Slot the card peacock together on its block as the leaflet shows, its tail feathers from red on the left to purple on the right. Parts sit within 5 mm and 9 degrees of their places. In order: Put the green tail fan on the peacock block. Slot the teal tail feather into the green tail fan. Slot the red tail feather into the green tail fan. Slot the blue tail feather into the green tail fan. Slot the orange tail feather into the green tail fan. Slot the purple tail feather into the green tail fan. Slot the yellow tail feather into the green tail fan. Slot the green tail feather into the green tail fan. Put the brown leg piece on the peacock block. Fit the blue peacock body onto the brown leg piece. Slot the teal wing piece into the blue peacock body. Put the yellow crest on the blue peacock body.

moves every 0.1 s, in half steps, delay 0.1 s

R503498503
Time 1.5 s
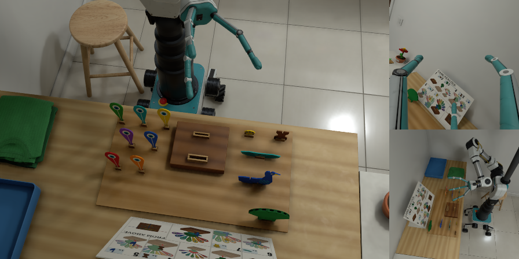C565 R505674364519507402402495480175t500404700i583548700m417548700e407641414

R503494503e496492505
R503482505e499472516
R503466505e499448527
R504448506e499428534
R504432506e498418537
R503428503e496416537
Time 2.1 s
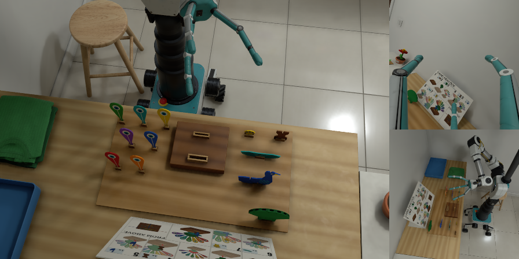C565 R505669364519507402402495480175t500404700i583548700m417548700e407634418

R502430501500500500500e495418534
R502436501e497424528
R502440501e499430523
R502440501e497430520
R504440501e498430518
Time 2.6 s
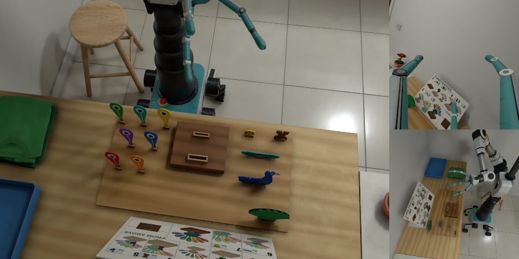C565 R505656365519507402402495481175t500404700i583548700m417548700e407618424

R504440501e500430519
R504442501e501432517
R503444499e501432517
R503450499e503432516
R502462501e506438513
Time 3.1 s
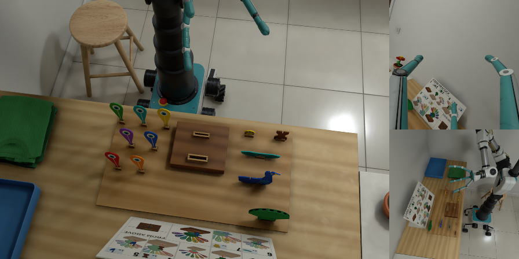C565 R505645364519507402402495480175t500404700i583548700m417548700e407605428

R504478501e506458508
hold
hold
hold
hold
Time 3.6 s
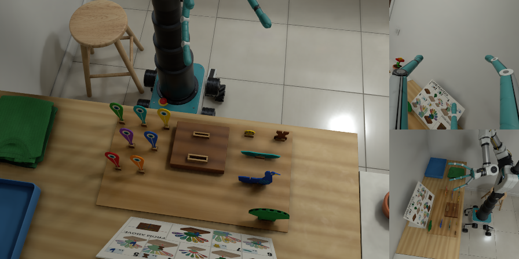C565 R505640364519507402402495480175t500404700i583548700m417548700e409596430

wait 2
R500500500503502497500
R497502495506502489500
R495506490511504479500e484512490
R491510484517506468500e478518484
R486512480523510457500e473524480
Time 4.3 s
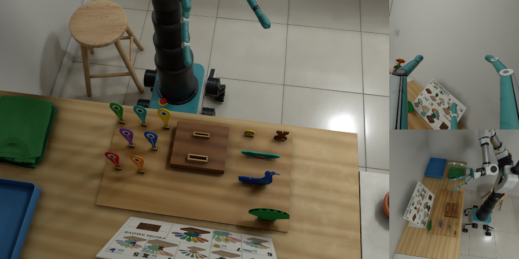C565 R504641363519509402402501481175t500404700i583548700m417548700e408597429

R480518477529514446500e466532476
R476524471536518438500e459542471
R472530465539522429500e452550467
R467536461544526420500e446556465
R463542460547532410500e443564464
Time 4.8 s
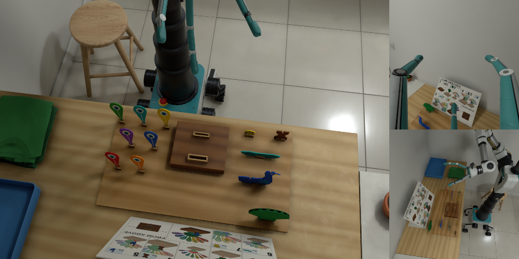C565 R499646358515522404408538494175t500404700i583548700m417548700e402604424

R458550461552538403500e438572464
R453558459556546397500e434580465
R450564460562552392500e431588468
R445570462565560389500e427594471
R442574466568568388500e425600477
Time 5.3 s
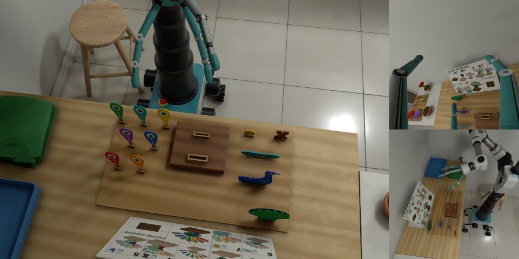C565 R490658350513546412454581536175t500404700i583548700m417548700e390617417

R441580469570574386500e428604482
R439584473574582388500
R438588477578588389500
R436590483581594390500
R434590488584600395500
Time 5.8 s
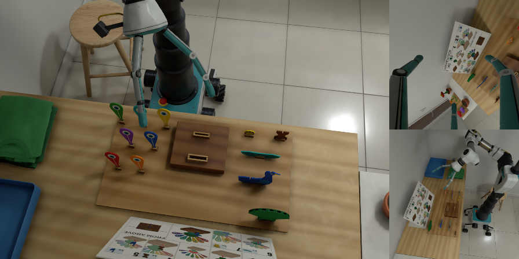C565 R479676345521572433542555572175t500404700i583548700m417548700e376638414

R435588493588602401500
R434584497591604406500
R434582501593604411500e436610533
R433576505593604418500e438610540
R432572507593604424500e440606547
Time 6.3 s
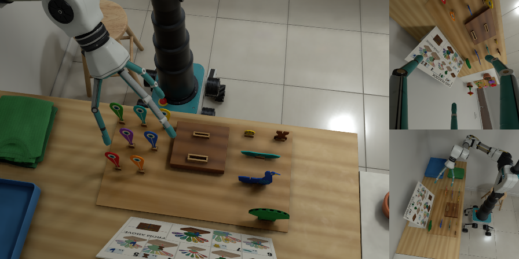C565 R466694345539583461591470528175t500404700i583548700m417548700e362659417

R434568509593600430500e445596551
R433562511593596437500e448584554
R435556512592590440500e454576554
R437550512588584445500e455568559
R439544511584578450500e459562558
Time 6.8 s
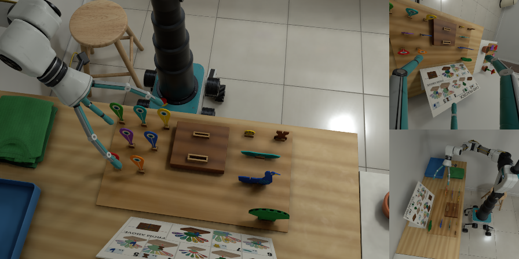C565 R454707348559578479556441442175t500404700i583548700m417548700e352678427

R442538510578570457500e464554555
R446534511572562461500e470548551
R450530511567556466500e473540548
R454524510559550469500e476534545
R459520507551542473500e480530540
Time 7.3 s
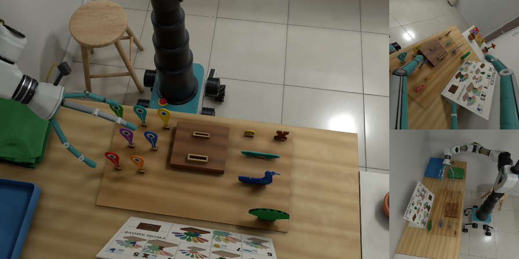C565 R442715350575565486500479402175t500404700i583548700m417548700e344689439

R466516507543534479500
R475512506534526482500
R482508504525520487500
R490502503515512492500
hold
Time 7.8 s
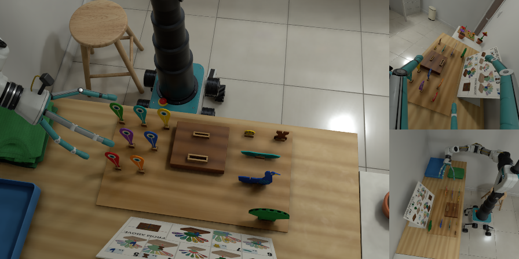C565 R437718351580558486479505402175t500404700i583548700m417548700e342692444

hold
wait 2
R501498503500500500500
B500501500
B499508502
B497520504
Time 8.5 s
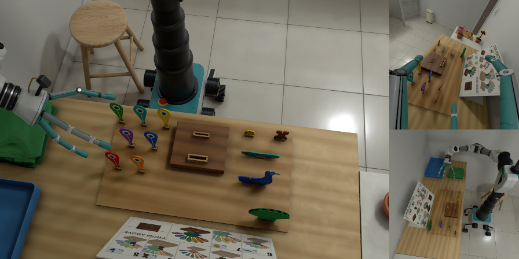C565 R436718351581557486476509403175t500404700i583548700m417548700e342692444

B495535507
B493547509
B492556511
B491561512
R506498502 B490562513
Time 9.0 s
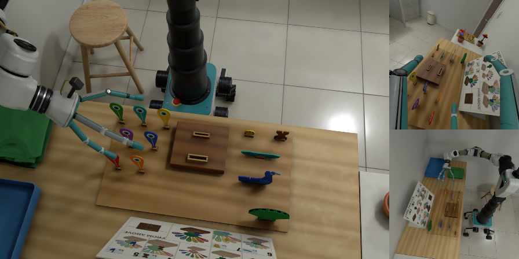C565 R459718350581557488479509403175t500404700i583548700m417548700e363692439

B490559513
B491554512
B493546510
B495536507
B497523505
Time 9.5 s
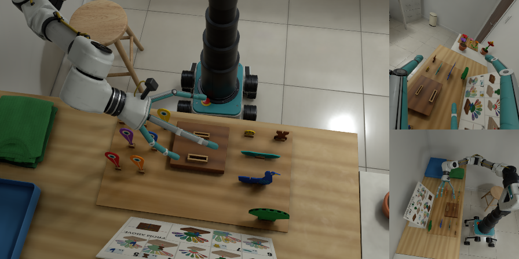C565 R497718349581558491483509402175t500404700i583548700m417548700e395692436

hold
hold
hold
hold
hold
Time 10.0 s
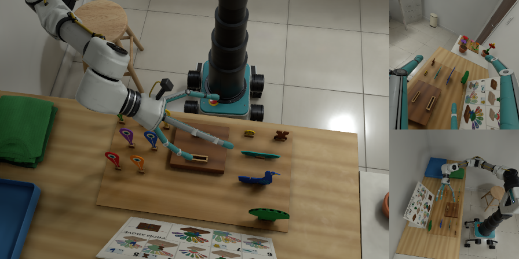C565 R502718349582557492484509402175t500404700i583548700m417548700e400692435

hold
hold
hold
hold
hold
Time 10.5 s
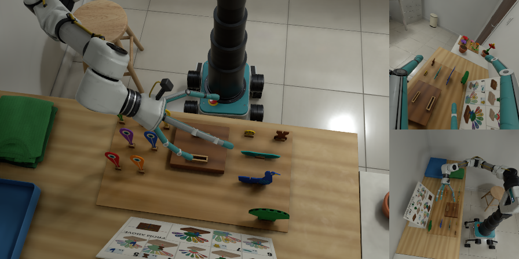C565 R503718349581557492484509402175t500404700i583548700m417548700e402692435

hold
R512516489t500505500i495497500m505497500
R522536474498500499500t500511500i490495500m510495500
R538564451496500499500t500512500i490494500m510494500
R548584434494500498500t500511500i491494500m509495500
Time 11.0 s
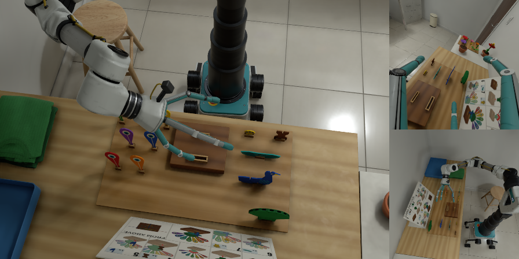C565 R504720348582557492484509402165t500410700i577544700m423544700e403693433

R553598423492500497500t500511500i491494500m509494500
R557606420492502497500t500511500i491495500m509495500
R557608418492502497500t500511500i490495500m509495500
R559608419492502497500t500511500i490495500m510495500
R560608417492502497500t500511500i490495500m510494500e598538447
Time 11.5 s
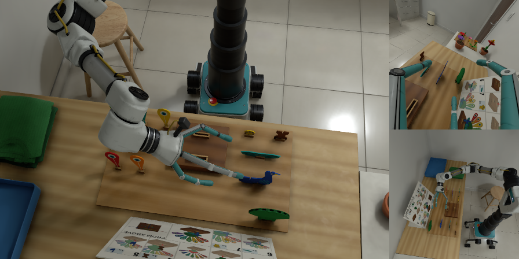C565 R513738333583555490485505401128t500430700i561535700m439536700e416703424

R559606419492502499500t500511500i490494500m510494500
R560600428492502499500t500511500i490494500m510494500
R560588440t500511500i490494500m510494500
R560570459t500512500i490494500m510494500
R555550474t500512500i490494500m510494500
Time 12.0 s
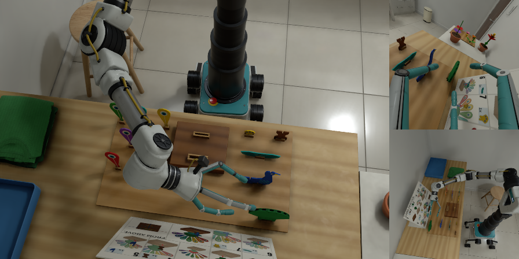C565 R525759317584553488485502401090t500449700i544526700m455526700e437710414

R539528490497502501500t500512500i490494500m510494500
R522512497t500512500i489494500m511494500
Rt500513500i489494500m511494500
Rt500513500i489494500m511494500
Rt500506500i489494500m511494500
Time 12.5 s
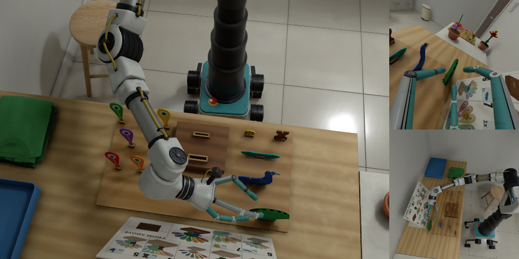C565 R532766313584553487484500401049t500471700i527516700m472516700e445711411

Rt500505500i495497500m505497500
Rt500503499i498499499m502499499
Rt500510498i491495497m509495497
R503496503t500501500i499499500m502499500
R504496506m499500501
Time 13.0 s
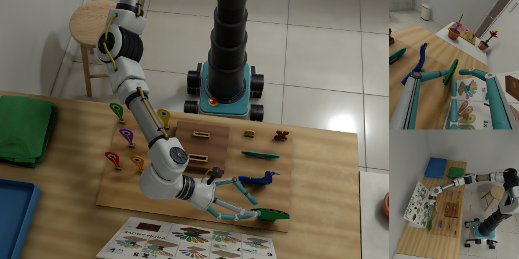C565 R532766313584553487484500401023t500483699i516509699m484510699e445711411

hold
hold
R503496503
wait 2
R515504501
R526510498498498499500
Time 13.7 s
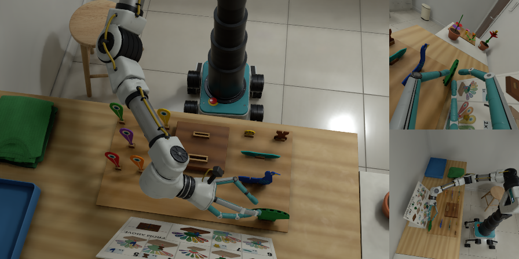C565 R532765314584553487484500401026t500481699i517510699m483509699e445712411

R535518497
R539520496
R539520496500500500500
R539520498t500503500i498499500m502499500
R539518498t500505500i496497500m504498500
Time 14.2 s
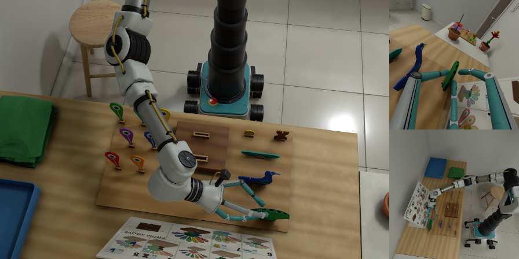C565 R539769313584552487485500401025t500481699i517510699m483509699e453712409

R532518498t500505500m504498500
R525512500t500505500i496498500m504498500
Rt500505500i496498500m504498500
Rt500505500i496498500m504498500
Rt500499500i495497500m500499500
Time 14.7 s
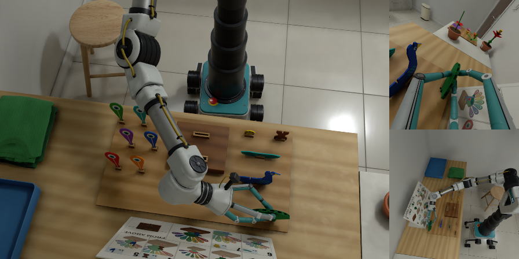C565 R543772312584552487485500401013t500488700i511507700m489507700e457713408

Rt500499500
Ri495496500
Rt500504499i497498499m503498499
R501496503t500509497i493495496m508495497
R501484503t500511496i491493495m511494496
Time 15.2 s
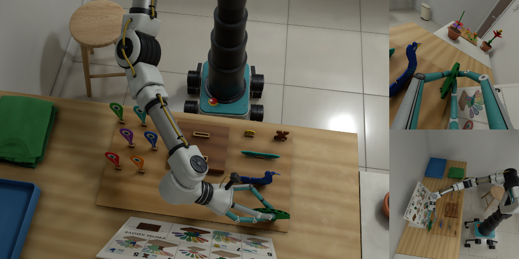C565 R544772312584552487485500401008t500488700i507505700m491506699e457713408

R501466503m508494497e487484496
R501438503t500509497m505494497e475476494
R503420503i494492496e468470494
R501416503e468472494
R503426503
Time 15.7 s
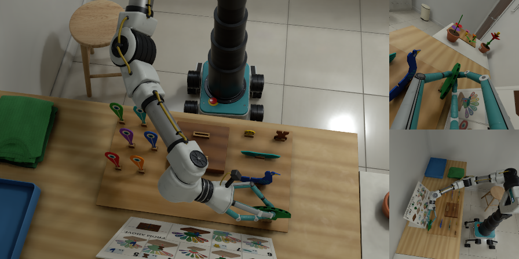C565 R543765312584553487485500401005t500489699i505505699m494505698e453710408

R501450503
Ri495491497m504493498
hold
hold
hold
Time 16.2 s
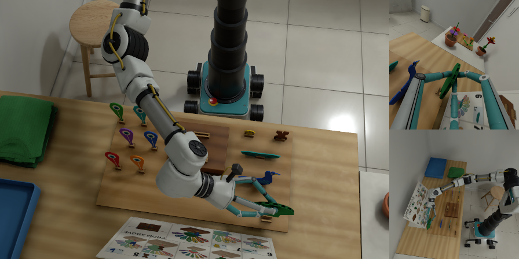C565 R543756312584553487485500401005t500489699i505505699m494505698e450707407

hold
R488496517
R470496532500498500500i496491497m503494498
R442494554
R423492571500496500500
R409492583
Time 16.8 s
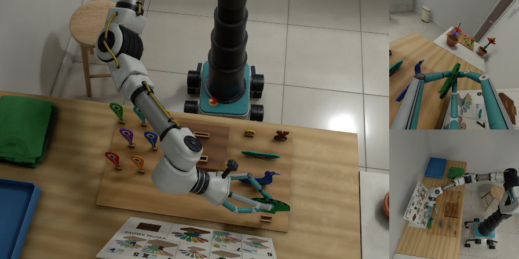C565 R540756315584553487485500401005t500489699i505504699m493504698e444709410

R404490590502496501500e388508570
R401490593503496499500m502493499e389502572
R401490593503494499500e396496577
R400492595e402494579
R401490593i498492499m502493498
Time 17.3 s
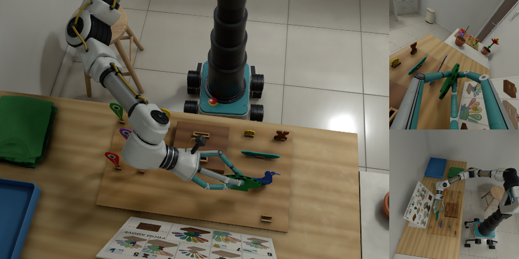C565 R521754332584553489487500401004t500488700i504504698m493504699e421711424

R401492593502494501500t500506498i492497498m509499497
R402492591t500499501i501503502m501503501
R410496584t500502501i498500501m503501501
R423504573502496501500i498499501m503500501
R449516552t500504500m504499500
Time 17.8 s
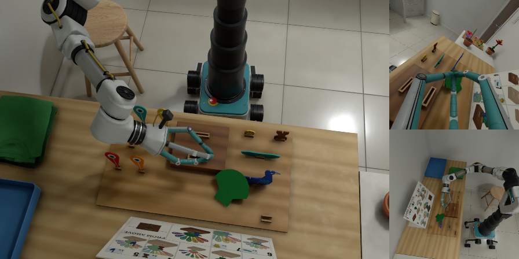C565 R501753350584553491489501401001t500492699i505503700m494502699e404708441

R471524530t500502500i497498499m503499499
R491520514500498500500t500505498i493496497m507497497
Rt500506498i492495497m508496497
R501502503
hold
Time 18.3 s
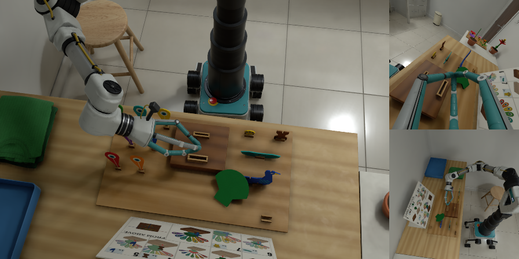C565 R494757356585553492490501400000t500494700i504503700m495502700e400708447

Rt500505498m507497497
Ri493496497
R508500503496504505500t500500499i498499498m503499498
R515504505490510509500t500493500i506503499m495504499
R523510508482516517500t500488500i512507500m489507500
R530514510476520521500t500489500
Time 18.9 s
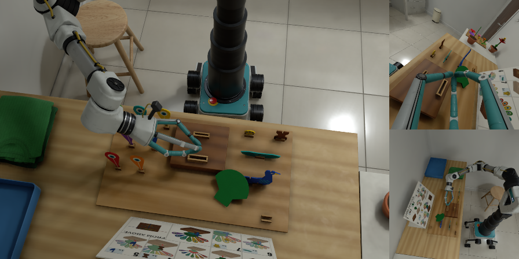C565 R495758356583555489488498401006t500489699i507504699m492504699e399708448

R534516512470524526500i507504500
R540516513470526528500
R542514514468526527500
R545514515466526526500
R546514513466526526500
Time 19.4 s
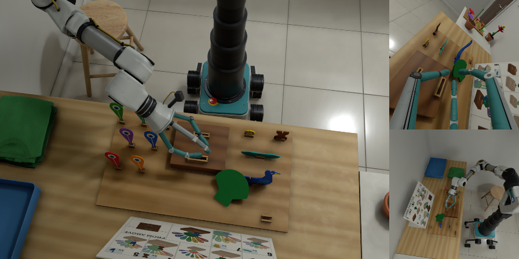C565 R500763357568565466475477406026t500480699i517510700m483509700e396708454

R547514512466526526500
R545514511466528526500
R544516508466528526500
R542518508466528526500
R542518508466528526500
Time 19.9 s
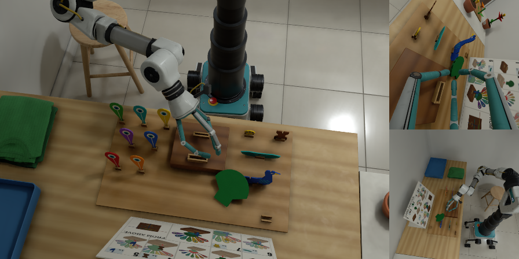C565 R507767357545565439466450421026t500480699i517510700m483509700e407727460

R542520508465530528500
R541520510465530528500e596592528
R541520510465530528500
R542522508465528528500
R542524508467528529500
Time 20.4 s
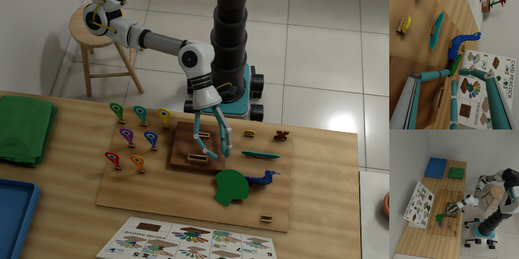C565 R513771357523557421464430439026t500480699i517510700m483509700e421742464

R542524506467526529500
R539524496470524526500
R533526484474520521500
R523526470482514515500
R512524464e530506479
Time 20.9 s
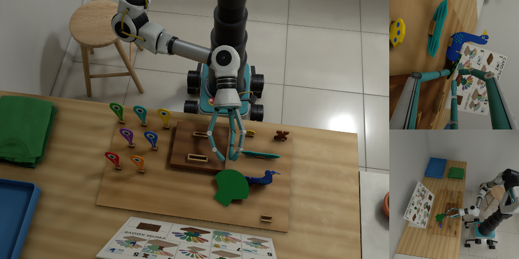C565 R518776355500542409469414460026t500480699i517510700m483509700e441754467

R506514470
hold
hold
hold
hold
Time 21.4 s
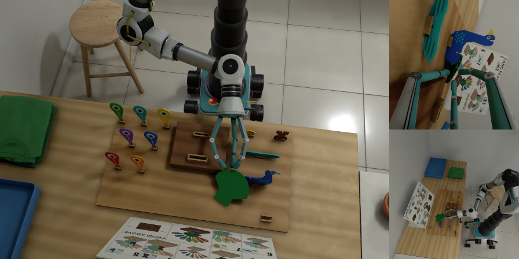C565 R519778350497540408471412463026t500480699i517510700m483509700e445755464

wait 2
R499502489
R499508478499500497500
R498512470
R498512468
R500512470
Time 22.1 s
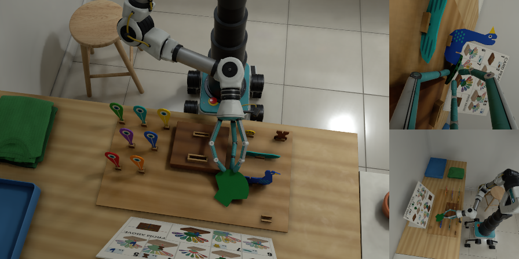C565 R518779348497539408470412463026t500480699i517510700m483509700e446755463

R501510473
R501508477
R502506482
R502504488
hold
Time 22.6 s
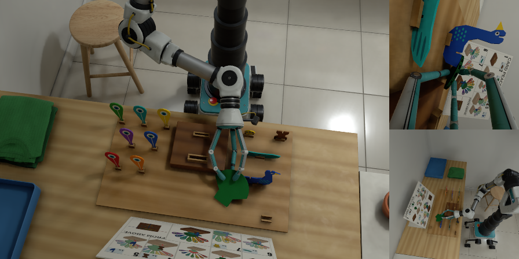C565 R518781342498539408470412463026t500480699i517510700m483509700e447754461

hold
Rt500502500i498499500m503498500
Rt500504500i496497500m505497500
Rt500504500i496497500m505497500
Rt500504500i496498500m505497500
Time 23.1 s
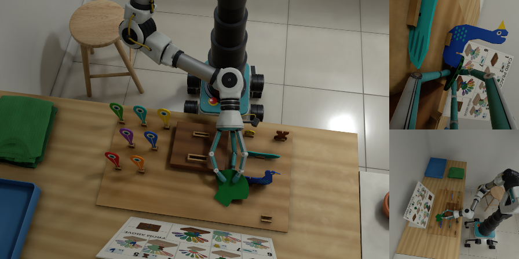C565 R518782341498539408470412463021t500483699i515509700m486508700e447754460

Rt500504500i495498500m505497500
Rt500504500i496498500m505497500
Rt500501500i496497500m501499499
Rt500499500i495497500
hold
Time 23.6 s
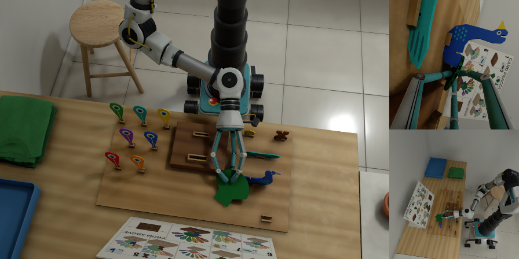C565 R518782341498539408470412463010t500487700i509505700m491505700e447754460

Ri495496499
Rt500503499i496497498m503498499
Rt500507498i492494496m508496497
Rt500509497i490493495m510494496
hold
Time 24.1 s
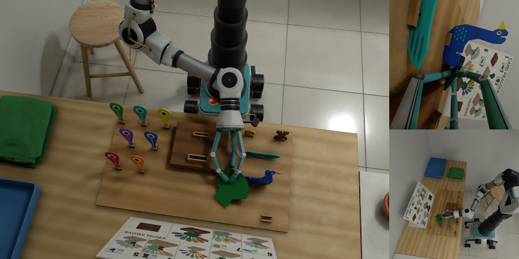C565 R518782341498539408470412463006t500487699i505504699m493504699e447754460

Rm507495497
Ri491492496
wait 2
R502490501e492494493
R501484503
R502478501
R502474501
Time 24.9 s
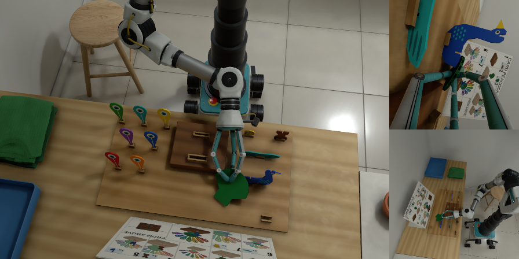C565 R518781341498539408470412463004t500488699i504504699m494504698e447753459

R502466501
R502458501
R501452503
R501448503
R501448503e496494488
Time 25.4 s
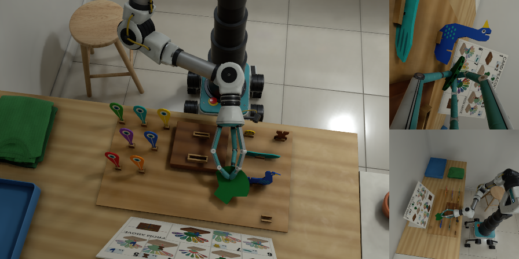C565 R518774341498539408470412463004t500488699i504504699m494504698e447753459

R502452501e496494486
R502466501e496494488
hold
hold
Rt500508497i493492496m507494497
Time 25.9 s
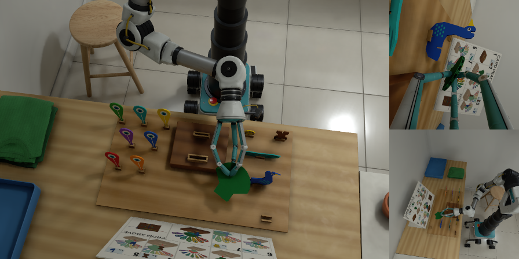C565 R518767341498539408470412463004t500488699i504504699m494504698e446752456

hold
hold
R496492505507496498500
R487488506515492494500
R475482511525488489500
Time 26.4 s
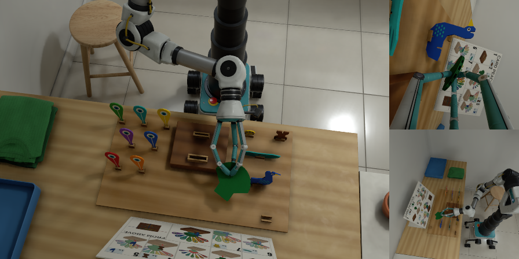C565 R518767341499541409469413461004t500487699i504503699m494503698e446752456

R466478512532482486500
R461472514539478484500
R461472516542476482500e413444477
R460472518544476483500
R461472516544476483500
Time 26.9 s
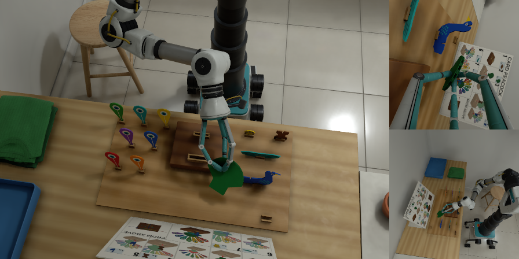C565 R511764345516562423468430436004t500487699i504503699m494503698e431744453

R461472516544476481500
R461472516544476481500
R461472516544476481500
R459472516544476481500m506494497
R459472516544474481500
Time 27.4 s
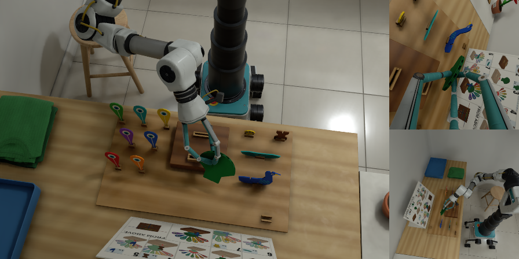C565 R504761349535578448472456415004t500487699i504503699m494503698e416730448

R456474517544474481500
R454472518544476481500
R451472519544476481500
R451472521542478482500
R453478520537478483500
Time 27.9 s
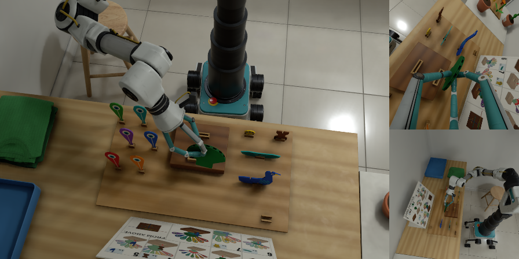C565 R496757353550583476482482403004t500487699i504503699m494503698e410720445

R466496518525484487500
R479516512515490492500
R491518508508496496500
hold
R501504503
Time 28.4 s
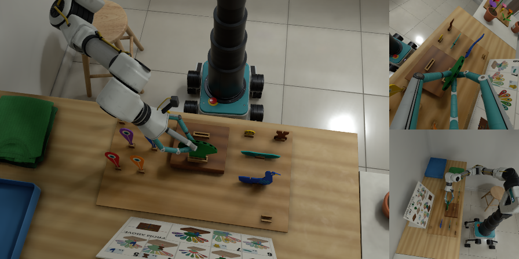C565 R490758357557582492490498401004t500487699i504503699m494503698e408716443

hold
hold
hold
R502502501
R502504501
R502506501500498500500
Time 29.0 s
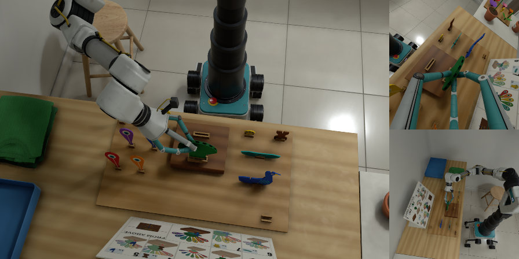C565 R490759357557582493490498401004t500487699i504503699m494503698e408716443

R503506499m505494498
hold
R504502501
hold
hold
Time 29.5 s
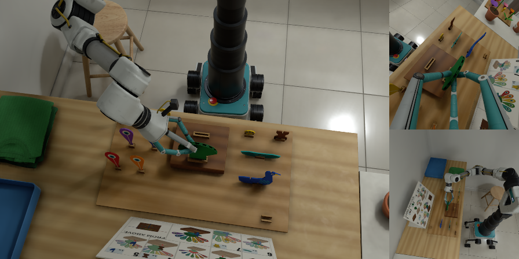C565 R490760356557582493491498400004t500487699i504503699m494503699e408716442

hold
R502500501
R502504501
R502508501
R501508503i494492496
hold
R503502503
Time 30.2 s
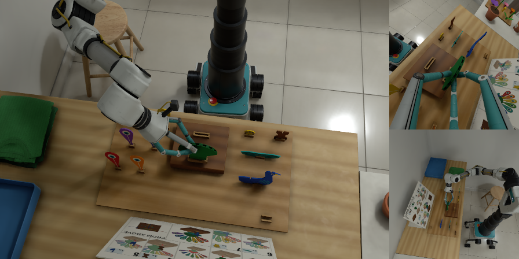C565 R490761356557582493491498400004t500487699i504503699m494503699e409717443

hold
hold
hold
R502504501
R502512501
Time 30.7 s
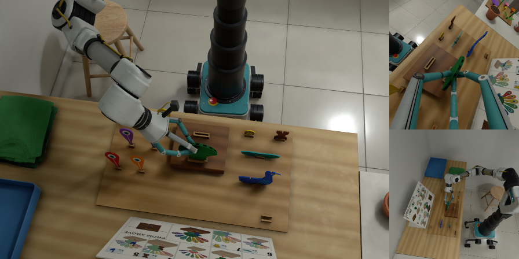C565 R491762357557582493491498400004t500487699i504503699m494503699e409717443

R503518503
R503518503t500507498i495494498m504496498
R503512503t500502499i498498499m501499499
Rt500499500i501500500m499500500
Rt500499500i501500500m499500500
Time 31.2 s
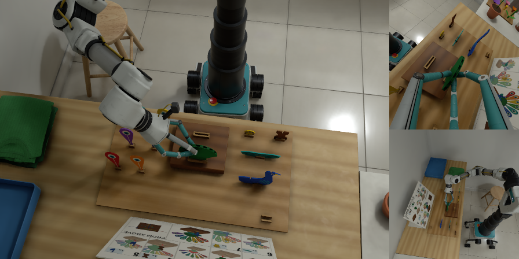C565 R491765357557582493491498400005t500486699i505504699m494503698e409718443

Rt500499500i502501500m498501500
Rt500498500i502501500m497501500
Rt500494500i507504500m493504500
Rt500494500i510505500m492505501
Rt500497500
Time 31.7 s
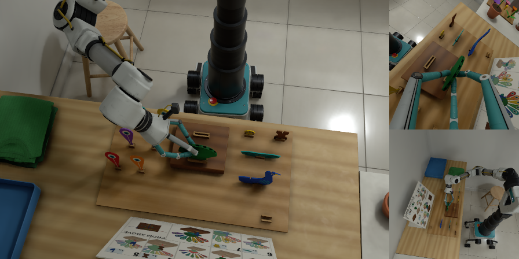C565 R491765357557582493491498400014t500482699i508506699m489505698e409718443

Rt500501500
Rm499501500
hold
hold
hold
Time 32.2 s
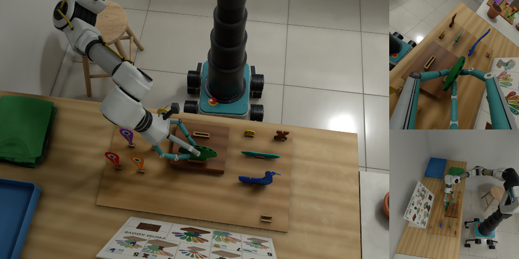C565 R491765357557582493491498400026t500480699i516510699m484509699e409718443

hold
R499494502t500499500
R490480503
R475460506t500504499i495497498m505497498
R458444513501500498500t500501500i499499500m502499500
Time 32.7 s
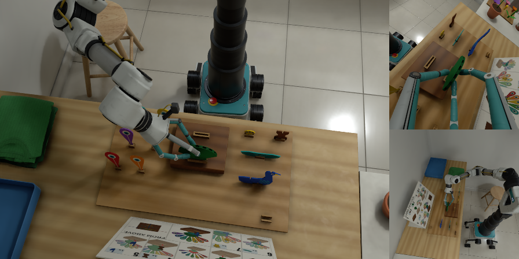C565 R490765357557582493491498400026t500479699i516510699m483509699e409718444

R439434524t500503501i499499501
R419442545501502492500t500502500i497498500m503499500e435456560
R402454564500502487500t500501500i500500501m500500501e421450589
R390468581499504483500t500501500i501500500
R386476588498504482500t500500501
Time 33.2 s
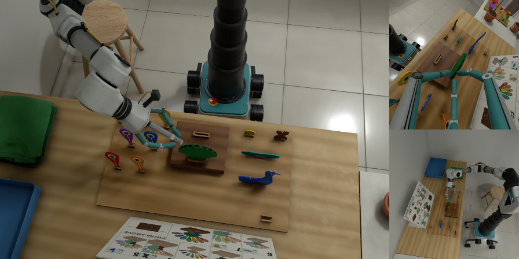C565 R478754362560580493490499401018t500484699i513507699m487507699e399711451

R385486590500504481500
R387494591500504481500
R387504591500502481500
R387512591499504483500
R397522586499504483500
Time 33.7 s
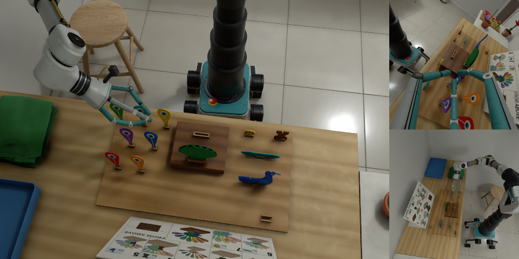C565 R453752381570570490486499401020t500484700i514508699m486508700e383693481

R415530577499504485500
R457536553499502489500
R495534528500500494500
R516526510
hold
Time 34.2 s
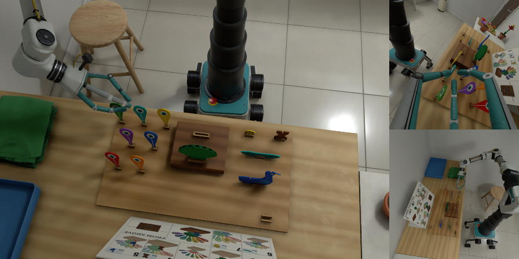C565 R442757392576564488484500401020t500484700i514508699m486508700e380683489

hold
hold
hold
R511504499
R520510498
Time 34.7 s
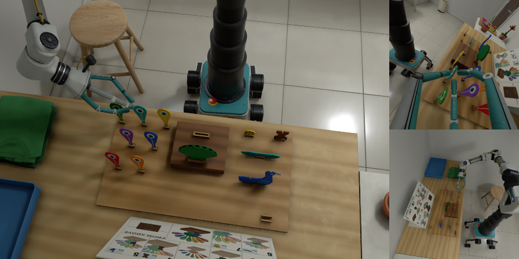C565 R443759392576564488485500401020t500484700i514508699m486508700e381685488

R528516497
R530520498t500504500i498499501m503498500
R530520498t500506500i496498501m505497500
R528518499t500506500i495498500m505497500
R522512499t500506500i494497500m505497500
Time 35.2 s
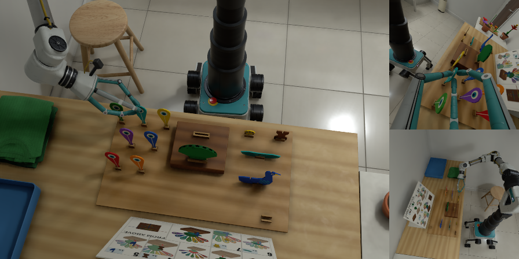C565 R448763392576564489485500401012t500489700i511506700m490506700e381689487

R513506500t500506500i495497500m505497500
Rt500501500i495497500m501499500
Rt500503499i498498499m502498499
Rt500507497i494495497m507495497
Rt500512496i490493495m511492495
Rt500511496
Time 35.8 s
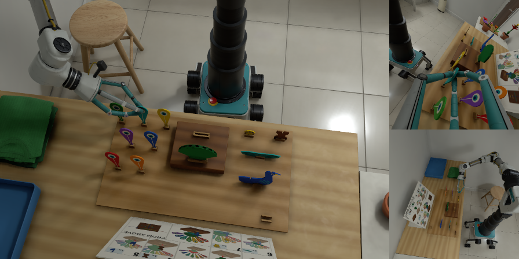C565 R450764391576564488485500401002t500492700i506504700m495504700e382691487

R504496501
R502484501i491492496
R502468501
R502440501
R503422503
R503418503
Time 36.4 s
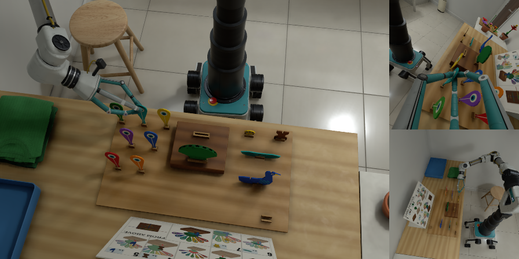C565 R450761391576564488485500401001t500493700i505504699m495504699e381689487

R503426503i492492496m508491496
R504450501
hold
R502488501
hold
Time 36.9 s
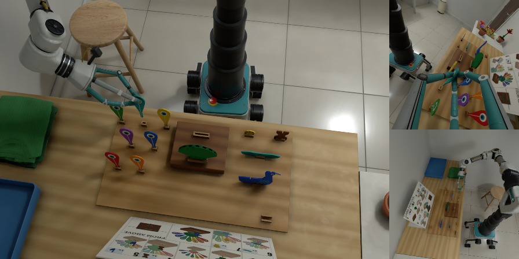C565 R450749391576564488485500401001t500493700i505504699m495504699e380682488

hold
hold
R515488488499500496500
R527478471498500489500
R545464448496500480500
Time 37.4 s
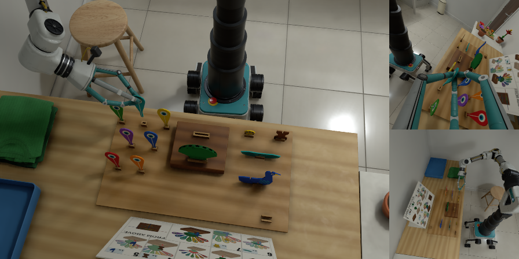C565 R450748390577563488485500401001t500493700i505504699m495504699e380682488

R558454429496498473500
R569446416496498469500i493491496
R573440409494498466500e540590419
R576438407494498466500
R578438408494500466500i490494495m510493495
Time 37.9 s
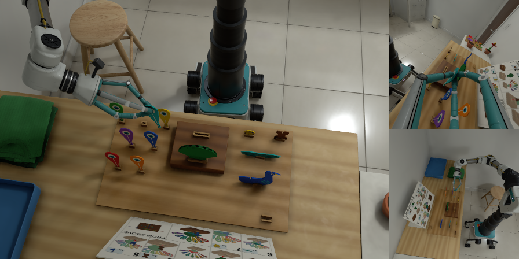C565 R462738376587548488486500401000t500493700i505504699m495504699e385699477

R575448416494500468500
R567460426494500473500
R553484448496500480500
R537506470
R523514489
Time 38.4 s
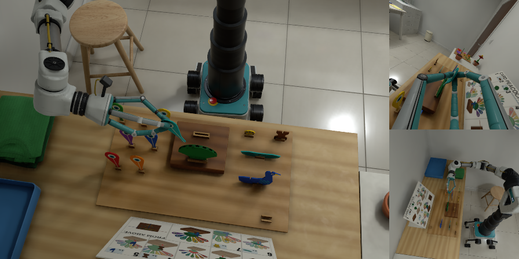C565 R475729360594530487487500401000t500493700i505504699m495504699e395711462

Ri491492496
hold
R504500501
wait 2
R502500501
R504502501503498499500
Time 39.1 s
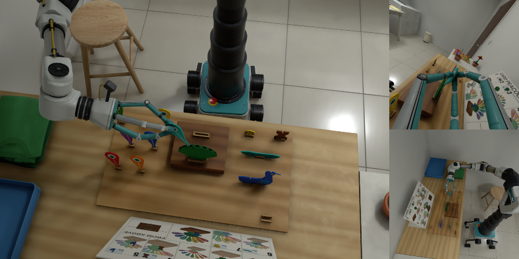C565 R477731359595529487486500401000t500493700i505504699m496504699e397714460

R504504501
R506506502
hold
hold
hold
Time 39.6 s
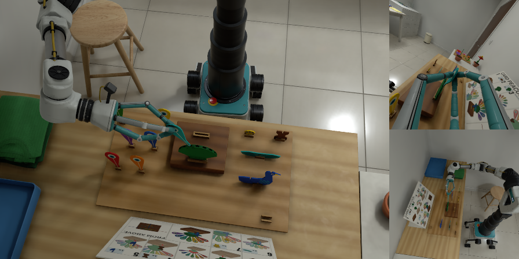C565 R477732359595528488487501401000t500493700i505504699m496504699e397714459

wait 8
R502498501502498501500
hold
hold
Ri492491496m509492496
hold
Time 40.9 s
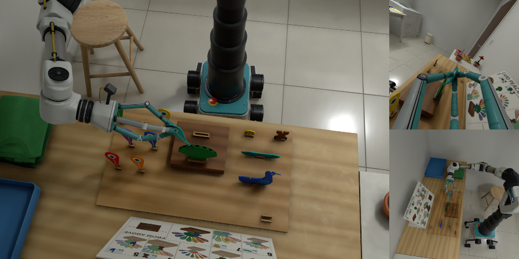C565 R477732359595528489488502401000t500493700i505504699m496504699e398714458

Ri490493496m510493496
hold
hold
R501496503501504498500
R501496504501506498500
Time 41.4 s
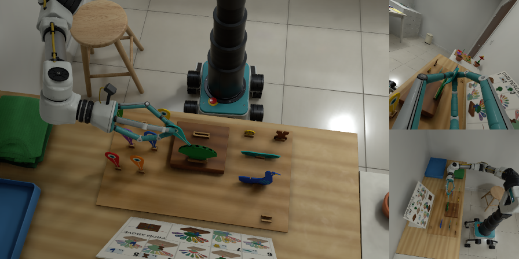C565 R477732359595528489488502401000t500493700i505504699m495504699e398714458

R501498504501508498500
R501498504501506498500
R503500503
hold
hold
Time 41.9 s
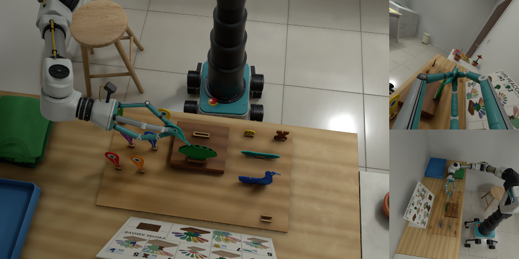C565 R477732359595527486484503401000t500493700i505504699m495504699e397714461

hold
R504500501
R506504502
R506506502499498502500
R508506503
R506504502
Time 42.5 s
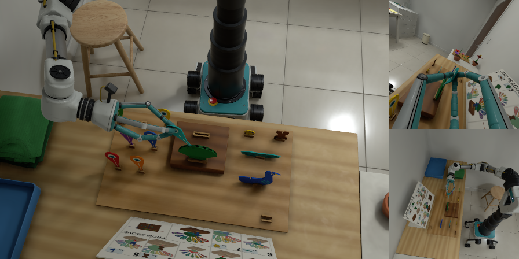C565 R477733359595527486484503401000t500493700i505504699m495504699e397715461

hold
hold
hold
R506508502
R510518501
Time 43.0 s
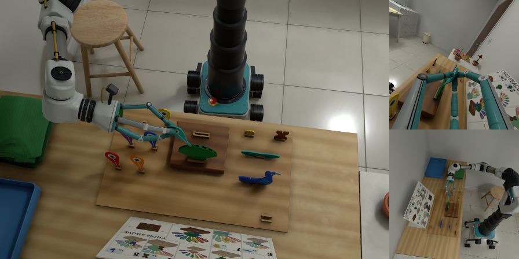C565 R478734359595528486485503401000t500493700i505504699m495504699e397715460

R515526501
R515526501t500507498i493495497m507495497
R511518499t500503499i498498499m502498499
R508510501t500499500i501500500m499500500
Rt500499500i501501500m499501500
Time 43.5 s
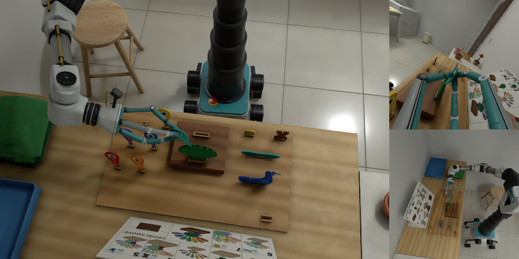C565 R480738359595528486485503401002t500492700i505505700m495505700e399717460

Rt500498500i501501500m498501500
Rt500498500i502501500m498501500
Rt500495500i505502500m495502500
Rt500494500i507503500m493503500
hold
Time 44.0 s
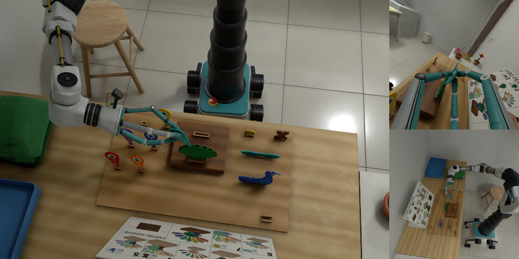C565 R480739359595528486485503401012t500487700i510507700m490507700e399718460

Ri503501500m497501500
hold
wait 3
R482492504
R461486508
R434484509
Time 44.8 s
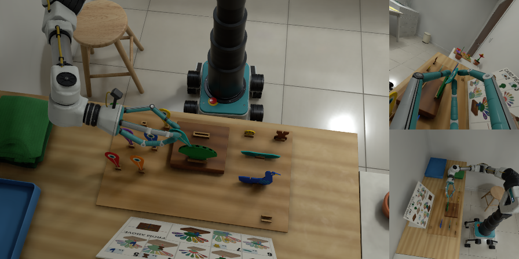C565 R478738359595528486485503401020t500484700i514509700m486509700e398717461

R415490509501500503500
R398506503500500506500
R387522498501500511500
R379536495500500513500e493476483
R376542492501500517500
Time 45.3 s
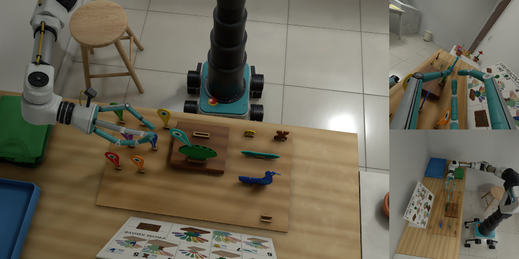C565 R460740359594531486485502401020t500484700i514509700m486509700e396714462

R376544492500500519500
R376544492501500522500
R376544492501500522500
R381544491501500522500
R395548492501500522500
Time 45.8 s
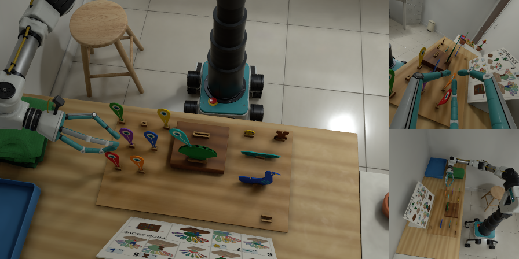C565 R432751357589543486484500401020t500484700i514509700m486509700e396709455

R418550491502500520500
R461544491
R498534493501500509500
R516522497
hold
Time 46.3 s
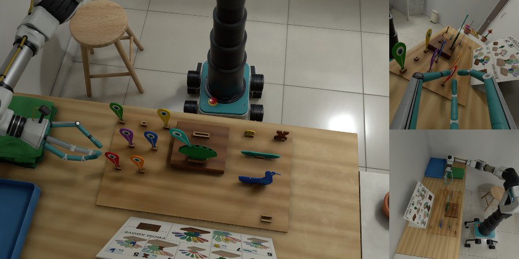C565 R423759355585550487484500401020t500484700i514509700m486509700e399708449

hold
R506498502
hold
hold
R514502503
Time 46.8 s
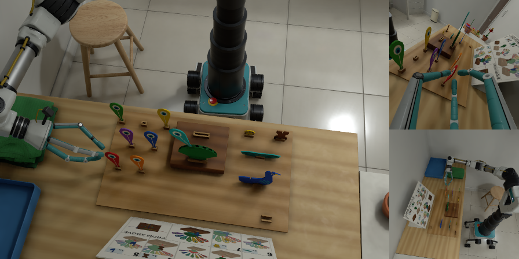C565 R424761355585551487484500401020t500484700i514509700m486509700e399709449

R523506499
R532512498
R535514497499500502500t500504500i497498500m503498500
R532514498t500507500i495497500m504497500
R530512498t500507500i495497500m504497500
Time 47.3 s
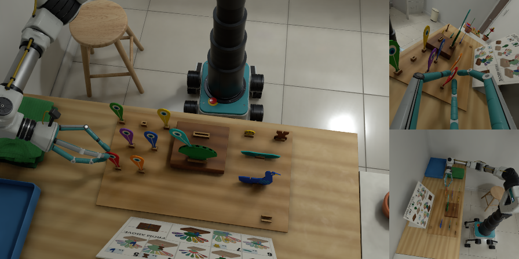C565 R429763354585552487484500401013t500488700i511507700m489507700e400711450

R521508501t500507500i495497500m505497500
R515504501t500507500i495497500m505497500
Rt500501499i495496500m500499500
Ri495496499
Rt500508497i495495497m506495497
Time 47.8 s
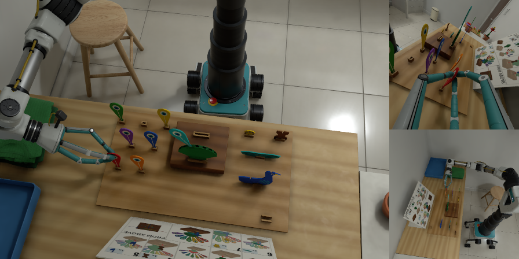C565 R431764354585552487484500401004t500492700i506505701m492505700e400712450

Rt500513496i491493494m512493495
Rt500513496i490493494
R503494503i490491495m509492496
R503482503i492492496
R501466503
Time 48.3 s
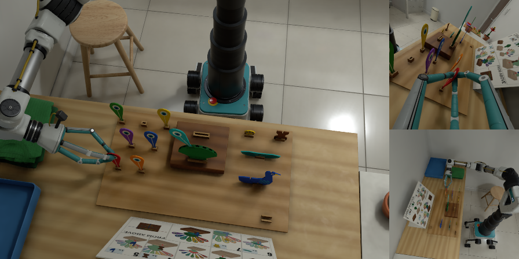C565 R431764354585552487484500401001t500494700i504505699m494505699e400712451

R501438503e484476503
R503420503e480470504
R503416503
R503426503
R501450503
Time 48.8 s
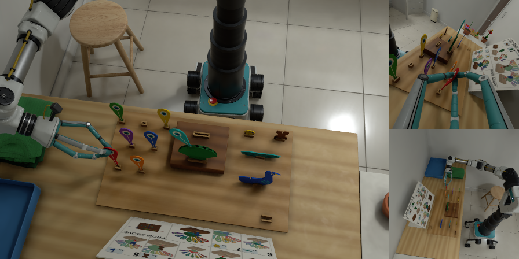C565 R431752354584552486484500401001t500494700i504505699m494505699e396707453

hold
R504488501
hold
hold
hold
R516478495501500503500i493491496m509492496
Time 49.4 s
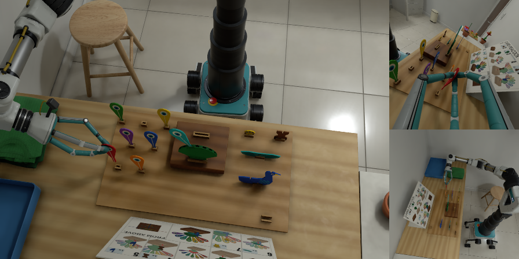C565 R431748354585552487484500401001t500494700i504505699m494505699e396706453

R532460486501500509500
R560436474502500518500
R585424467504500525500
R610424468504500531500
R630436472505500535500
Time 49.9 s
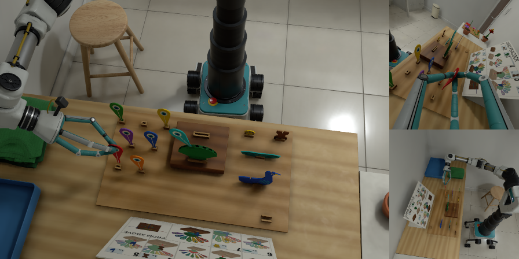C565 R440740350579559488485500401001t500494700i504505699m495505699e396704451

R642448480506500540500
R649460485505500542500
R654470489507500542500
R655478491507500542500e556484415
R656486494507500542500e567482409
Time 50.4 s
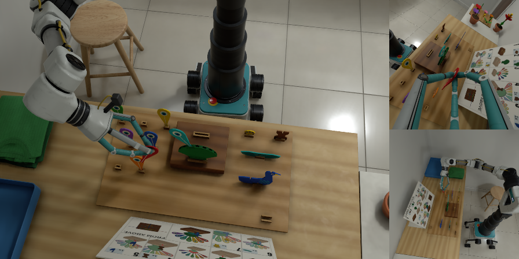C565 R469733345558581492485501401001t500494700i504505699m495505699e403700436

R656488496505498542500
R655492498505498542500
R655494498505498542500
R656498500507500542500
R658502501507500542500t501512496i493492497e628454402
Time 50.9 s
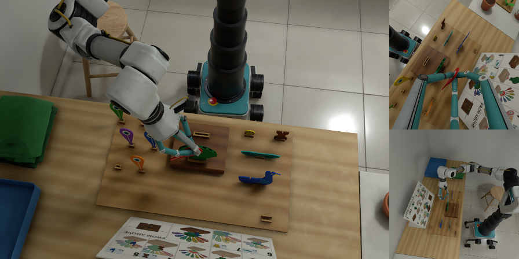C565 R494733344536593496486502401001t500494700i504505699m495505699e417697420

R657508504507500542500e634440408
R654516508505500542500e638428418
R645532515506500540500e637434432
R633548524504500537500
R612562531502500530500t500511496i491492495m509492496
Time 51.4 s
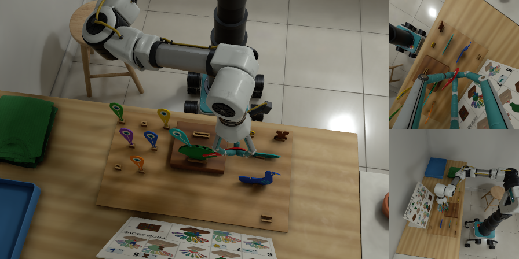C565 R523737345508600502485503401001t500494700i505505700m495505699e444686402

R585568535502500524500
R543560529501500515500
R507546522
R492526512
hold
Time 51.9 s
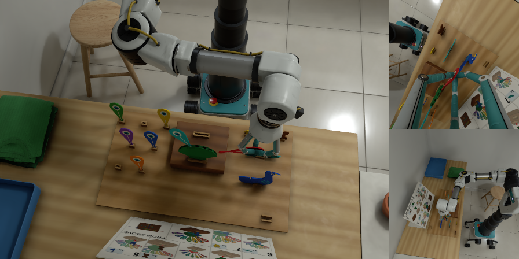C565 R534749351495600504485503401001t500494700i504505699m495505699e461687398

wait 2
R503498503
hold
R501498503
R497500503
R494504504502500501500
R494504504
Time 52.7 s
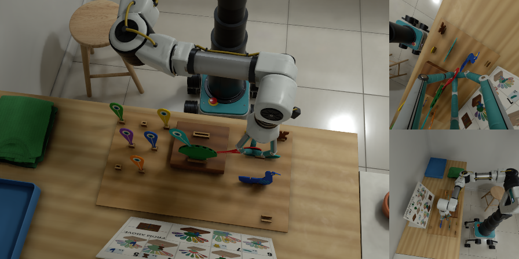C565 R532750351495600503485503401001t500494700i504505699m495505699e459688398

R497502503
hold
hold
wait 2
R499500502
R495500503
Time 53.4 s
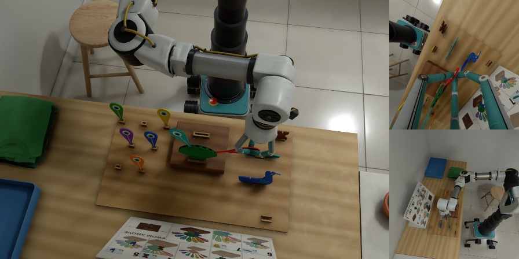C565 R531750351495600504485504401001t500494700i504505699m495505699e459688398

R492502504
R492502504i492492496
R495502503
hold
hold
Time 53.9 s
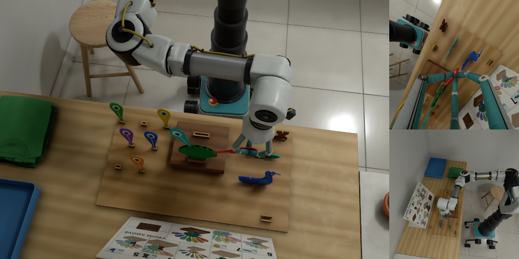C565 R530751351495600504485504401001t500494700i504505699m495505699e457689399

hold
R492502504
R484506505
R477510507
R475512506t500508497i494494497m508494497
Rt500503499i498498499m503498499
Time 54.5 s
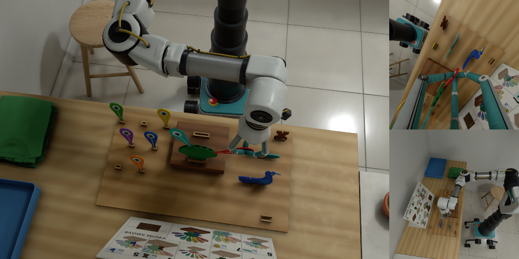C565 R527752352495600504485503401001t500494700i504505699m495505699e455690399

R490504503t500499500i501500500m499500500
Rt500499500i501500500m499500500
Rt500498500i501501500m498501500
Rt500498500i502501500m498501500
Rt500494500i505502500m495502500
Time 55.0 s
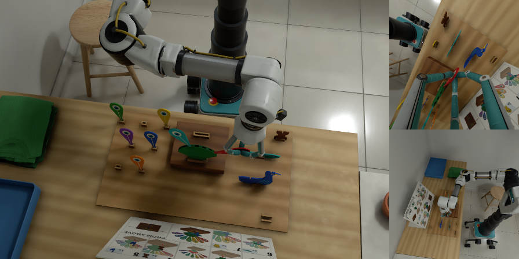C565 R525753352495600504485504401006t500491700i506507699m493507699e453690400

Rt500492500i507502500m493502500
Rm495501500
Rt500498499i503500500
hold
hold
Ri501500500
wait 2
R504478501e499482496
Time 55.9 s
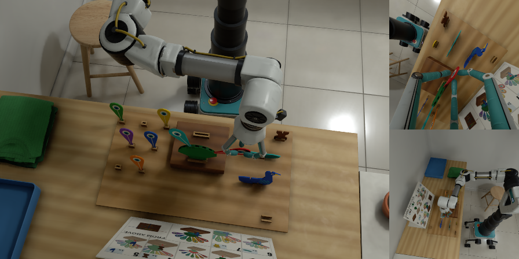C565 R525753352495600504485504401020t500484699i514508700m486508699e453690400

R501458503e494458492
R490438511e474442495
R473434525499500497500e453448503
R446452547498500493500e415472522
R420474568497500490500
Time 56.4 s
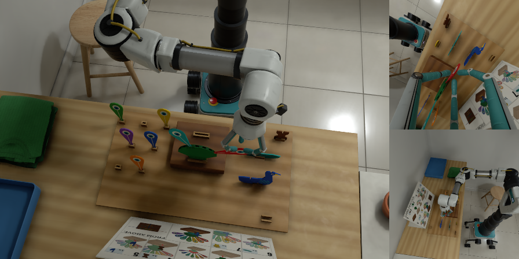C565 R524746353495600504485503401020t500484699i514508700m486508699e450683400

R401494581498500489500
R393504586498500489500
R388508582498500487500
R383508572498500487500
R375510559498500487500
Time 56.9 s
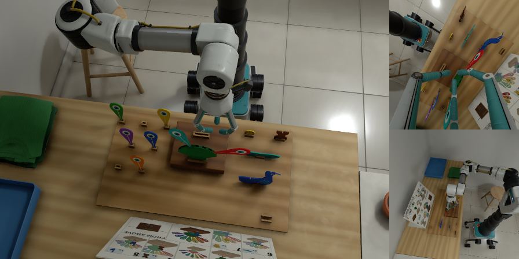C565 R506744367503600501485501401020t500484699i514508700m486508699e425685411

R370510542498500487500
R368512523498502487500
R365510505498502487500
R366510491498500489500
R367510482496500488500
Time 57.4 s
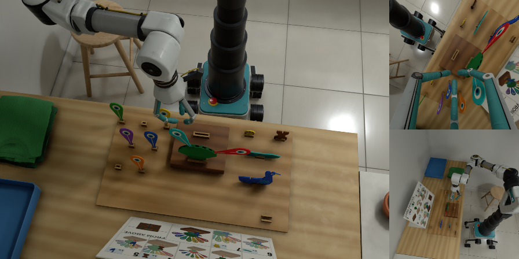C565 R481746374512599499485501401020t500484699i514508700m486508699e401686432

R381520479495500490500
R399530481497500490500
R437542485
R471544492499500497500
R495534496
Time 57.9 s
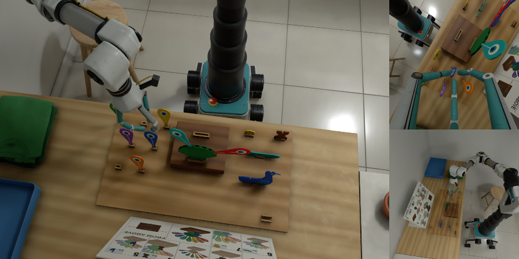C565 R459751371520598497485500401020t500484699i514508700m486508699e391685447

R502518501
hold
hold
hold
R506510502
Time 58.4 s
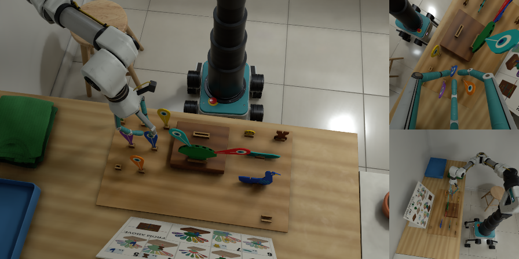C565 R458756370520598497485500401020t500484699i514508700m486508699e391687448

R508520501
R511530499
R511534499t500502500i497498500m502498500
R511534499t500504500i495497500m504497500
R510530501t500504500m504497500
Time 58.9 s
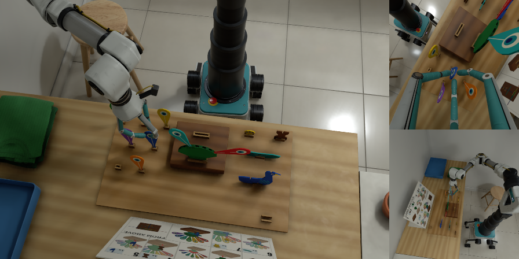C565 R459761370520598497485500401017t500485699i513507700m487507699e392689448

R506520500t500504500i495497500m504498500
Rt500504500i495497500m504498500
Rt500504500i495497500m504498500
Rt500500501i495497500m504497500
Rt500499500i500500499m505497500
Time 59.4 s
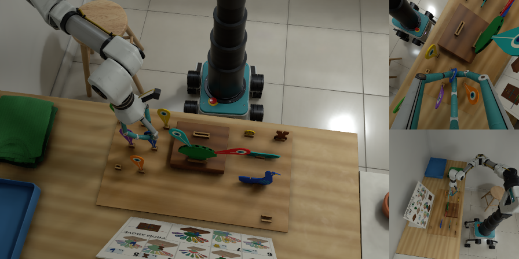C565 R459764370520598497485500401003t500490700i506504700m493504700e393691447

Rt500504498i496497498m503498498
Rt500509497i490494496m508495496
R503494503t500509497i488493495m510494495
R504482501
R504466501
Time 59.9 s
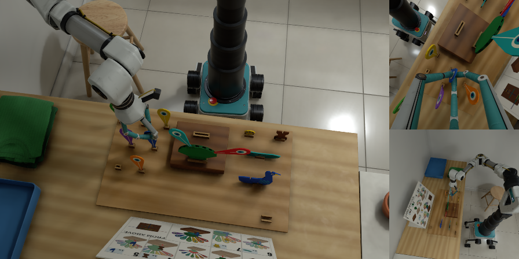C565 R460764370520598497485500401000t500491699i504503699m495503699e393691447

R502442501
R501422503
R501418503
R503428503
R504450501
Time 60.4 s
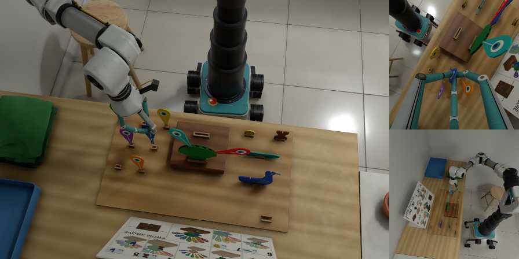C565 R459752370520598496485499401000t500491699i504503699m495503699e392687447

hold
hold
hold
hold
hold
R500494500499500491500
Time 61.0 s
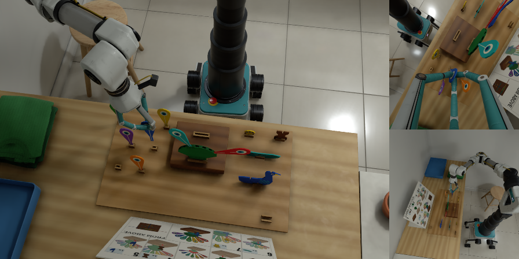C565 R460748369520598497485500401000t500491699i504503699m495503699e392685446

R499490497498500482500
R496484494495500471500
R494480492494502462500
R494478487493502453500
R494476485491502451500
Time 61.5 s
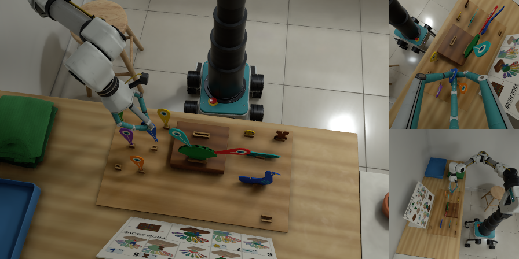C565 R460746368535593495485500401000t500491699i504503699m495503699e390685451

R494476485492502449500
R494474485490500448500
R494476485492500449500e486498535
R495476484492502449500e491504527
R500476481491502453500
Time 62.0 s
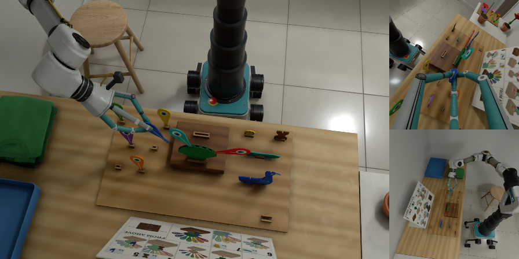C565 R460740365565576490484500401000t500491699i504503699m495503699e386685459

R504480482493502458500
R515494486494500468500
R523508489
R521512494
hold
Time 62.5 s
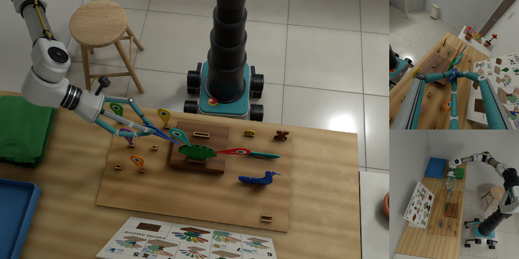C565 R463738361580558487484500401000t500491699i504503699m495503699e386688461

hold
hold
hold
R508502501
R512506502
hold
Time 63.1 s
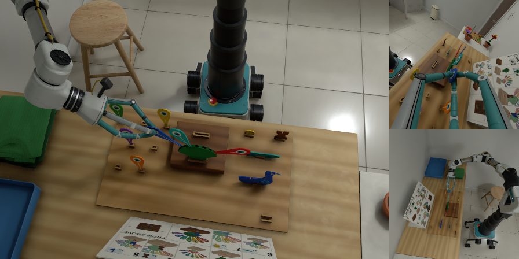C565 R464739361581558486484500401000t500491699i504503699m495503699e386689461

hold
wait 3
R506500502
R508502501
R508506501
R508506501
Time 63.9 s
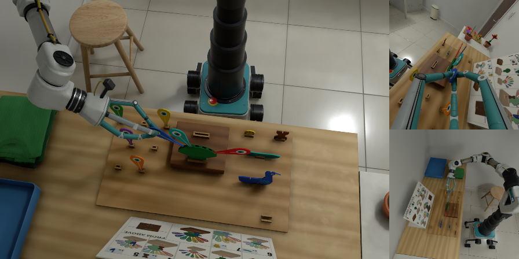C565 R466740361581558486484500401000t500491699i504503699m495503699e387689460

R506504500
hold
hold
hold
R510506501
R519514500
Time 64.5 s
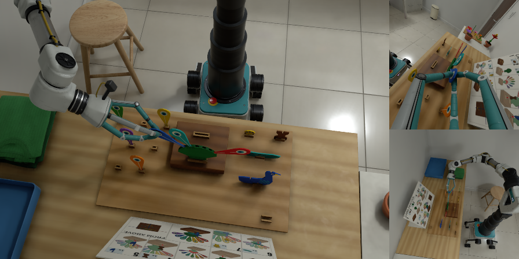C565 R466741361581558486484500401000t500491699i504503699m495503699e387690460

R523520499
R524520498t500506498i492495497m507496497
R517514499t500502499i497498499m502499499
Rt500499500i501500500m499500500
Rt500499500i501501500m499500500
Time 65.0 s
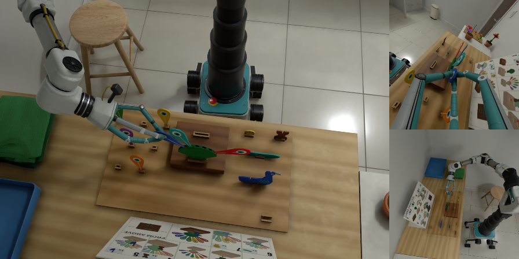C565 R469745360581558487484500401001t500491699i504503700m495503699e388692458

Rt500498500i502501500m499501500
Rt500498500i502501500m498501500
Rt500495500i506503500m494504500
Rt500495500i507504500m493504500
Rt500498500i506503500
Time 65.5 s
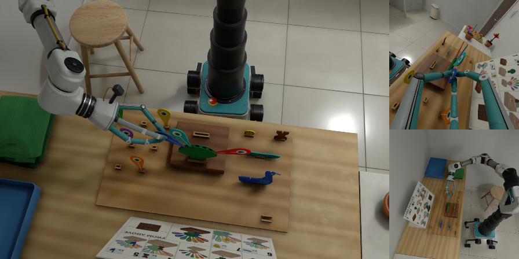C565 R470745360581558486484500401010t500486699i508505700m491505700e388692458

hold
hold
Rt500499500
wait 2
R488486504
R470476507
R445470507
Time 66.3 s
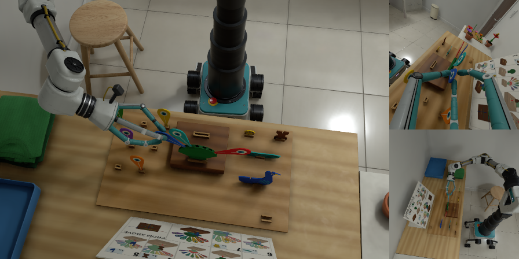C565 R470745360581558486484500401020t500483699i514508700m486508700e388692458

R427476505
R412504491499500497500
R403532480499498496500e509512486
R400558470500498494500e519524468
R401566467500498494500
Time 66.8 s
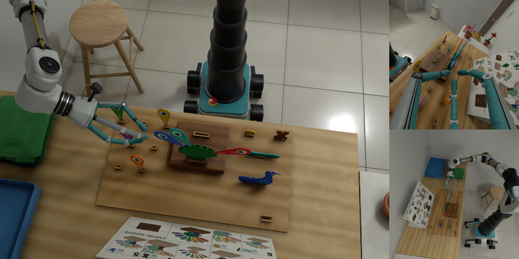C565 R455743359581557486484499401020t500483699i514508700m486508700e387690460

R418570468
R442570472499498496500
R480558478
R511544487
R521524494
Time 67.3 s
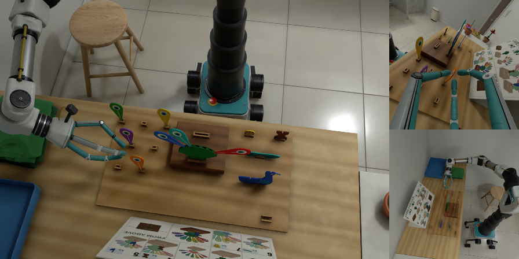C565 R440757353584553487485500401020t500483699i514508700m486508700e393697452

hold
hold
hold
hold
hold
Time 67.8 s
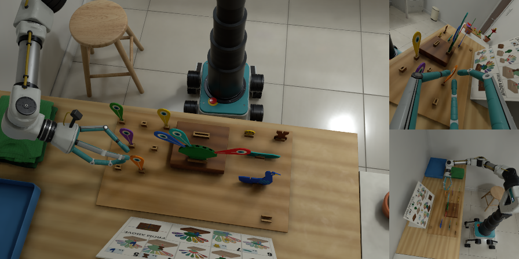C565 R442760352584553487485500401020t500483699i514508700m486508700e394699450

R513504500
R522510499
R530514498
R534516499t500502500i497498500m503498500
R532514498t500504500i495497500m504497500
R530514500t500504500i495497500m504497500
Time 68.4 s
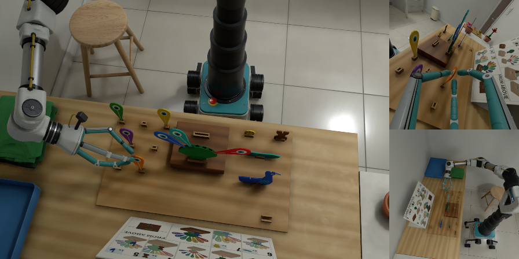C565 R447763351584553488485500401017t500485699i512507700m488507700e395701450

R522508499t500504501i495497500m505497500
Rt500504501i495497500m505497500
Rt500505500i495497500m505497500
Rt500502500i495497500m505497500
Rt500505498i495497498m505497498
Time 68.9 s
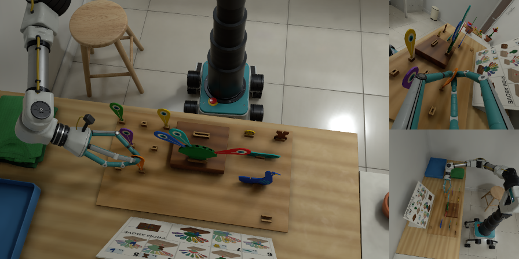C565 R449764351584553487485500401003t500490700i506504700m494504700e395701449

Rt500509496i490494495m510494495
Rt500510496i490494494m510494494
R501496503t500510497i489493495m511494495
R501484503
R501466503
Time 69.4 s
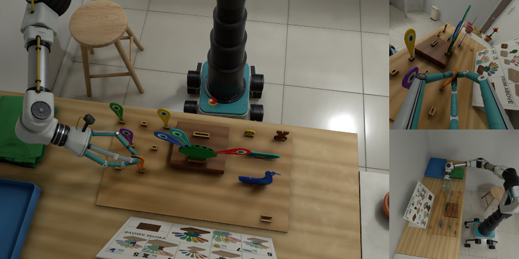C565 R450765351584553487485500401000t500492699i504503699m495503699e395701449

R503440503e487474508
R503420503e482466509
R501416503e484466511
R503428503498500499500e487474506
R502450501
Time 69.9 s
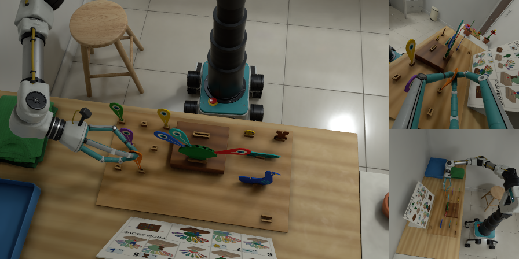C565 R450754351584553487485500401000t500492700i504503700m495504699e393697451

hold
hold
hold
hold
hold
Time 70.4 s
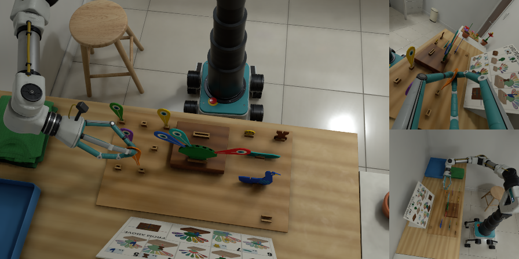C565 R449748351584553487485499401000t500492700i504503700m495504699e392694452

R523488499502500507500
R547478497504500514500
R581462492504500525500
R607452490504502531500
R627444486504502537500
R637442487506502540500
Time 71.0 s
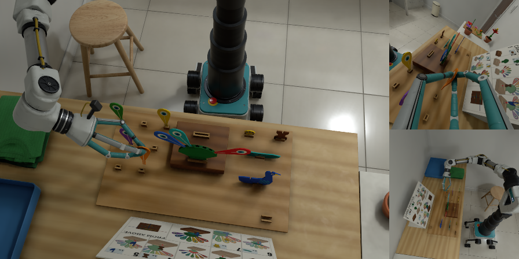C565 R461744349576563488485500401000t500492700i504503700m495504699e392691448

R642442487506502540500e540470420
R642444487506502540500e552468408
R643448489506502540500e563464401
R644452494506502540500t500508497i488492494e576462395
R646458499506502538500
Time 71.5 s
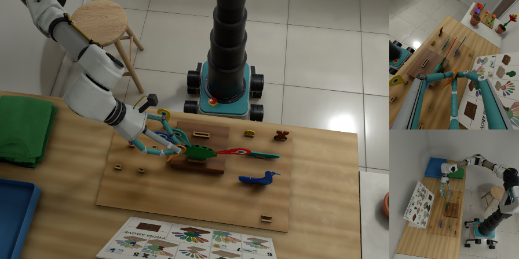C565 R484736347559580491484500401000t500492700i504503700m495504699e400686434

R647466503506502538500i489493495
R647480514506500534500
R642496523504500531500
R629510531502500524500
R609520533502502520500
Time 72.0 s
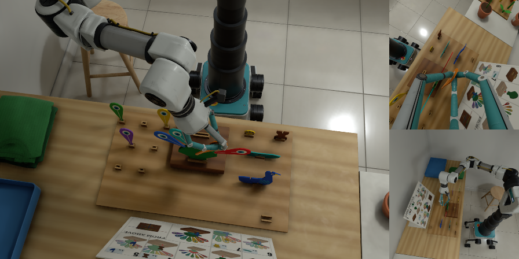C565 R511732347537593495484501401000t500492699i504503699m495503699e419680414

R567528527502502513500e548500472
R527530520
R502522511
hold
R499504504
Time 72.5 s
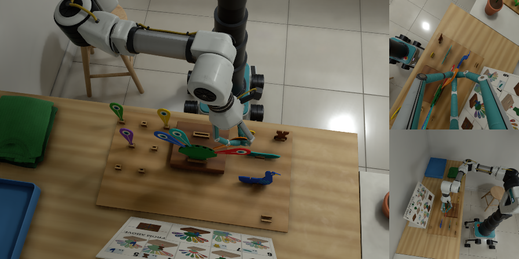C565 R523737352528596496483501402000t500492699i504503699m495503699e428680408

hold
hold
hold
R501500503500498500500
R501502503
R499504502501496503500
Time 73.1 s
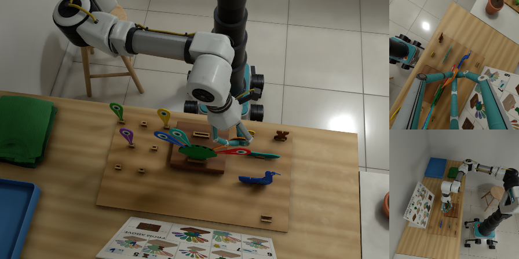C565 R523738352529596496483501401000t500492699i504503699m495503699e428680408

R499504504
hold
R501500503500498500500
hold
hold
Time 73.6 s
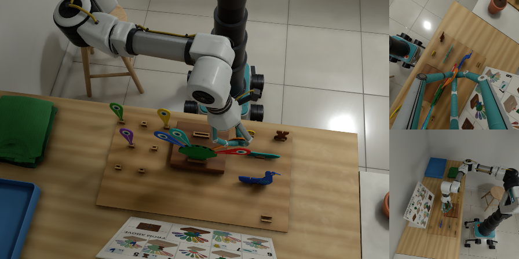C565 R522739352528596497485501401000t500492699i504503699m495503699e428681408

hold
R499500502
R497504503
R495506503
R495506503
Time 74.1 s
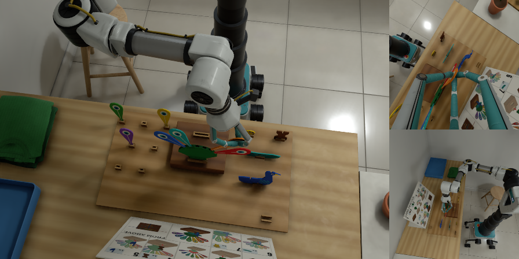C565 R522739352528596497485501401000t500492699i504503699m495503699e428681408

hold
hold
R501500503
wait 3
R495506503
R488514504
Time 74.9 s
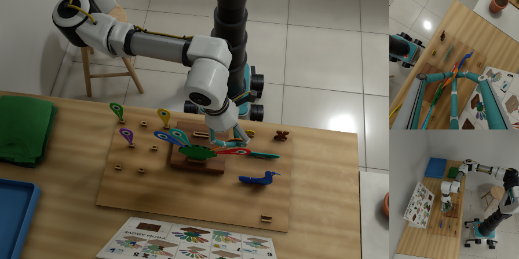C565 R521740352528596497485501401000t500492699i504503699m495503699e427682409

R482520504
R481520506t500506498i492495497m508495497
R488514504t500502499i497498499m503498499
R494508504t500499500i501500500m499500500
Rt500499500i501501500m499501500
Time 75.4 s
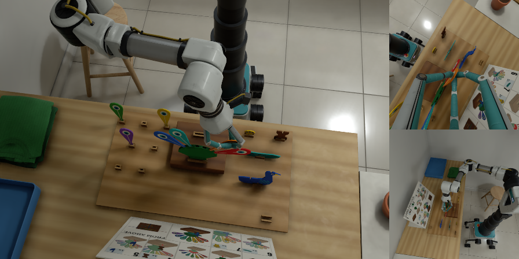C565 R518744353528596497485502401001t500491700i504504700m495504700e425683411

Rt500499500i501501500m498501500
Rt500498500i502501500
Rt500495500i506503500m495503500
Rt500494500i508504500m493503500
Rt500497500
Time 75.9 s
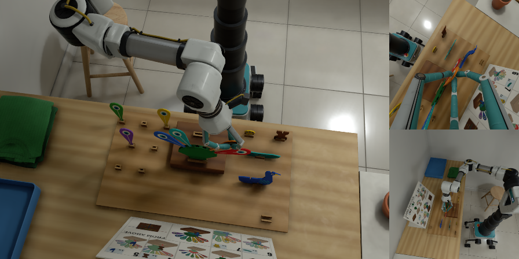C565 R517744353528596497485501401009t500487700i508506700m491506700e425684411

Rt500499500i503501500
hold
hold
R497476503
R488454504
R466434512499500502500
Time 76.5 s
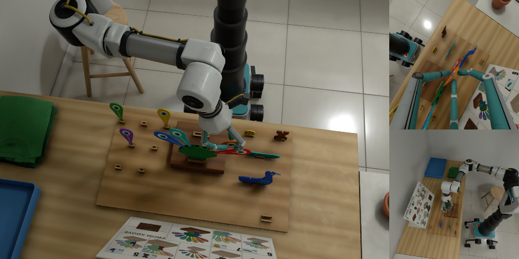C565 R517744353528596497485502401020t500484700i514508700m486508700e425683411

R446428522501500504500
R418436538500500506500
R397448550501500509500e423462554
R381464559502500511500
R374472561502500511500
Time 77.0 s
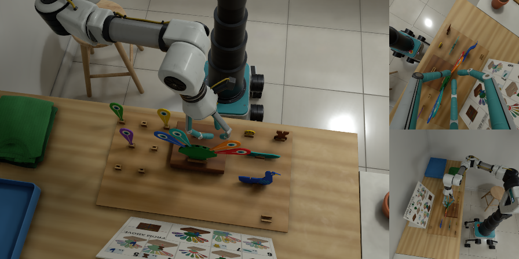C565 R505732357526597497485501401020t500484700i514508700m486508700e416677416

R371486558502500511500
R366498552502500511500
R366514546502500511500
R365528537502500511500
R368544527502500511500
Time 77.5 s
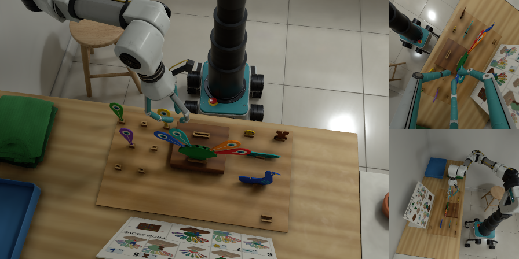C565 R479730368519598497485500401020t500484700i514508700m486508700e400674432

R371556520502500511500
R375564515502500511500e459510573
R378570511501500511500e464508568
R391572510501500511500
R408576509
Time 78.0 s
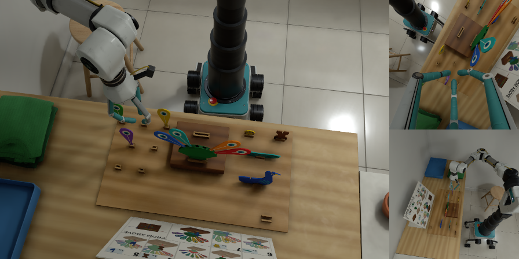C565 R450742372512599499485501401020t500484700i514508700m486508700e389676449

R441570505500500506500
R471564505
R493542502
hold
hold
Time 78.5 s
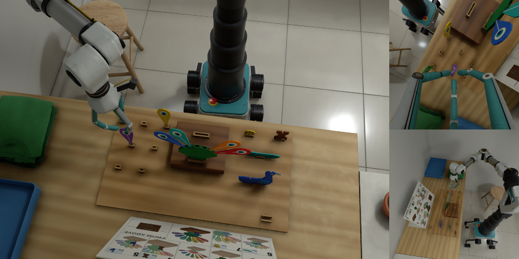C565 R440755373509600499485501401020t500484700i514508700m486508700e388679453

hold
hold
hold
R504510501
R506522502500498500500
R506532500
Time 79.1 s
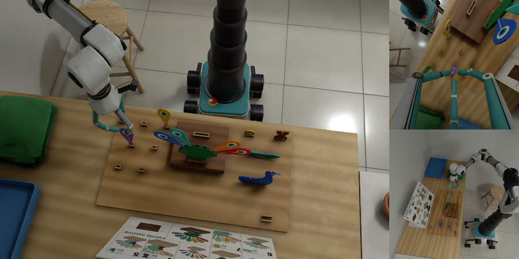C565 R440756373508600499484500401020t500484700i514508700m486508700e388679452

R506534500t500503500i497498500m503498500
R506534500t500506500i495497500m505497500
R506530502497500501500t500506500i495497500m505497500
R504520501t500506500i495497500m505497500
Rt500506500i495497500m505497500
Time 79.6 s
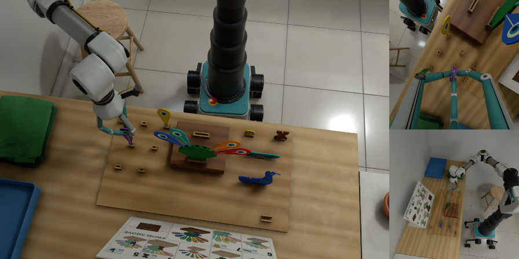C565 R441763372508600499485500401008t500490700i509505700m491505700e389682452

R501502503500500500500t500501500i495497500m501500500
R501500503t500503499i497497499m503498499
Rt500508497i493494496m508494496
Rt500511496i491493495m511492495
hold
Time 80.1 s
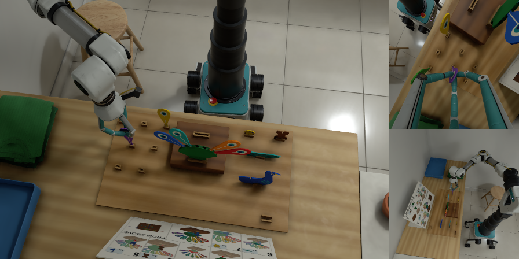C565 R441764372508600499485500401001t500492700i505504700m494504699e389683452

R501496503m509493496
R502484501
R502466501i492493496
R504440501
R504420501
R503418503e496470501
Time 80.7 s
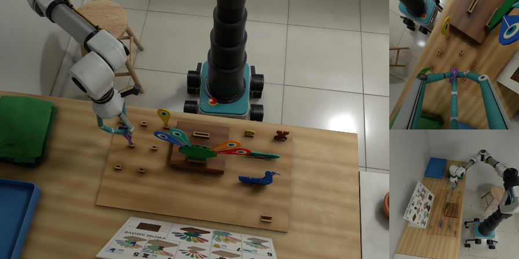C565 R441757372508600499485500401001t500492700i505504700m495504699e388680452

R503428503e496470501
R501450503i492492496m508492496
hold
hold
hold
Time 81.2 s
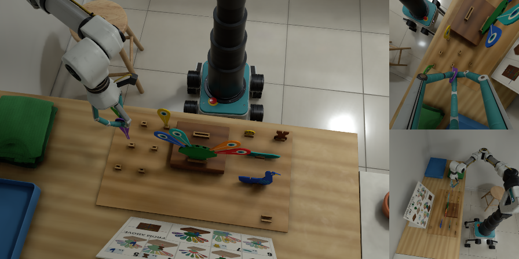C565 R441748373508600499485500401001t500492700i505504699m495504699e388677452

hold
hold
R504498499498500493500
R505498497497500484500
R504500495496500473500
R502500494496500463500
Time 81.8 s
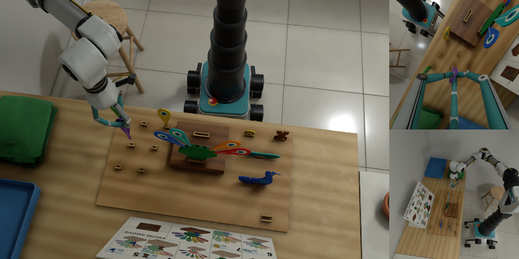C565 R442748372513599498485500401001t500492700i505504699m495504699e387677453

R503502492494498456500
R503502491493498453500i493492496m507491496
R505502491491498451500
R505504491491500451500
R506504489493500451500
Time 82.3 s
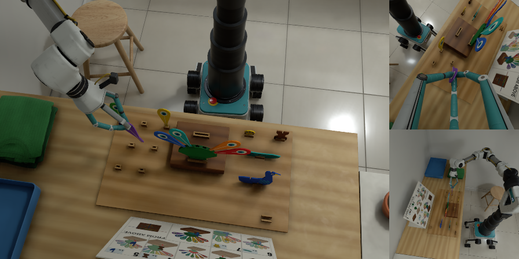C565 R444748370541591495487500401001t500492700i505504699m494503699e385677460

R506504489493500451500
R506506489493500451500
R506506489491500451500
R508506490491500451500
R508506488491500451500i494492496
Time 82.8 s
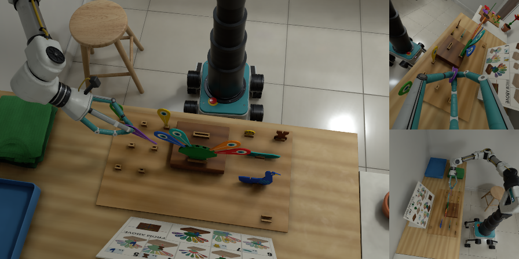C565 R447749367571570491487500401001t500492700i505504699m494503699e384681464

R511508487493498451500
R513508486493498453500
R518510483492500455500e519542468
R522512484493500459500
R532514487
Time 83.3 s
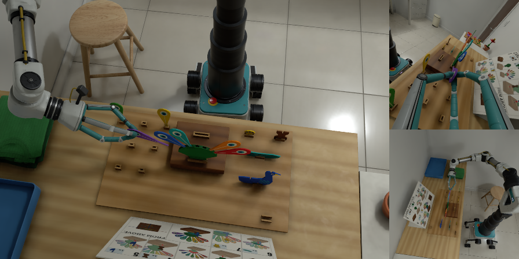C565 R450749364588546489488499401001t500492700i505504699m495503699e386687461

R535514491497500484500
R529510495i495492497m506491496
hold
hold
hold
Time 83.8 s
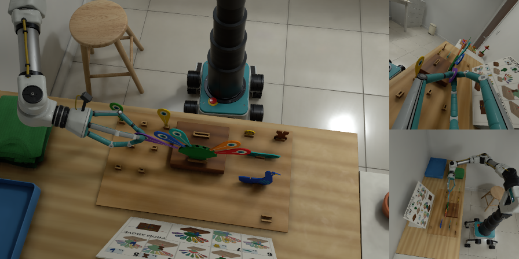C565 R455751362592537488488498401001t500492700i505503699m495503699e388692458

hold
R508500503502498501500
R512502502
R510502501501498503500
R508500501
hold
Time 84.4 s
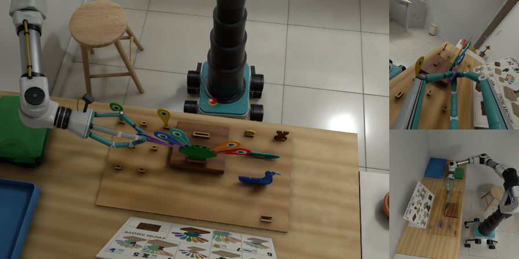C565 R456752362592538489489499401001t500492700i505503699m495503699e389692457

hold
hold
R501496503500498500500
hold
hold
hold
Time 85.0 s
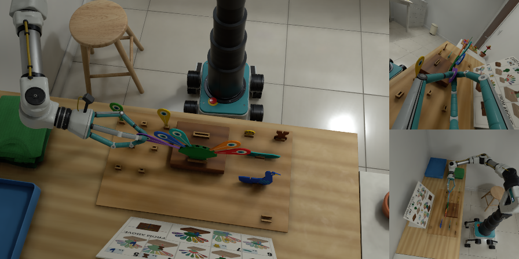C565 R456752362592538490489499401001t500492700i505503699m495503699e389692456

hold
Rt500511496i496492497m506492497
hold
hold
R506498500
R510500501
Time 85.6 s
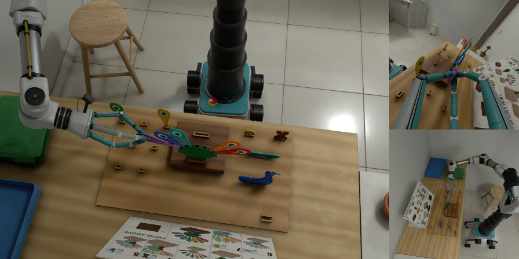C565 R456752362592538490489499401001t500492700i505503699m495503699e389692456

R513502500
R513502500
hold
R506500502
hold
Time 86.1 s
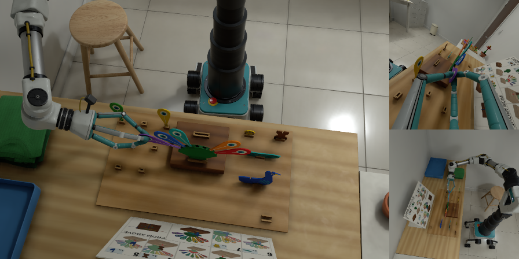C565 R458753362592538490490499401001t500492700i505503699m495503699e389693456

hold
hold
R513502500
R522506499
R530510498
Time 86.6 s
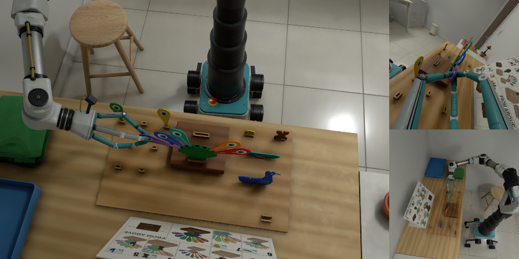C565 R458753362592538490489499401001t500492700i505503699m495503699e389693456

R530510498t500508497i497494498m504494498
R523508499t500503499i499498499m501498499
Rt500499500i501500500m499500500
Rt500499500i501501500m499501500
Rt500499500i502501500m498501500
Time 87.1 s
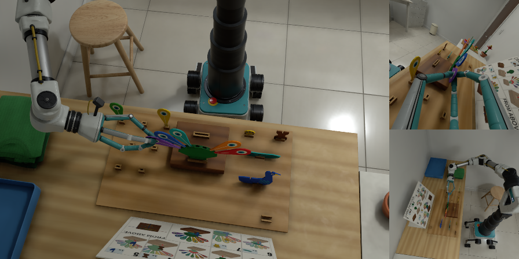C565 R462755361592538490489499401003t500491700i506504699m494504699e390695455

Rt500498500i503501500m498501500
Rt500495500i505502500m495502500
Rt500494499i506503500m494503500
Rm495503500
hold
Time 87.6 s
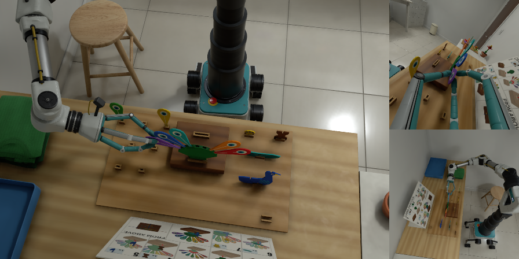C565 R463755361592538490490499401017t500484699i512507699m488507699e390695455

Ri501501500
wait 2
R484490503
R468482508
R451476519501500503500
R445474538502502507500
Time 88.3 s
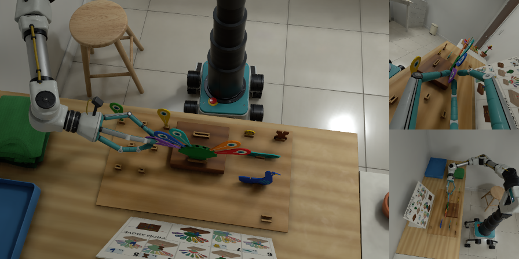C565 R460754362592538490489499401020t500483699i514508699m486508699e389694456

R462482568501502515500
R484494596503504522500e457440589
R505502616503506528500
R517508620505506529500
R529514607504506527500
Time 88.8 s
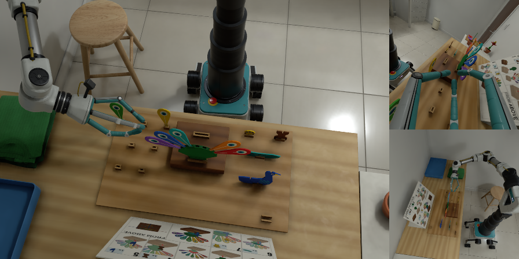C565 R454753374587547489487499401020t500483699i514508699m486508699e383685468

R538522587504504520500
R543526553502502513500
R540526526
R531518508
hold
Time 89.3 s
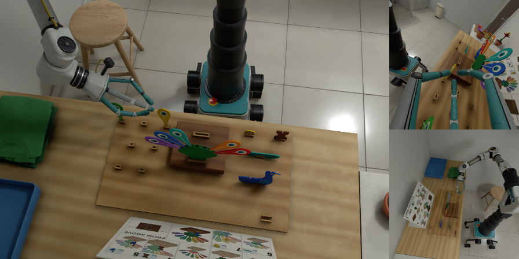C565 R459758389580559487484500401020t500483699i514508699m486508699e380679480

hold
hold
hold
R511506499
R522512499502498501500
R528518497
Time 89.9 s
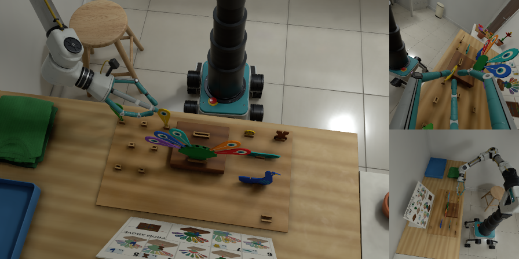C565 R462760389580559487485500401020t500483699i514508699m486508699e380680479

R531520496t500502500i498498500m502499500
R530520498t500504500i496497500m504498500
R530518500m504498500
R521512501t500504500i496498500m504498500
Rt500504500i496498500m504498500
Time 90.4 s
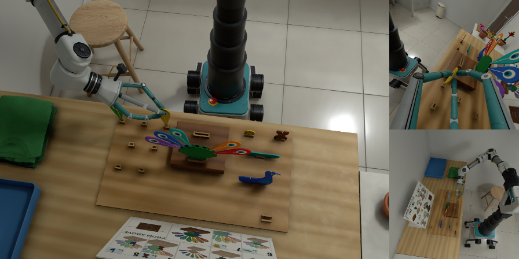C565 R467764389580559489486501401012t500487699i510506699m490506699e381683476

Rt500504500i496498500m504498500
Rt500504500i496498500m504497500
Rt500499500i496497500m504497500
Rt500501500i499499500m501499500
Rt500505498i495497497m505497497
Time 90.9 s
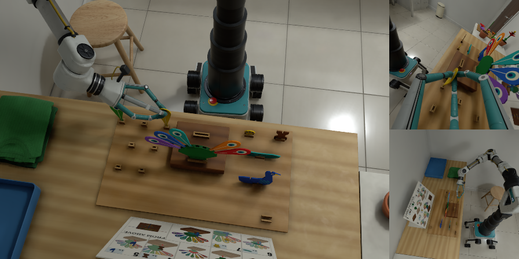C565 R468765388580559489485500401003t500490700i506504700m494504700e382683475

R504496501t500510497i490494495m510494495
R504484501
R504466501
R502440501
R501422503
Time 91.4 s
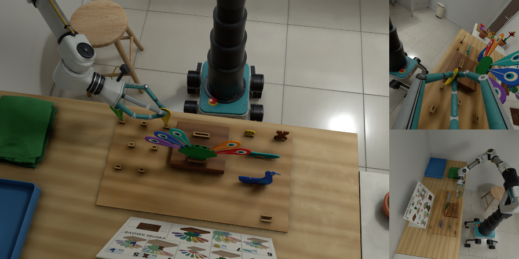C565 R468763388580559489485501401001t500492699i505503699m495504699e381683476

R502418501
R503428503
R503450503
hold
hold
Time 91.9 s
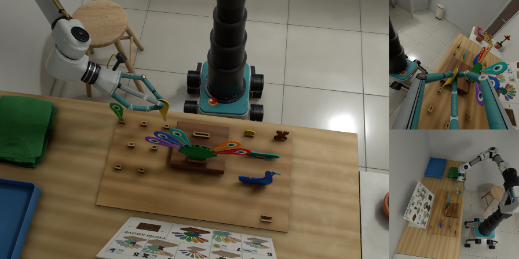C565 R468750388580559488485500401000t500492699i505503699m495504699e380678479

hold
R504498501
hold
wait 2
R518486489501500504500
R536472476501500509500
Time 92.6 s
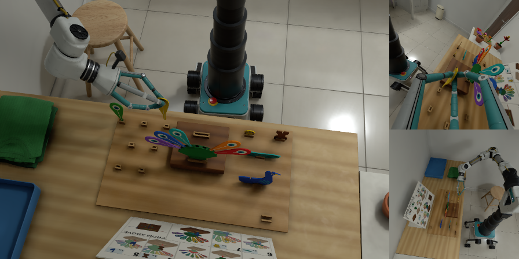C565 R468748388580559489485500401000t500492699i505503699m495504699e380678479

R562452455502500513500
R579438440502502518500e517510424
R595430431503502522500e525508401
R602428425502502524500
R607430422502502524500
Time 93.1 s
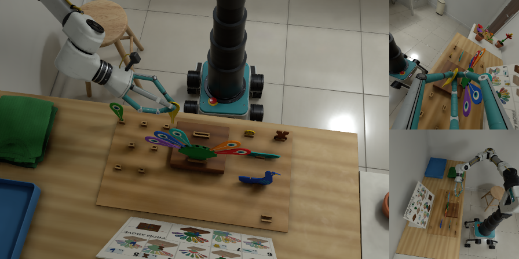C565 R478741380574566490485501401000t500492699i505503699m495504699e383680468

R610434419502502524500
R612442418504502525500
R612448418504504525500
R607458422502504524500
R593470430503502522500e585476387
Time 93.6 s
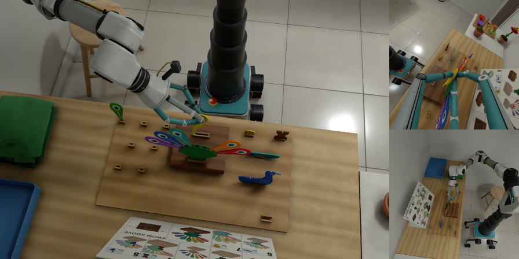C565 R498730364562578492484502401000t500492699i505503699m495504699e395681440

R563494452501502517500
R532512473
R510518491
hold
hold
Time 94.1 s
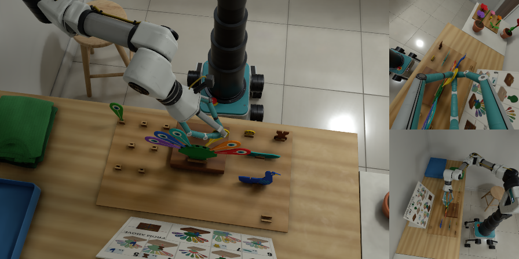C565 R509729354554584492483501401000t500492699i505503699m495504699e406679425

Rt500507498i490494496
hold
Ri491494496
hold
R501504503502498501500
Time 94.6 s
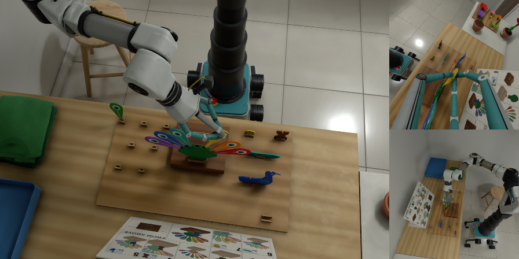C565 R509730354554584492483501401000t500492699i504503699m495503699e406679425

R501508504502496501500
hold
hold
hold
hold
hold
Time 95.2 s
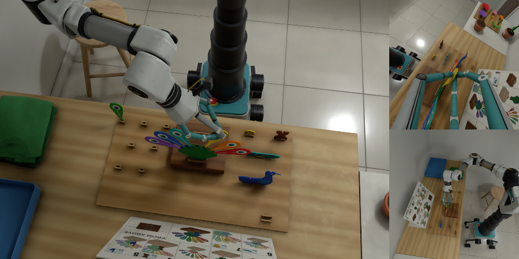C565 R509731354554584493485502401000t500492699i504503699m495503699e407679425

hold
R502498501
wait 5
R501502503
R501504504
R499508504
R499508504
hold
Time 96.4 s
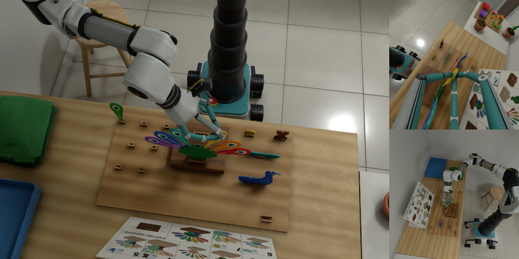C565 R508732354554584493485502401000t500492699i504503699m495503699e406680425

hold
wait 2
R499508504
R494518504
R492526504
R490526503t500505498i493496497m507495497
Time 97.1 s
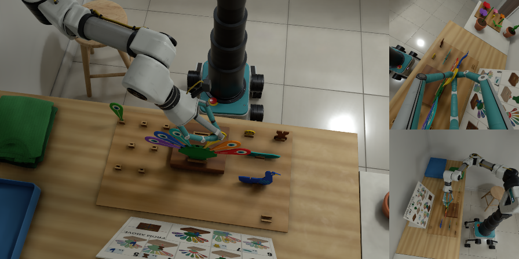C565 R508734354554584493485502401000t500492699i504503699m495503699e406680425

R495520503t500502499i498498499m502498499
Rt500499500i501500500m499500500
Rt500499500i501501500m499501500
Rt500499500i501501500m498501500
R501498503t500498500i502501500m498501500
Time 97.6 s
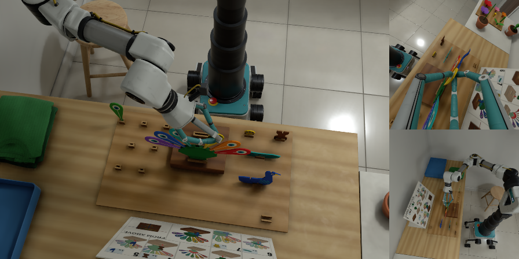C565 R507738355554584493485502401005t500489699i506504699m494505699e405682427

Rt500495500i506503500m494503500
Rt500494500i507504500m493503500
Rt500497500
Ri503501500
hold
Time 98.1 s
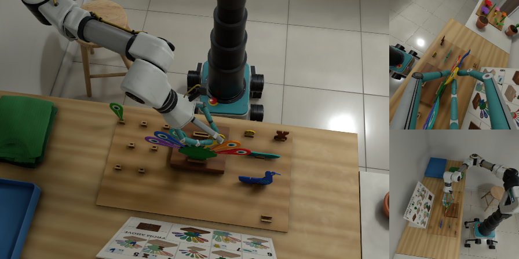C565 R506738355554584493485502401019t500484699i514508699m486508699e405682427

hold
R490480503
R477460507
R454444518
R435440537501500498500
R413452557499500496500
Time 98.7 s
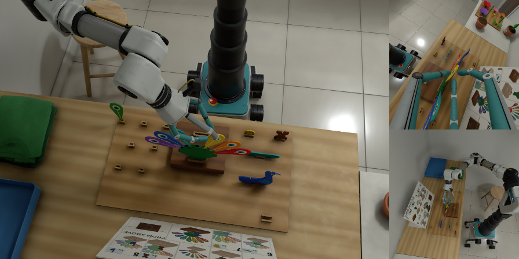C565 R500731357554584493484502401020t500484699i514508699m486508699e401679430

R398470577498498493500e420478612
R386490586499498491500
R380504586498500489500
R378520579498500487500
R376530572498500487500
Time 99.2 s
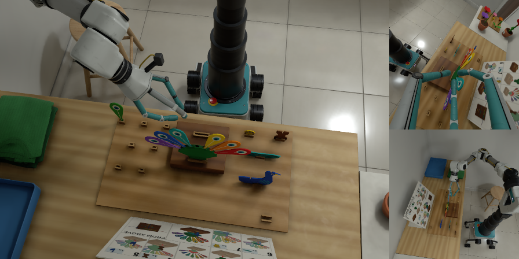C565 R479729371559580491484501401020t500484699i514508699m486508699e386676455

R374540567499498485500
R372546560499500485500
R371552556497500484500
R372558554497500484500
R371560551496500486500
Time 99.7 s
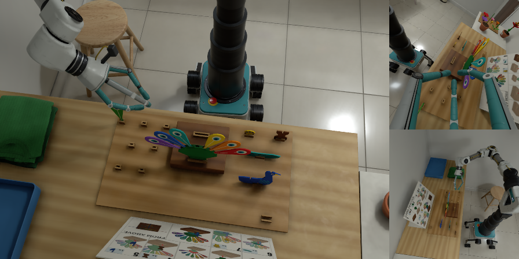C565 R456737382567574490485501401020t500484699i514508699m486508699e381674474

R371562549496500486500
R371562549496500486500
R374562548497500484500
R385564546497500484500
R404566539496500486500
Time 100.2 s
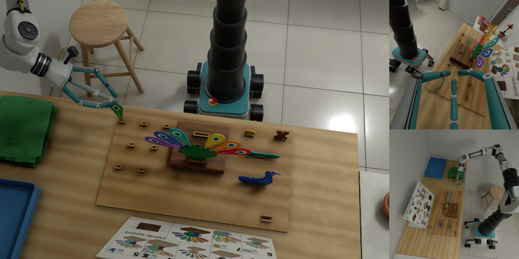C565 R431749392574566489485500401020t500484699i514508699m486508699e379671487

R449560527
R491550514
R515532505
hold
hold
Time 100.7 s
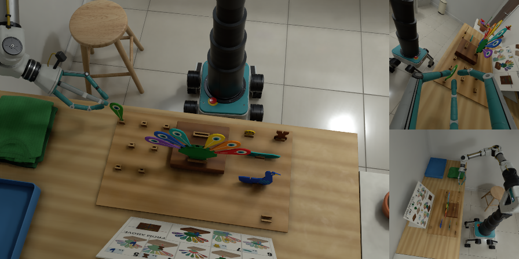C565 R424759395578562488485500401020t500484699i514508699m486508699e379673487

hold
hold
R513504500500498500500
R522510499
R530516498
R532518498t500503500i498499500m502499500
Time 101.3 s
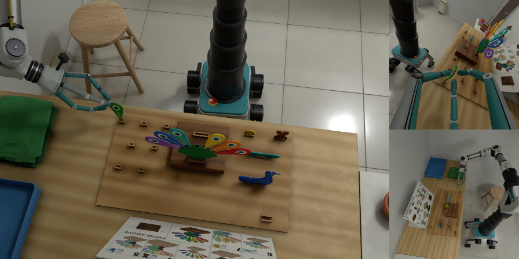C565 R426761395578562488485500401020t500484699i514508699m486508699e379674486

R530520498t500505500i496498500m504498500
R528518497t500505500i496498500m504498500
R522512499t500505500i496498500m504498500
Rt500505500i496498500m504498500
Rt500505500i496498500m504498500
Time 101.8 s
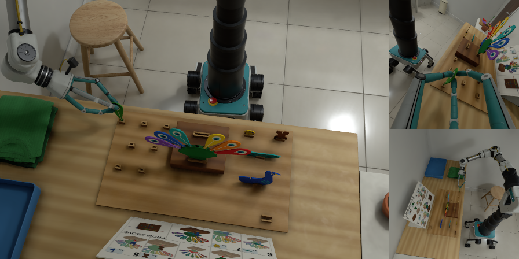C565 R431764394578562488486500401009t500490699i510506699m490506699e379676484

Rt500499500i496497500m499500500
Rt500499500i496496500m499500500
R502498501i495496500
Rt500506498i497497498m505497498
R502496501t500511496i493495495m510494496
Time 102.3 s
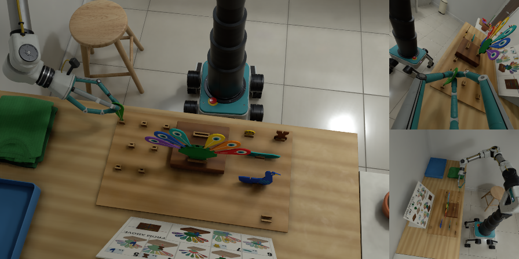C565 R431765394578562488485500401005t500490700i505504700m491505700e379676484

R502484501t500511496i492494495m510494496
R504466501t500509497i492493496m508494497
R503440503
R503420503m507494497
R502416501
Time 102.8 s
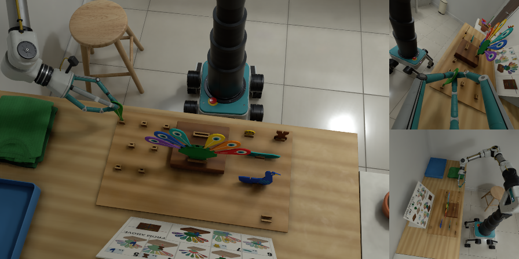C565 R431761394578562488485500401001t500493699i504504699m494504699e379675485

R502428501
R504450501
hold
R503488503
Ri493492496m507493497
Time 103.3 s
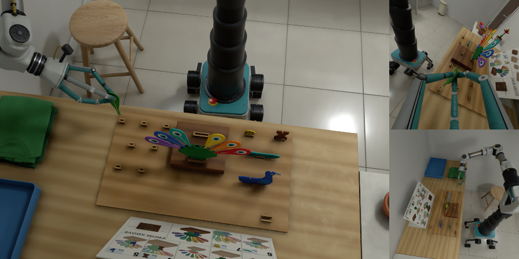C565 R431749394578562488485500401001t500493699i504504699m494504699e379671489

hold
hold
R522490499
R546480495
R578468486
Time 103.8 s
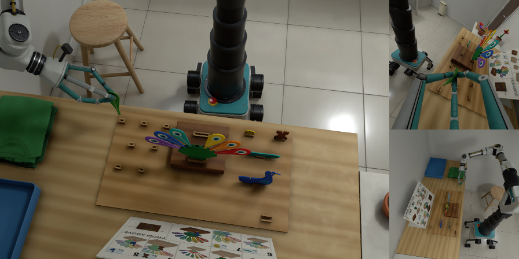C565 R432748394578562488485500401001t500492699i504504699m495504699e379671489

R604458480
R620452477503500499500
R627448473e501508466
R631446468e502506456
R630446464e505510447
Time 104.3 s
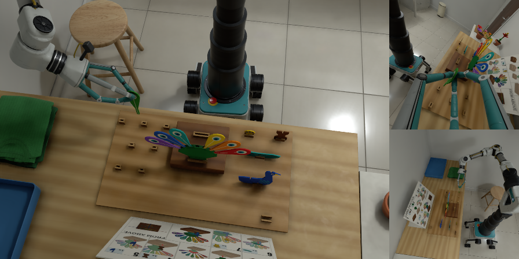C565 R453740390578562489486501401001t500492699i504504699m495504699e379672484

R629446457i494492497m506493497
R625448449
R619450437500502500500
R610452423
R598456409
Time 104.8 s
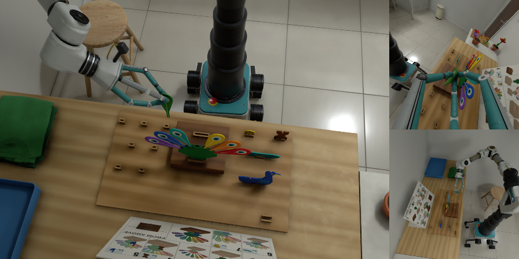C565 R474731381578562489485501401001t500492699i504503699m494504699e381675472

R585460398
R573468396501500498500
R559478406
R543500434
R525516462500502500500
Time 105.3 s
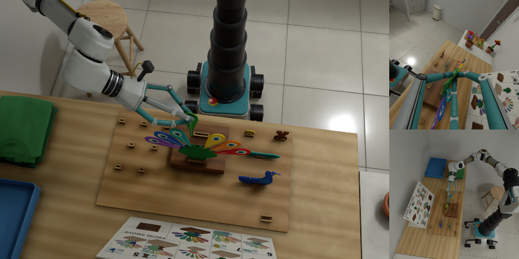C565 R491725362578562490486502401001t500492699i504503699m494504699e390680449

R511520485
R505512497
hold
hold
Ri494491496m505494497
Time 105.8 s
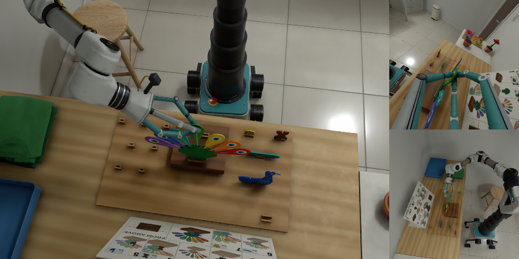C565 R493727356578561490485503401001t500492699i504503699m494504699e392682444

hold
R503498503499500502500
R503502503
R503506503502500501500e501496498
R503508503
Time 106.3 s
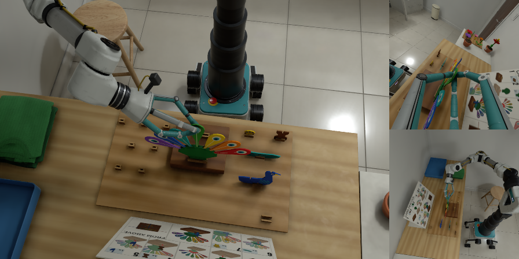C565 R493727357578562489485502401000t500492699i504503699m494504698e392682444

hold
R502500501
hold
Ri494492497m504493498
hold
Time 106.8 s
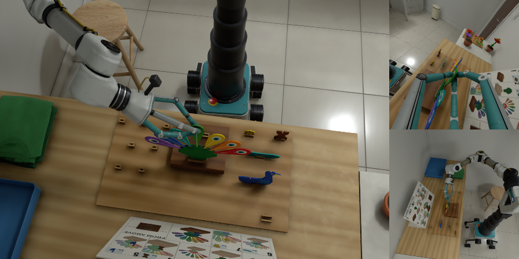C565 R493729357578562490485503401001t500492699i504503699m494504698e392681444

hold
hold
R503498503502500501500
hold
hold
hold
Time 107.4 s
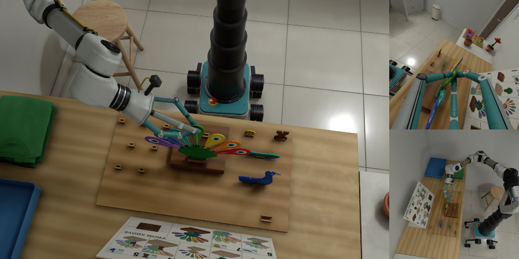C565 R493729357578562491485504401001t500492699i504503699m494503699e392681444

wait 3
R502496501498498499500
hold
hold
R503498503
hold
hold
R503502503
R504504501499500502500
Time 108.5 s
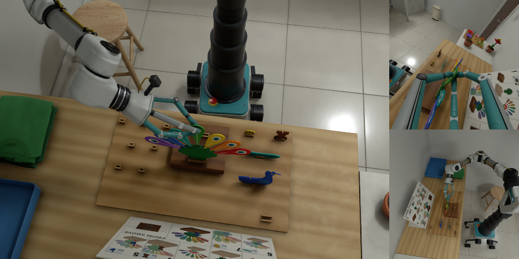C565 R493729357578562491486504401001t500492699i504503699m494503699e393682444

R503508503
R503508503
R501508503
hold
hold
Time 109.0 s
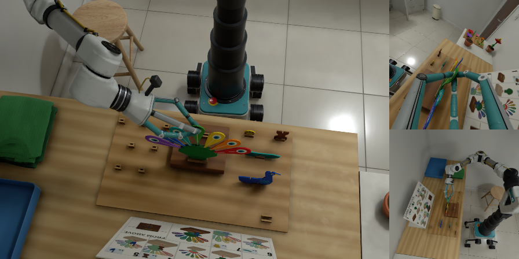C565 R494729357578562491486503401000t500492699i505503699m495503699e393682444

hold
hold
R503500503
R503496503
R503492503
R503490503
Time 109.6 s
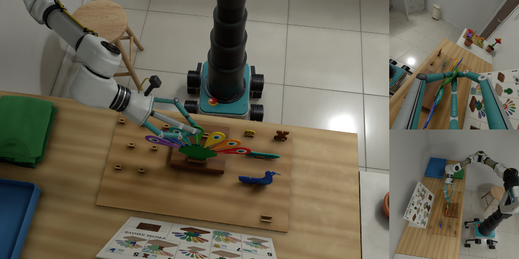C565 R493729357578562491486503401000t500492699i505503699m494503699e393682444

R503490503
hold
hold
hold
hold
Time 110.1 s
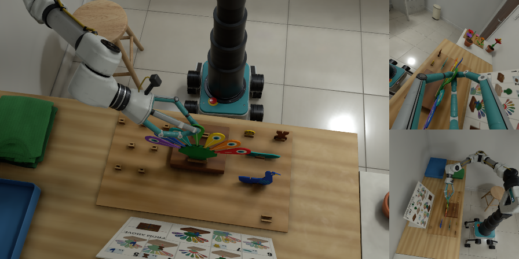C565 R493728357578562491486503401001t500492700i504503699m494503699e393681444

R503498503498502499500
hold
R503500505496502499500t501510496m503493497
hold
hold
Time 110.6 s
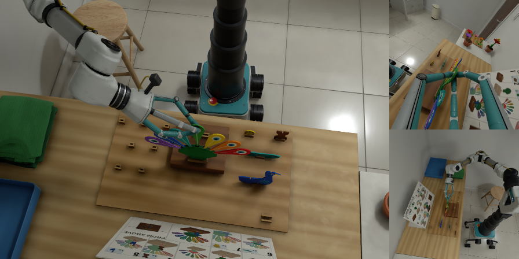C565 R493728357578562489485502401001t500492699i504503699m494503699e392682444

Rt500509497i492495496m509496497
hold
hold
R502500501500502500500
hold
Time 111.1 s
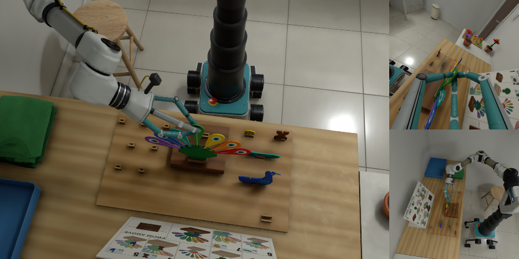C565 R493728357578561489485502401001t500492699i504504699m495504699e392682445

hold
R502498501
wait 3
R504500501i492493496
R502504501501500498500
R502508501
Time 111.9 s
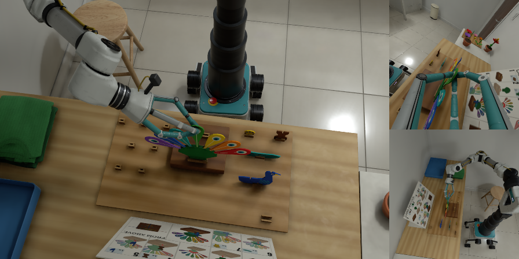C565 R493729357578561488484502401001t500492699i504504699m495504699e392682445

R502508501
hold
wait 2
R503500503
R503496503
R503490503
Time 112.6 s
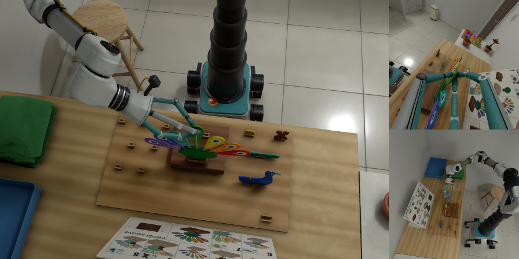C565 R493729356579560488484502401000t500492699i505503699m496504698e392683445

R504488501
hold
hold
hold
hold
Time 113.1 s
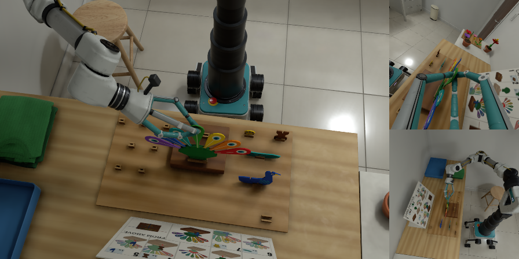C565 R493728356579561489484502401000t500492699i505504699m495504699e392682445

hold
hold
hold
hold
hold
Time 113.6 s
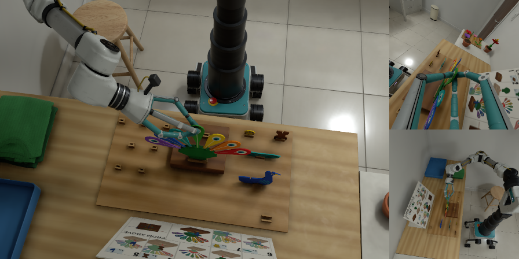C565 R493728356579561489484502401000t500492699i505504699m495504699e392682445

R501496503503500499500
R499496502504502499500
R500500500506502500500
R500502500506502500500
hold
R501502503
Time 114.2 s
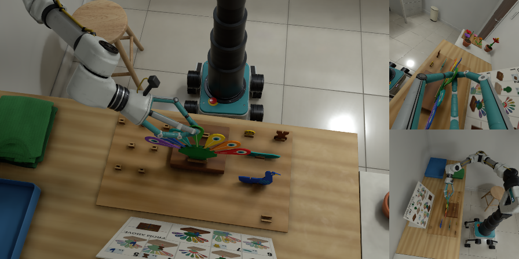C565 R493728356579561490483506402000t500492699i505504699m495504699e392682444

hold
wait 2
R503498503
R505496504499502502500
hold
hold
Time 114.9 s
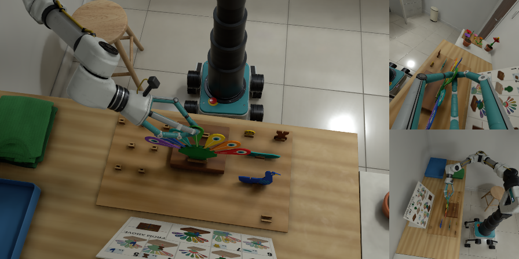C565 R493729356579561490483506402000t500492699i505504699m495504699e392682444

R503498503
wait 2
R503500503
R503504503
R503508503
R501508503
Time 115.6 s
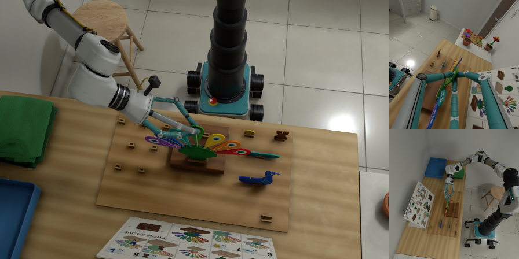C565 R493729357578561489482506402000t500492699i505504699m495504699e392682445

R502506501
R502502501498500499500
hold
hold
hold
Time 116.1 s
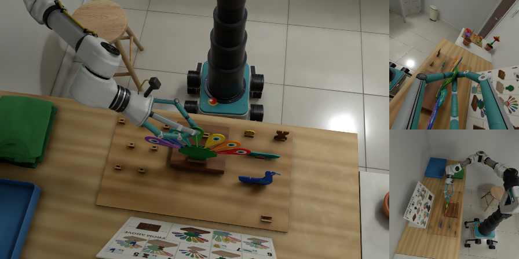C565 R493731356579561489482506402000t500492699i505504699m495504699e392683445

R503508503
R503518503
R503528503
R502528501t500506498i493495496m506496497
R502522501t500502499i498498499m502499499
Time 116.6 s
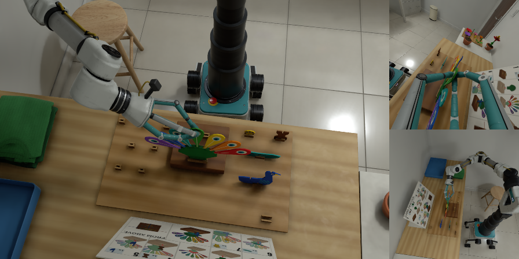C565 R493734357579561489482505402000t500492699i505504699m495504699e392684445

Rt500499500i501500500m499500500
Rt500499500i501500500m499500500
Rt500499500i502501500m498501500
Rt500498500i502501500m498501500
Rt500494500i506503500m495503500
Ri507503500m494503500
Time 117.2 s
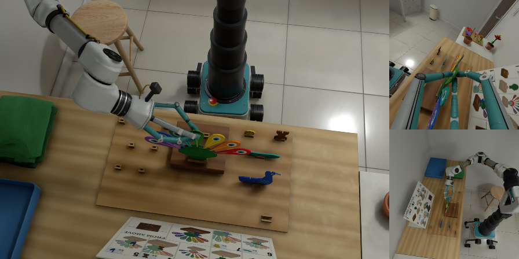C565 R493736356579561489482505402010t500487699i509506699m491506699e392685445

hold
Rm497501501
hold
hold
hold
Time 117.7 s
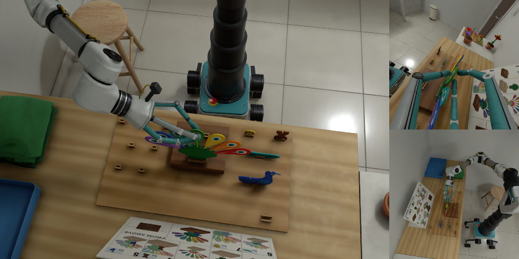C565 R493736356579561489482505402020t500484700i514508699m486509700e392685445

hold
R485484506
R470468509
R471442516e482470523
R490424522498500499500
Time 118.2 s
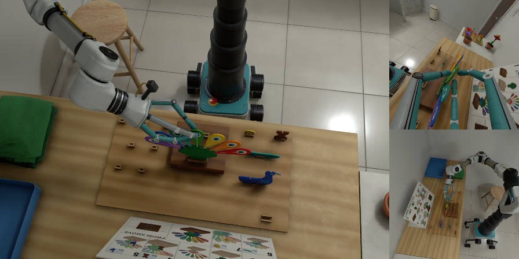C565 R490733357579561489482505402020t500484700i514508699m486509700e392684446

R534418531
R574426538498498499500
R606462542498498499500
R619506542497498497500
R619550542497498497500
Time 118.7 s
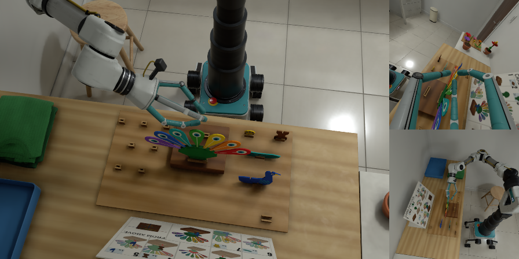C565 R500721363579561488482504402020t500484700i514508699m486509700e390679447

R613578540497498497500e521540475
R603596539497498497500e523544476
R598606535e528550474
R593612536497500497500e531558477
R590614533497500497500e536564476
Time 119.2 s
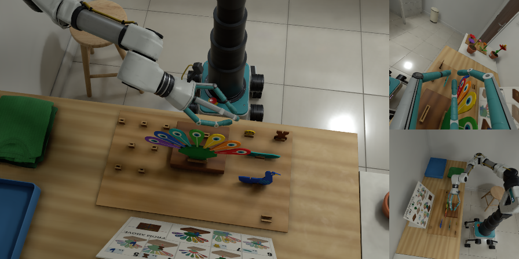C565 R520738370580559488484503401020t500484700i514508699m486509700e395686441

R588616534495500496500
R588616534
R586616533
R587614531496498499500
R584604526
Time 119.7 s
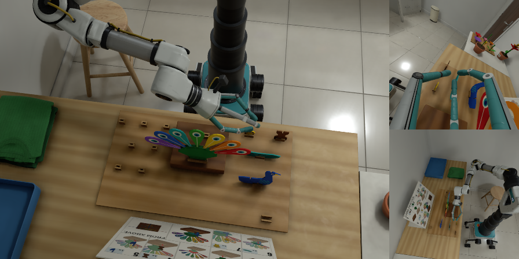C565 R537761375581557488484501401020t500484700i514508699m486509700e404700436

R580592521496500499500
R570572511
R559554505
R540530501
R523514501
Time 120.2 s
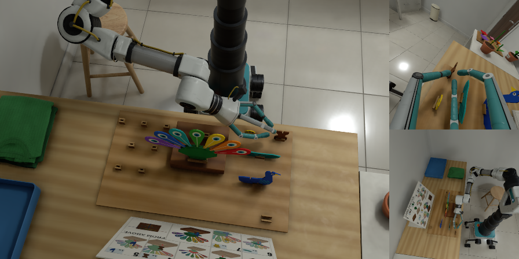C565 R552777378582556487485500401020t500484700i514508699m486509700e416717433

R510504501
hold
hold
hold
R513504500
R522510499
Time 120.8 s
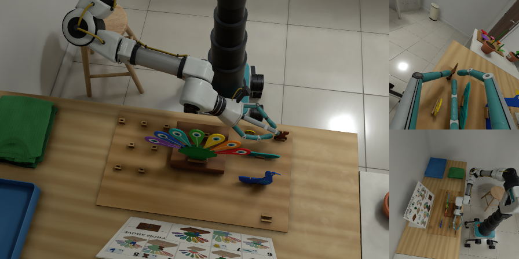C565 R553778378581556487484500401020t500484700i514508699m486509700e417718433

R530516500500498500500
R530518498t500503500i498499500m502498500e522508484
R530518498t500505500i496498500m504497500e522508486
R528516497500500500500t500505500m504497500e521508488
R522510499t500505500i496498500m505497500
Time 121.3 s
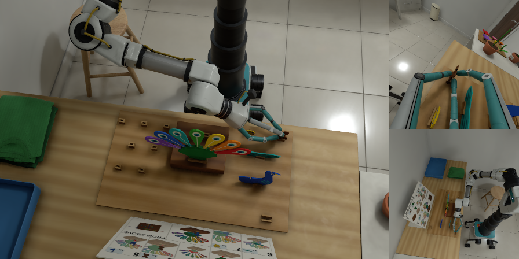C565 R558782377582556488485500401011t500489700i511506699m490506700e422720431

Rt500505500i496498500m505497500
R506502502t500505500i497498500m505497500
Rt500500499i496497500m500499499
Rt500499499i496497500
Ri500499500
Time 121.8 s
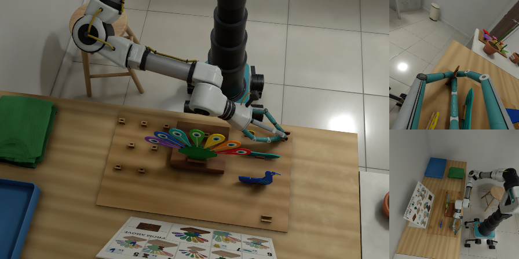C565 R560783377582556488485500401004t500490699i506504700m493505699e423721430

Rt500506499i496497498m507496498
R501496503t500511497i491494495m512493496
R501484503
R502466501m509493496
R504442501
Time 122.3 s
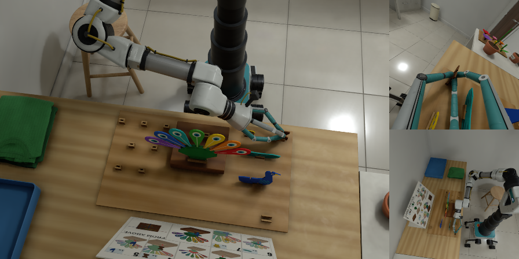C565 R560782377582556488485500401001t500492699i505504699m495504699e423721430

R504422501
R504418501
R503428503
R501452503
R501474503
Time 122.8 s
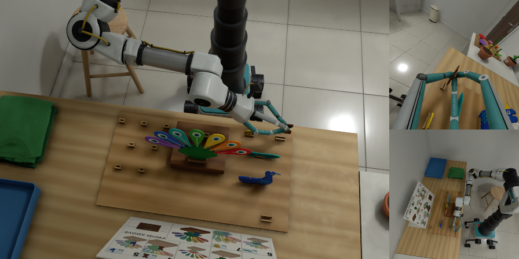C565 R560769377582556488485500401001t500492699i505504699m495504699e421717429

hold
hold
hold
hold
R478496501i493493497m509493496
R451496500e458466513
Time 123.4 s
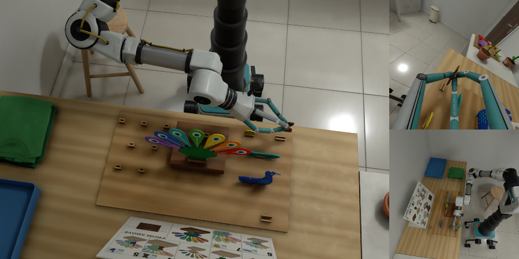C565 R560767377582556488485500401001t500492699i505504699m495504699e420716429

R413494500
R384492501500498500500
R365490501
R356490502502496501500
R354490501
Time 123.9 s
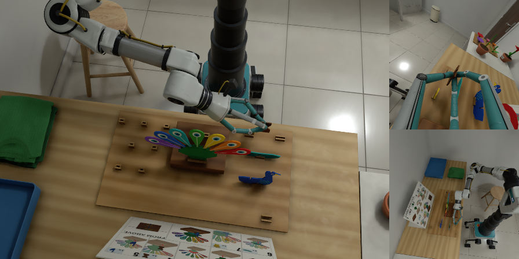C565 R540766376582556488486500401001t500492699i505504699m495504699e408707434

R354488501
R352488501502496501500
R354488501t500510496m508492496
R362492502e455466565
R379498501502496501500e465472554
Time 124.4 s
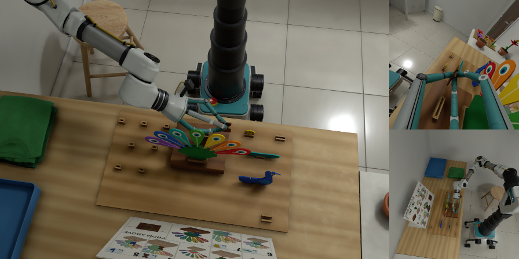C565 R511764376582557490487501401000t500492699i505504699m495504699e394697448

R415512503e480486535
R451526502e492500518
R478524501
R494516500
hold
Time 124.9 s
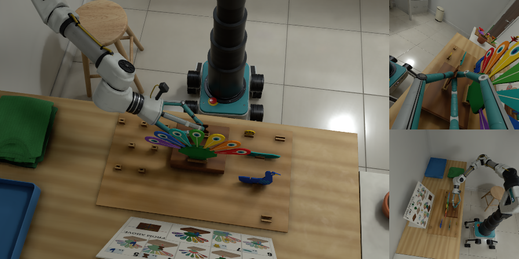C565 R496768376582557491489501401000t500492699i505504699m495504699e390694455

hold
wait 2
R501502503500502500500
R501508503500504500500
R503510503
R503510503
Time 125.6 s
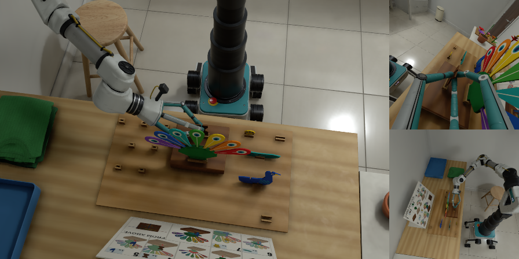C565 R496769376582557491488502401000t500492699i505504699m495504699e390695455

R503510503
R501508503
R501506503
hold
hold
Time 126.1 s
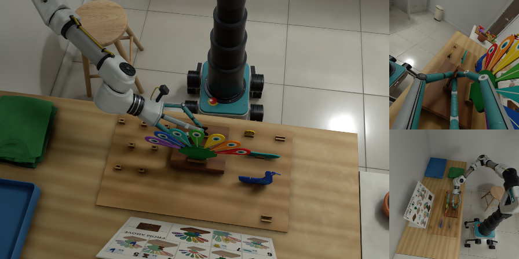C565 R496771377582557490487502401000t500492699i505504699m495504699e390696455

hold
R504506501
R503512503
R503518503
R501516503t501507498i495495498m505493497
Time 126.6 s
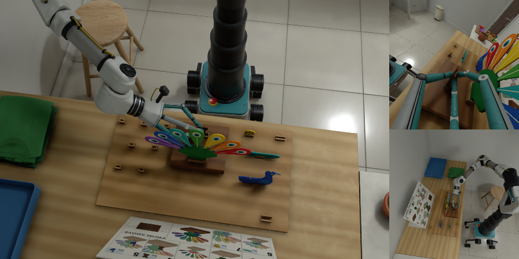C565 R496773377582557490487502401000t500492699i505504699m495504699e391696455

R501512503t500502499i498498499m502498499
Rt500499500i501500500m499500500
Rt500499500i501501500m499501500
R504500501t500499500i501501500m498501500
Rt500498500i502501500m497501500
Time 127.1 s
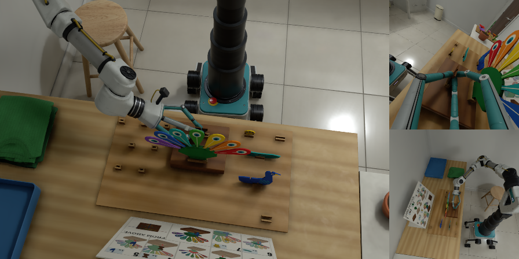C565 R496774377582557490487502401004t500490699i507505699m494505699e391697455

Rt500495500i505503500m493503500
Rt500494500i506503500m493503500
Rt500496500i505502500
hold
Rm499500501
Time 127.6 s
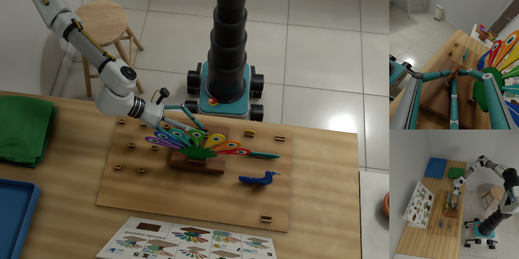C565 R496775377582557490487502401019t500484699i513508699m487508699e391697455

hold
hold
hold
hold
R484484505
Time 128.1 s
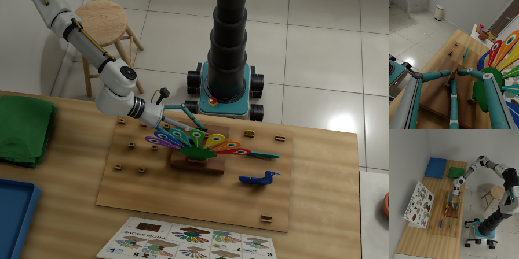C565 R496775377582557490487502401020t500484699i514508699m486508700e391697455

R466468507
R457442515499500502500
R462420525501500504500
R488394536501500509500
R515376543502500513500
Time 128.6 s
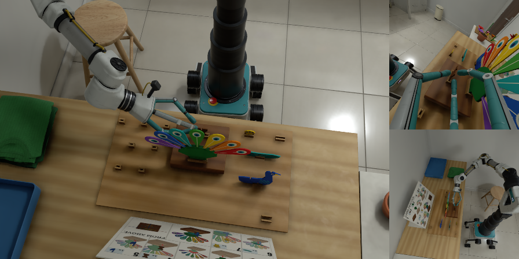C565 R490766379581558490487501401020t500484699i514508699m486508700e388693459

R542368544502500520500e482438515
R562370536504500525500
R582384515506500534500
R599404493505500542500
R608428473505500548500
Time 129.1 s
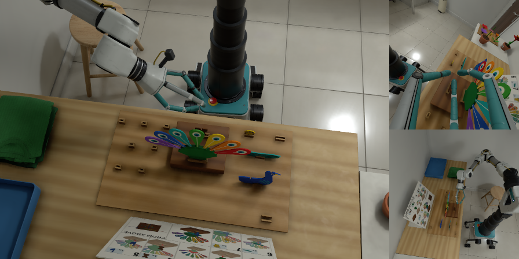C565 R498743385571570492487502401020t500484699i514508699m486508700e385682460

R613448460506502551500
R612464449505502553500e620466319
R612476443505502553500
R612486439505500553500
R611492434505500553500
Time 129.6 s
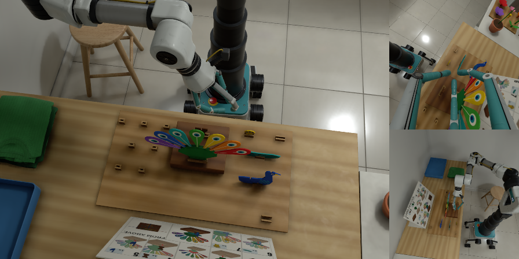C565 R520736375540592496486502401020t500484699i514508699m486508700e410676420

R610498430505502554500
R610506423503502554500
R607516414504502552500
R600528405504500550500e718466435
R582544395502500543500
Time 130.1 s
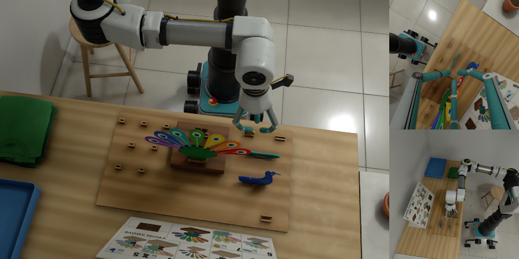C565 R536738361509600500485502401020t500484699i514508699m486508700e442668400

R562558390501500534500
R540570400500500525500
R524578415500500519500
R510576444
R501568471
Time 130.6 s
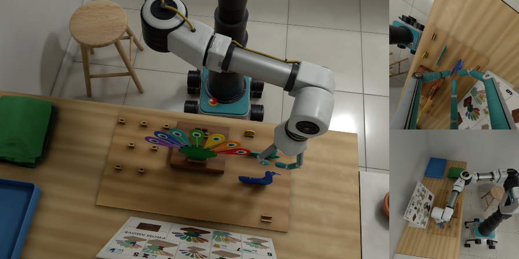C565 R546752340487599504485502401020t500484699i514508699m486508700e483671395

R496546488
hold
hold
hold
hold
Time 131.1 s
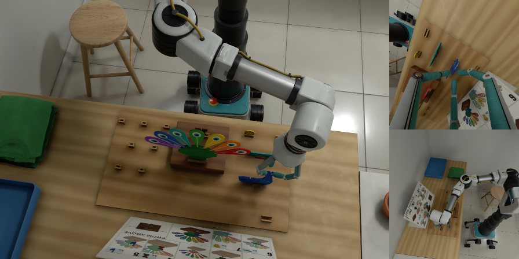C565 R545758339487599503485501401020t500484699i514508699m486508700e484675395

hold
hold
R501516503
R499534502e508514503
R497554503
R495566503
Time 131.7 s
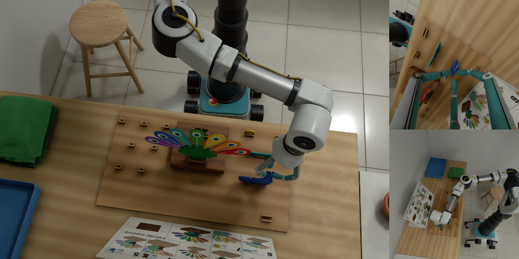C565 R545762338487599503485501401020t500484699i514508699m486508700e484676395

R492576504
R490578505t500503500i498499500m503498500
R490572503t500505500i496497500m505497500
R492562504t500505500m505497500
R495542503t500505500i496498500m505497500
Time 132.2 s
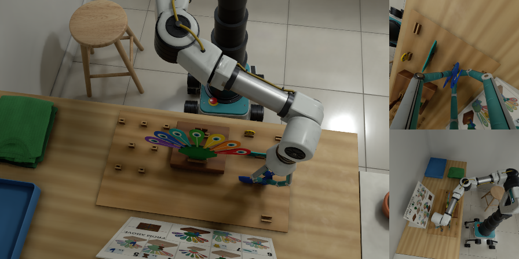C565 R543775339487599503485501401012t500488699i511506700m490506700e485683396

Rt500505500i496498500m505497500
Rt500505500i496498500m505497500
Rt500499500i496497500m500499500
Rt500499499i495497500
R501500503t500504499i498498499m504497498
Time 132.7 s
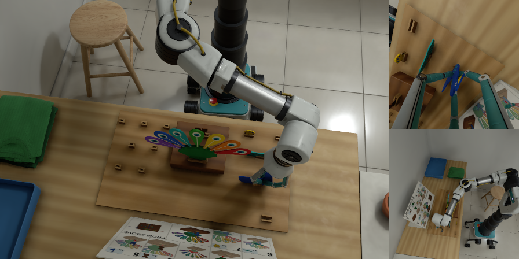C565 R542779339487599503485501401004t500490700i506504700m494504700e485686397

Rt500509497i494496496m510494496
R501496503t500512497i490494495m513492495
R503484503t500510497
R501466503i490493495e497476495
R501440503i491493496
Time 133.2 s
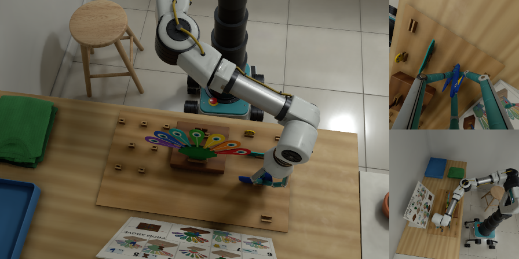C565 R542779339487599503485501401000t500492700i505504699m496504700e485686397

R501420503i491494496
R503418503
R503428503
R501452503
hold
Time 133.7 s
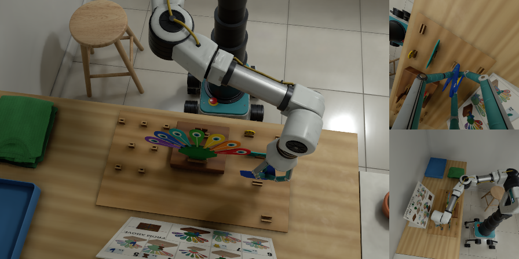C565 R542765339487599502485500401000t500492700i505504699m496504700e481678395

hold
hold
hold
R502476507499498502500
R498452512499496502500
R495416520499492502500e476452496
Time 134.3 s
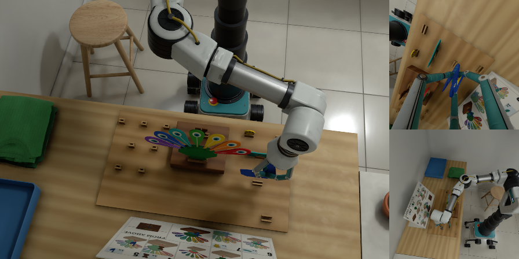C565 R542762339486599502485500401000t500492700i505504699m496504700e481676395

R493390527500490500500e468436495
R491372533500488500500
R490364537500486500500
R487362540502482501500
R481362542501476503500
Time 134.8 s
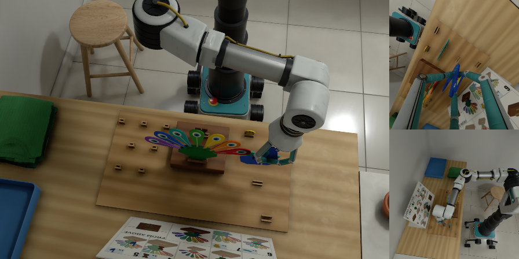C565 R541743344486599501492500400000t500492700i505504699m496504700e474665395

R475366549501470503500e454426510
R469376555501462503500
R462394557501456503500e439432517
R457414557501452503500e435428522
R454438556501452503500t501510496i492494497e433440524
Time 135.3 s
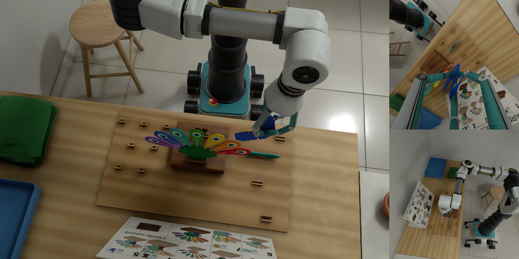C565 R535718352486599498513499401000t500492700i505504699m496504700e464651397

R454458556501450503500e431458523
R454476554502450501500
R454488550502450501500
R454494550501450503500
R454498548501450503500
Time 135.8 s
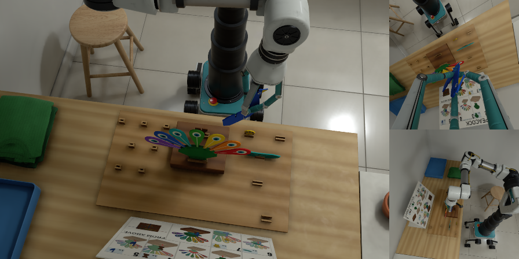C565 R525710363487599492548499413000t500493699i505504700m496504700e447644402

R454498550499450502500
R454500548499450502500
R452502547499450502500
R452506547501450503500
R451516545501450503500
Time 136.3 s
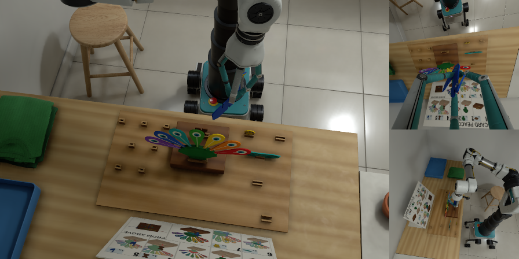C565 R516710371489599488573500431000t500493699i505504700m496504700e437645406

R452528543501450503500
R451548538501450503500
R452568535502450501500e429548535
R456596525502456501500t501509497i491495497m511492495e432560534
R461616514500462500500
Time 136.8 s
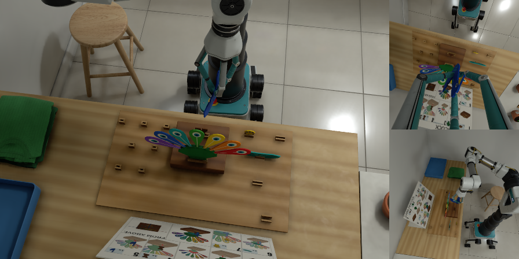C565 R506718379493599485593501463000t500493699i505504700m496504700e421653413

R471630505499470502500
R477634501499476502500i491493495e468598519
R482626498499482502500
R486612497500486500500
R492588499
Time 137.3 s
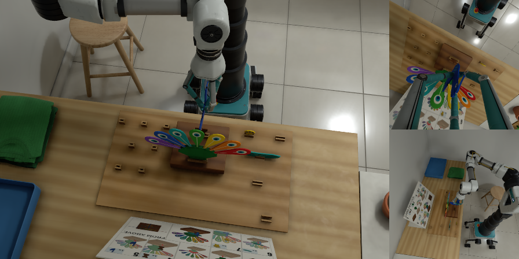C565 R500741380495599484598502480000t500493699i505504699m496504700e416667415

R496564501
R499540502498498499500
hold
hold
hold
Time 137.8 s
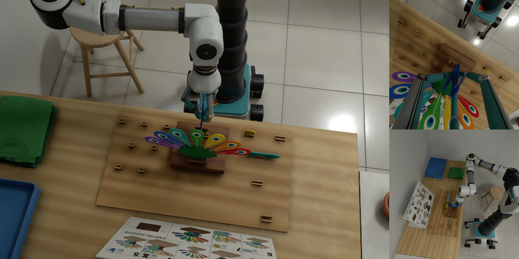C565 R499754379496599484599501484000t500493699i505504699m496504700e414675417

hold
hold
R500502500499500497500
R498508499499500496500
R498516499
R500522500
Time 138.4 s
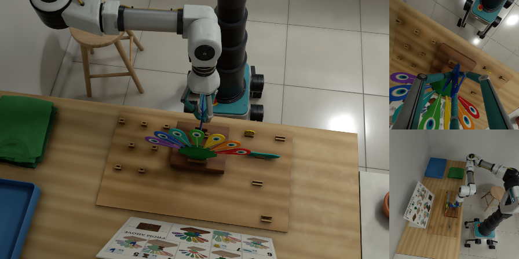C565 R499755379498599484599500484000t500493699i505504699m496504700e414676418

R502524501
R504524501
R504520501
R503518503
hold
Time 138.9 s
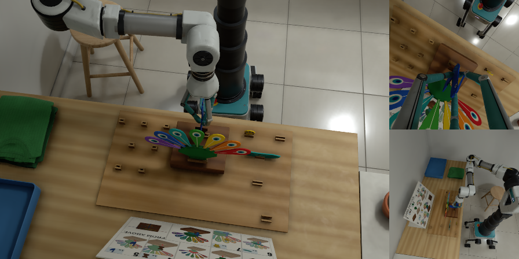C565 R498760379498599484599499484000t500493699i505504699m496504700e413679418

hold
hold
hold
R501510503
R501518503t500507497i493495497m508494496
R501518503t500502499i498498499m503498499
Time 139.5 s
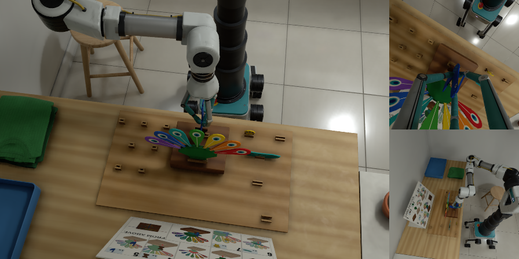C565 R498762379498599484599499484000t500493699i505504699m496504700e413680419

R504510501t500499500i501500500m499500500
Rt500499500i501501500m499501500
Rt500499500i502501500m498501500
Rt500498500i502501500m498501500
Rt500495500i505502500m494503500
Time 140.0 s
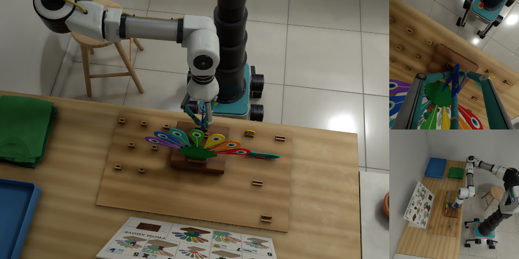C565 R499764379498599484599499484005t500490699i507505699m494505700e414681419

Rt500493500i506503500m492503500
Rt500496500i505502500
Ri503501500m497501499
hold
hold
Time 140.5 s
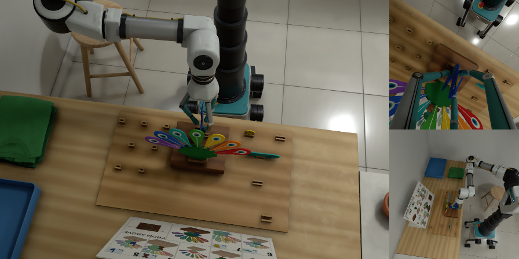C565 R499764379498599484599499484020t500484700i514508700m486509699e414681419

hold
R503476505m500499500
R501454509
R502428511e489458501
R503414516e489450501
R505406516e489444501
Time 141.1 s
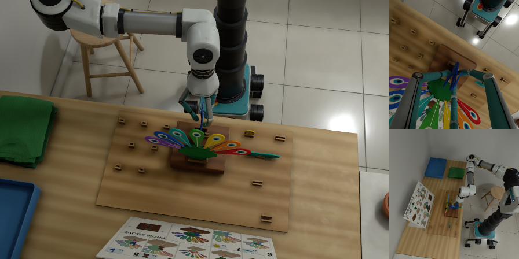C565 R499757380499599483599499484020t500484699i514508700m486508699e413679419

R506404519500502500500
R509418516503512497500
R514434513506524494500
R518458508510536491500
R521478505510544489500
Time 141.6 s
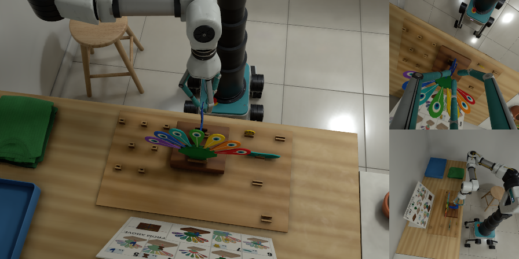C565 R500741383500599485597496474020t500484699i514508700m486508699e413668418

R523490506511548487500
R524494504511548485500
R525498502511548485500
R525500500511548485500
R526506498511548487500
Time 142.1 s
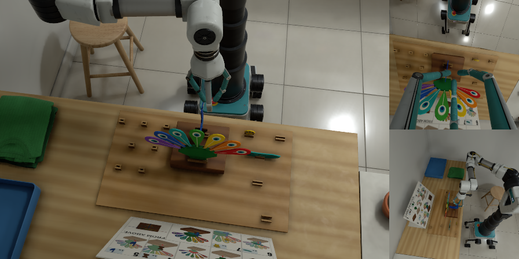C565 R504740384505600492584491447020t500484700i514508700m486508699e414669417

R527510494511548487500e500512500
R529516491511548487500
R532522487510548484500
R533530484510548484500
R535536478510548484500
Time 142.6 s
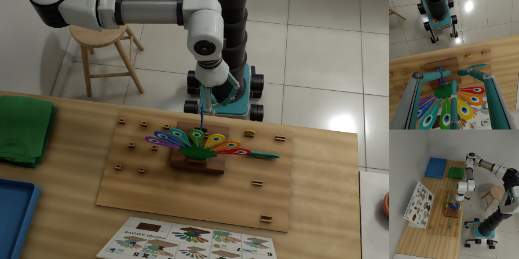C565 R510743382513599496561489422020t500484699i514508700m486508699e415672416

R536542474511548487500
R538546469511548487500
R539554465511548487500
R542560464510548484500
R543564460510548484500
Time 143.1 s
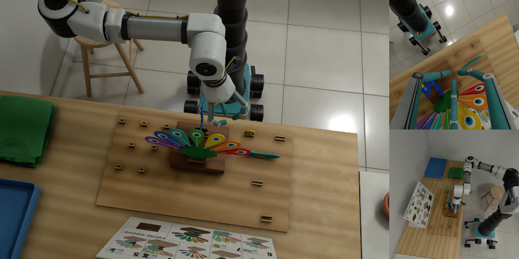C565 R518752376521598498532491406020t500484699i514508700m486508699e418680414

R544566458509548486500
R544568456509548486500e525548496
R544570458509548486500
R543572462509544486500
R543574468508538488500
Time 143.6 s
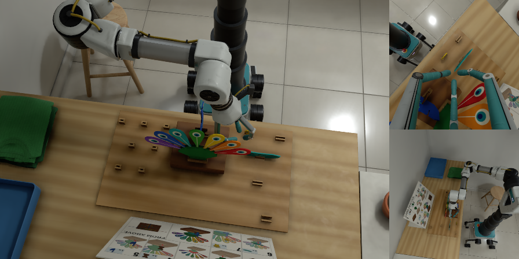C565 R527767366530595497496498400020t500484699i514508700m486508699e425692413

R537570477504526493500
R530560487
R519540494
R511522499
hold
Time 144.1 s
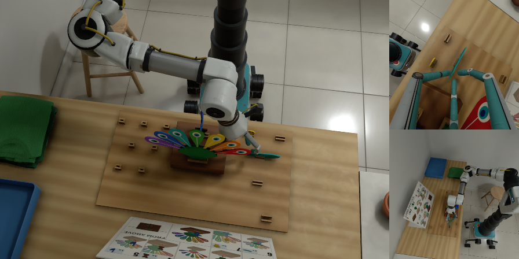C565 R532777363533594495485500401020t500484699i514508700m486508699e430699412

hold
hold
hold
R505508504
R509520503499500497500
R514530503
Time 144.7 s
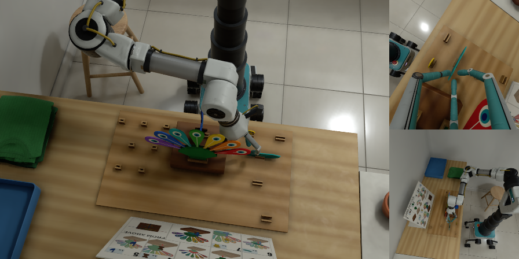C565 R533778363533594495485500401020t500484699i514508700m486508699e430700412

R515532501t500503500i498498500m502499500
R513532500t500505500i496497500m504498500
R513528500t500505500i496497500
R510520501t500505500i495498500m504498500
Rt500505500i495498500m504498500
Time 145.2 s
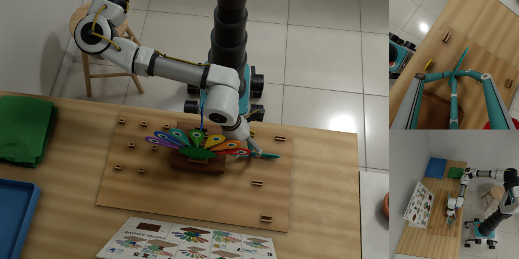C565 R535785363534594495485500401010t500489699i510505700m489506699e432704413

Rt500505500i496497500m504498500
Rt500499500i500499500m504498500
Rt500499499m504497500
Rm504497500
Rt500502499i498498499m501498499
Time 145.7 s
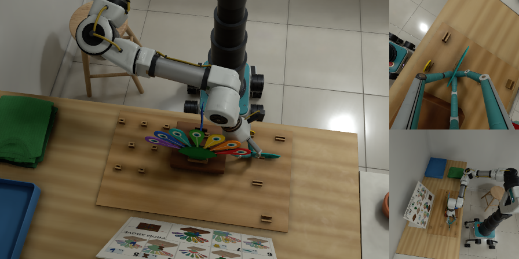C565 R536786363534594494485500401004t500490699i507505700m495504700e433704413

R501496503t500507498i492495497m506496497
R501484503t500510497i488493495m510494495
R502466501i490494496e494478494
R502440501m509493495e491466489
R504422501m509493496e489458488
R503418503
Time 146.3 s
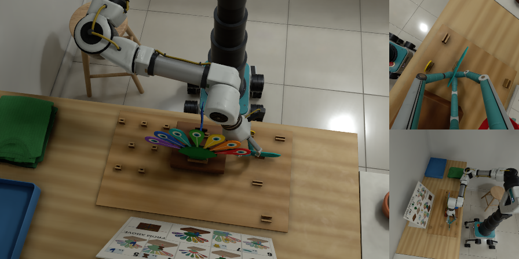C565 R535782363534594494485499401001t500492699i505504699m496504699e432702412

R501428503
R501452503
hold
hold
hold
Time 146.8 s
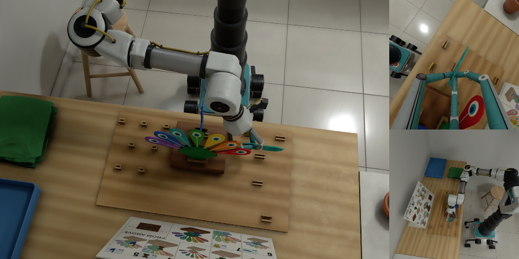C565 R535770363534594494485499401001t500492699i505504699m496504699e431696411

R503496503
hold
R501494503
R489484507
R475468513502500501500
R453444520
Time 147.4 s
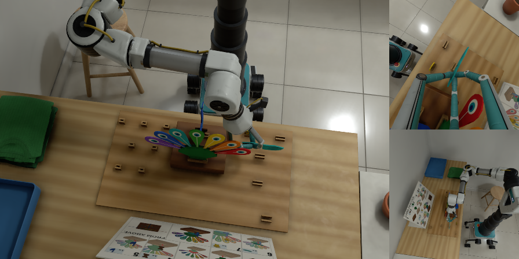C565 R535768363534594495485500401001t500492699i505504699m496504699e430696411

R434426526504502499500
R421412533
R414406534504502499500e420444543
R408406534504500499500e421440547
R404412533506500500500
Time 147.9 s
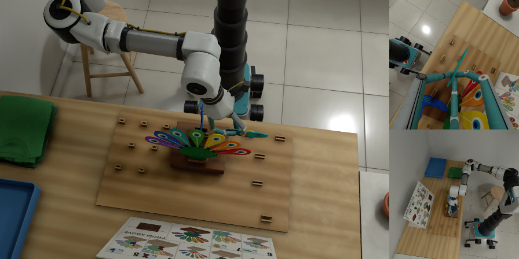C565 R519752369535594496484502401001t500492699i505504699m496504699e415686418

R397424529506500500500
R391442522506500500500
R389482509506500500500
R396522496
R413554488504500499500
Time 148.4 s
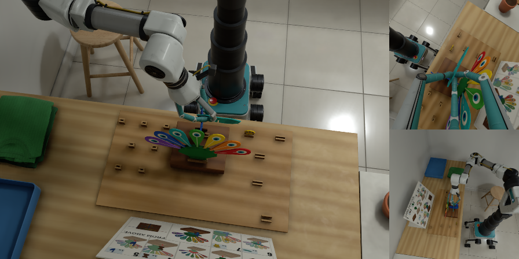C565 R498744373535594499484505401001t500492699i505504699m496504699e401680431

R433566486
R459564490
R478552497
R494534500
hold
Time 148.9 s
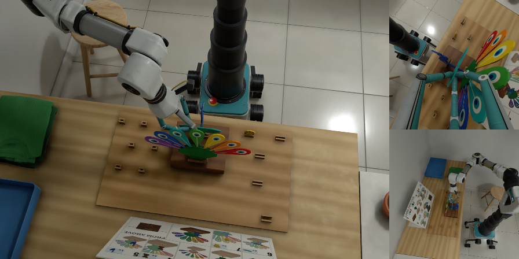C565 R489755371536593500484507402001t500492699i505504699m496504699e398684435

hold
hold
hold
R501504503i492493496m508493496
R501512503
R501520503e499502502
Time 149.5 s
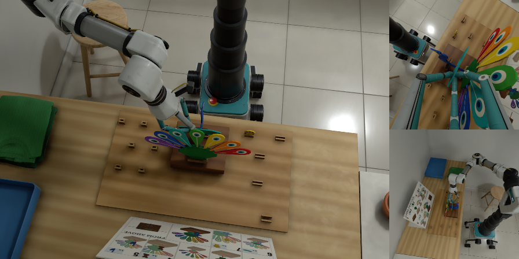C565 R489756371535594500484506402000t500492699i505504699m496504699e399685435

R502522501
R504522501
R504520501
R503518503
R501516503
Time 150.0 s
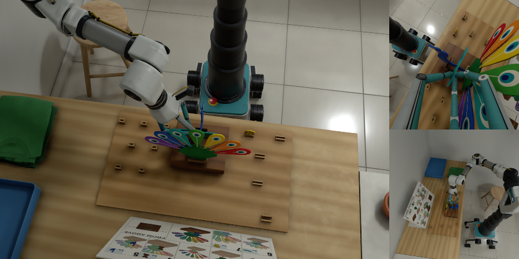C565 R489761371535594500484507402000t500492699i505504699m495504699e399686435

R501510503
hold
hold
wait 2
R502504501
R502510501
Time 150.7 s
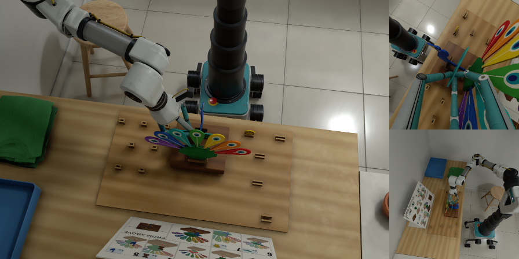C565 R488763371535594500484506402000t500492699i505504699m495504699e399687436

R502514501
R502514501t499507498i494496498m506495498
Rt500502499i498499499m502498499
R502504501t500499500i501500500m499500500
Rt500499500i501500500m499500500
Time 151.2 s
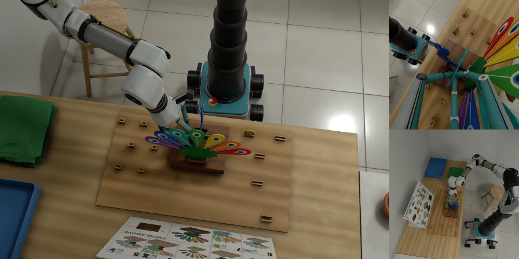C565 R488765370535594500484507402001t500492699i505504699m495504699e399688436

Rt500498500i502501500m498501500
Rt500498500i502501500m498501500
Rt500495500i506503500m494503500
Rt500495500i506503500m493503500
Ri505502500
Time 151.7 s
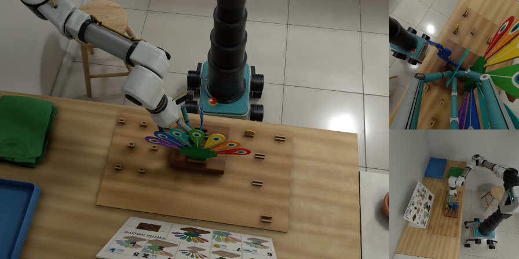C565 R488766370535594500484506402010t500487699i509506699m491506699e399688436

hold
hold
hold
R495478503
R489454502
R485426508
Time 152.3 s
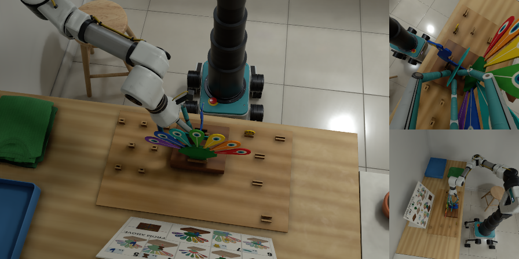C565 R488765370535594500484507402019t500484699i514508699m486508699e399688436

R489406515
R504390527499500502500
R525380538e489448502
R554384548499500504500
R579398552498498506500
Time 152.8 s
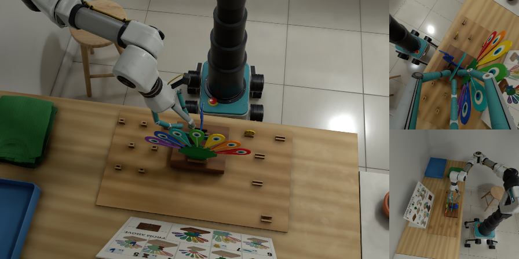C565 R487748373535594499483506402019t500484699i514508699m486508699e396681438

R605422550497498508500
R624448546497498508500
R636476542497498508500
R640500535497498508500
R632532528497498508500e591516419
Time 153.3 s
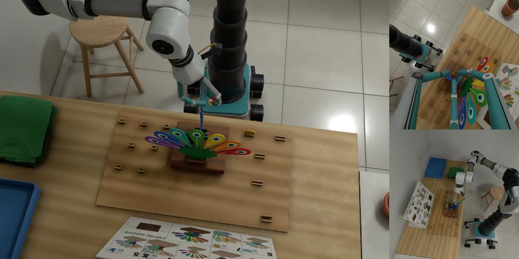C565 R506733382531595498484503401019t500484699i514508699m486508699e404675426

R621562518497500508500e587530430
R595594507496500505500
R569616496497500503500
R544628488
R530632485
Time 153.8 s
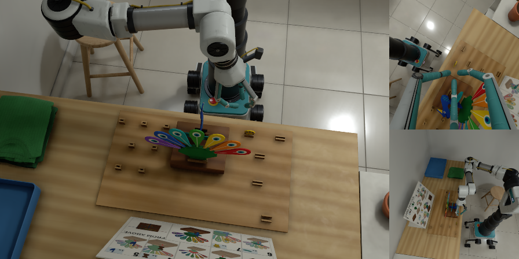C565 R528746384526597497484501401019t500484699i514508699m486508699e421682413

R522628484497500501500
R519616487e521560505
R518596491e520546505
R516574495
R513546498
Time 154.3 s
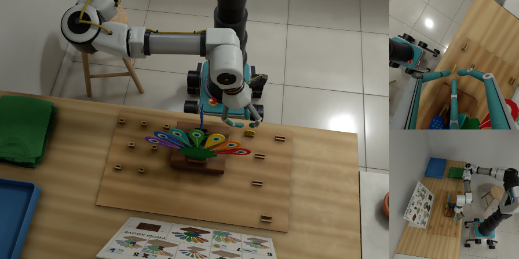C565 R532770381525597497485500401019t500484699i514508699m486508699e427695412

hold
hold
hold
hold
R499484502500496500500
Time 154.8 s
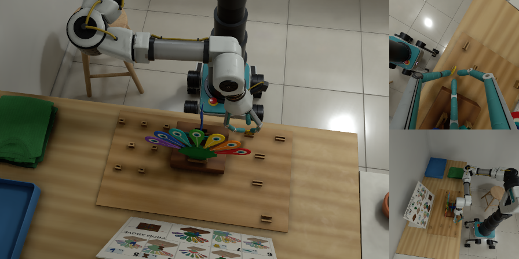C565 R534776381525597496485500401019t500484699i514508699m486508699e429698412

R499472502500494500500
R503472499500486500500
R509486499500482500500
R513506498500484500500
R515522499
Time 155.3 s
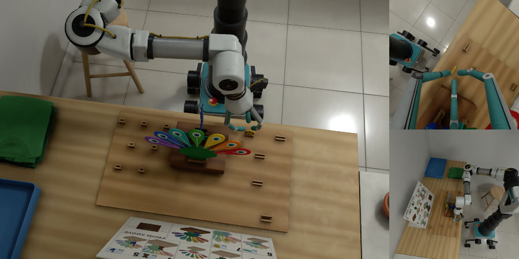C565 R534773380526597498492500400019t500484699i514508699m486508699e429696412

R512522502
hold
R504504501
hold
hold
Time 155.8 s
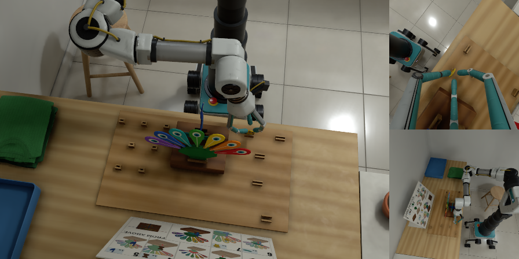C565 R535776380526597499494500400019t500484699i514508699m486508699e431697411

hold
hold
hold
R500500500
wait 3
R506510502
R508520503
R512530502
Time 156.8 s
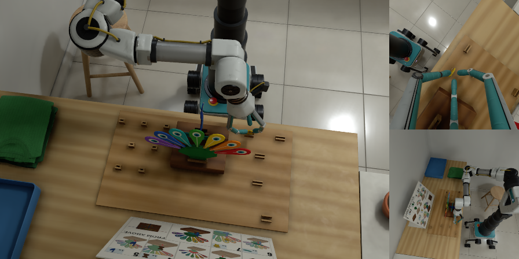C565 R535777380526597499494500400019t500484699i514508699m486508699e431698411

R512534502t500502500i498499500m502499500
R512534502t500505500i496498500m504498500
R510530501i496498500m504498500
R508522503t500505500i496498500m504497500
Rt500505500i496497500m504497500
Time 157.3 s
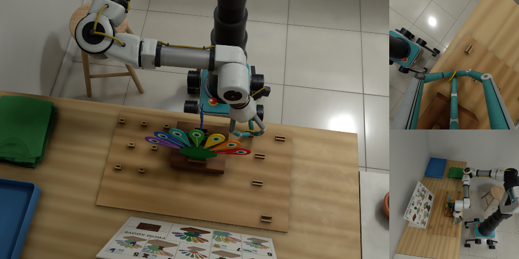C565 R537784380526597499494500400009t500490699i509506699m491505699e433702412

Rt500505500i496497500m504498500
Rt500499500i501500500m504498500
Rt500504498i496497498m504497498
Rt500508497i491494496m507495496
R502498501t500510497i490493496m507494496
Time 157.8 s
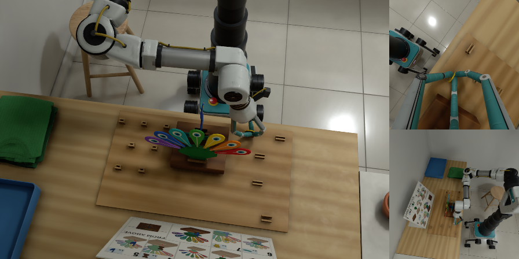C565 R537785380526597499494500400002t500492699i506505699m495504699e433703412

R502496501i492494497
R502484501i494493497
R502466501t500508497e494476492
R502440501m507494497
R502422501
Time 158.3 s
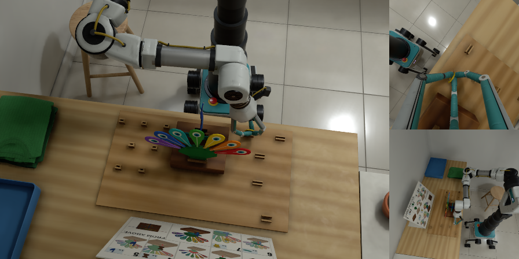C565 R537781380526597498494500400001t500492699i505504699m495504699e433700411

R503418503
R503428503
R503452503i494493497m506493497
R501474503
hold
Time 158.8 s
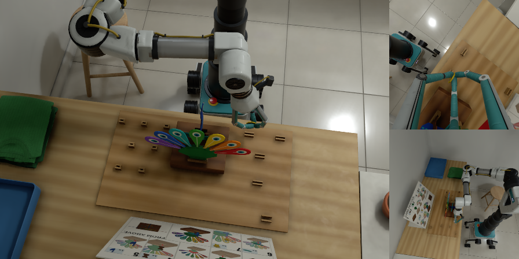C565 R537770380526597498494500400001t500492699i505504699m495503699e432694409

hold
hold
hold
R491484501
R477466499502500501500
R454442497
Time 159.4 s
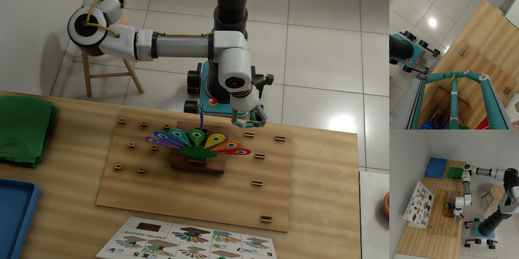C565 R536767380526597499494500400001t500492699i505504699m495503699e430693410

R438424496502502501500i495493497m505493497
R425410496502504501500
R419404496504504499500e430438533
R413404496504504499500e430438538
R408406496504504499500e428440545
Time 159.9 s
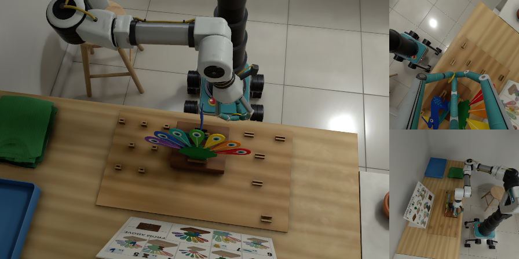C565 R523753379526597499492501400001t500492699i505504699m495503699e421685413

R404410497504504501500e431444548
R403416495504504501500
R408430496506504502500i496493498
R418448498
R445476500m504492498
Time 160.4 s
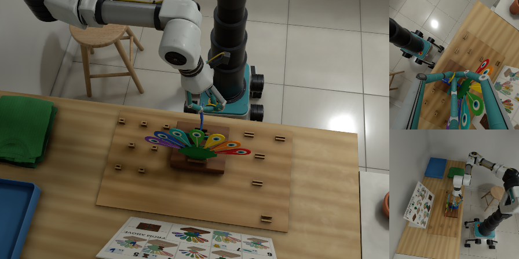C565 R504737378526596501490504401001t500492699i505504699m495503699e408675423

R470504502502500501500
R489514502
hold
hold
hold
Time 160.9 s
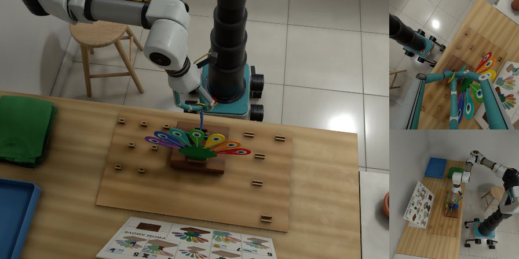C565 R499737378526596502489505401001t500491699i505503699m495502699e404674427

hold
R505504504
R507510504502502501500
R507516504
R505518504
R503518503
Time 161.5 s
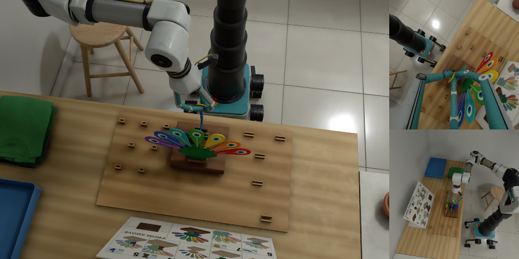C565 R499739378526597503489506401001t500491699i505503699m495502699e404675427

R503516505
hold
hold
hold
hold
R503502503
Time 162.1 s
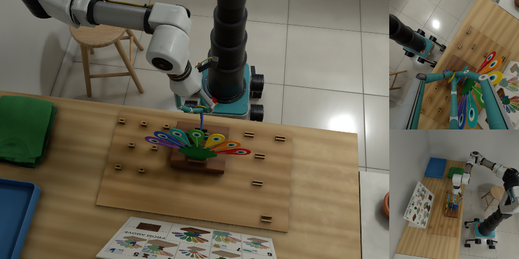C565 R499741379526597503489506401001t500491699i505503699m495502699e404676427

R503504503t500507497i498495498m503495497
Rt500502499i499498499m501498499
Rt500499500i501500500m499500500
Rt500499500i501501500m499501500
Rt500499500i502501500m498501500
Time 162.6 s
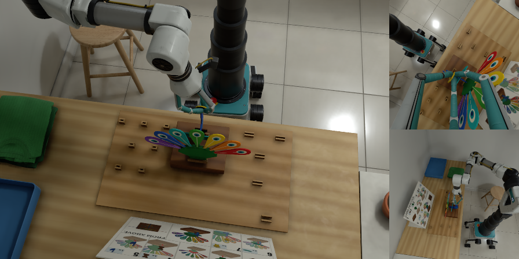C565 R499742379526597503489506401003t500489699i506504699m494503699e404677427

Rt500498500i502501500m497501500
Rt500495500i506503500m494503500
Rt500495500i506503500m494504500
hold
Ri502501501m498502501
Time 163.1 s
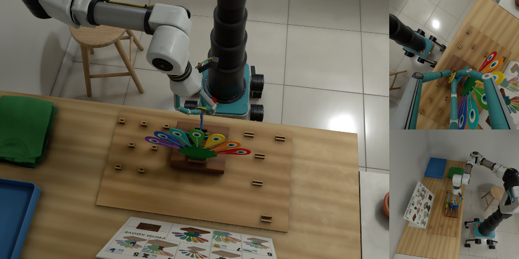C565 R499742379526597503489506401018t500484699i513508699m487507699e404677427

hold
hold
R497484501t500495500i505503500m496502500
R493468502
R489448501
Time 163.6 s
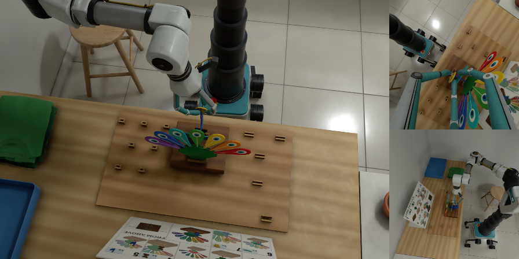C565 R499741379526597503488506401026t500480699i517510700m484509700e404676427

R485436499
R483424501e485460512
R479414499
R479406499
R477402499
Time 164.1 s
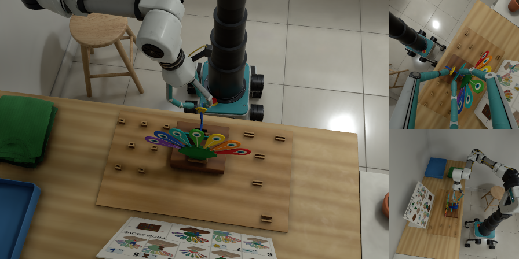C565 R495728379526597502488506401030t500479699i519511700m482510700e402670428

R479412499
R483428501
R490454503
R497474501
hold
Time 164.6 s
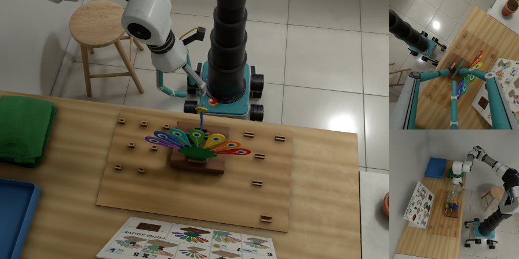C565 R491713378526596503488506401030t500479699i519511700m482510700e401663430

hold
hold
hold
hold
hold
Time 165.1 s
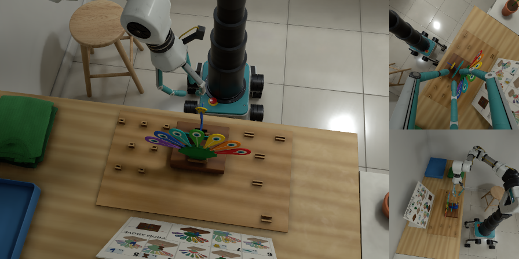C565 R491713378526597503489506401030t500479699i519511700m482510700e401663429

hold
hold
hold
hold
hold
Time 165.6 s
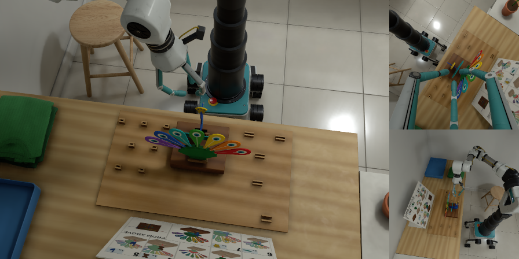C565 R491713378526597503489506401030t500479699i519511700m482510700e401663429

done
